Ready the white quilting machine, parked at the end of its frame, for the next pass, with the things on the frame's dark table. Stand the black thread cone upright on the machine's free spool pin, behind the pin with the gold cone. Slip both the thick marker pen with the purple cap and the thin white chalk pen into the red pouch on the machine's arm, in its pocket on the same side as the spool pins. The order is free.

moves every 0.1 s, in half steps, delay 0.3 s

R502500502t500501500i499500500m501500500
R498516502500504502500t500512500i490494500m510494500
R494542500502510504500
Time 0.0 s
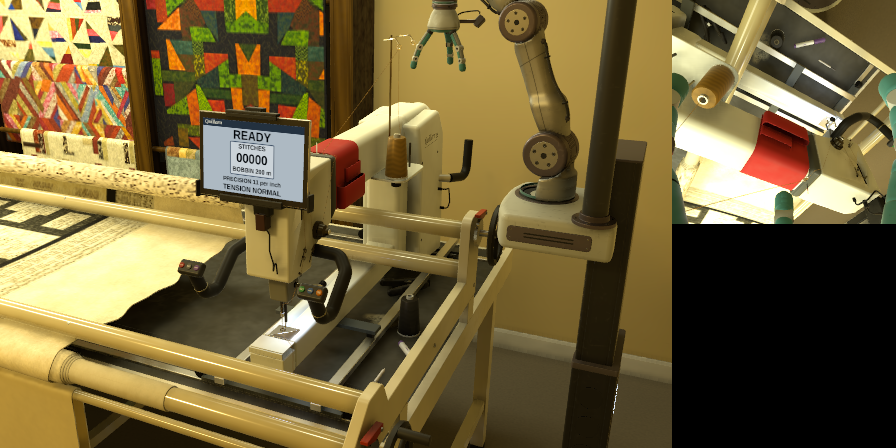C520 R565557674499600501457500410119t500431623i559534623m441534623e605531647

R490568497504516506500t500510499i491495499m509495499
R486588495504520506500t500507499i491495499m509495499
R482604493504524508500t500506500i496498500m504498500
R478616493503526510500t500505500i496497500m504497500
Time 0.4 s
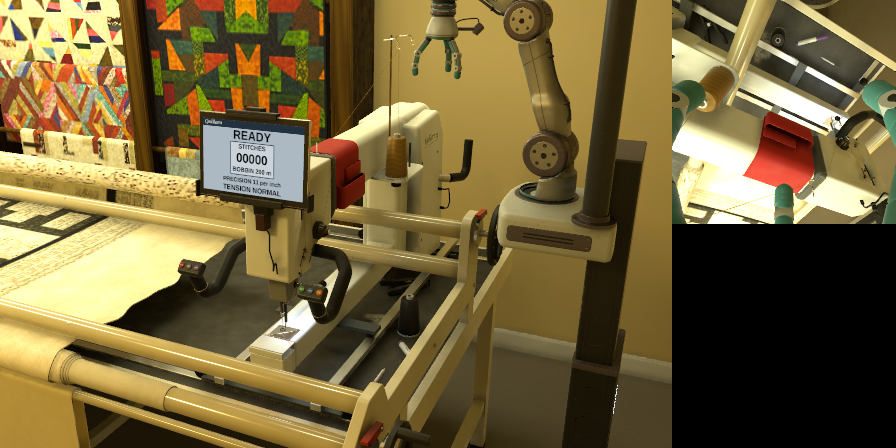C520 R564563674498600502453500412102t500442623i550529624m450529624e607530645

R478624495503528512500t500500501i495497500m505497500
R476626495503528512500t500508501i480489498m520489498
R476624495501528514500t500502500i499499500m501499500
R476624493501530514500t500505499i496498500m504498500
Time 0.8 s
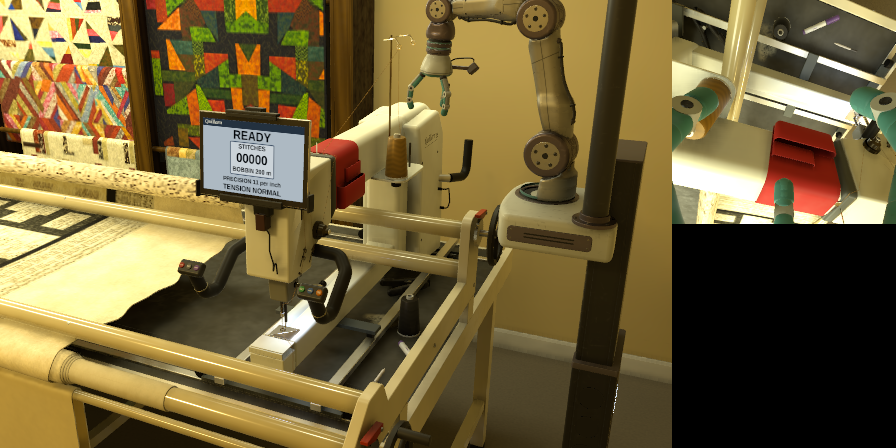C520 R560585673493600505438499421088t500449623i544525623m456525623e613529641

R478624493501530514500t500498499i509505500m491505500
R478624495499530514500
R478626495499528514500t500498500i505503500m495503500
R480626497497528512500
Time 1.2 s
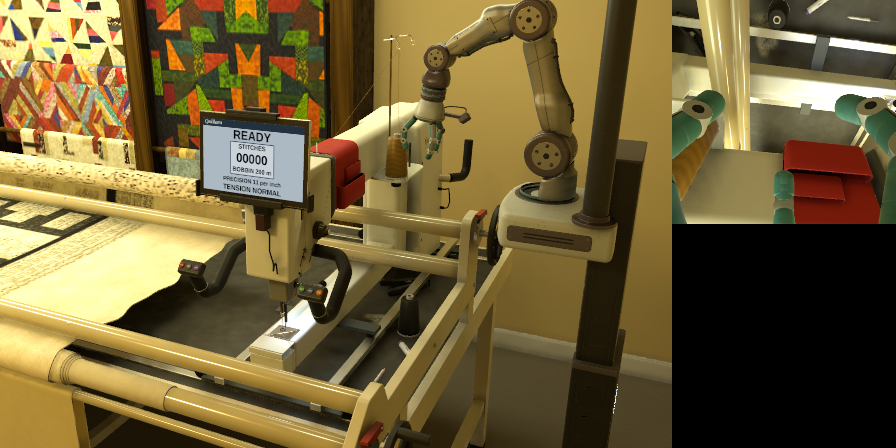C520 R554612671485599508424494436074t500453623i536521623m464521623e609529642

R484626501497526512500
R488626505497526512500
R492628508497524512500
R495628510497524510500
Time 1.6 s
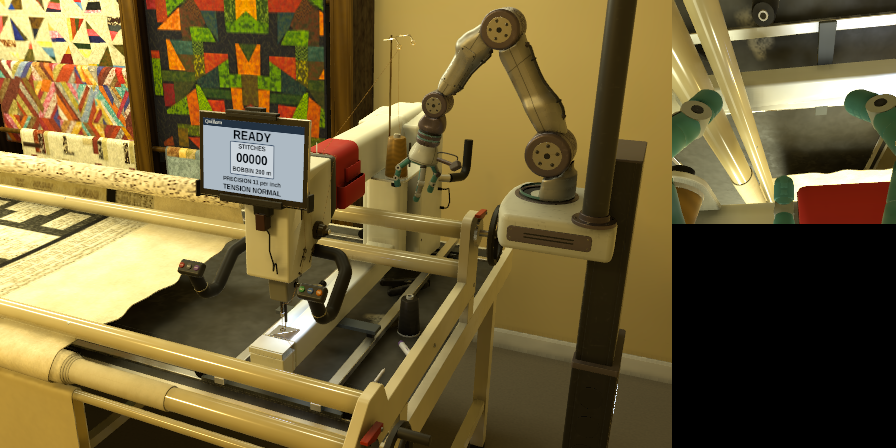C520 R550638670479597511413486452083t500451623i542524623m458524623e595535649

R497628512497522510500
R499628516497522510500
R503626520498520508500
R507624522500518506500
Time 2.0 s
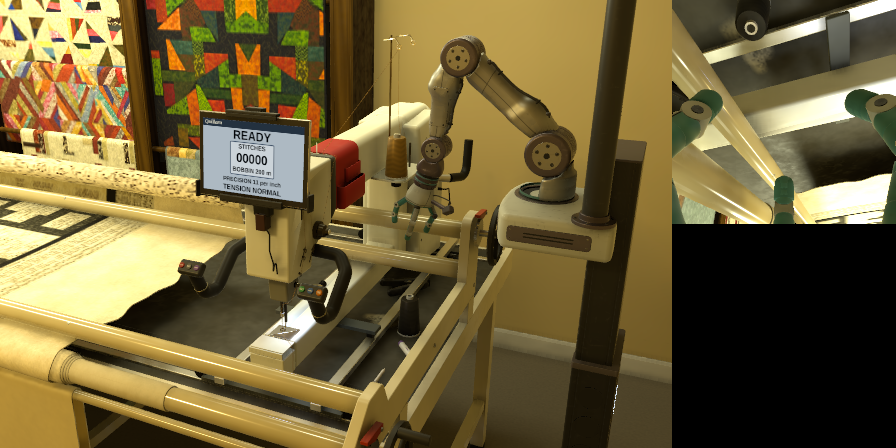C520 R548665672474596513407479468083t500451623i542524623m458524623e575551658

R509614520500516506500
R509598518500514504500
R507578516500512504500
R507560512500510504500
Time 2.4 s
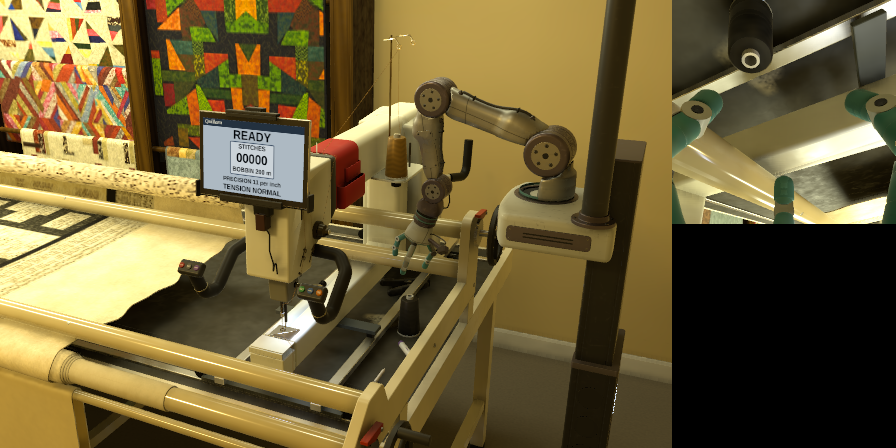C520 R548690675472595516405475482083t500451623i542524623m458524623e562576667

R506538508
R504516504
hold
hold
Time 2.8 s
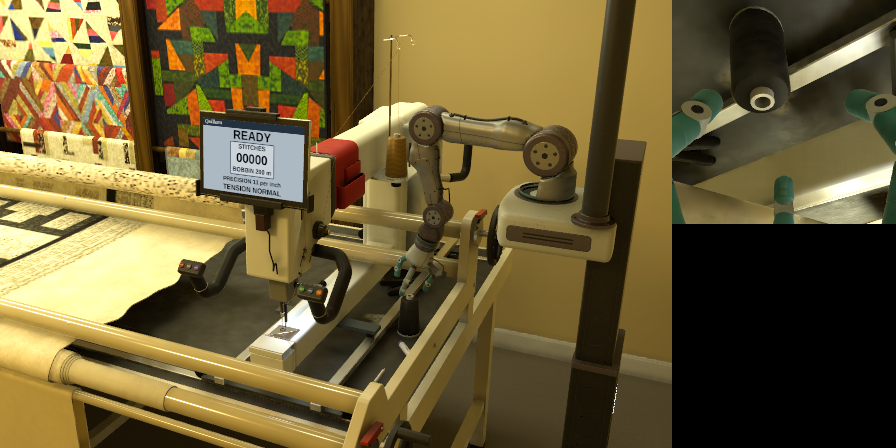C520 R549706678471594517405472489083t500451623i542524623m458524623e560594671

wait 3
R504498502
hold
hold
R502504502
R504522504500502500500
R506544508498504500500
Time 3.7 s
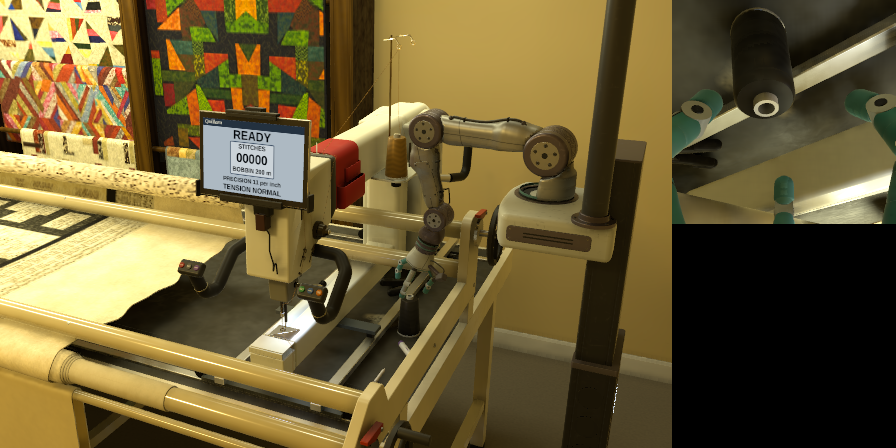C520 R549707679470594518405472489083t500451623i542524623m458524623e560596672

R508556508498504500500
R508558506500504500500
R506554506
R506544504
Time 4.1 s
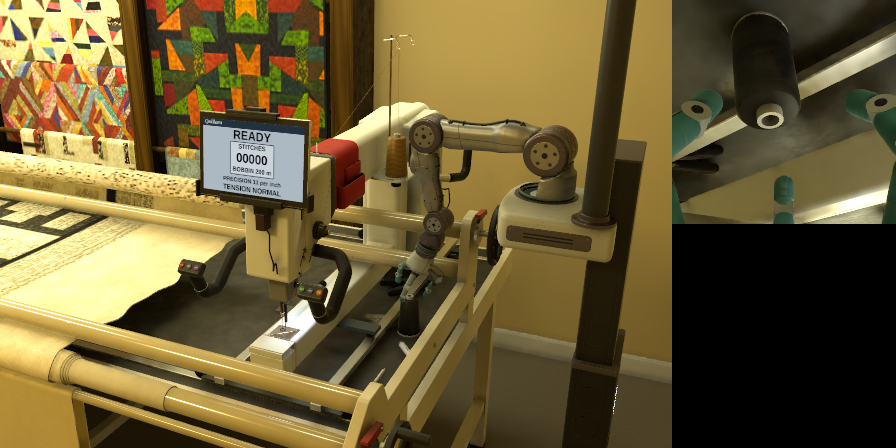C520 R550711679471594518404472491083t500451623i542524623m458524623e560601673

R504526502
hold
hold
hold
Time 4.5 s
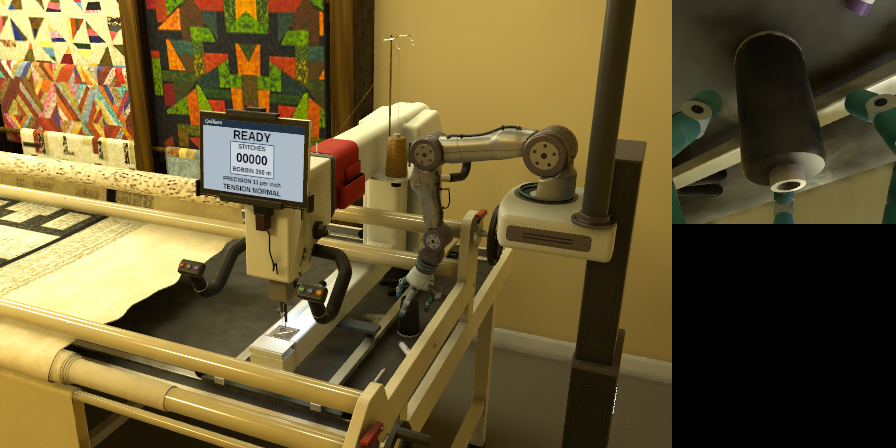C520 R550723680471594518404472492083t500451623i542524623m458524623e561612673

Rt500514500i490494500m510494500
hold
Ri490494500m510494500
Rt500511500i490494500m510494500
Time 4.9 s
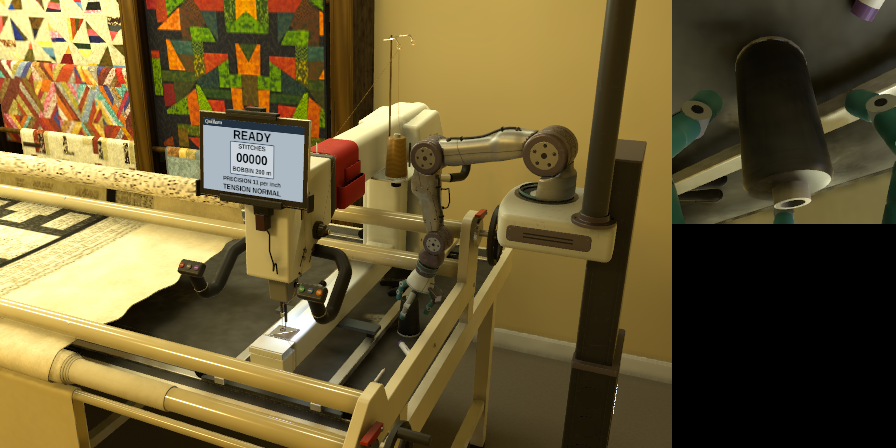C520 R550724680471594518404472492083t500452623i542524623m458524623e562613673

Rt500512500i490494500m510494500
Rt500503500i490494500m510494500
Rt500501499i498499499m502499499
Rt500508497i490494496m510494496
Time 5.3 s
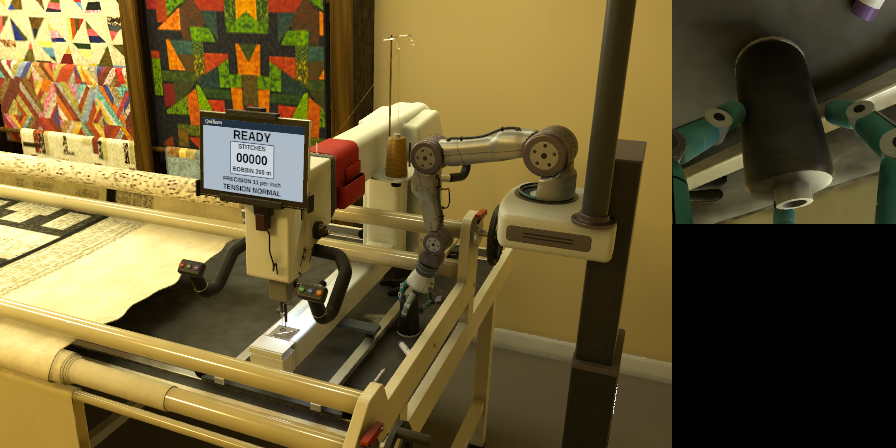C520 R550724680471594518404472492053t500468623i529517623m471517623e562613673

Rt500516495i482490493m518490493
Rt500519494i477487490m523487490
Rt500517494
hold
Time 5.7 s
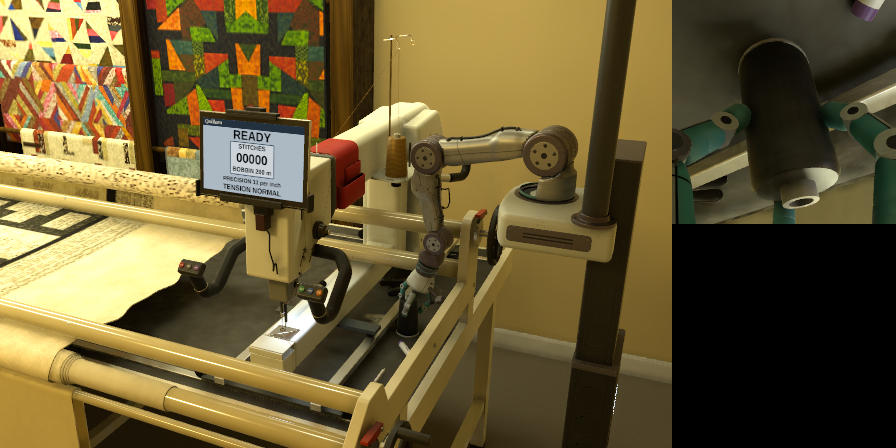C520 R550724680471594518404472492048t500471623i527516623m473516623e562613673

hold
R500472496500498500500
R497442490500496500500
R495414486500496500500
R495400484500494500500
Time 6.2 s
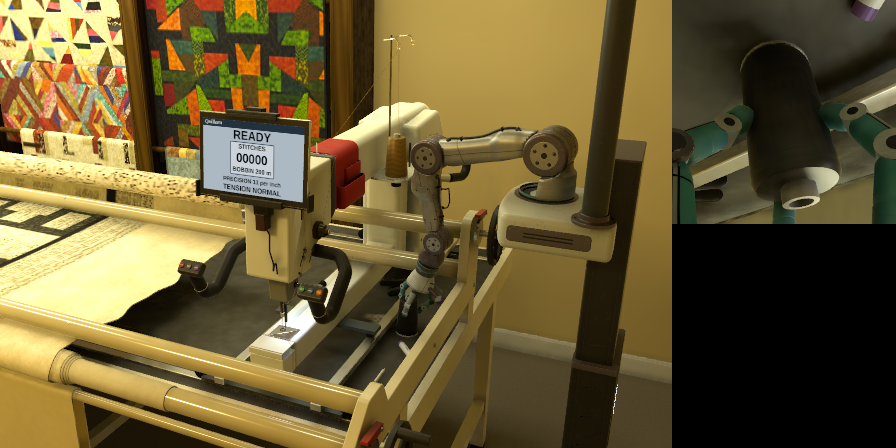C520 R550724680471594518404472492046t500472623i527515623m473515623e562613673

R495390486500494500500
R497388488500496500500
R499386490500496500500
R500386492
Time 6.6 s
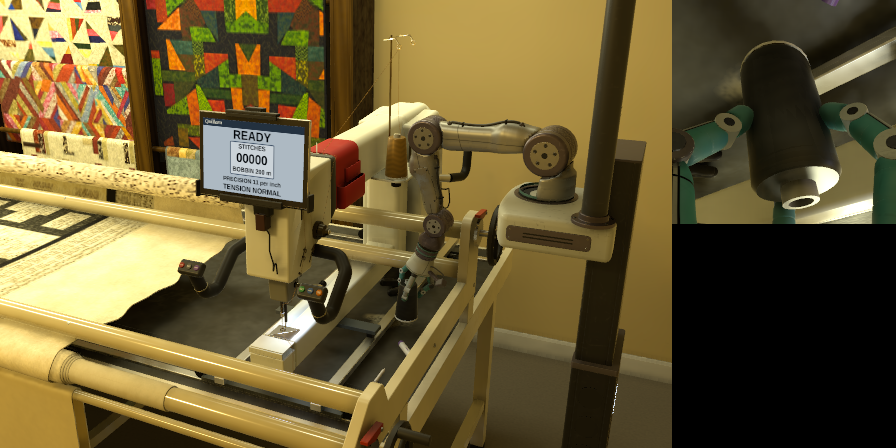C520 R549708678471594517404472489046t500472623i527515623m473515623e560598672

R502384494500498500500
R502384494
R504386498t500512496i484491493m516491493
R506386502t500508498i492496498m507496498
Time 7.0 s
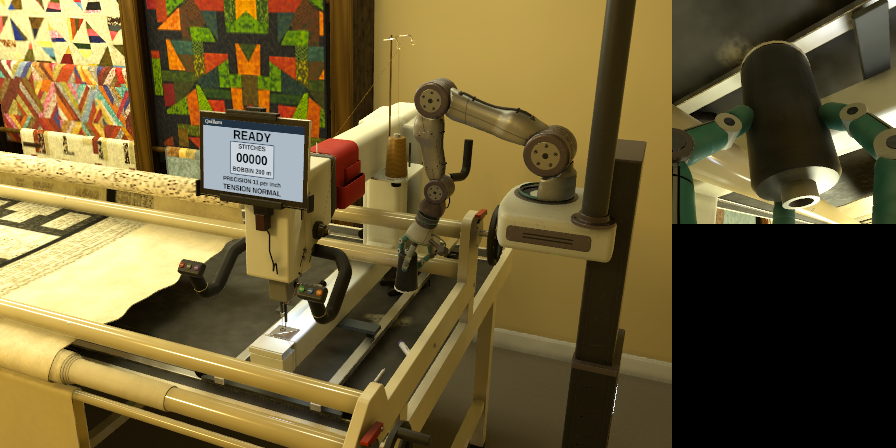C520 R548685675470594516405472487046t500472623i527515623m473515623e563574667

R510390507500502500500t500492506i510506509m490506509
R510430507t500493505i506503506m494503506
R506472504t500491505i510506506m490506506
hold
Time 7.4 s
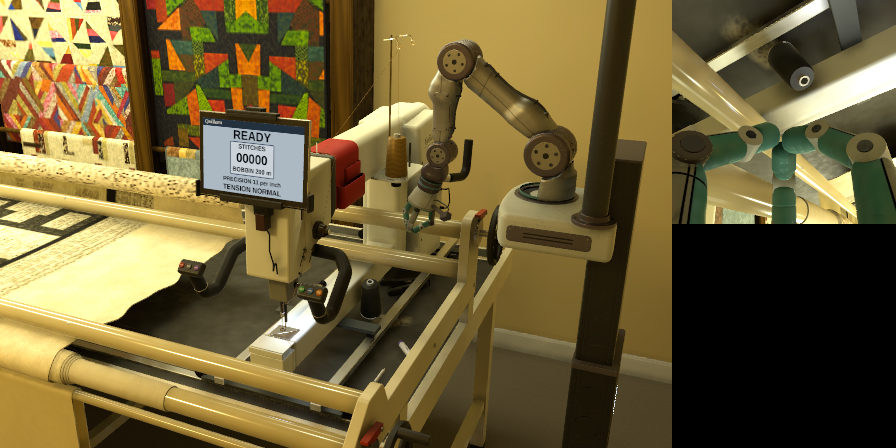C520 R549661675470594516405472486001t500491616i505503615m495503615e576551660

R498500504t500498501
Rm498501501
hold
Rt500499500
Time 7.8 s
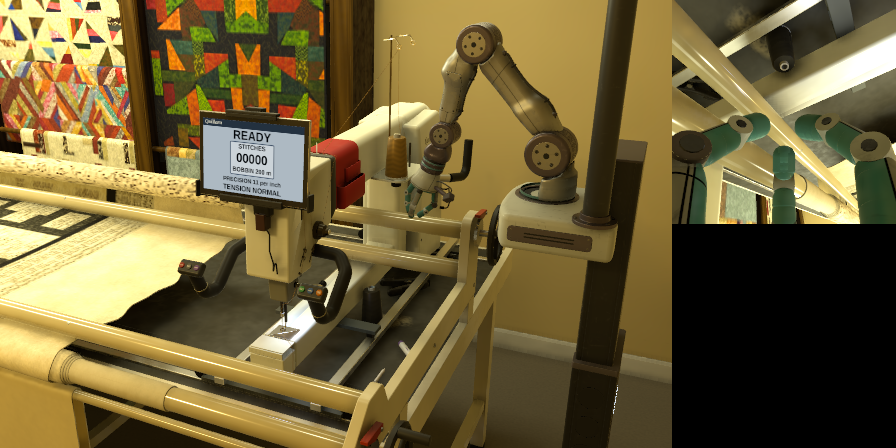C520 R550651675470594517405472487021t500482623i514508622m485508622e583544657

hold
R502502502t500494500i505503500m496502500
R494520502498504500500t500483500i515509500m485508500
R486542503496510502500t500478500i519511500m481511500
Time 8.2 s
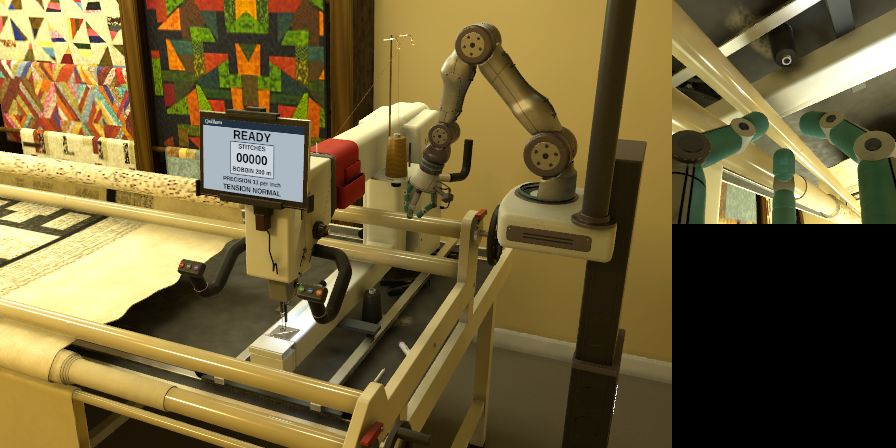C520 R550652675470594517405472487024t500481623i516509623m483510623e583544657

R478560505494516502500
R474570505492520502500t500492500i509505500
R474576503492520502500
R474578503492520502500
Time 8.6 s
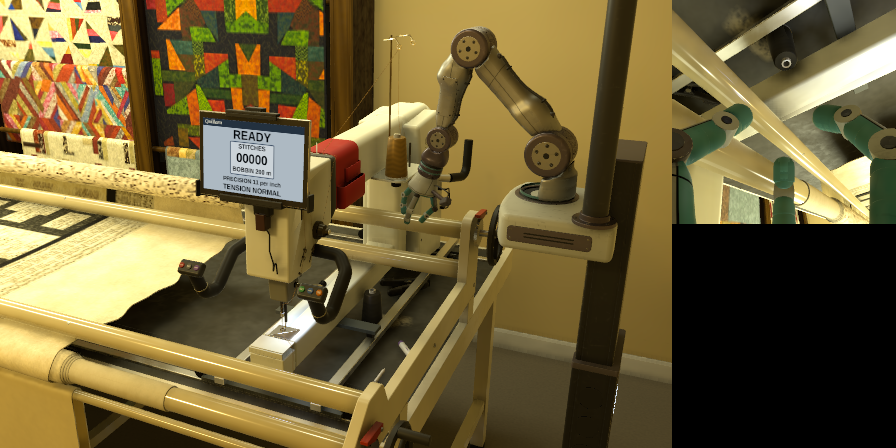C520 R548656675471594516405472490051t500467623i527516623m473516623e579547658

R474576505492520502500
R472576507492520502500
R472574509492520502500
R469574512492520500500
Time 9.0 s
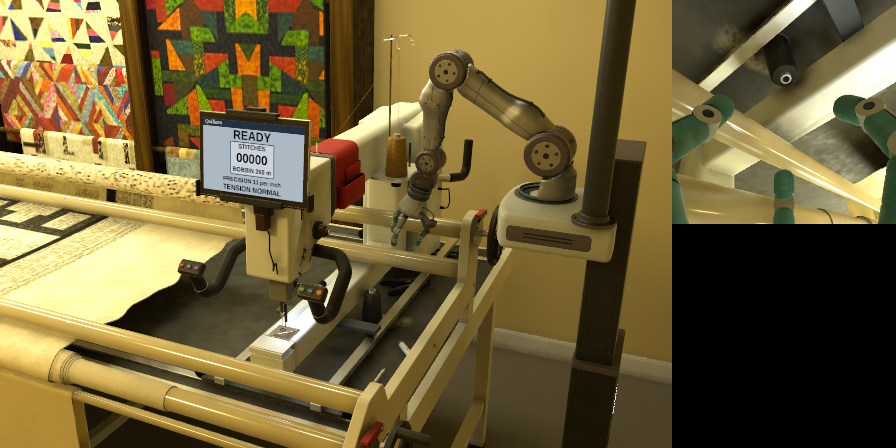C520 R543672676472595515404471506069t500459623i536521623m464521623e568561663

R467570518494520500500
R465568524494518500500
R464564528496516500500
R466558528496516500500
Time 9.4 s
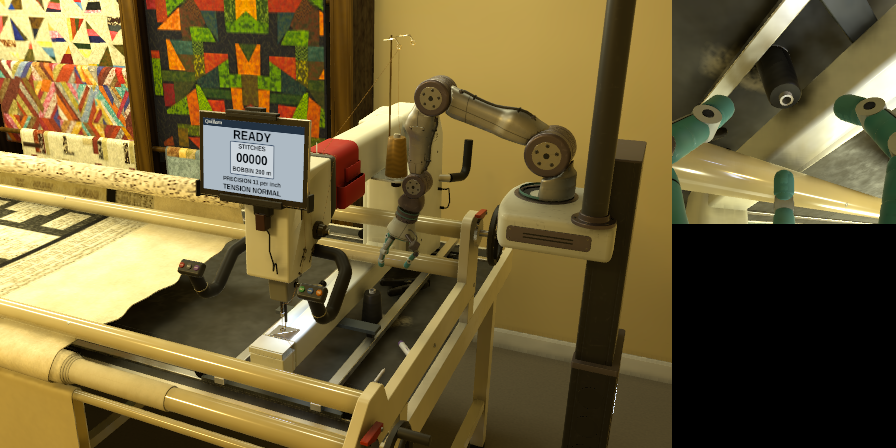C520 R536688678474596513406472521069t500459623i536521623m464521623e561577665

R473546525496514500500
R479534521498510500500
R489518513
hold
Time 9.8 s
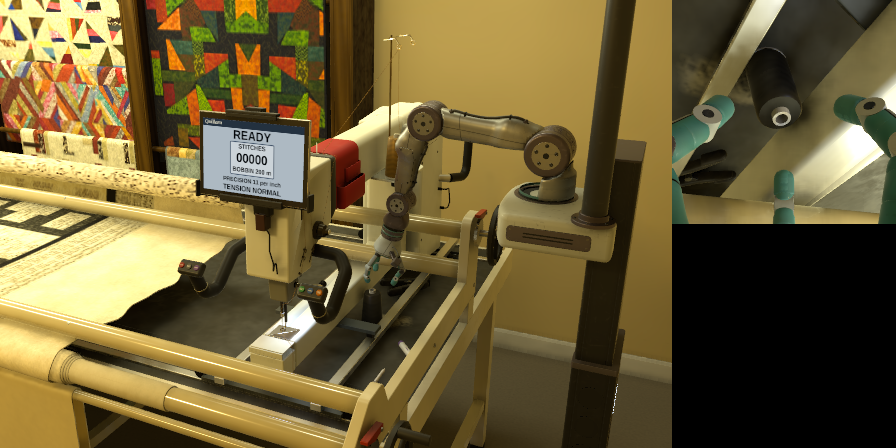C520 R528702683477596512410474534069t500459623i536521623m464521623e558592668

R502498502
hold
R502500502
R504514506500502500500
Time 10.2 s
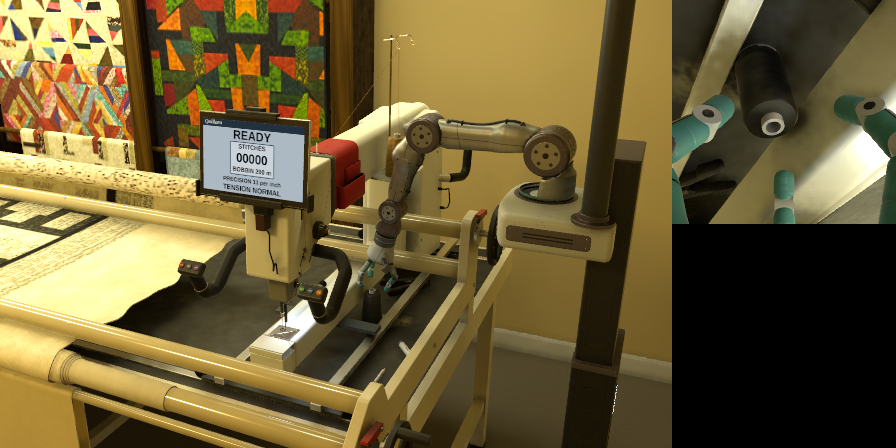C520 R525706686477597512411475538069t500459623i536521623m464521623e558598669

R505532514498504500500
R507542516498504498500
R505546516498504498500
R503548514
R499546512500502500500
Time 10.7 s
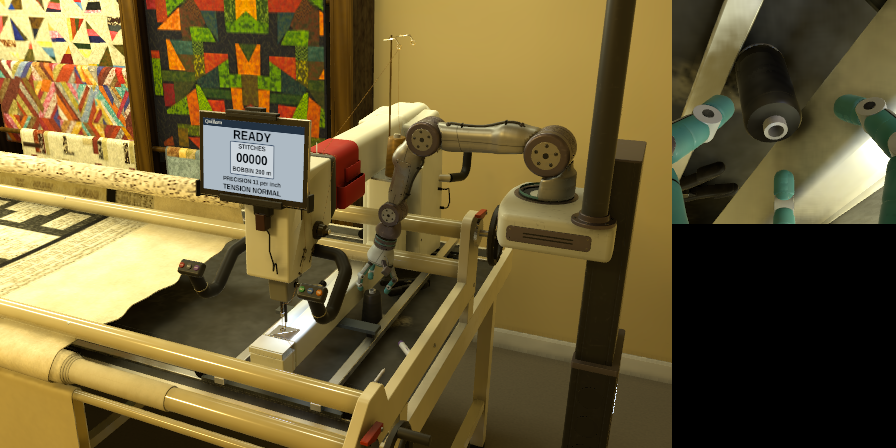C520 R525710687478597512412475540069t500459623i536521623m464521623e558602669

R498542508
R498536506500502500500
R500522504
R502508502500500500500
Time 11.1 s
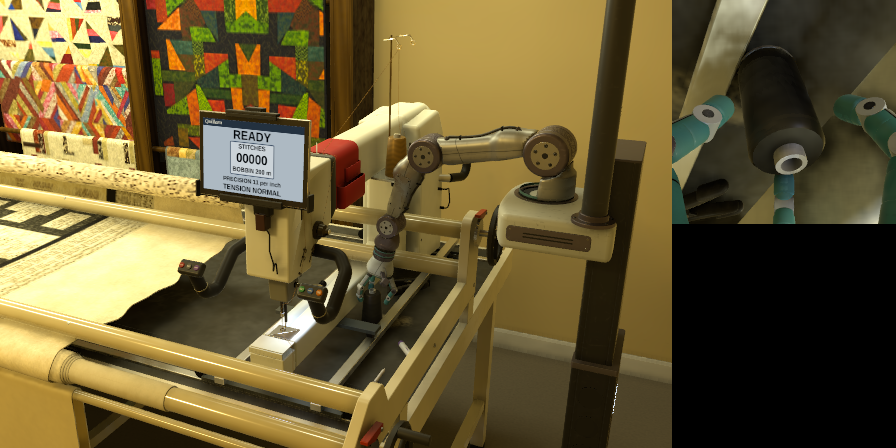C520 R525719690480597512412477542069t500459623i536521623m464521623e560613670

hold
hold
Rt500505500i496498500m504498500
Rt500512500i490494500m510494500
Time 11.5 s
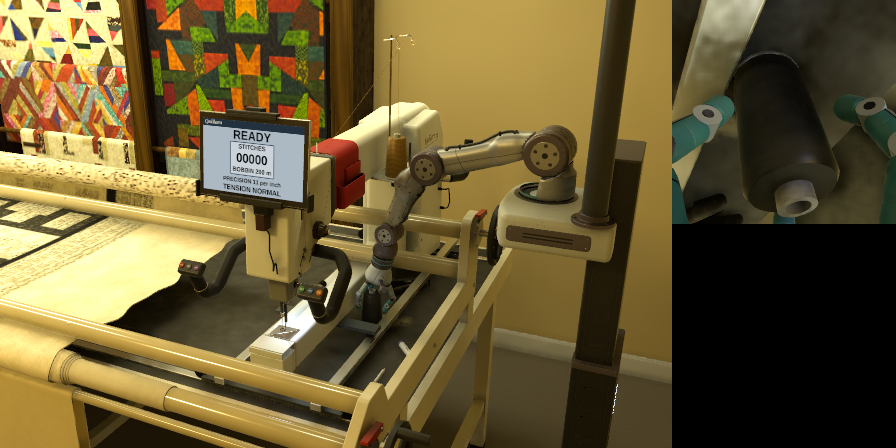C520 R525725691480597511412477542069t500459623i536521623m464521623e561619670

Rt500512500i490494500m510494500
Rt500512500i490494500m510494500
Rt500497500i495497500m510494500
Rt500506498i492495498m508496498
Rt500515495i482490493m516491493
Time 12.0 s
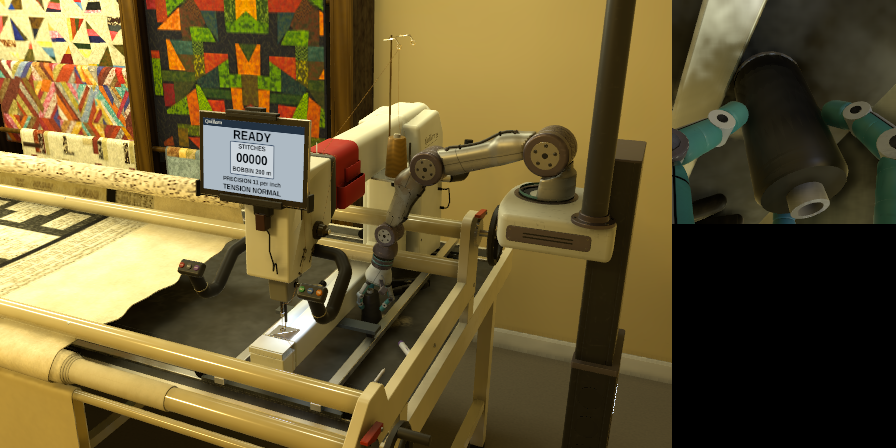C520 R525725691480597511412477542051t500468623i528516623m472516623e561619670

Rt500524491i475485487m522487488
Rt500522492i475485488m522487489
Ri476485488m521488490
hold
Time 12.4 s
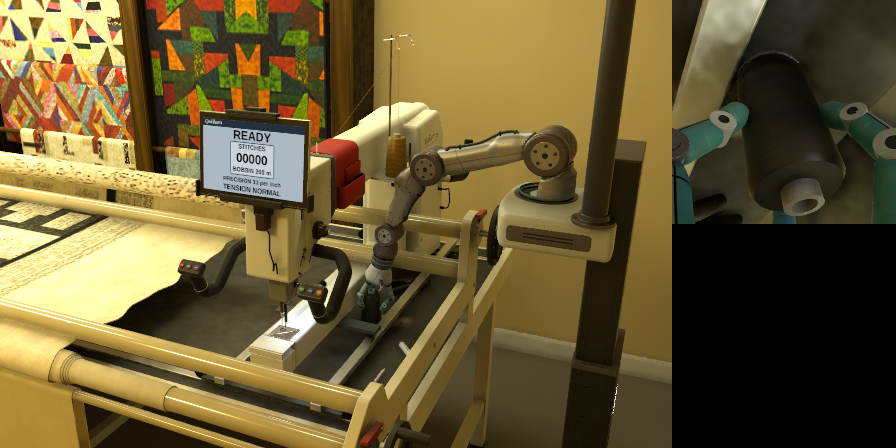C520 R525725691480597511412477542047t500469623i527516623m475514623e561619670

Ri476485488
Ri476485488
R502496500i476485488
R502486500i476485488
R502470498i477484488
R500454496500498500500i477484488
R500444494i477484488
R511438485500498500500i477484488
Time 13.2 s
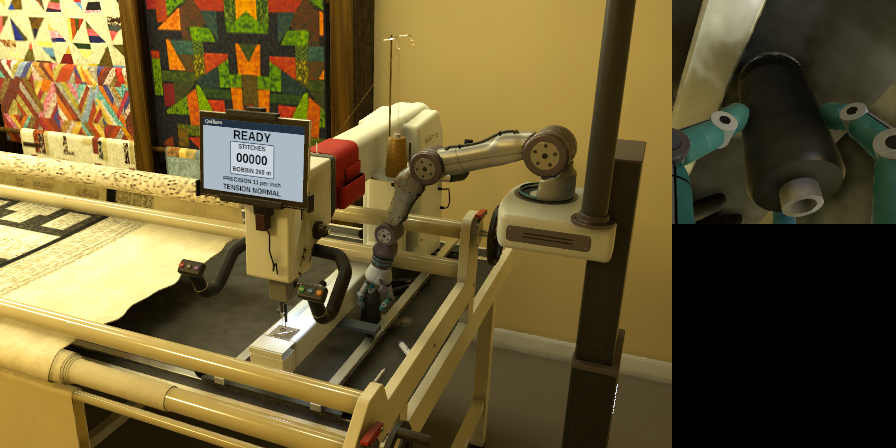C520 R525724691480597511412477542046t500469623i527515623m476514622e561618670

R525436473500496500500i477484489
R540436464500496500500i477484489m520487491
R550434459500496500500i477483489m520487491
R550426463500496500500i477483488m520487490
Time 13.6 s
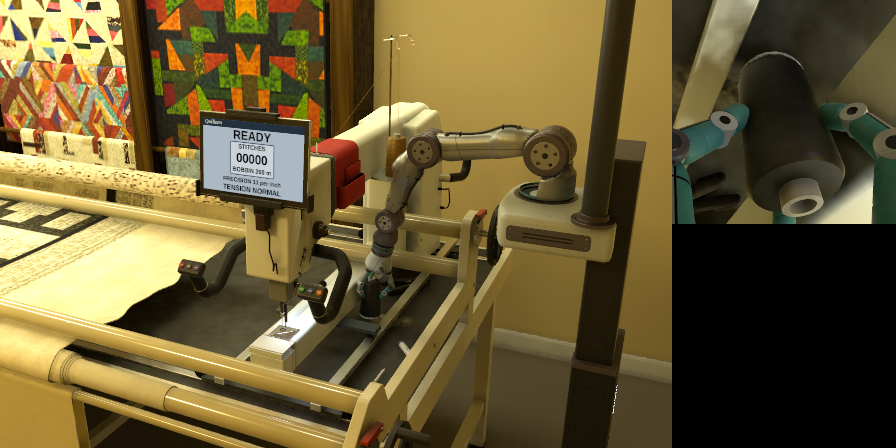C520 R525713689480597511412477541046t500469623i527515623m476514622e559606670

R544420470i477483488m520487490
R537416478i478483488m520487490
R535412484498500498500i478483489m520487491
R533410488i478483489m520487491
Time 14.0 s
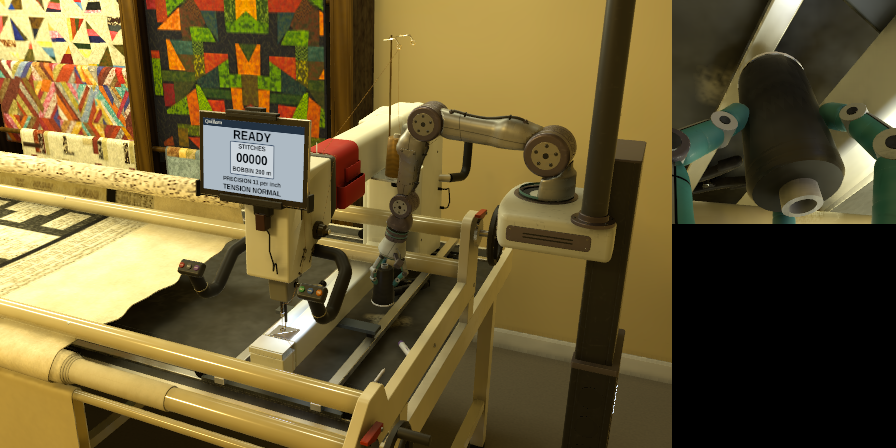C520 R534699681479597511411476538046t500469623i527515623m476514622e559588668

R532410492i478482489m520487491
R530410496500502500500i478482488m520487490
R528408499500504500500i478482488m520487490
R528408503500506500500i478482489m520487491
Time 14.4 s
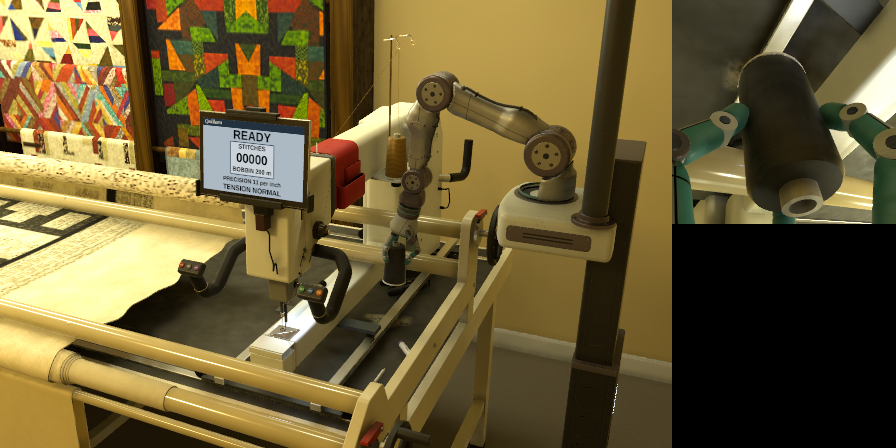C520 R540681677479597511410477538046t500469623i527515623m476514622e564570665

R526408507500506500500i478482489m520487491
R525408511500506500500i478482488m520487490
R523408515500506500500i478481488m520487490
R523408517500508500500i478481488m520487490
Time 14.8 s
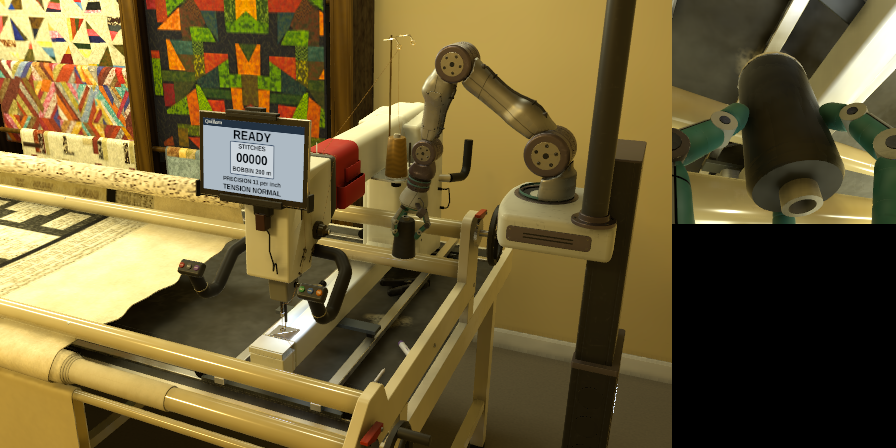C520 R546663676479597511411476540046t500469623i527515623m476514622e574553661

R523408517500508500500i479481489m519487491
R523410521500508502500i479481489m519487491
R523412527500510502500i479481488m519487491
R526414535500514500500i479481488m519487491
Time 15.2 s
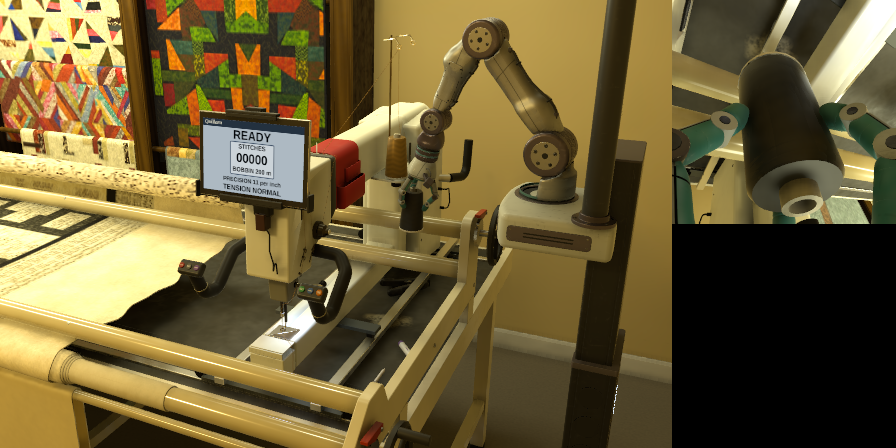C520 R551643678479597513413476544046t500469623i527515623m476514622e589540655

R528416542500516500500i479481488m519487491
R529422550500518500500i479481488m519487491
R533428558500520500500i479481488m519487491
R535434566500524500500i479481488m519487491
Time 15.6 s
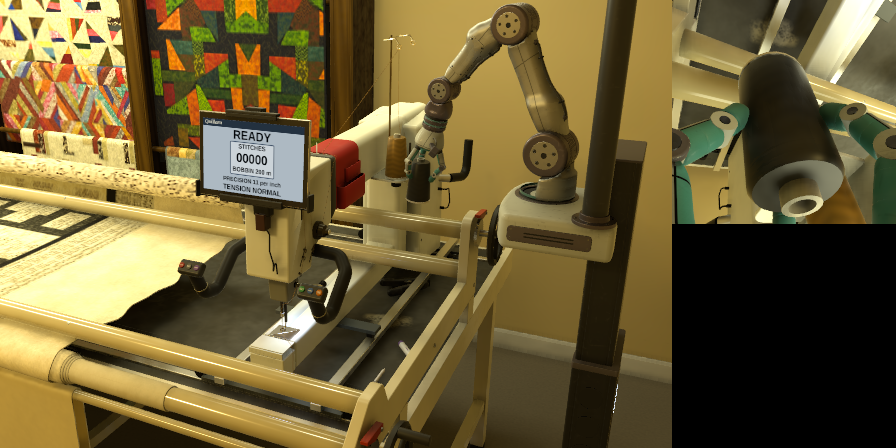C520 R556625682479597515417475550046t500469623i527515623m476514622e603532649

R536440572502524502500t500522492i479480489m518487492
R536448576502524500500i479480489m518487492
R536456578500524500500i479480489m518487492
R534464572500522500500i479480489m518487492
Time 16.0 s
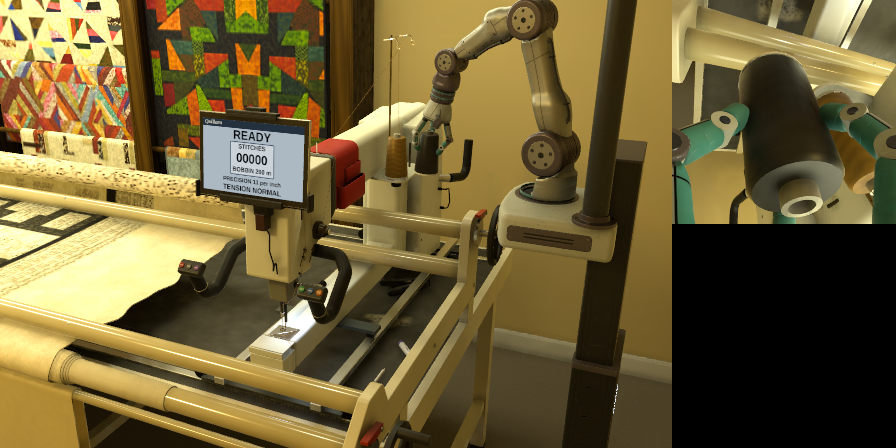C520 R562610692481597517425475561046t500469623i527515623m476514622e610530647

R531470566500518500500i479480489m518487492
R525474553500514500500i479480489m518487492
R522480543500512500500i479480489m518487492
R515488527i479480489m518487492
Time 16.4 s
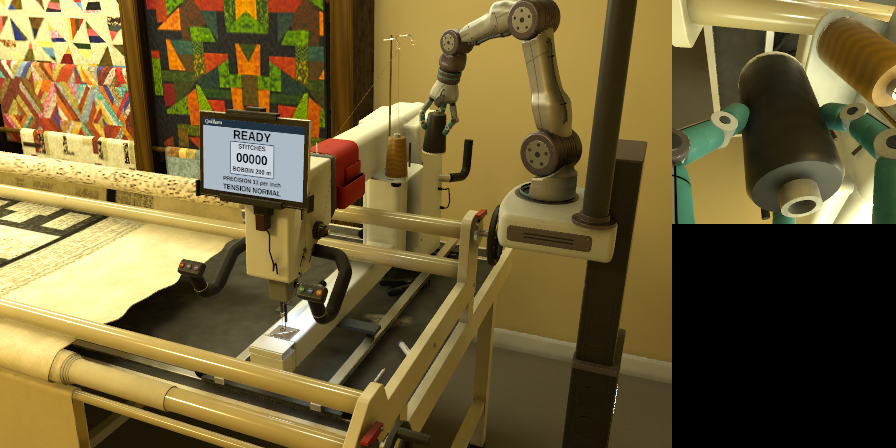C520 R569600706484597520436474573046t500469623i527515623m475514623e611530650

Ri479480489m518487492
Ri479480489m518487492
Ri479480489m517487492
R500500504i479479488m517487492
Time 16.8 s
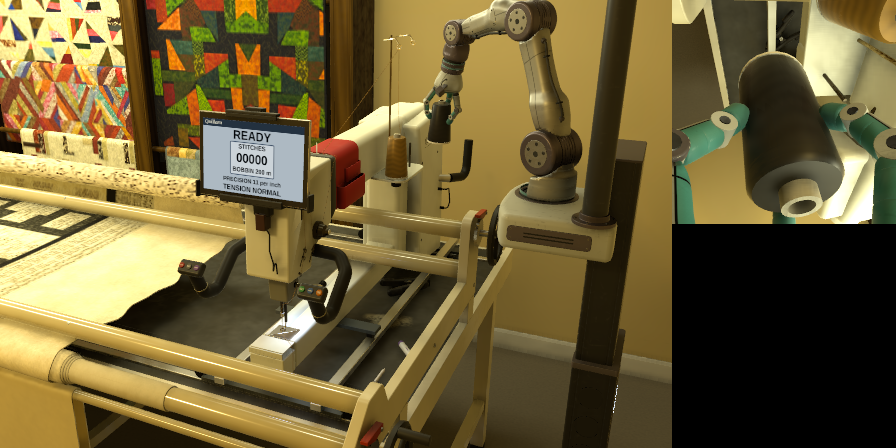C520 R573596714486597521442475578046t500469623i527515623m475514623e611531654

R487500517502500502500i479479488m517487492
R472500535504498502500i479479488m517487492
R462500544i479479488m517487492
R458500546502496502500i480479488m517487492
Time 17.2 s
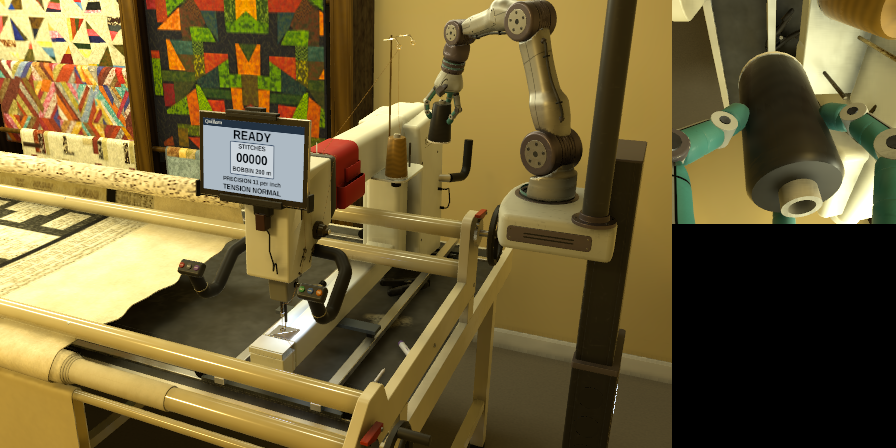C520 R572596715486597522442474578046t500469623i527515623m475514623e611532655

R456500546504496502500i480479489m517487493
R458500546i480479488m517487492
R460506544504498502500i479479488m517487492
R466518538i479479488m517487492
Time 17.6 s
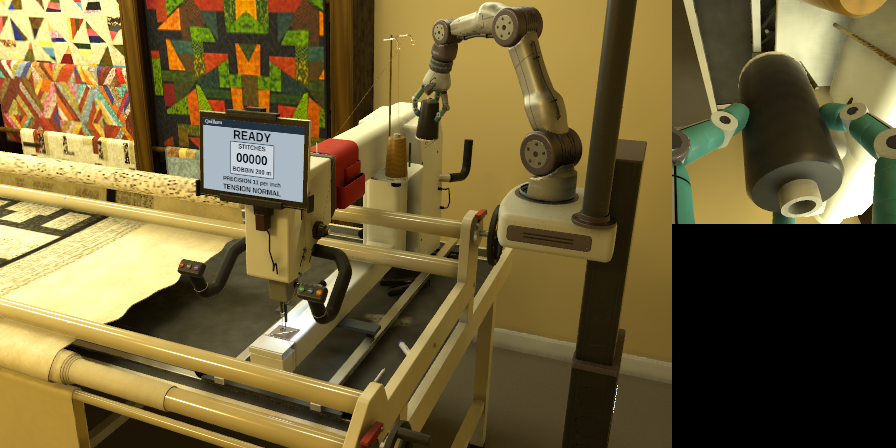C520 R565596724485596523441472576046t500469623i527515623m475514623e605535662

R477536525i480479488m516487492
R489550511498500500500i480479489m516487493
R498558504496500498500i480479488m516487492
R502558502496500498500i479479488m516487492
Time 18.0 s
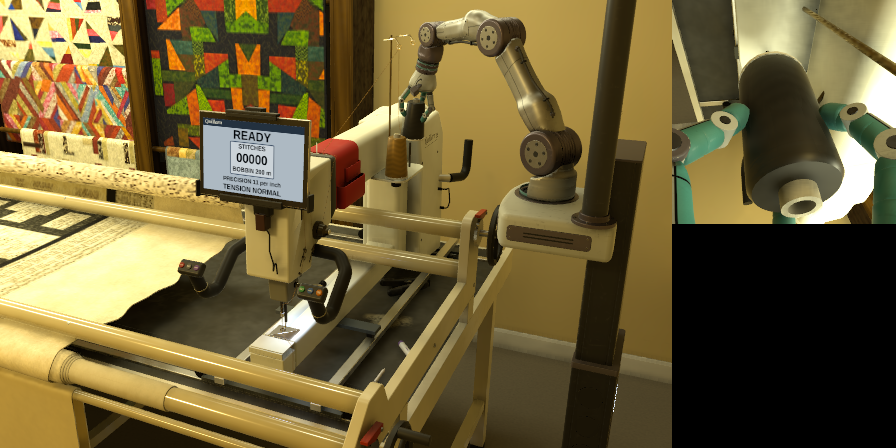C520 R557599732484596524440471575046t500469623i527515623m475514623e599542670

R502556502496500498500i480478488m516487492
R500548502i480479489m516487493
R500530500498500498500i480478489m516487493
Ri480478488m516487493
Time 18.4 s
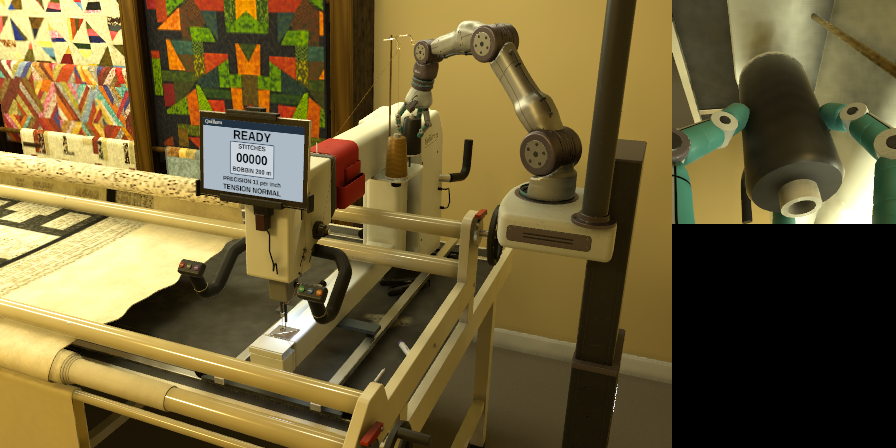C520 R556611733485596522440474576046t500469623i527515623m475514623e596545674

Ri480478488m516487493
Ri480478488m516487493
Ri480478488m515487493
Ri480478488m515487493
Ri480478488m515487493
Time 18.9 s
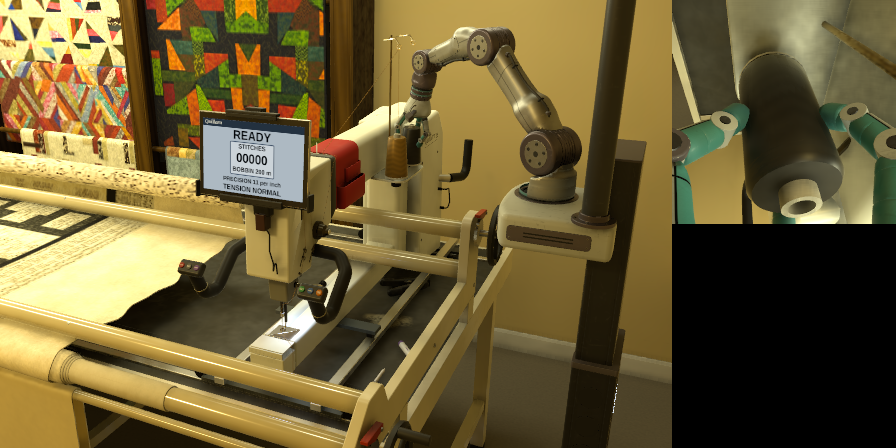C520 R555617734486597520440475576046t500469623i527515623m475514623e595548676

Ri480478488m515487493
Ri480478488m515488493
Ri480478488m515488493
Ri480478488m515488493
Ri480478488m515488493
R502500498i480478488m515488493
R502504498i480477488m515488493
R502508498500500500500i480478488m514488493
R502510500i480478488m514488493
R502510500i480478488m514487493
R502508498i480478488m514487494
R502508498i480478488m514487494
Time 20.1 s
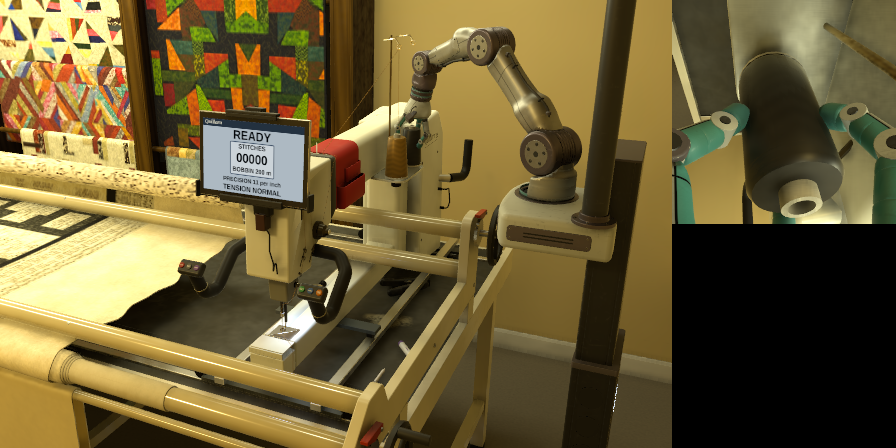C520 R555618733486597520440475576046t500469623i527515623m475514622e595548676

R502508500498500500500i480478488m514487494
R502498500500500500500t501521492i481478489m514487494
R502498500500500500500i481478489m514487494
Rt501521492i481478489m514487494
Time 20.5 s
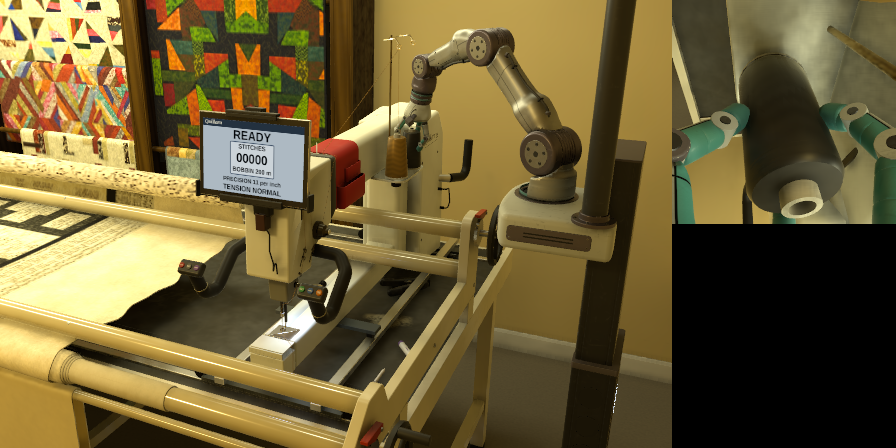C520 R555620733486597520440475576046t500470623i527515622m475514622e594548677

Rt501521492i481478489m514487494
Rt501521492i480478489m514487494
Rt501521492i480478489m514487494
Rt501516495i482485492m511491496
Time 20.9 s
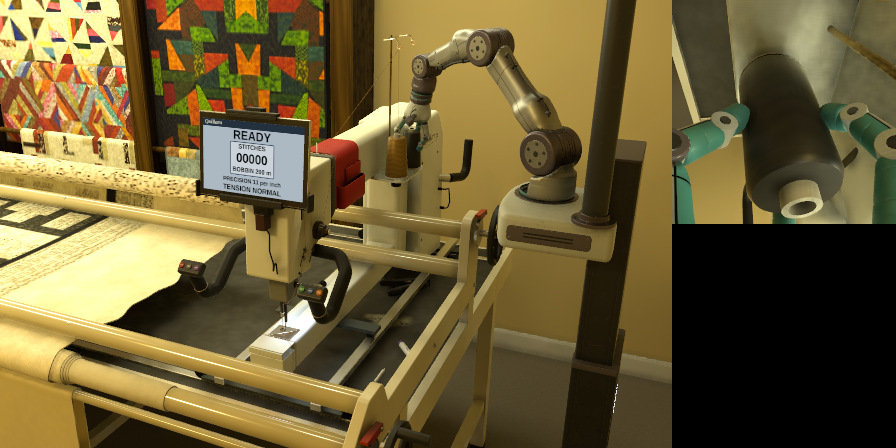C520 R555620733486597520440476576046t500470623i527515622m475514622e594548677

Rt500506499i495494499m504497499
Rt500499500i501500500m499500500
Rt500497500i502501500m497502500
Rt500495500i504502500m496502500
Rt500492500i507504500m492505500
Rt500494500
Ri503502500
R502496500
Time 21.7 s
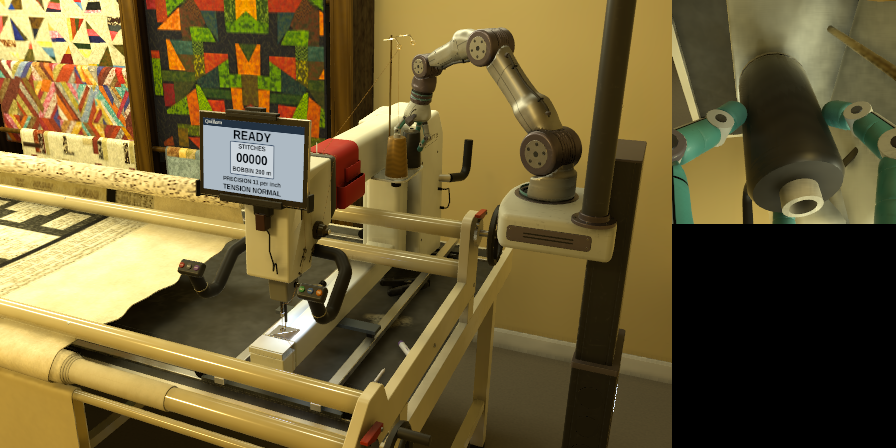C520 R555620733486597520440476576053t500466623i529517623m472516623e594548677

R502480500
R502460500502500502500
R502438498504500502500
R506424494506500504500
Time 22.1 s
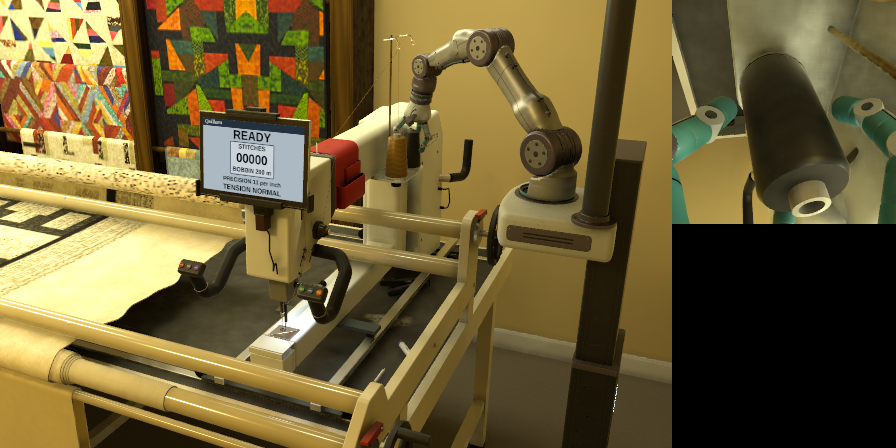C520 R555620733486597520440476576066t500460623i534520623m466520623e594548677

R519422479506506506500
R536434458504512506500
R549460434500520506500
R552484419494528508500
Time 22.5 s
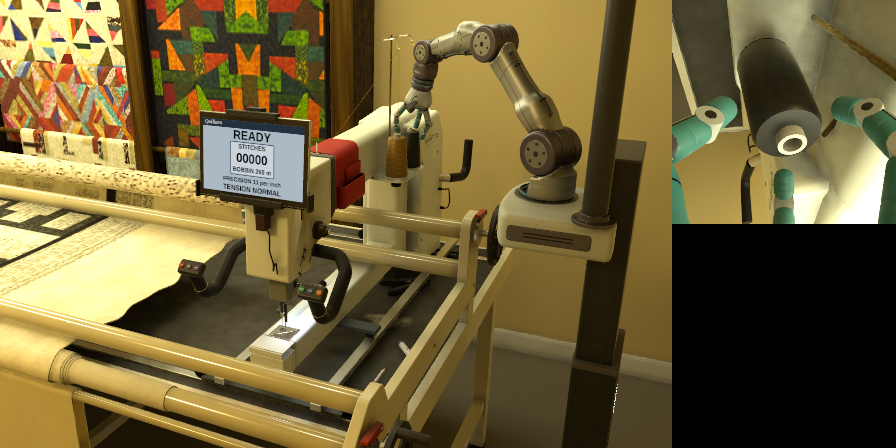C520 R555608733484596523440473575066t500460623i534520623m465520623e597545673

R537502406490536507500
R515512401484542509500
R493518400482546509500
R477522403480546509500
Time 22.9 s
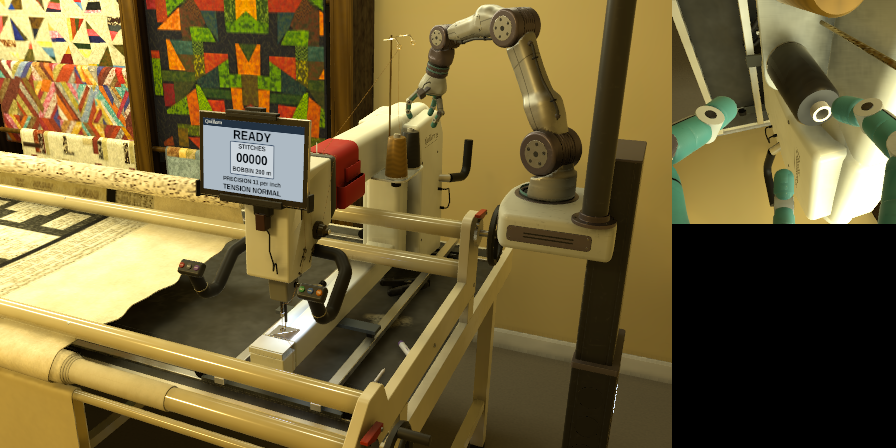C520 R564599721483595525452469582066t500460623i534520623m465520623e606534660

R467524402480546507500
R463528404478546505500
R463536406480548503500
R463546408480550503500
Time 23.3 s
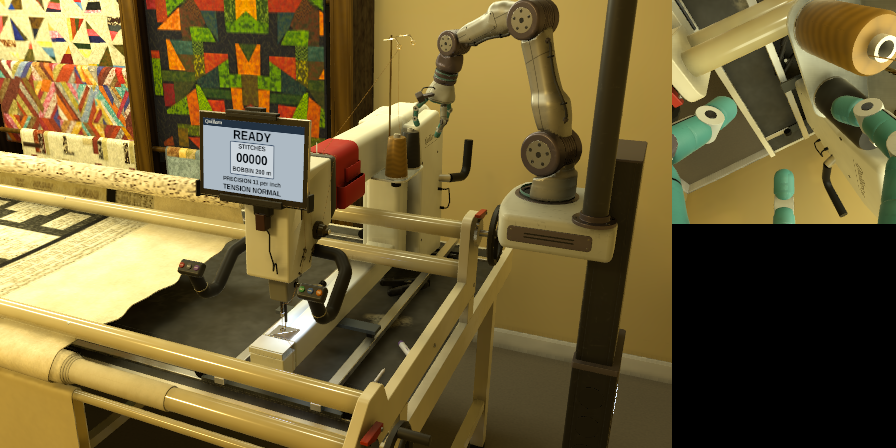C520 R564602701482596520482477596066t500460623i534520623m465520623e611530649

R464556414482550501500
R466566420482550499500
R470574426484552497500
R473582435486552497500
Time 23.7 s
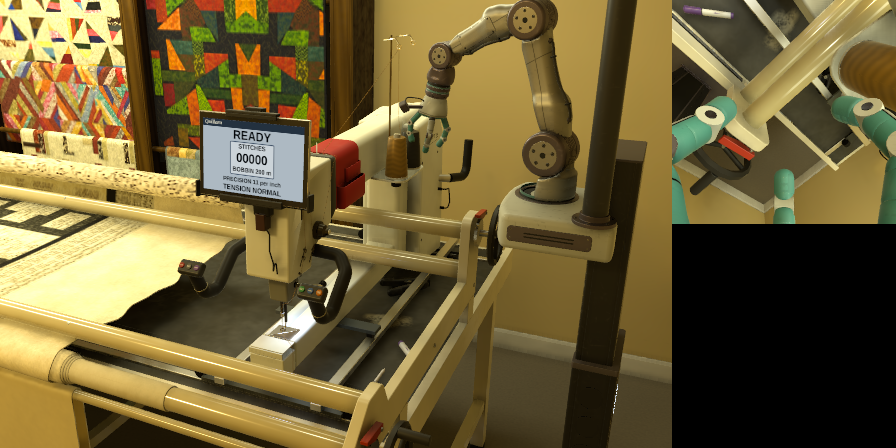C520 R557609682484598512516491598066t500460623i534520623m465520623e609530645

R477588443488550497500
R481590449490550495500
R484586455492546496500
R486578461494542496500
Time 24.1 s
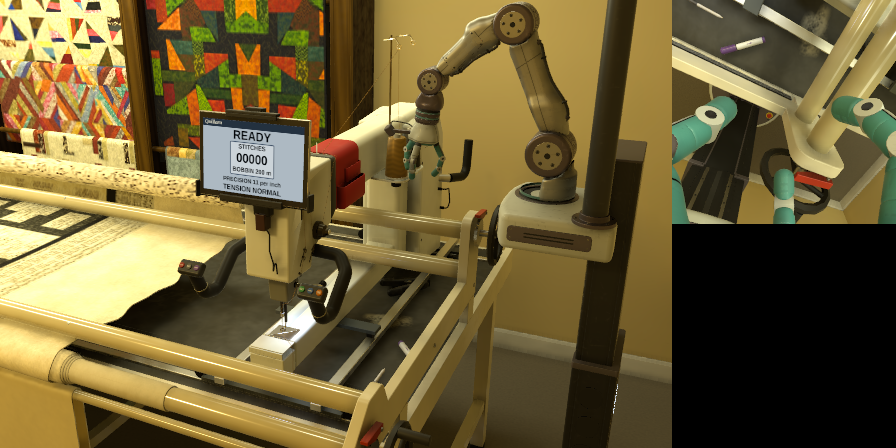C520 R551624667488599506551501586066t500460623i534520623m465520623e599533646

R489564471496534496500
R495546480496526498500
R499524488498514500500
hold
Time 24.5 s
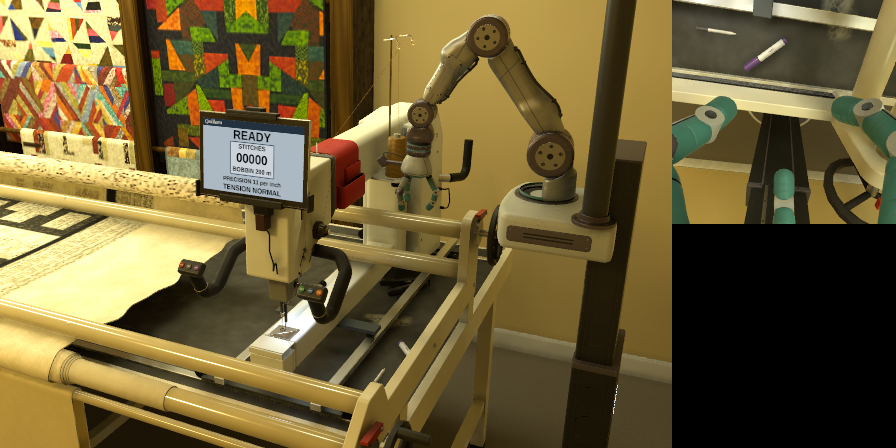C520 R547642658493600502576504565066t500460623i534520623m465520623e585540646

hold
hold
R502500502
hold
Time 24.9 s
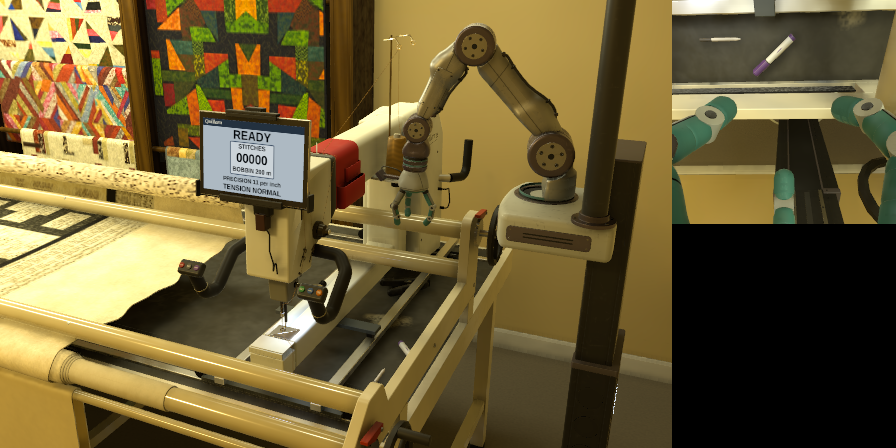C520 R546648655494600502583504555066t500460623i534520623m465520623e580543646

hold
R502500504
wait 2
R502500502
hold
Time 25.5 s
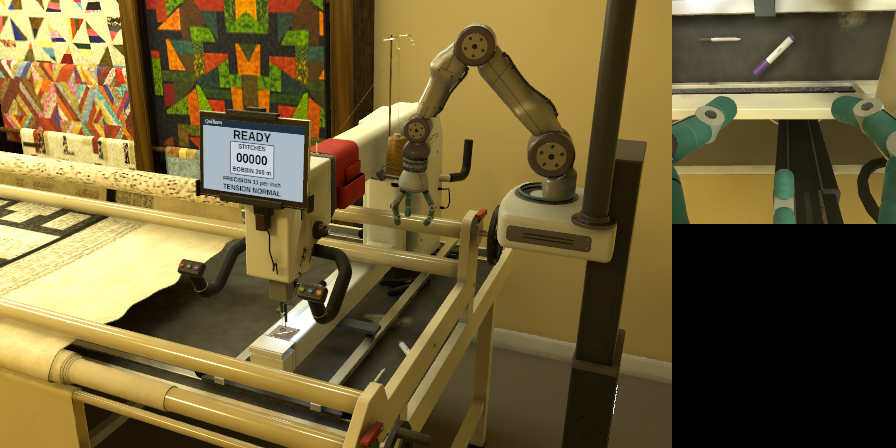C520 R546648655494600502583504555066t500460623i534520623m465520623e579543646

R502504502
R502514502e500514500
R502528502e500530500
R502540502e500542500
R502550502e494548502
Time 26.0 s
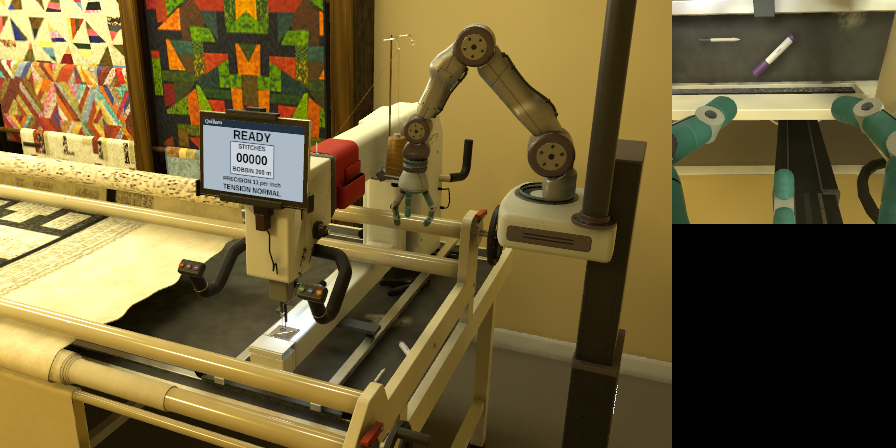C520 R546649655494600502583504555066t500460623i534520623m465520623e579544646

R502552502e494548502
R502546502e498546500
R502544500e500544500
R502542500e500544500
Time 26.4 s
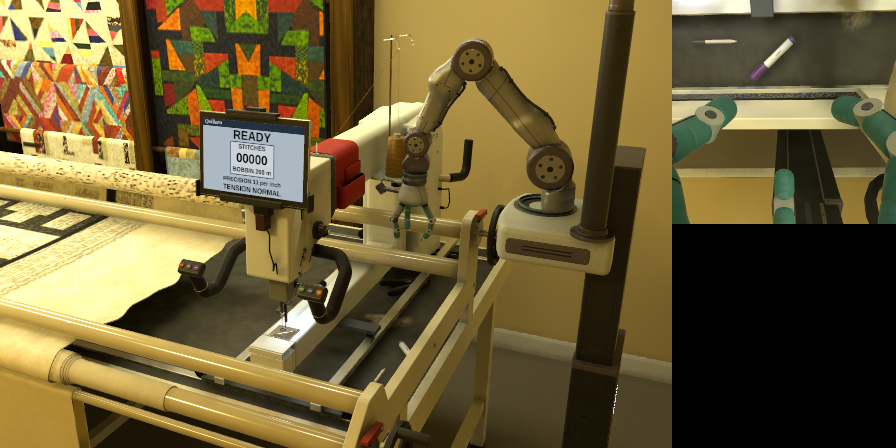C520 R546659655494600502583504555066t500460623i534520623m465520623e578551647

R502542502e500544500
R502542502e502544500
R502544502e500544500
R502542502e500542500
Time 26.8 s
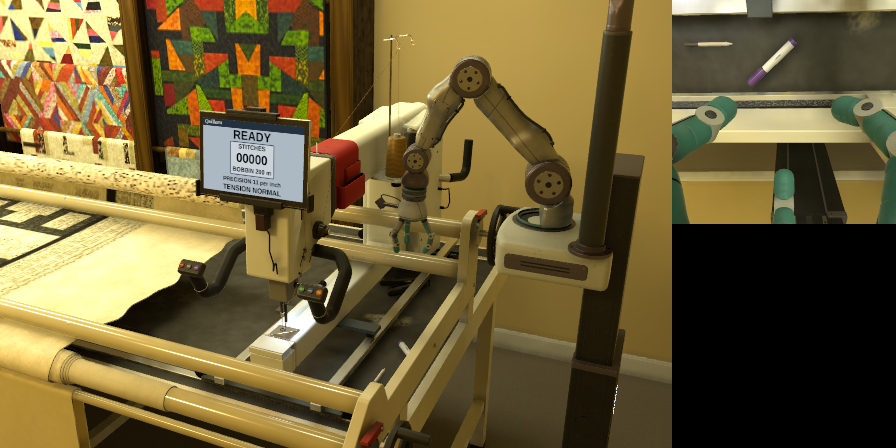C520 R546668655494600502583504555066t500460623i534520623m465520623e578561647

R502534502e504538498
R502520502e510528497
hold
hold
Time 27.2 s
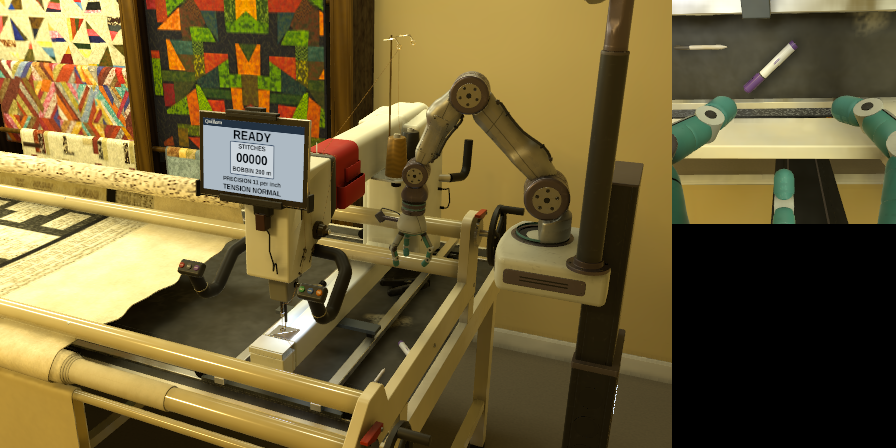C520 R546677655494600502583504555066t500460623i534520623m465520623e578570647

hold
hold
hold
R502524500500506498500t500505500i491495500m509495500
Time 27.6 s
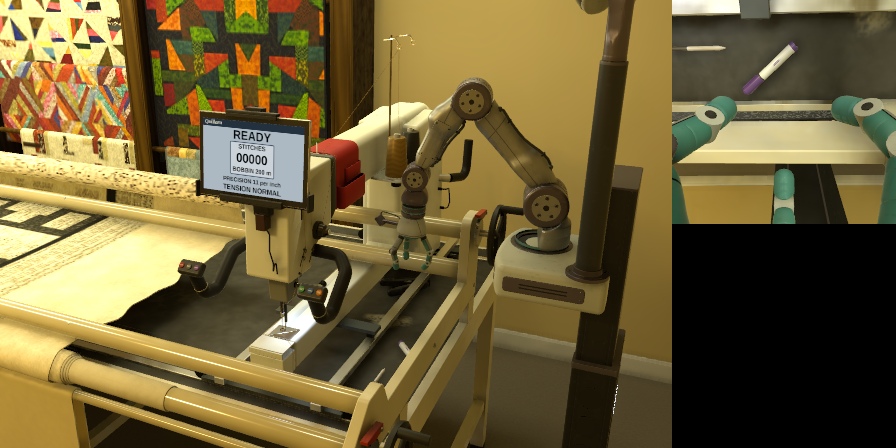C520 R546678655494600502583504555066t500460623i534520623m465520623e580573646

R504552500498512498500
R502572500498516498500t500505500i496498500m504498500
R502580500498518498500t500505500i497498500m504498500
R502584500498520498500t500505500
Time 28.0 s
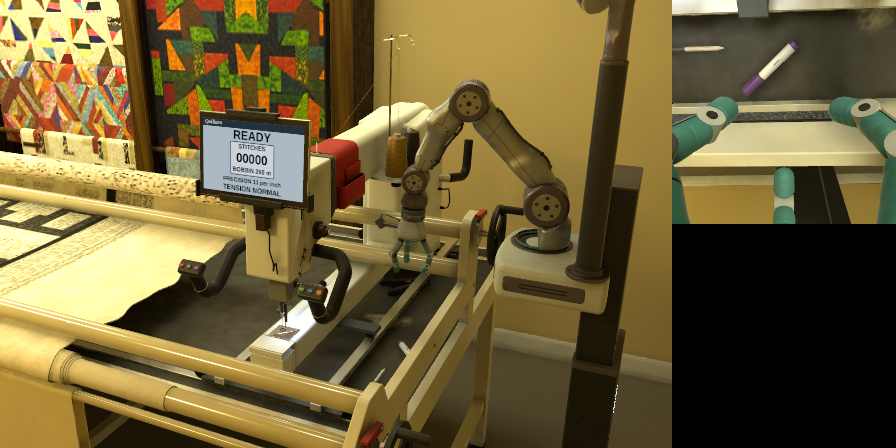C520 R546682655495600501585503553059t500463623i531518623m469518623e578575647

R502584500498520498500t500502500i497499500m502499500
R502586500498518498500t500508498i489494497m510494497
R502586500498518498500t500504499i495497499m504497499
R504584500498516498500t500500501i502501501m499501501
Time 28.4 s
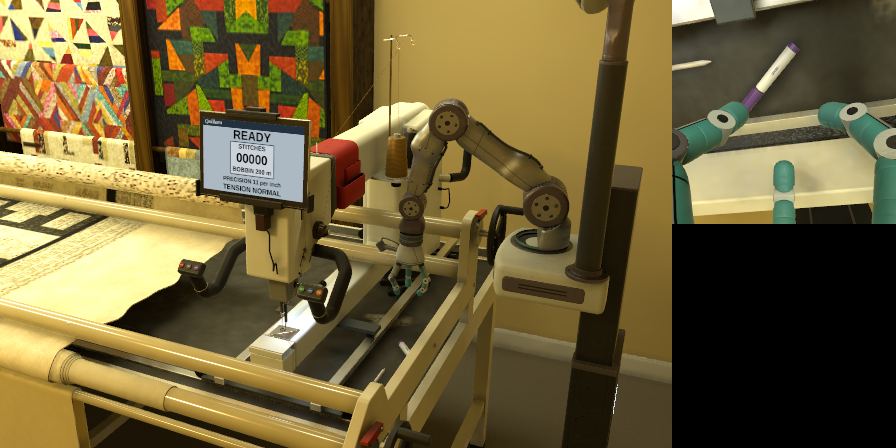C520 R546699655498600501591502541048t500469623i527515623m474515623e567586649

R504584500500512498500t500497501
R502582502500508500500
R502576502i502501500
R502562500
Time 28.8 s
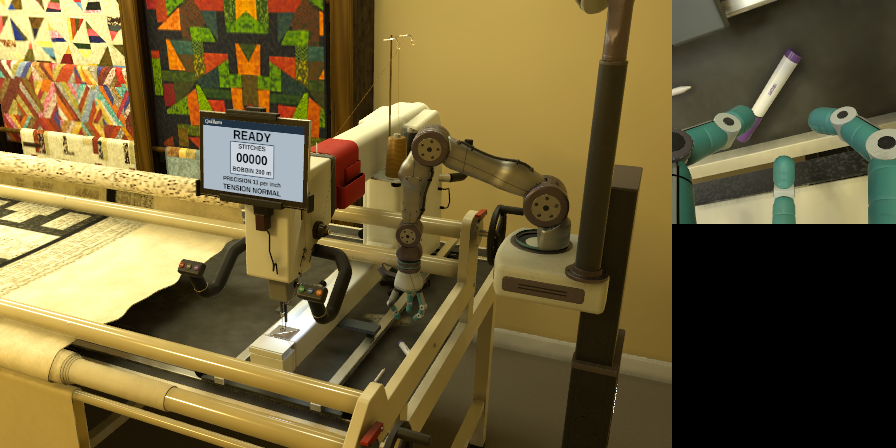C520 R546717655500600500595500530041t500471623i523513623m477513622e558602651

R502546500
R502526500
hold
hold
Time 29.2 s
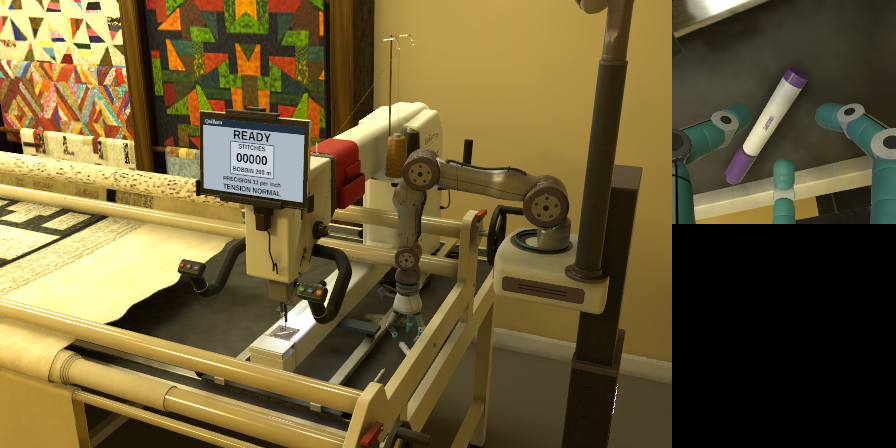C520 R546732655500600500596500527046t500470623i526515623m475515623e553617653

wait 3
R504498500
hold
hold
R502498500
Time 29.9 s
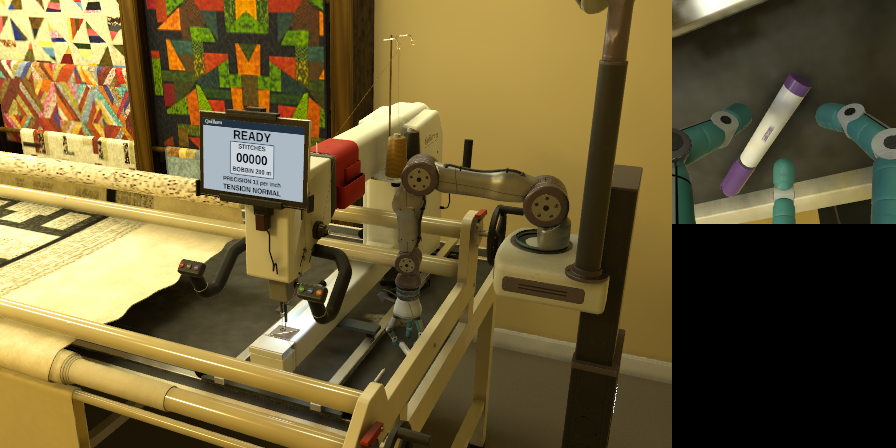C520 R546734655500600500596500528046t500470623i526515623m475515623e553620653

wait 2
R502504502
R502508504
R502510504
R502510504
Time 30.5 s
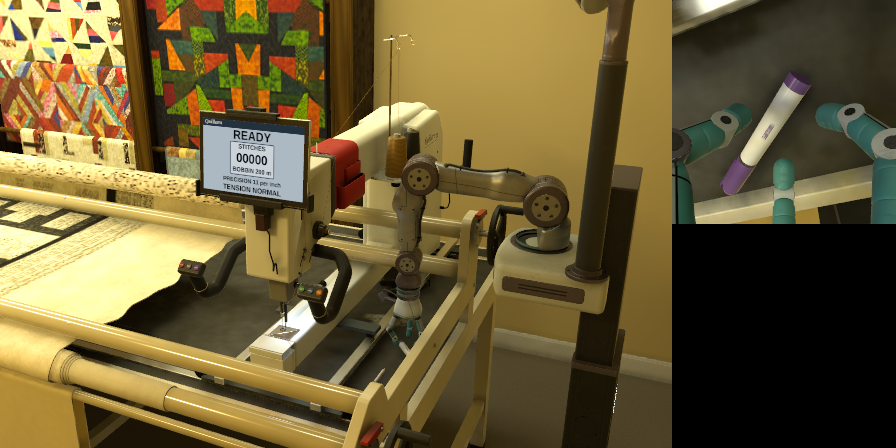C520 R546734654500600500596500528046t500470623i526515623m475515623e553620653

R502510502
R502510502
R502510502
R502512502
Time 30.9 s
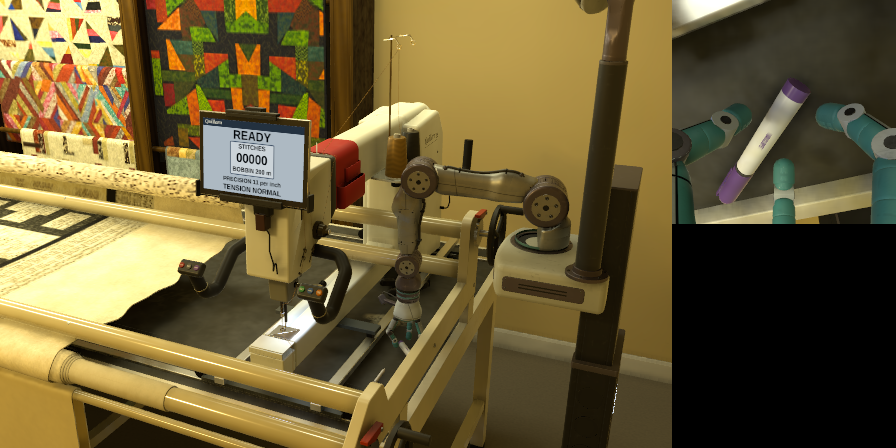C520 R546736655500600500596500528046t500470623i526515623m475515623e553622653

R502512500
R504510500
R502510500
R502510500
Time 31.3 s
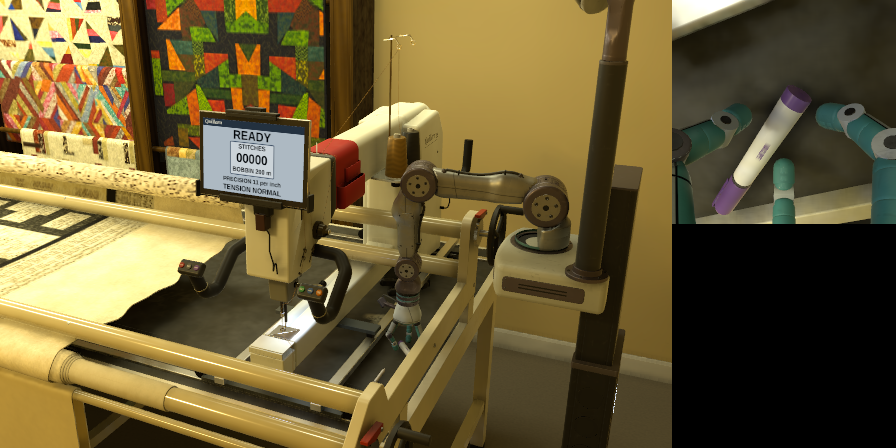C520 R546739655500600500596500528046t500470623i526515623m475515623e552624653

R502510500
R502498500
hold
hold
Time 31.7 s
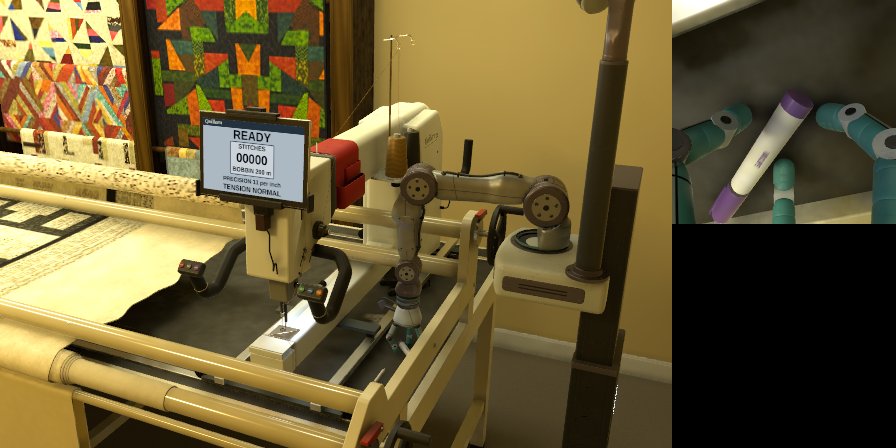C520 R546740655500600500596500528046t500470623i526515623m475515623e552626653

R502500502
hold
hold
Rt500504500i496498500m504497500
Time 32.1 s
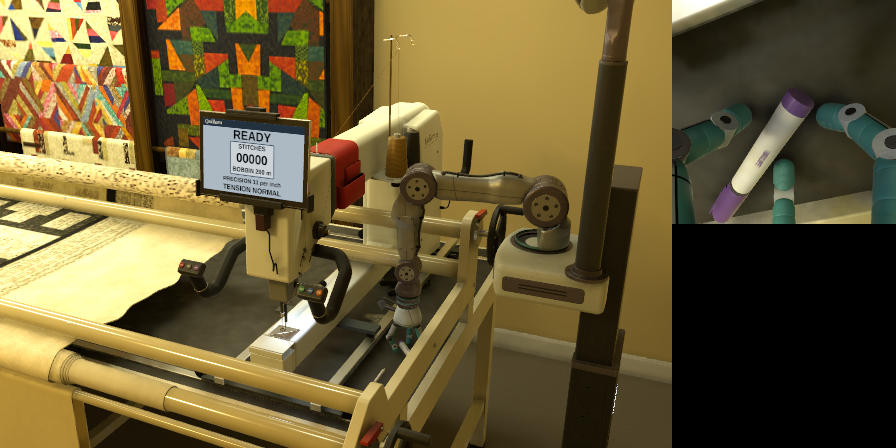C520 R546740655500600500596500528046t500470623i526515623m474515623e552626653

hold
Rt500505500i496498500m505497500
Rt500504500i496498500m505497500
Rt500504500i496498500m504497500
Rt500504500i496498500m504497500
Rt500504500i496498500m505497500
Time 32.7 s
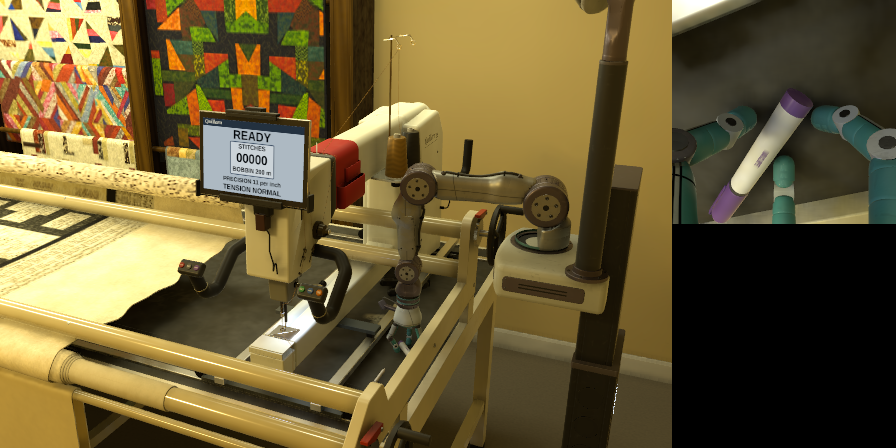C520 R546740655500600500596500528038t500474623i523513623m478513623e552626653

Rt500504500i496498500
Rt500504500i496498500m505497500
Rt500504500i496498500m505497500
Rt500499500i496497500m501500500
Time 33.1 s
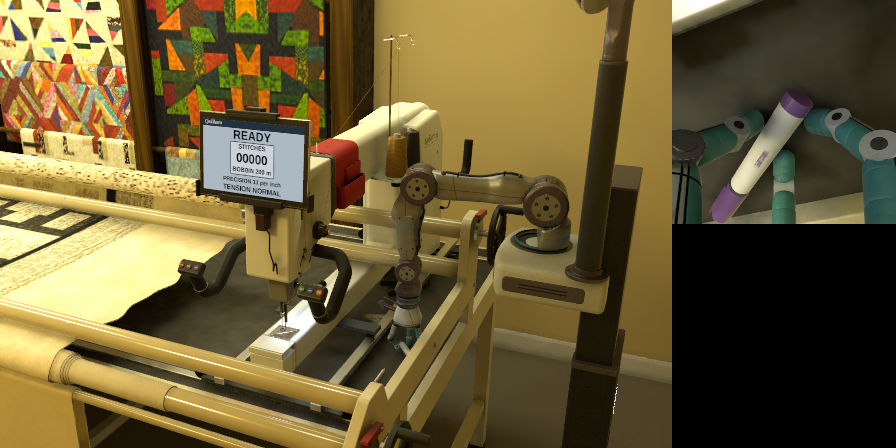C520 R546740655500600500596500528028t500479623i519511623m483510623e552626653

Ri495497500
hold
Rt500502499i499499499m502499499
Rt500508497i494497496m508495496
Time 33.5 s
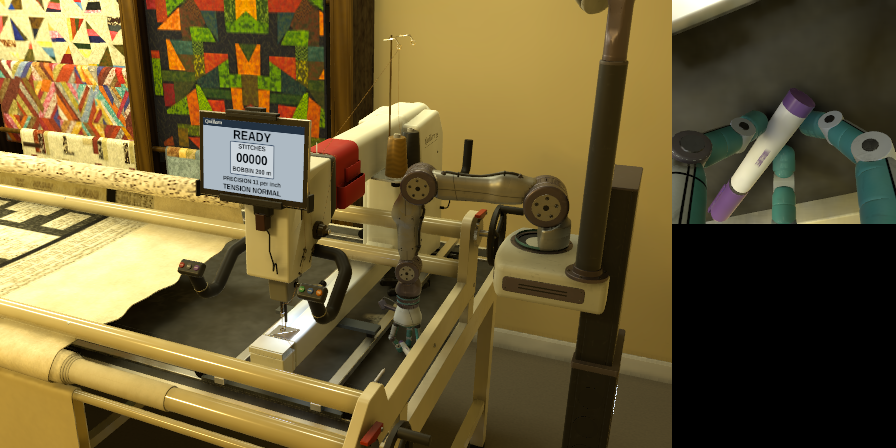C520 R546740655500600500596500528022t500481624i515509624m486508624e552626653

Rt500512495i489493493m514492493
Rt500514494i486491491m515491491
Rt500514494i489493494m512493494
Ri489494494m511494494
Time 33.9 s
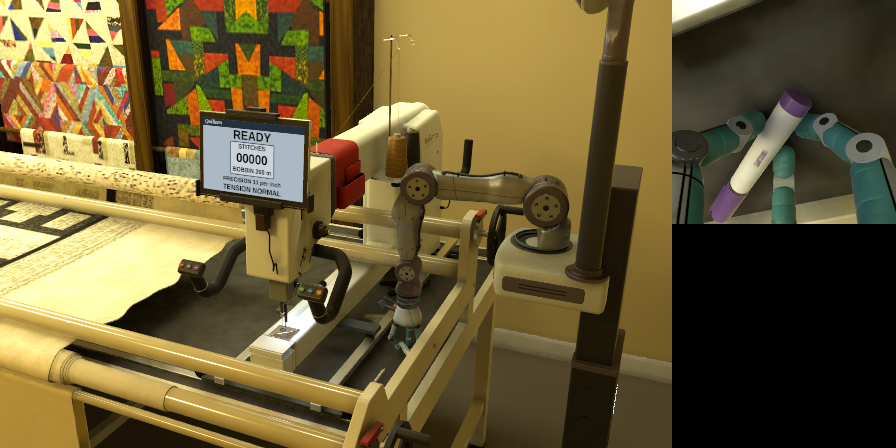C520 R546740655500600500596500528019t500480623i512507623m487508623e552626653

hold
hold
R500480500
R500458502500498500500
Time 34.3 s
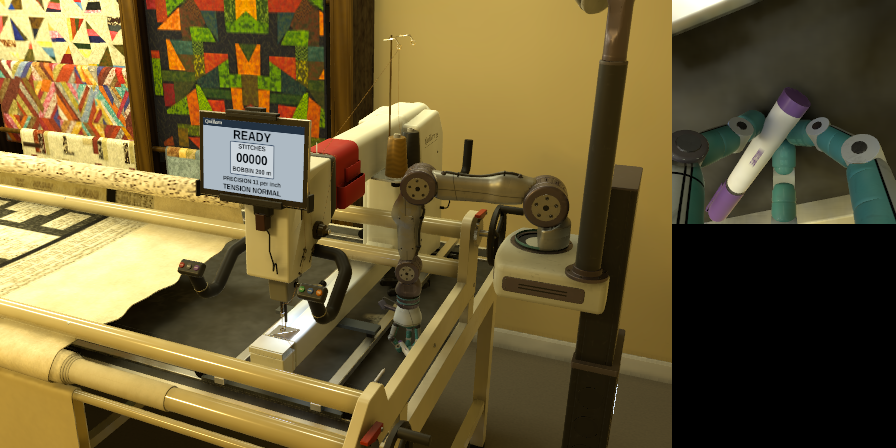C520 R546740655500600500596500528011t500480623i507504620m493504620e552626653

R498436502500496502500
R492422500502494506500
R488410499501492510500
R484406499503490512500
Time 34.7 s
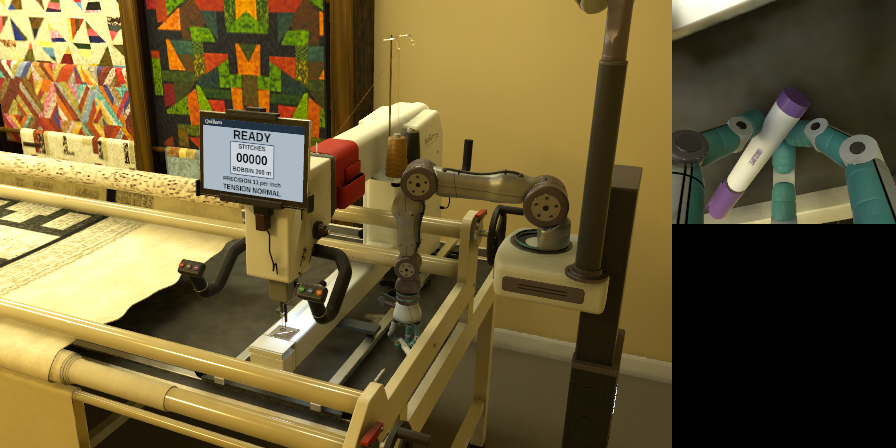C520 R546736655500600500596500528011t500479623i507504620m493504620e553622653

R484406499503486514500
R484406497505484516500
R484404497507480520500
R484404497509478522500
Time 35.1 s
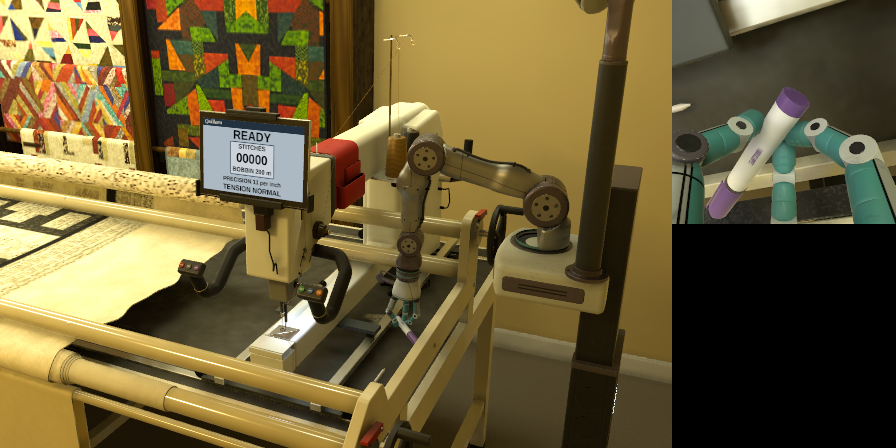C520 R543718655493600502594506533010t500479623i507504620m493504620e557605651

R486406495511474525500
R488406493513472525500
R488406495515470527500
R486406495515472527500
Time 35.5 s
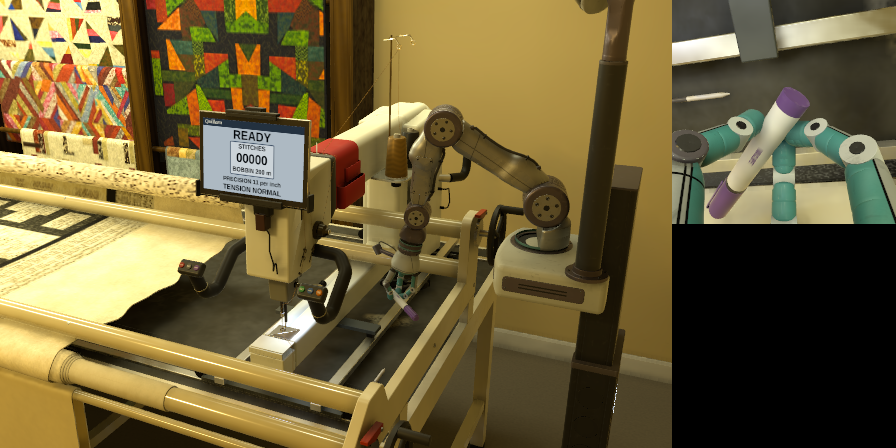C520 R539698654479598505587517547010t500479623i507504620m493504620e566587648

R486406495517472527500
R486406497519474529500
R486406497519476529500
R484406499519478529500
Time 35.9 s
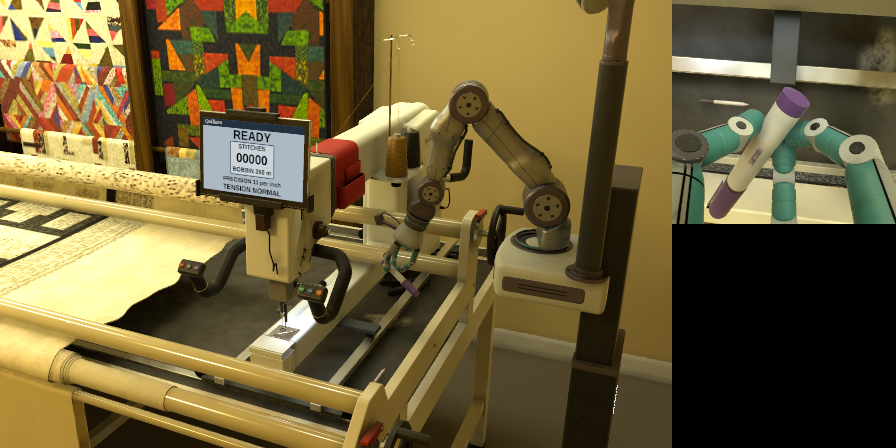C520 R536678653459591509571525565010t500479623i506504620m493504620e579573644

R484408499520478531500
R482408501522480531500
R482408503522482531500
R482408503522486531500
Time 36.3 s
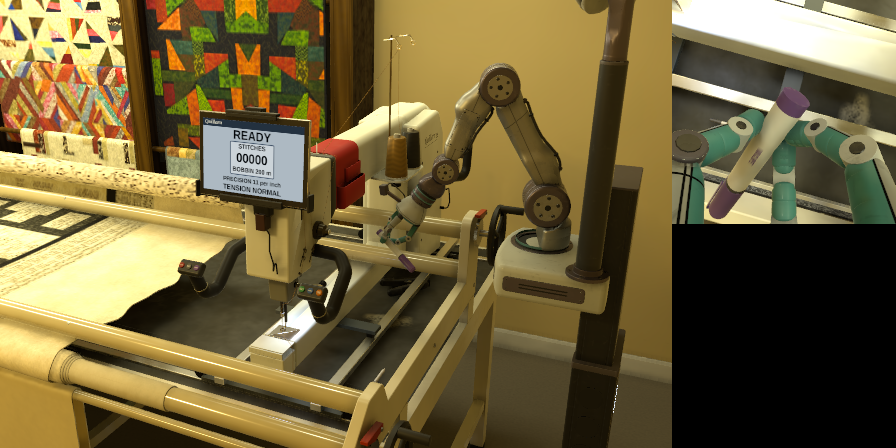C520 R532658652440579512553528580010t500479623i506504620m493504620e595564640

R482408505522486533500
R482408505522488533500
R482408505522490533500
R482408505524490533500
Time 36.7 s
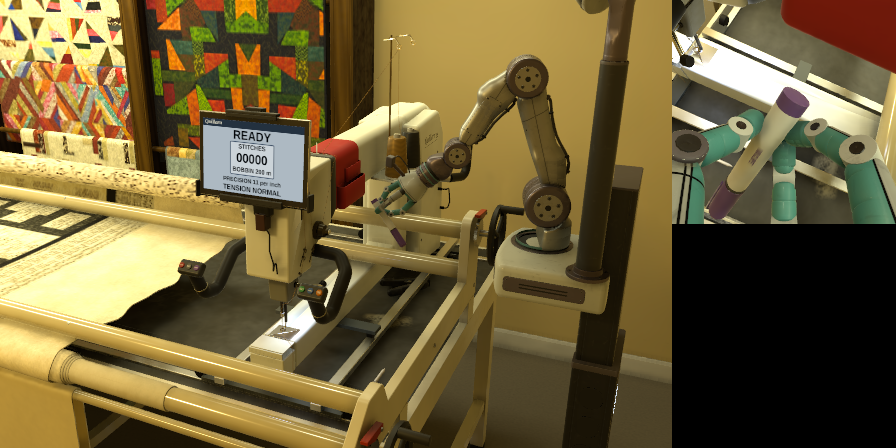C520 R528638652423562515536523590010t500479623i506504620m493504620e608559637

R478408507526492535500
R473410511526494537500
R467418516524498541500
R461430520522500543500
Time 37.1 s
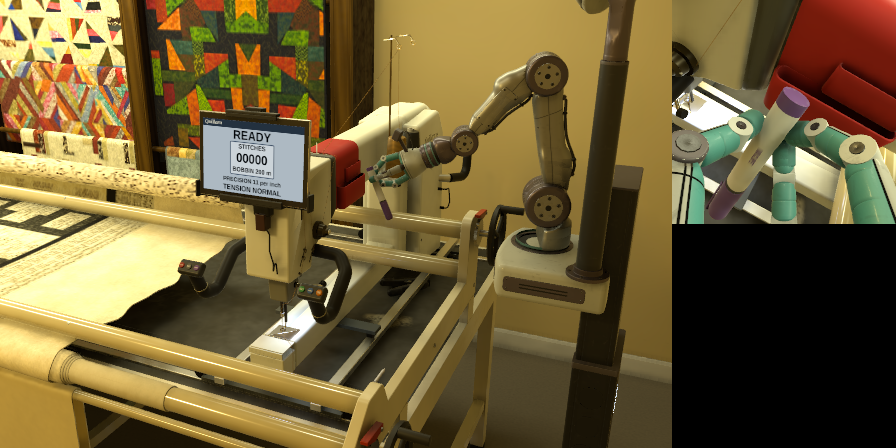C520 R524619653410539517524514596010t500479623i506504620m493504620e617558636

R463448520518502539500
R469466518512502533500
R481484513507502520500
hold
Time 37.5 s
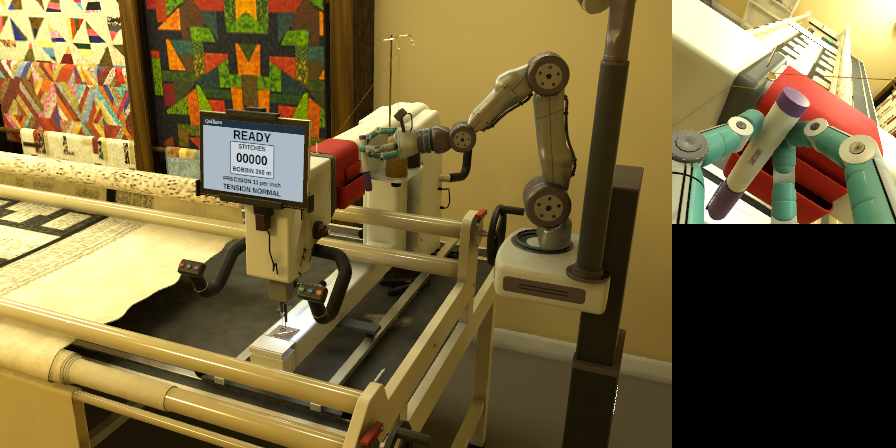C520 R517600655402510519519502598010t500479624i506504620m493504620e616558636

hold
hold
hold
hold
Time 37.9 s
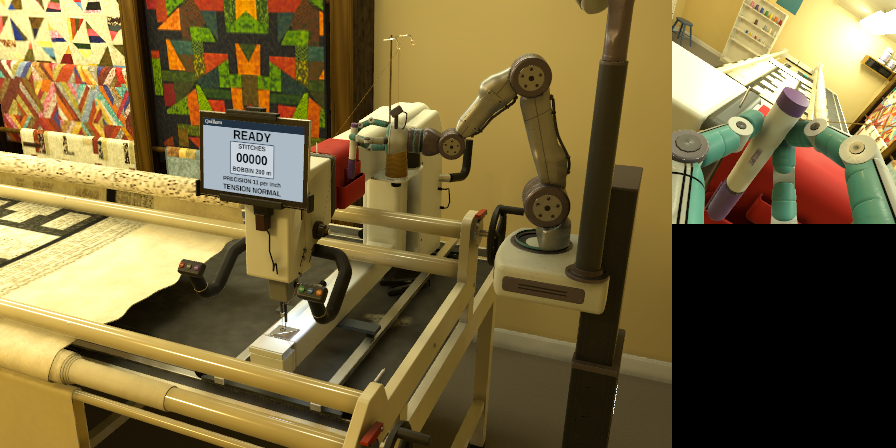C520 R513596657402494520520499598010t500479624i506504620m494504620e609559638

R500500506
hold
R502500504
hold
hold
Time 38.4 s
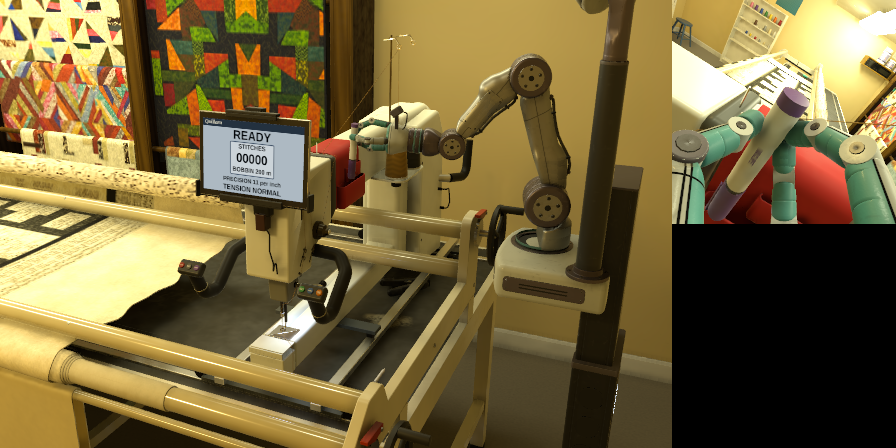C520 R513596657402493520521499598010t500479624i506504620m494504620e609559638

R489500509498500500500
R479502515498502500500
R475506517
R479510515498502498500
R485516513
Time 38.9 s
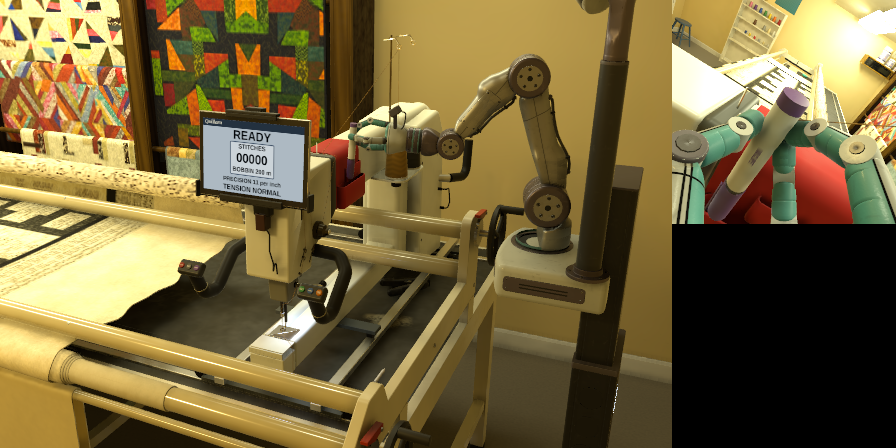C520 R511596658402494521521500598010t500479624i506504620m494504620e608560638

R491516510
R498512506
hold
hold
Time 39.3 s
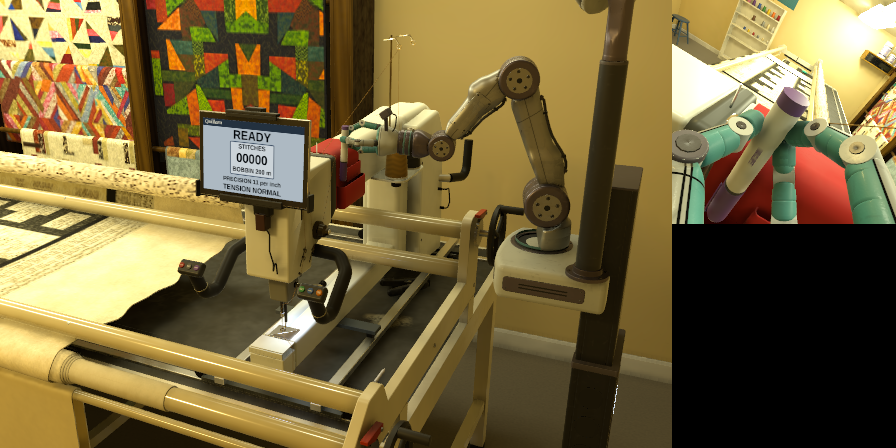C520 R507598661403495522522500598010t500479624i506504620m494504620e603561639

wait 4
R502498504
hold
R502498504500500500500
hold
R502502504
R500510502
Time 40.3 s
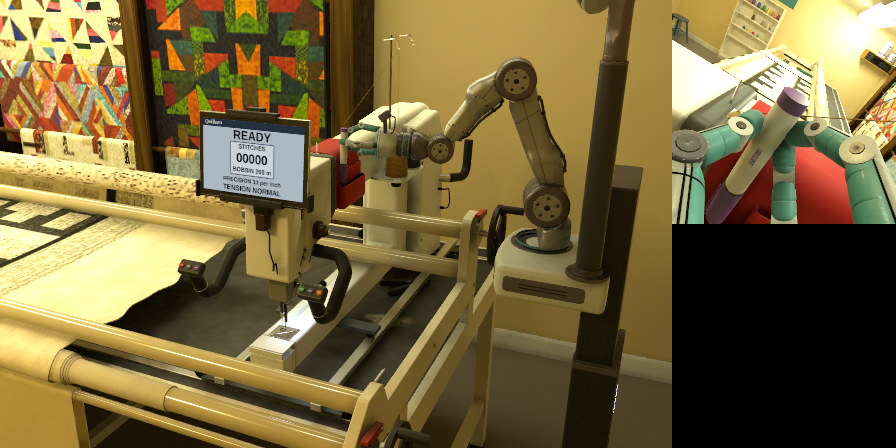C520 R507599661403495522522500597010t500479624i506504620m494504620e602561640

R500520502
R502526502
R502528502
R502528502
R502528502
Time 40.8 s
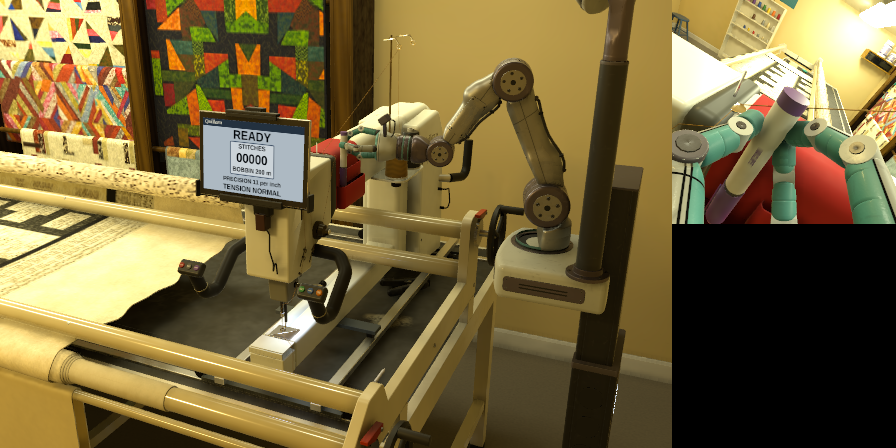C520 R507602661403495522522500598010t500479624i506504620m494504620e600562640

R502528502
R502528502
R502526502
R504522502
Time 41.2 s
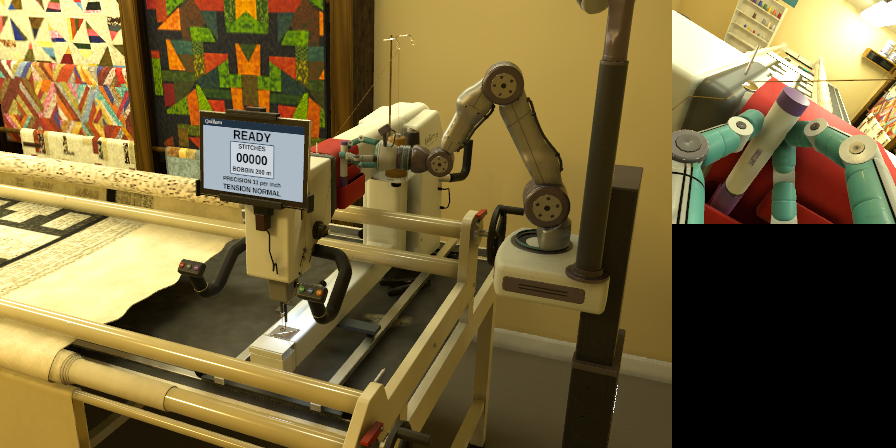C520 R507608661403495522522500598010t500479624i506504620m494504620e595564641

R504514502
hold
R502500502
hold
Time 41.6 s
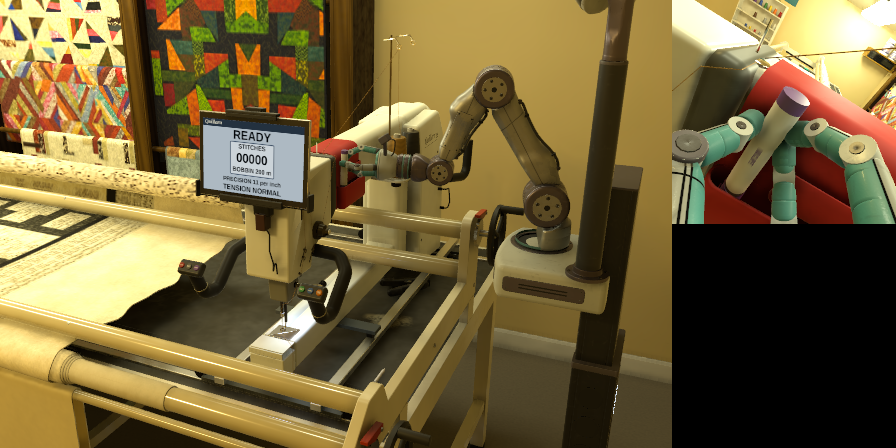C520 R507613660403495522522500598010t500479624i506504620m494504620e590566642

Rt500499499i503502500m497502500
Rt500495499
R502498502500500500500t500496498m497502500
Rt500496498i503502499m497502499
Rt500492500i503502500m497502500
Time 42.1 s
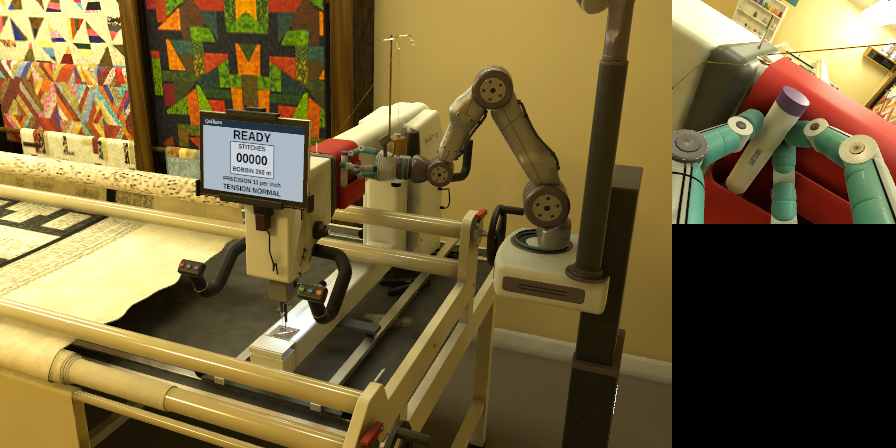C520 R507614660403495522522500598011t500478624i507504620m493504620e590566642

Rt500493501i505503501m495503501
Rt500496502i507504503m493504503
Rt500499501i506504503m494504503
hold
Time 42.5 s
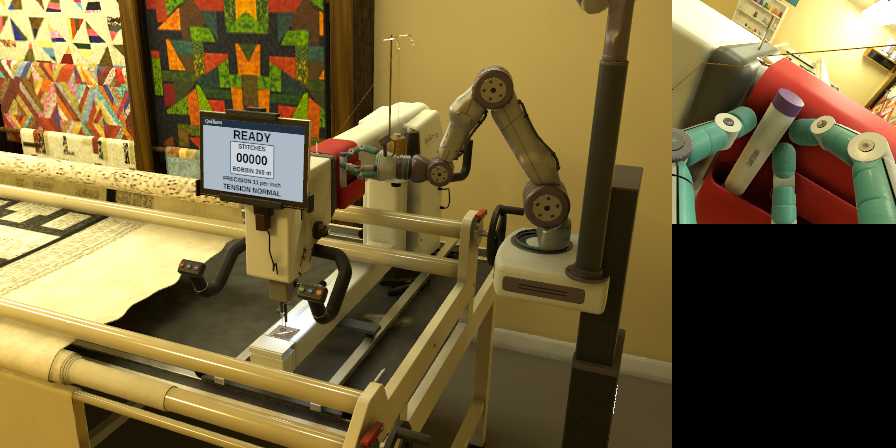C520 R507613660403495522522500598021t500472622i510506619m490506619e590566642

Rt500501500m494504503
Rm492504503
hold
Rm492504502
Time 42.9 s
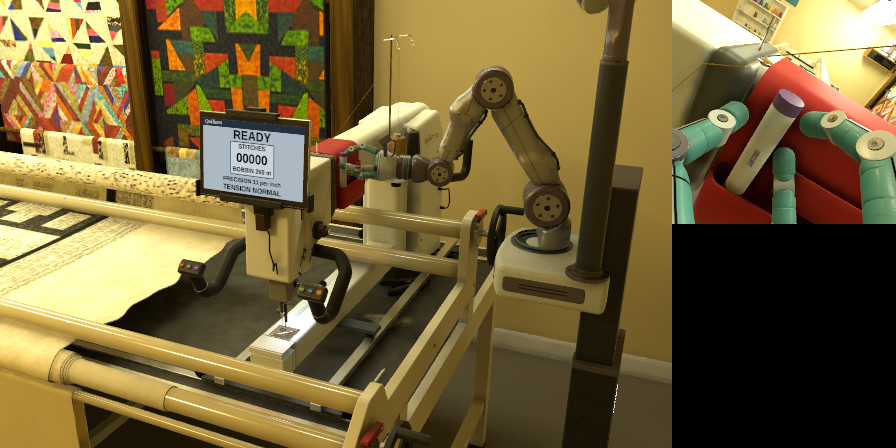C520 R507613660403495522522500598032t500468623i517510622m485509622e590566642

R502502504
R516500501500500496500
R532498498499500490500
R544500494499500480500m499501500
R546504492499500474500m504498499
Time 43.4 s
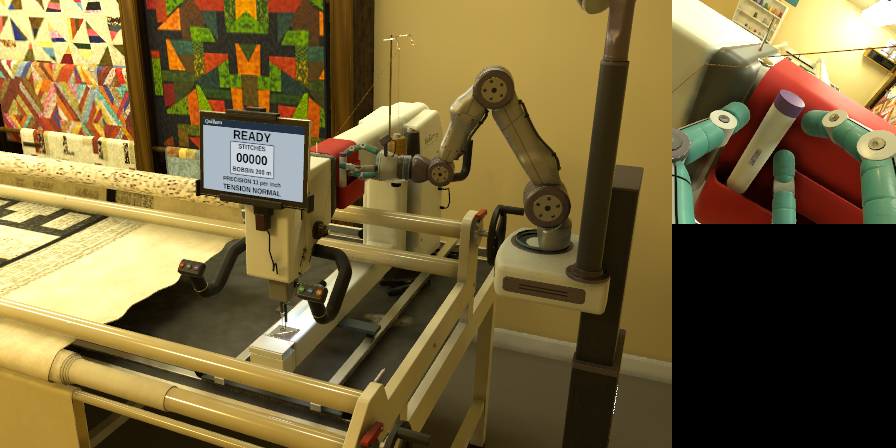C520 R507613660403495522522500598035t500469623i517510622m481511623e590566642

R532502494499500480500m505497499
hold
R500500502500500498500
R498502504
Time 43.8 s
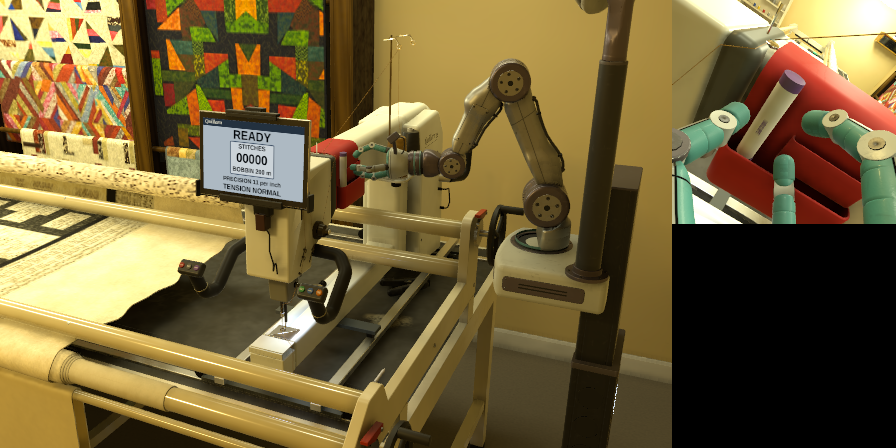C520 R515614659403507522522498598038t500469623i517510623m478513624e600562640

hold
hold
hold
hold
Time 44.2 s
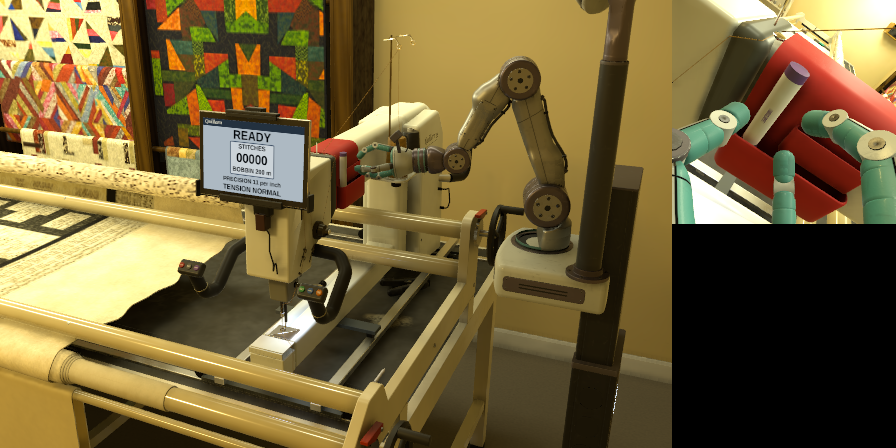C520 R516614658403511522521497598035t500469623i517510623m481511624e603561639

hold
R500500502
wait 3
R518506497501498484500
R530512494502498468500
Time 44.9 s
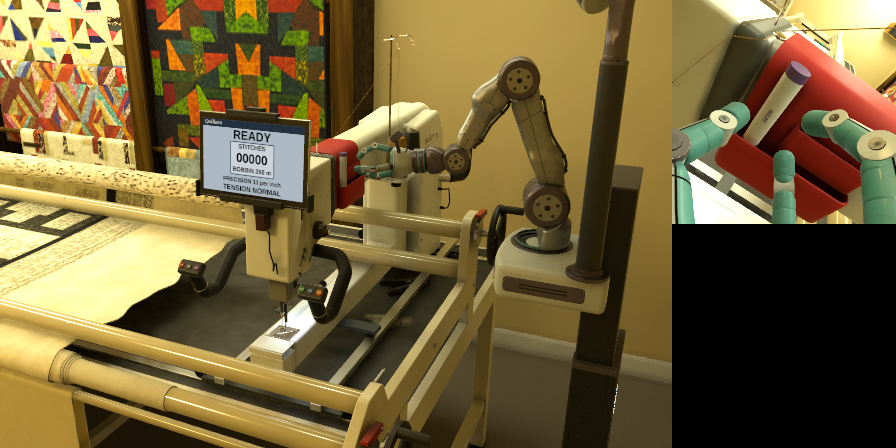C520 R516614658403511521521497598035t500469623i517510623m481511624e603561639

R538514492502496462500
R534516492502496460500
R532518494502496460500
R528516495500496462500
R518512497499496474500
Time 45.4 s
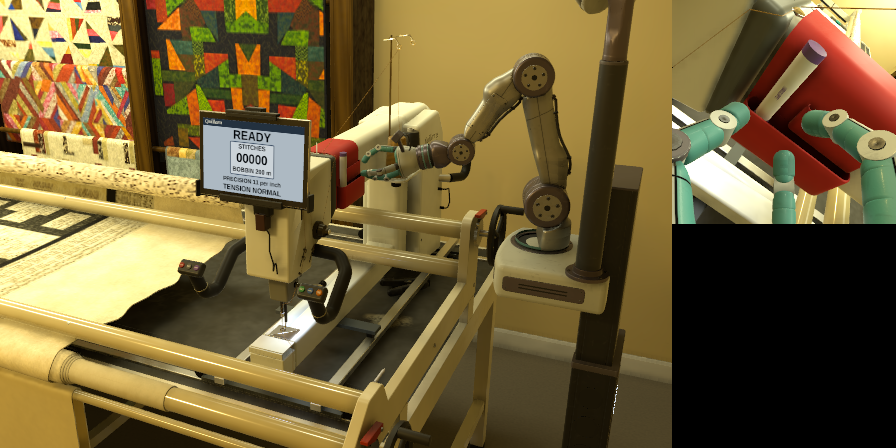C520 R521617656406527520519493598035t500469623i517510623m482511624e612559637

hold
hold
hold
hold
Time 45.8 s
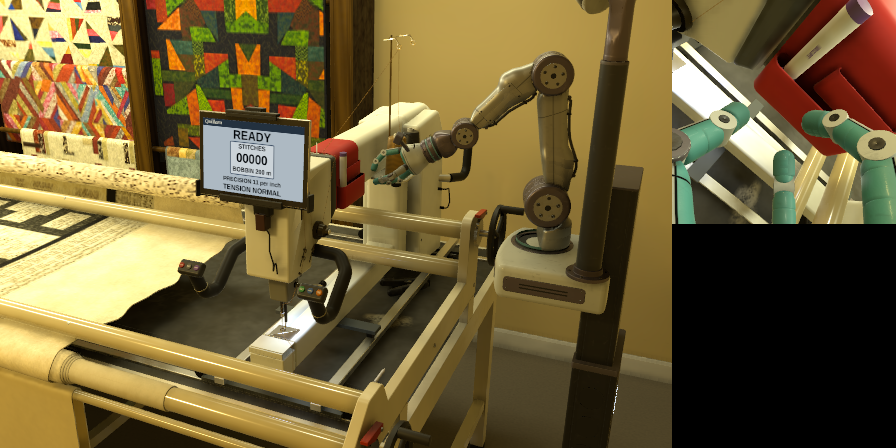C520 R527620654415549518514488598035t500469623i517510623m482511624e620558635

hold
R500500504
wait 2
R500500504
hold
Ri501500501
Rt500494502i506504503m495503502
Rt500483503i520511505m481511504
Rt500471501i531518502m468519502
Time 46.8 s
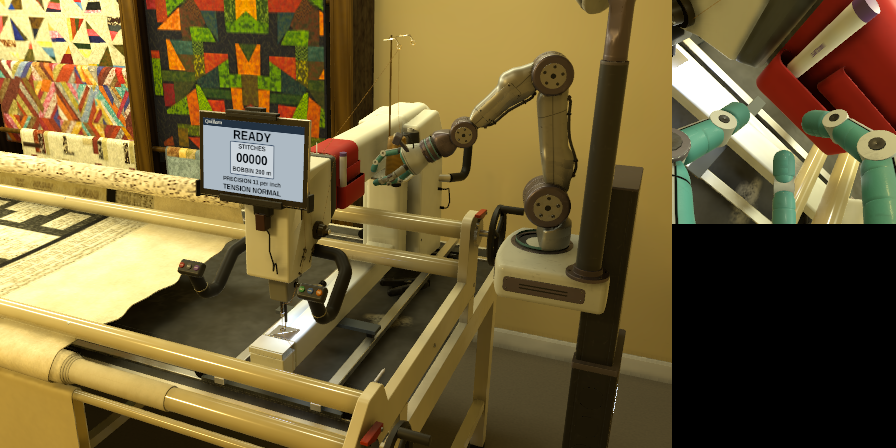C520 R526621654415550518514488598035t500469623i517510623m482511624e620558635

Rt500471498i532519498m466520497
Rt500480497i524514496m475514496
Rt500490498i515508496m486508496
Rt500496499
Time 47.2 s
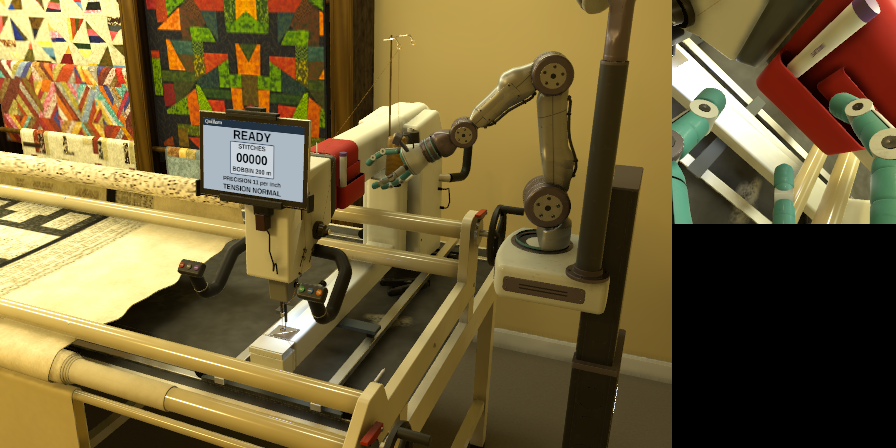C520 R526621654415550518514488598084t500447626i540523628m459523628e620558635

Rt500498499m498501499
hold
R502504502500500498500t500504500i495497500m505497500
R504524498505494490500t500513500i490494500m510494500
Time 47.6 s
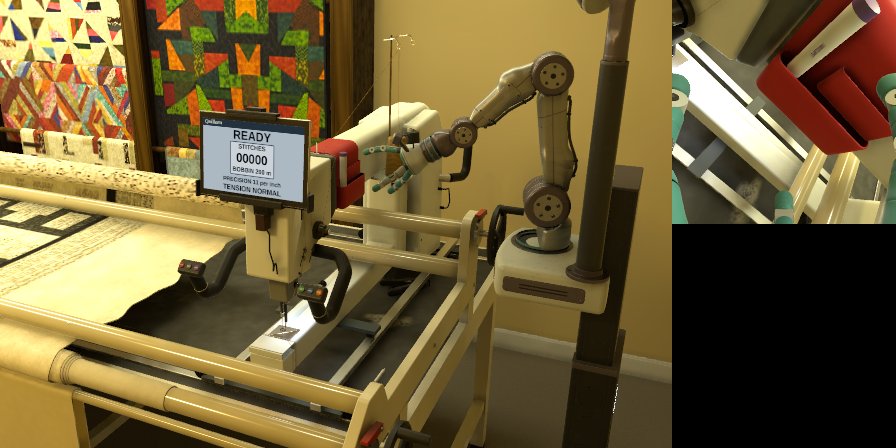C520 R526621654415550518514488598119t500432623i559534623m441534623e620558635

R508550492509488478500t500513500i490494500m510494500
R511572487512482469500t500510500i491495500m509495500
R513584483514480465500t500506500i491495500m509495500
R513592483514476461500t500504500i490494500m509495500
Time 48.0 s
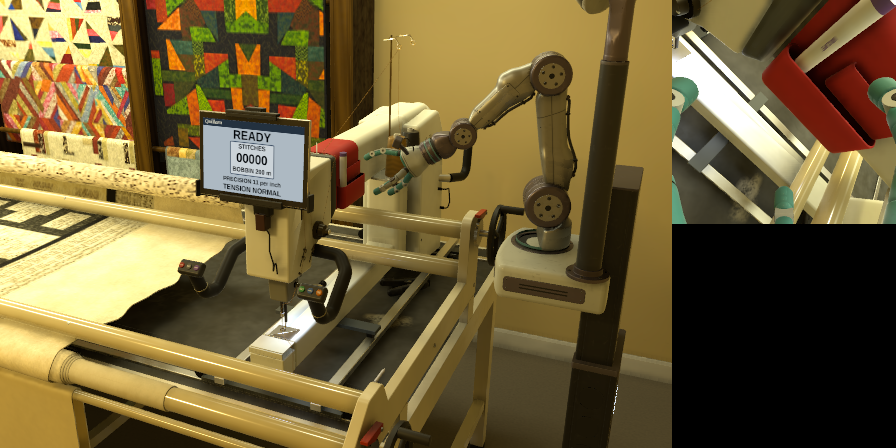C520 R527624654417554517510485598106t500440624i552530624m448530624e619558636

R513594483514474461500t500505500i491495499m509495499
R511594479512472461500t500506500i490494495m509495496
R511592477510472462500t500507500i490494491m510494492
R507592474510470464500t500508498i489494489m511493489
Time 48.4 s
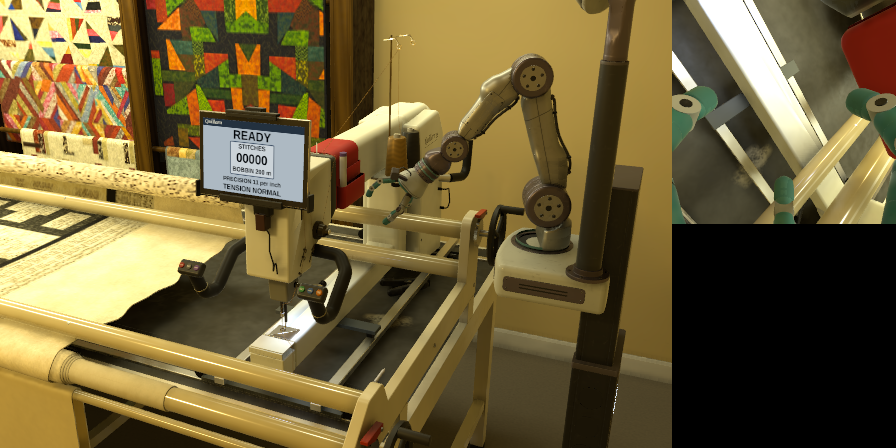C520 R530643650432572511490475596084t500449623i541524623m458524624e609559637

R503592472510470468500t500508495i490494492m510494491
R498592470508470470500t500508493i491495496m509495495
R494592466505470472500t500510491i491495498m509495498
R490590461505470474500t500511492i495497499m505497499
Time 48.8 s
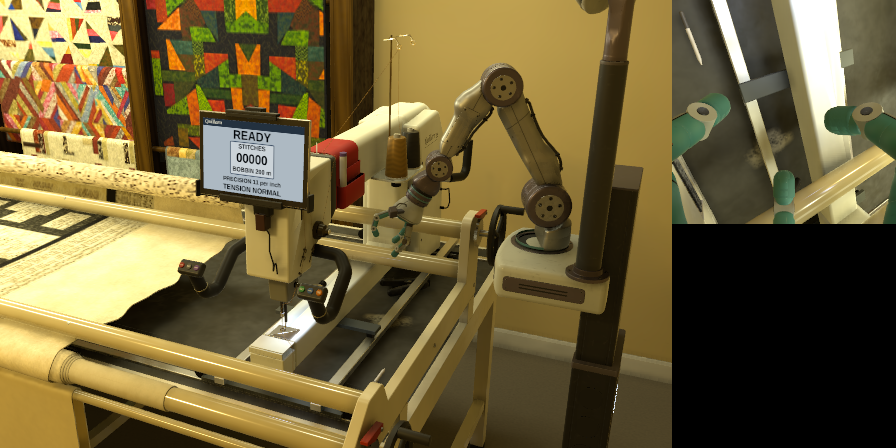C520 R531663645451587506464474589058t500458622i528516614m472516614e593564638

R488588459505470478500t500510495i496498500m505497500
R486586457503472480500t500507498
R482586457503474482500t500505499i498499500
R480586455503474482500t500505500
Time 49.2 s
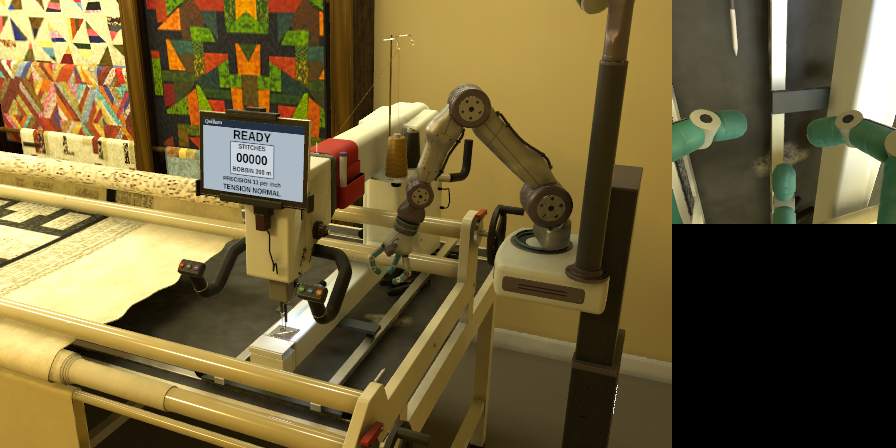C520 R530682637469595501441480578036t500470612i519511611m480511611e576575636

R480584455503472482500t500504499m501499499
R480584455503472484500t500505499i496498498m504498498
R480584457503474484500t500501499i498499499m502499499
R482586459503476484500t500503498i495497497m505497497
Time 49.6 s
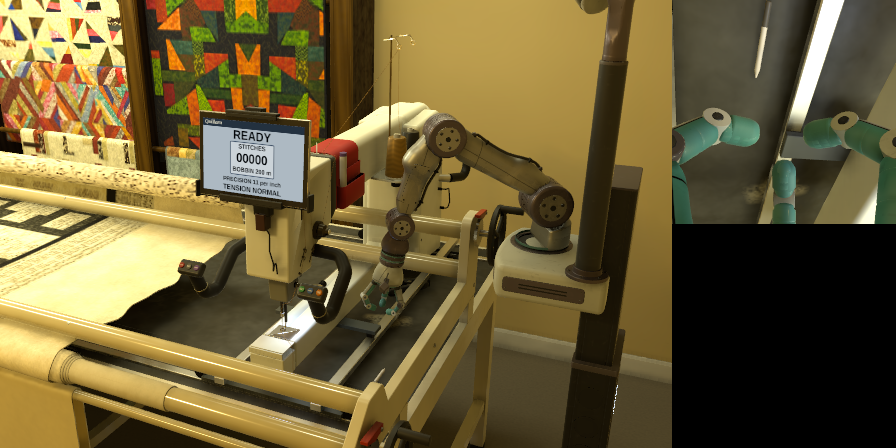C520 R526701628483598499424487564028t500477611i517510611m483510611e562591631

R484588461503478486500t500500501i502501501m498501501
R487586471503482490500
R491580482500488494500
R497566490500494498500
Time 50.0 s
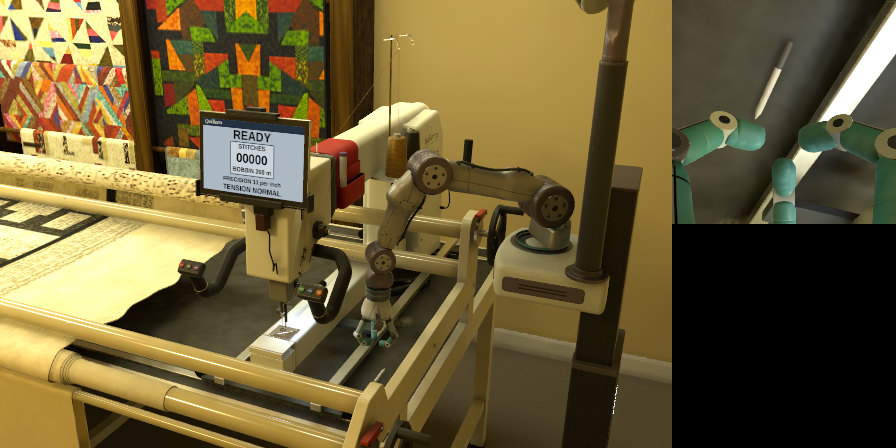C520 R522719619496600499413496549020t500481609i514508609m486508609e554610625

R500550496
R502526500
R502508502
hold
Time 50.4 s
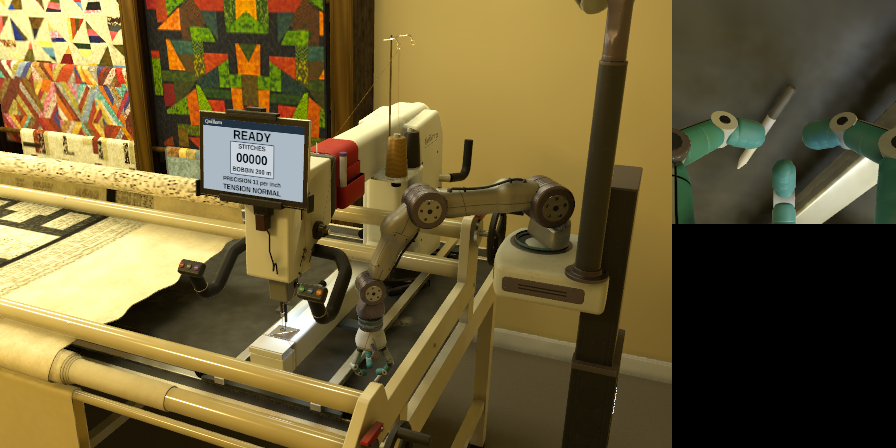C520 R520735615501600500409500542025t500480611i517510611m483510611e551629621

hold
hold
hold
R502498500
R502496498
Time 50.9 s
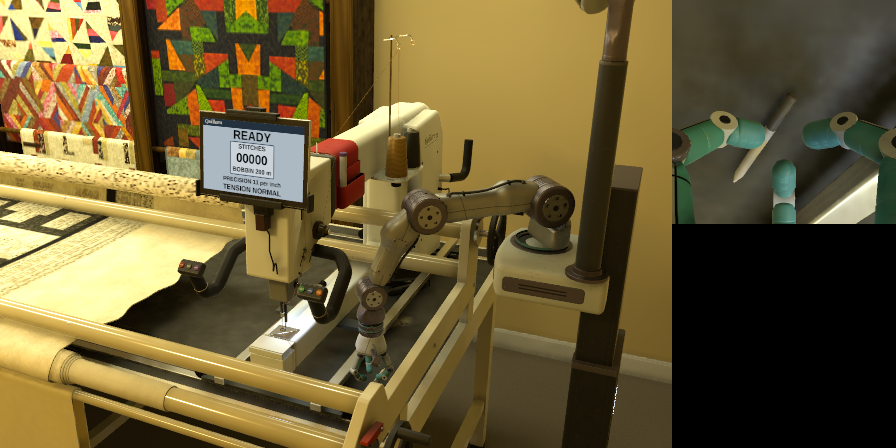C520 R520737615500600500409500542026t500480611i517510611m483510611e551632621

hold
R504498500
hold
hold
R502500500
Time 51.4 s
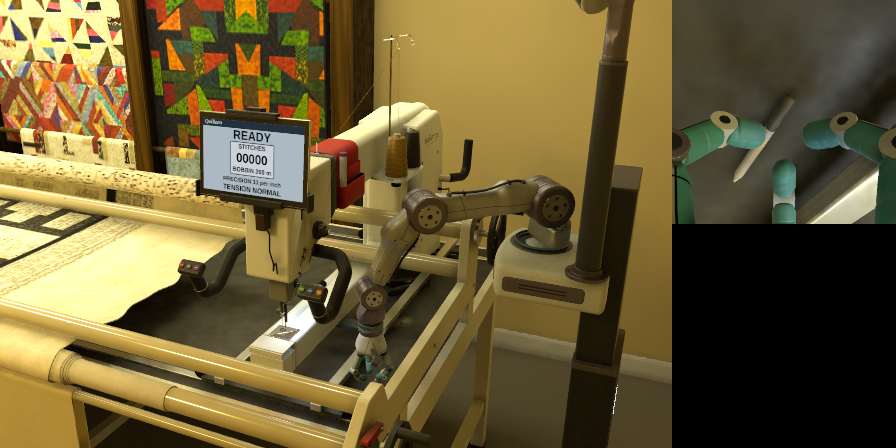C520 R520737615500600500409500542026t500480611i517510611m483510611e551632621

R502504498
R504508496
R504508496
R502508498
R502508498
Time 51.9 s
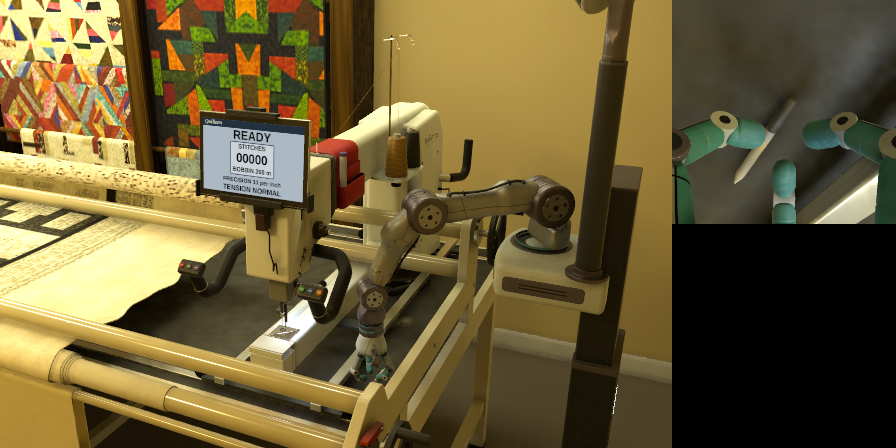C520 R520738615500600500409500542026t500480611i517510611m483510611e551632621

R504508498
R504508498
R502510500
R502510500
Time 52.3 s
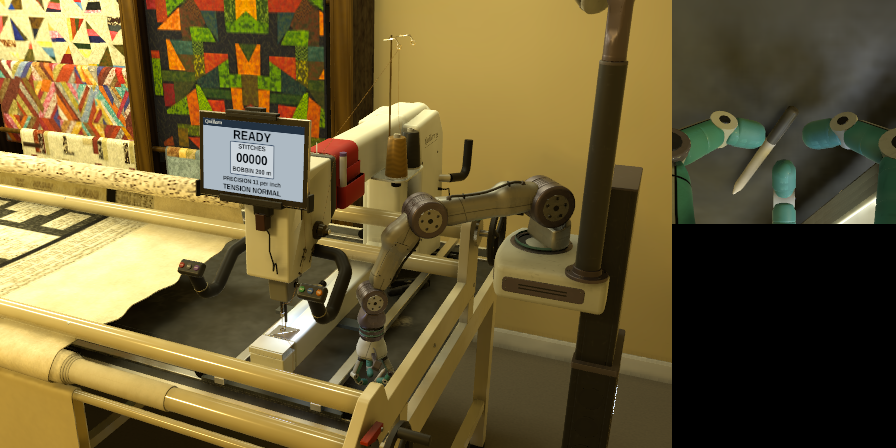C520 R520740614500600500409500542026t500480611i517510611m483510611e551634620

R502510500
R502508500
R502508502
R502508502
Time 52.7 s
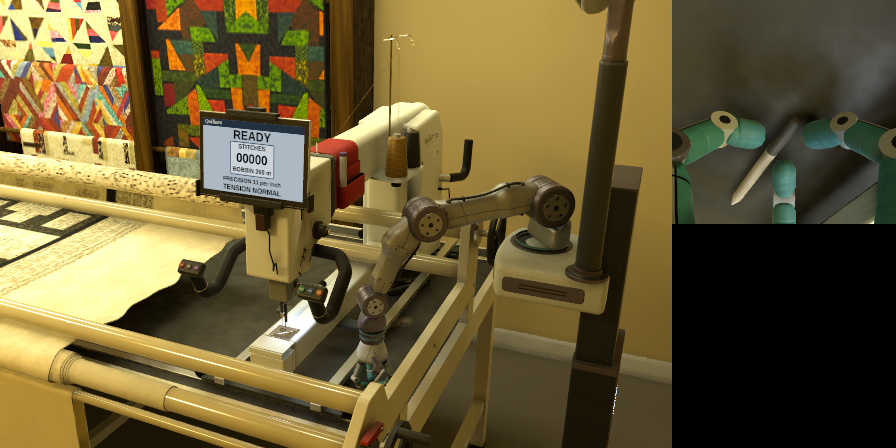C520 R520742614500600500409500542026t500480611i517510611m483510611e551637620

R502498500
hold
hold
hold
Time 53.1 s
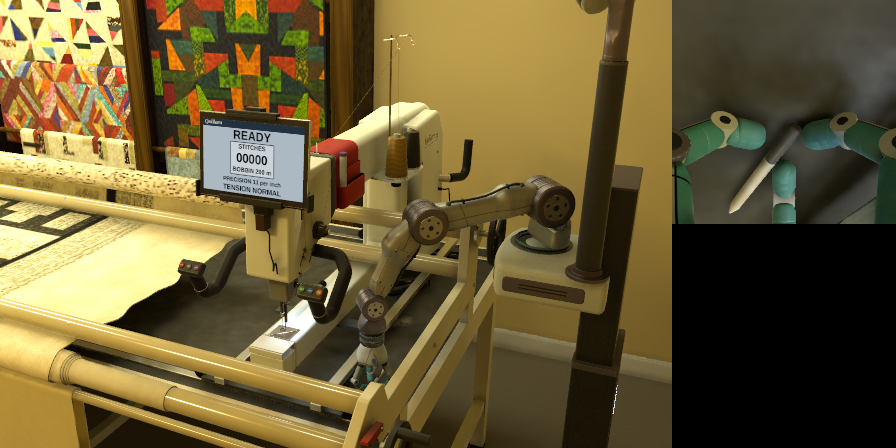C520 R520743613500600500409500542025t500480611i517510610m483510611e551638620

hold
hold
Rt500505500i496498500m504498500
R502500502
Rt500505500i496498500m504498500
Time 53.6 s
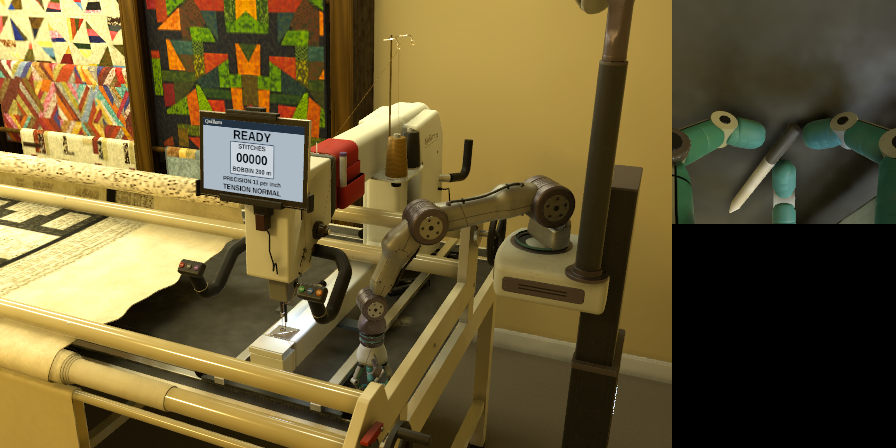C520 R520743613500600500409500542026t500480611i517510611m483510611e551638620

Rt500504500i496498500m504498500
Ri496498500m504498500
Rt500503500i496498500m504498500
R502502502t500504500i496498500m504498500
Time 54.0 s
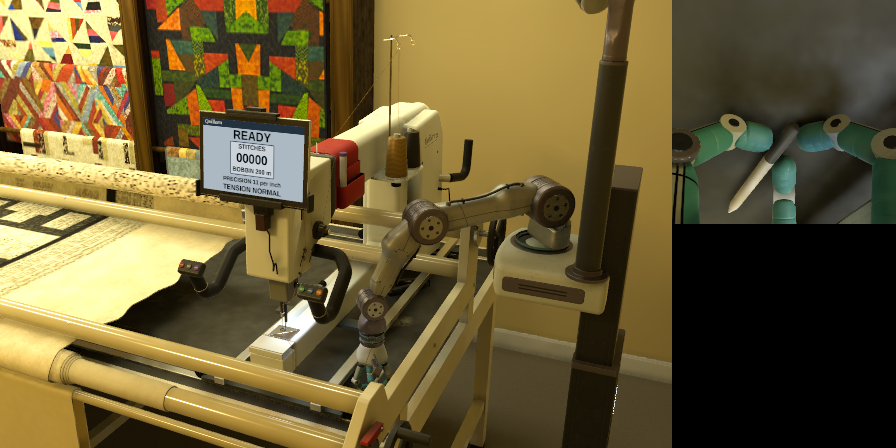C520 R520743613500600500409500542017t500485611i513508611m487508611e551638620

Rt500499500i496498500m504498500
R504500502i496498500m504497500
Ri495497500m505497500
Rm505497500
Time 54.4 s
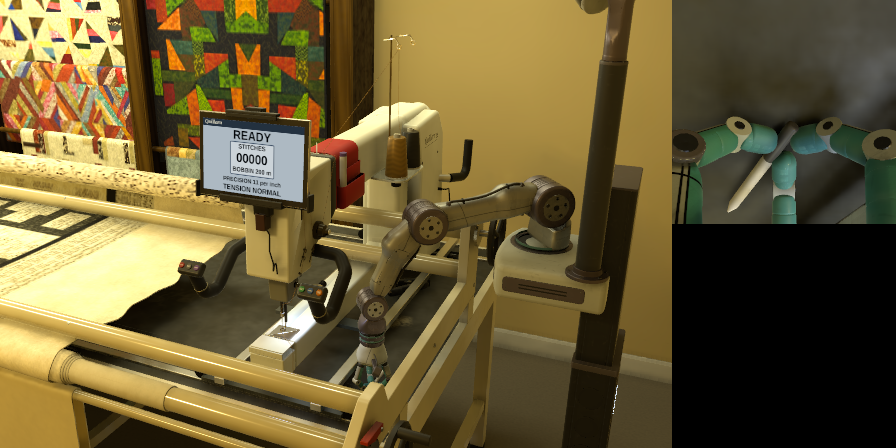C520 R520743614500600500409500542009t500488611i510506611m490506611e551638620

Ri495497500m505497500
Rt500502499i498499498m502499498
Rt500505497i496498496m504498496
Rt500507496i493496493m506496493
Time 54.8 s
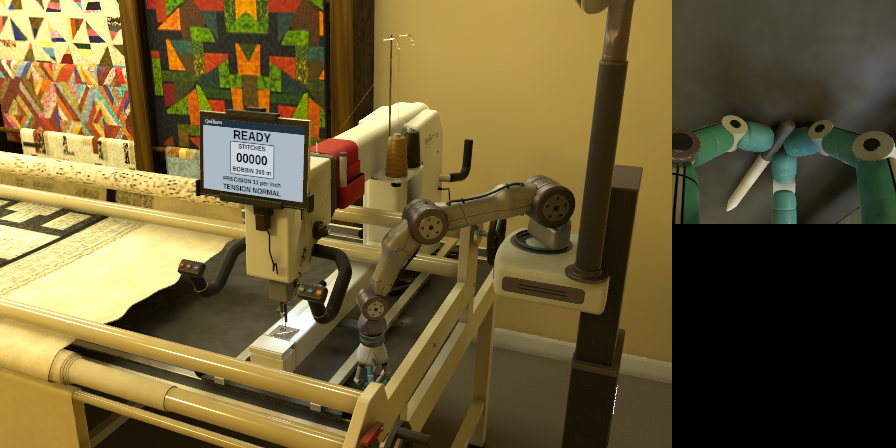C520 R520743614500600500409500542005t500485612i506504612m494503612e551638620

R502500500m507496494
hold
Rt500506497
hold
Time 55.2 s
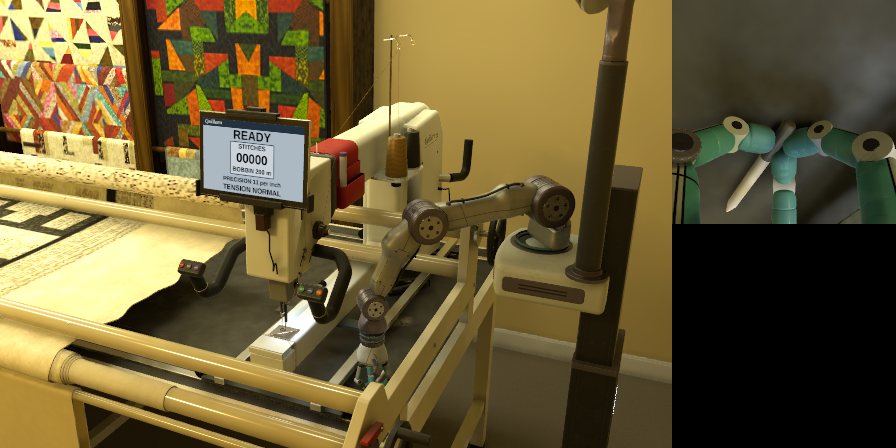C520 R521743614500600500409500542004t500487611i506503611m494503611e551638620

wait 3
R502480502
R502458502
R505434510500506502500
R511420521500514504500
R516408531498522506500
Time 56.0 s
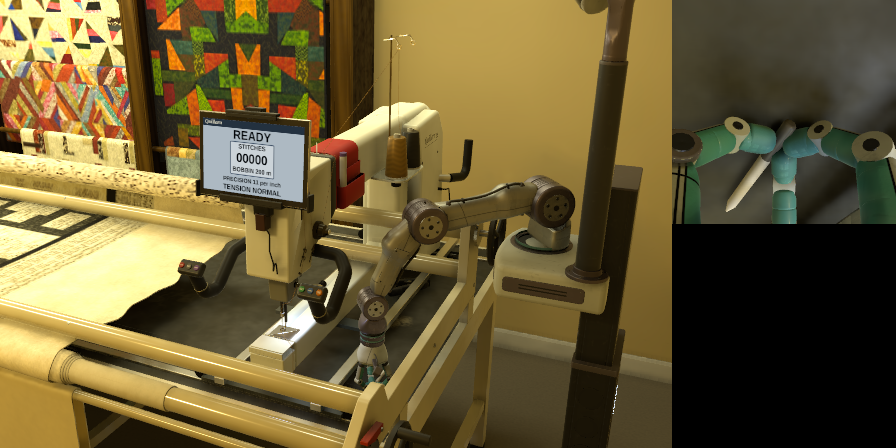C520 R521742614500600500409500542004t500487611i506503611m494503611e551637620

R520404539498526508500
R522402545497530512500
R521402549495534514500
R519406553495538518500
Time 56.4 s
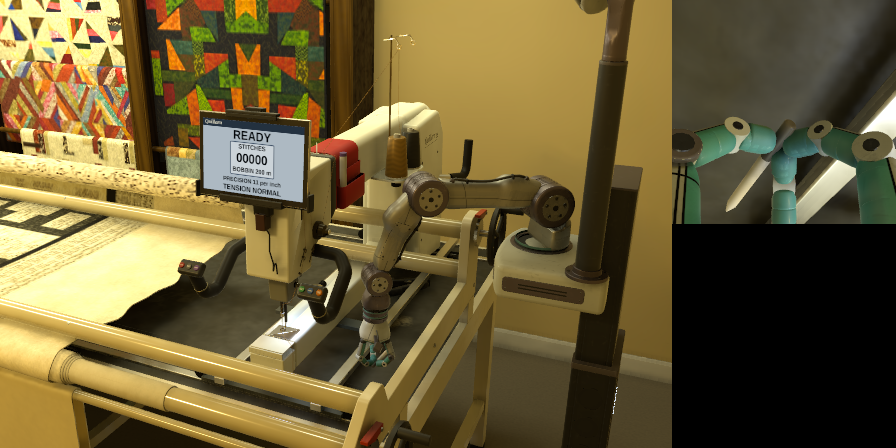C520 R522726617497600500413497550004t500487611i506503611m494503611e552619622

R517408555495540520500
R517410559493544522500
R517412563493546524500
R515412567493546526500
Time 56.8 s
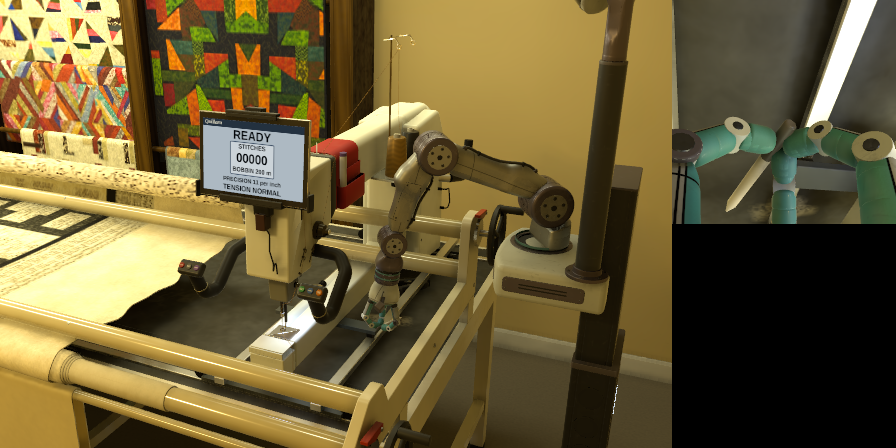C520 R526706627485599499428490569004t500487611i506503611m494503611e558598629

R515412567493544526500
R513410565493542528500
R513410563492542530500
R511408559492538532500
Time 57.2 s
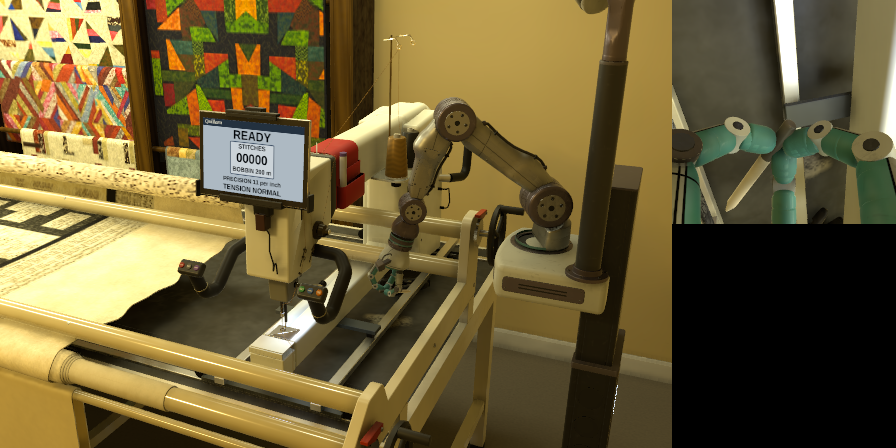C520 R528688638468595501456484589004t500487611i506503611m494503611e570581637

R507406554494536534500
R503404550494532536500
R501404548496530536500
R500404542496526538500
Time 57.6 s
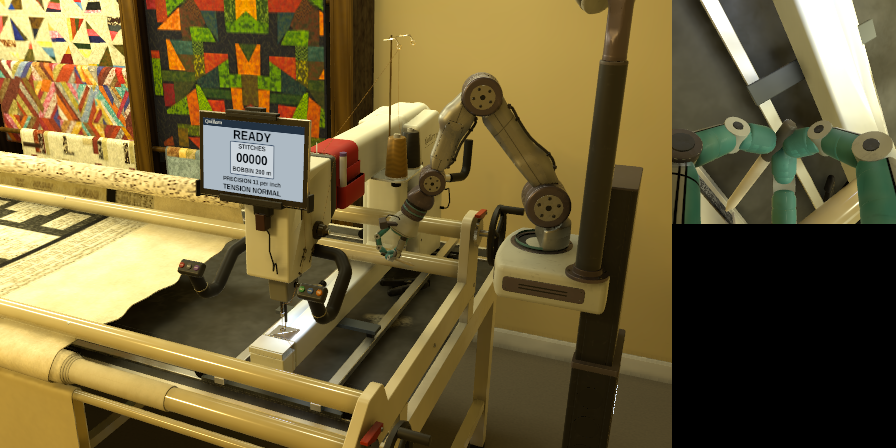C520 R530668650450586508488483598004t500487611i506503611m494503611e586569641

R498402540498522540500
R498400538498520540500
R496400536498520540500
R496400536498518542500
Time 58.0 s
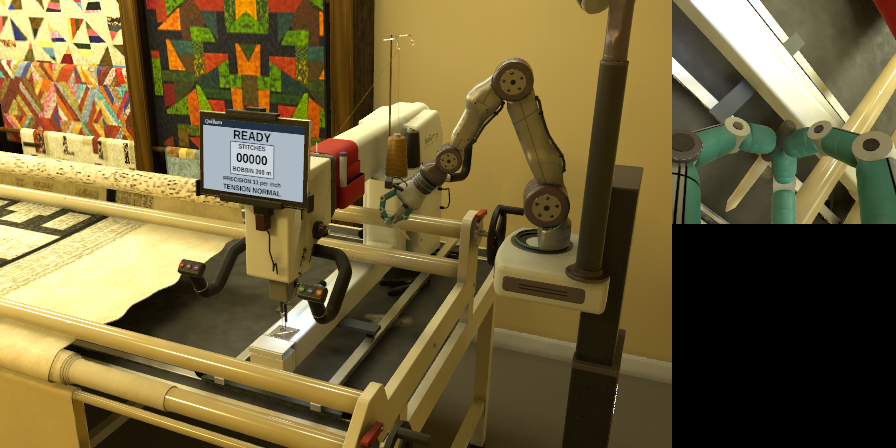C520 R530648659432571518513488598004t500487611i506503611m494503611e602561640

R494402536500516544500
R488404539501516548500
R482410543503514552500
R476424547509512553500
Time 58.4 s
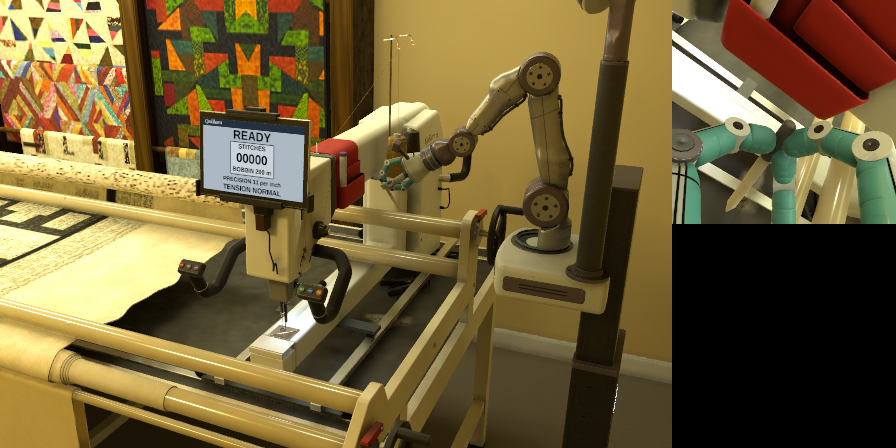C520 R529626666417549528529495596004t500487611i506503611m494503611e615558637

R474442547513510553500
R474464539514506545500
R478480529512504533500
R489490519509502518500
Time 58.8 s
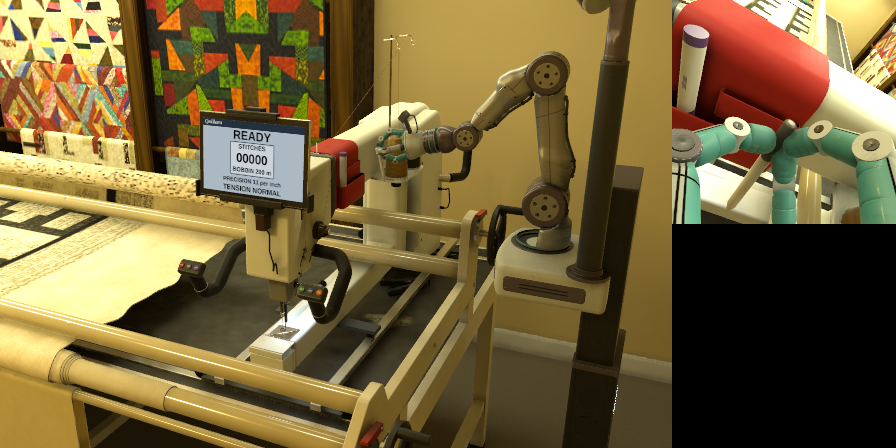C520 R526607673409517537538505592004t500487611i506503611m494503611e617558637

hold
hold
hold
hold
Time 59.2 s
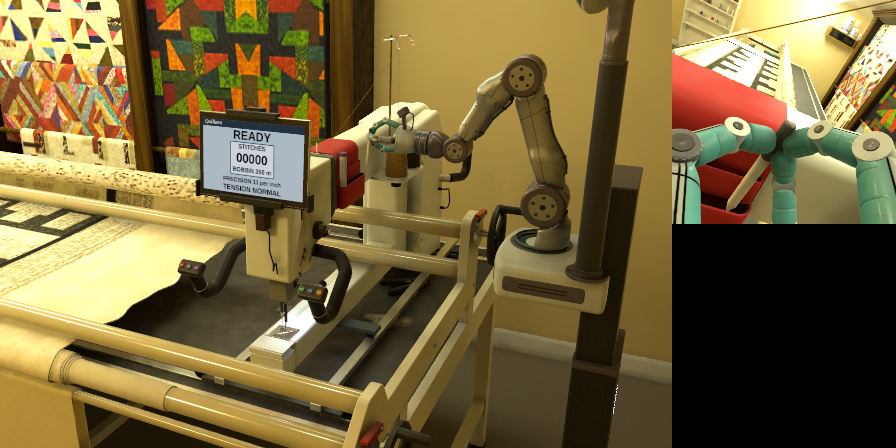C520 R521600679409492540540507591004t500487611i506503611m494503611e607560642

R500502504500500500500
R500504504
R502502504
R502500504
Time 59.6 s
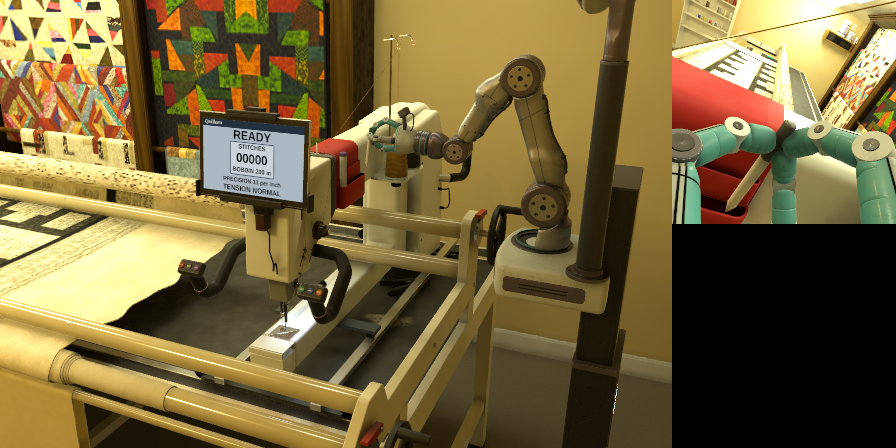C520 R522600679409491541540506591004t500487611i506503611m494503611e606560642

hold
hold
R489504509
R477508515498500500500
R475512519
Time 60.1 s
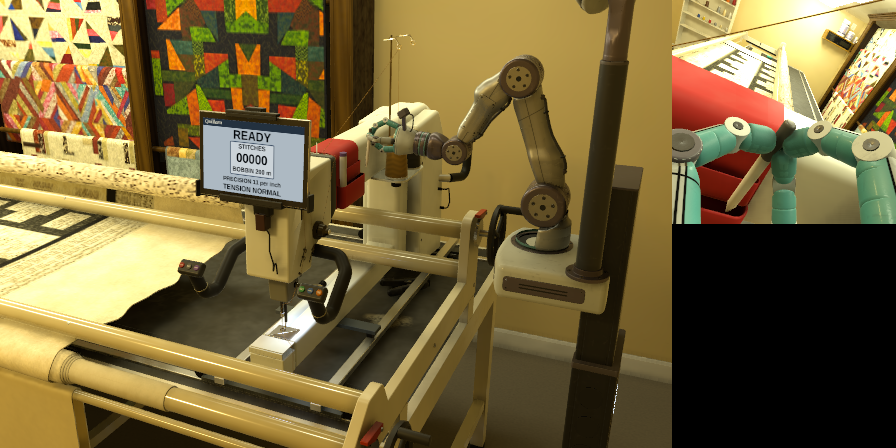C520 R522601680409491541540506591004t500487611i506503611m494503611e605560643

R479518515
R491526510
R500530504
R504534502
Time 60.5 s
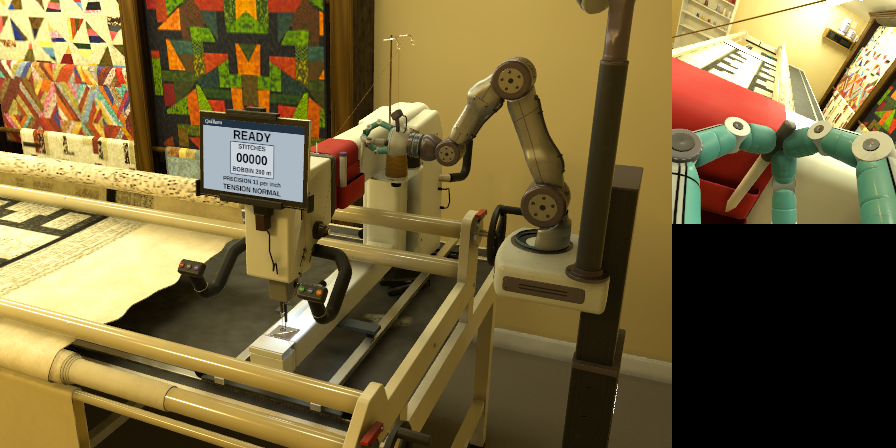C520 R517603682409492541541507591004t500487611i506503611m494503611e602562644

R504534502
R502534502
R502534504
R502532504
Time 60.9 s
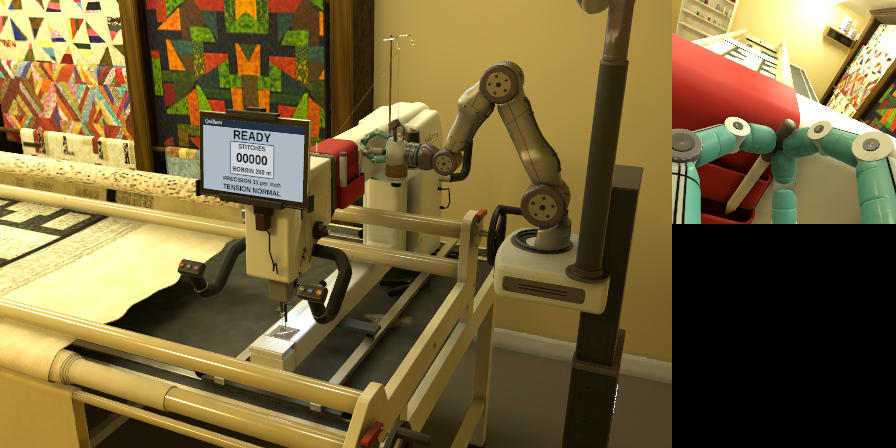C520 R517609683409492541541507591004t500487611i506503611m494503611e596564647

R502528502
R502516502
R502506502
hold
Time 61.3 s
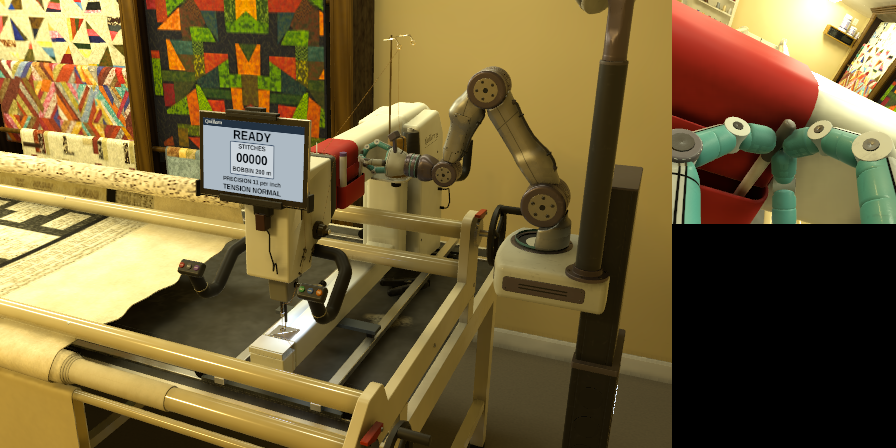C520 R517616683409492541541507591004t500487611i506503611m494503611e589568650

hold
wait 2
Rt500505497i494497495m506497495
Rt500502499i500500498m500500498
Rt500498500i506503500m494504500
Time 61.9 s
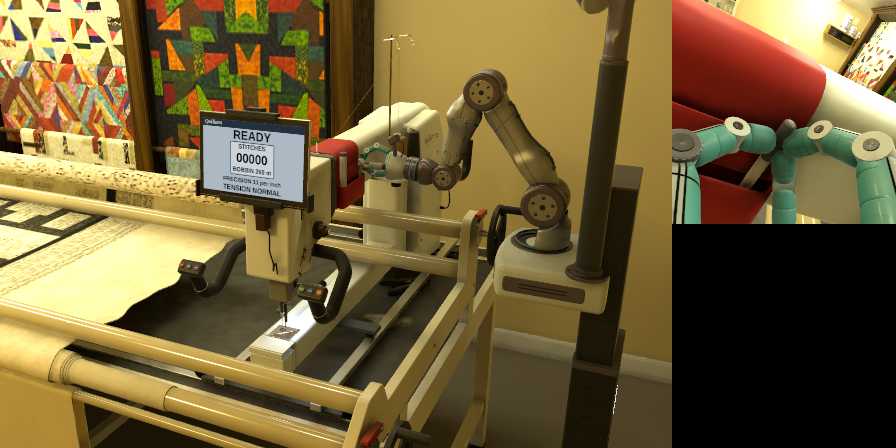C520 R516618683409492541541507591004t500487611i506503611m494503611e587569651

Rt500497500i508505500m492505500
Rt500497500i508505501m491505501
Ri505503501m495503501
Ri502501501
hold
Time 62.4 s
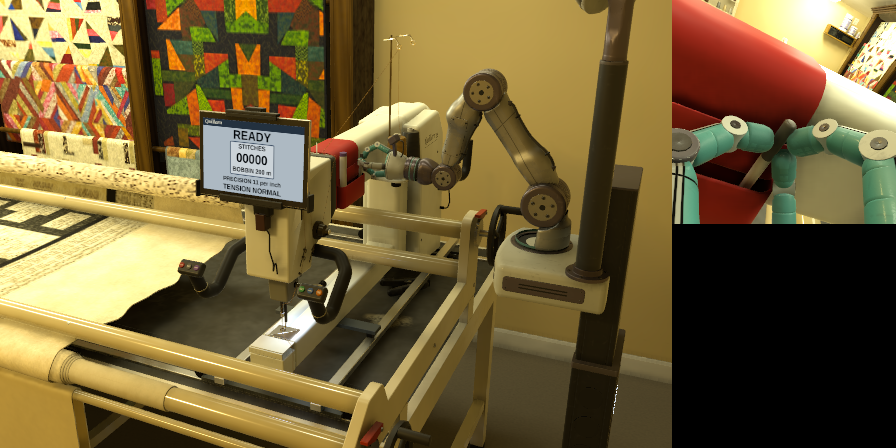C520 R516618683409492541541507591011t500485611i510506610m490506610e587569651

R510494499496500496500
R524486493495500488500t500501500
R535474488491500480500
R539464486487500473500
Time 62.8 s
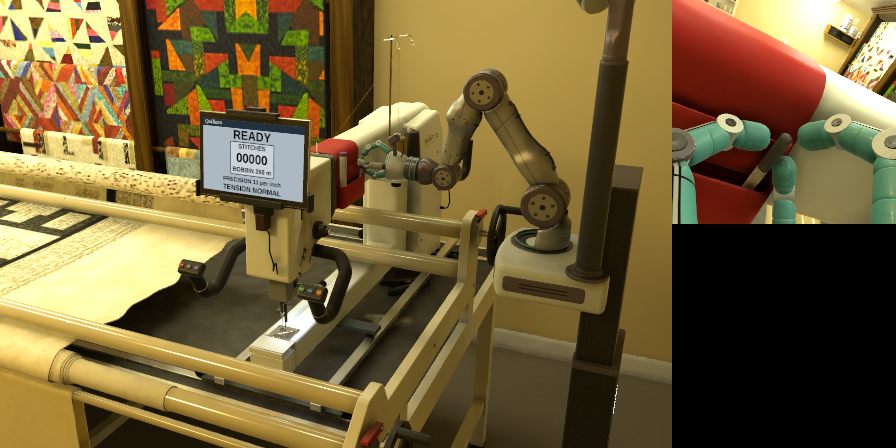C520 R517618683409492541541507591019t500483611i514508611m486508611e587569651

R539456486486500469500
R535452488486500465500
R531450490486500465500
R531450490484500465500m501500500
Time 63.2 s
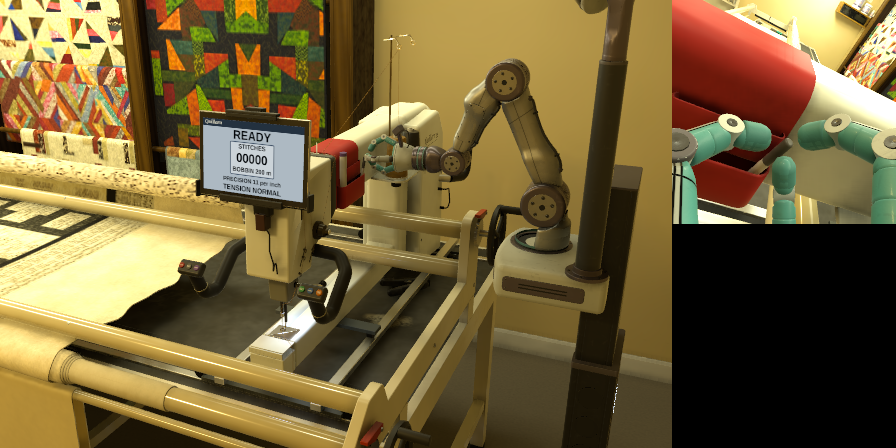C520 R522613680409506541542507591019t500484611i514508611m485508611e602562644

R528454491486500467500
R524460493487500471500
R516472495491500480500
R508488498495500490500
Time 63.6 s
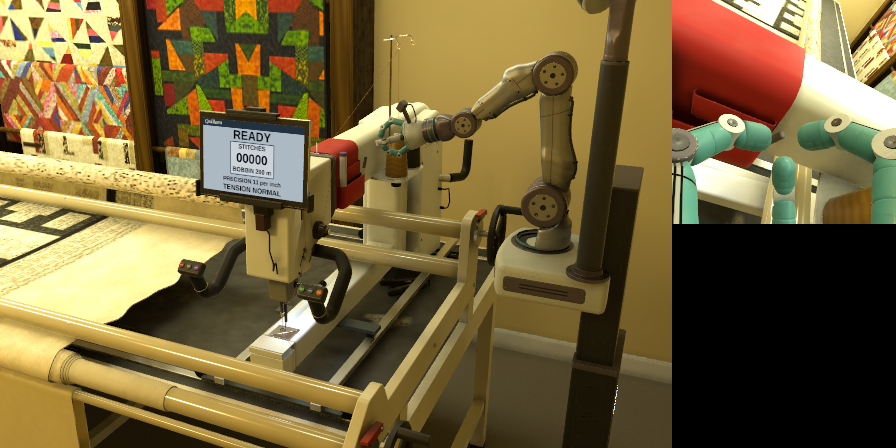C520 R529603677413531539543506590019t500484611i514508611m486508611e624558635

hold
hold
hold
hold
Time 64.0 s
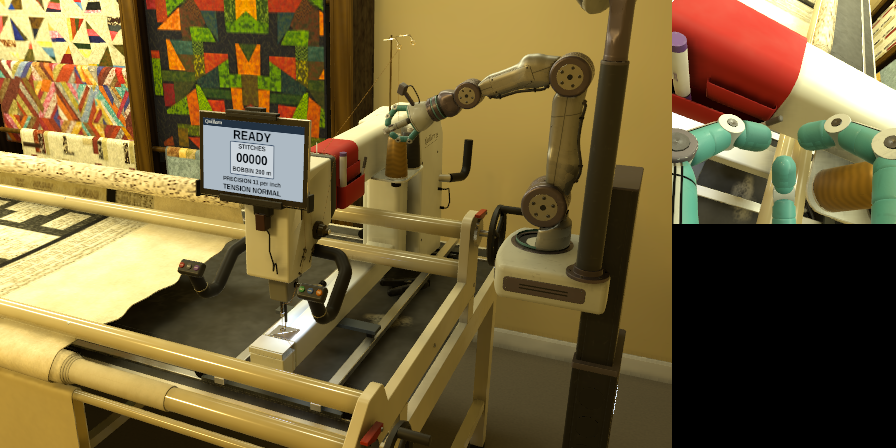C520 R533597675419546537544506590019t500484611i514508611m486508611e630558632

hold
hold
hold
hold
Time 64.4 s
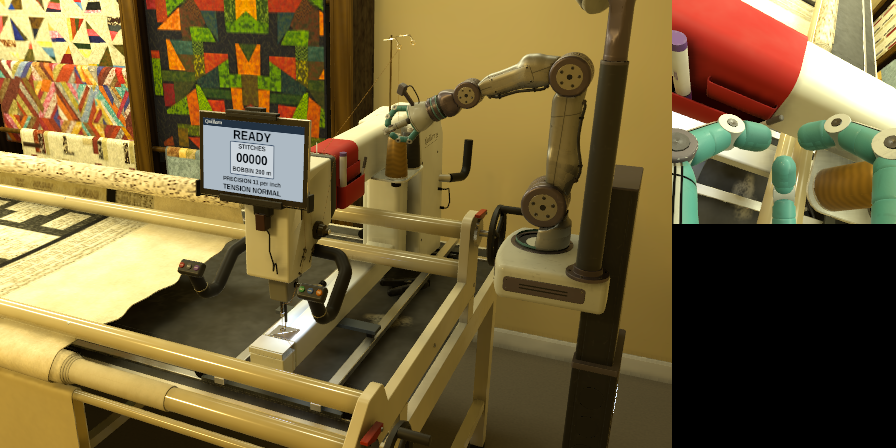C520 R533598675419546537544506590019t500484611i514508611m486508611e630558632

hold
hold
hold
hold
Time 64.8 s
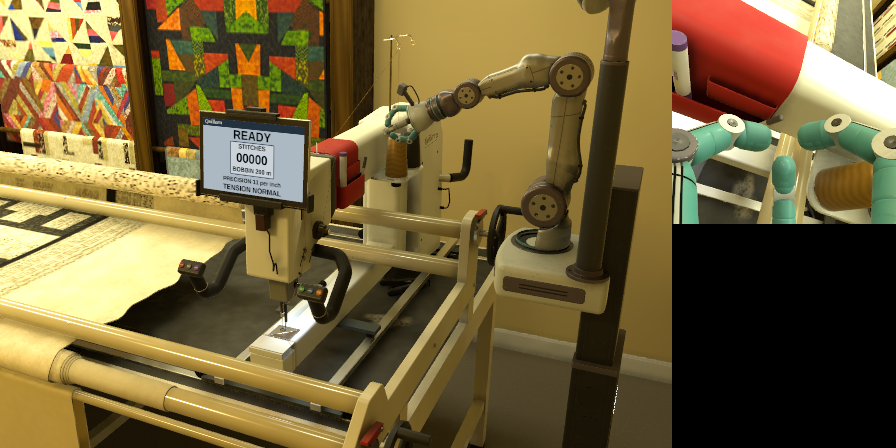C520 R533598675419546537544506590019t500484611i514508611m486508611e629558632

done
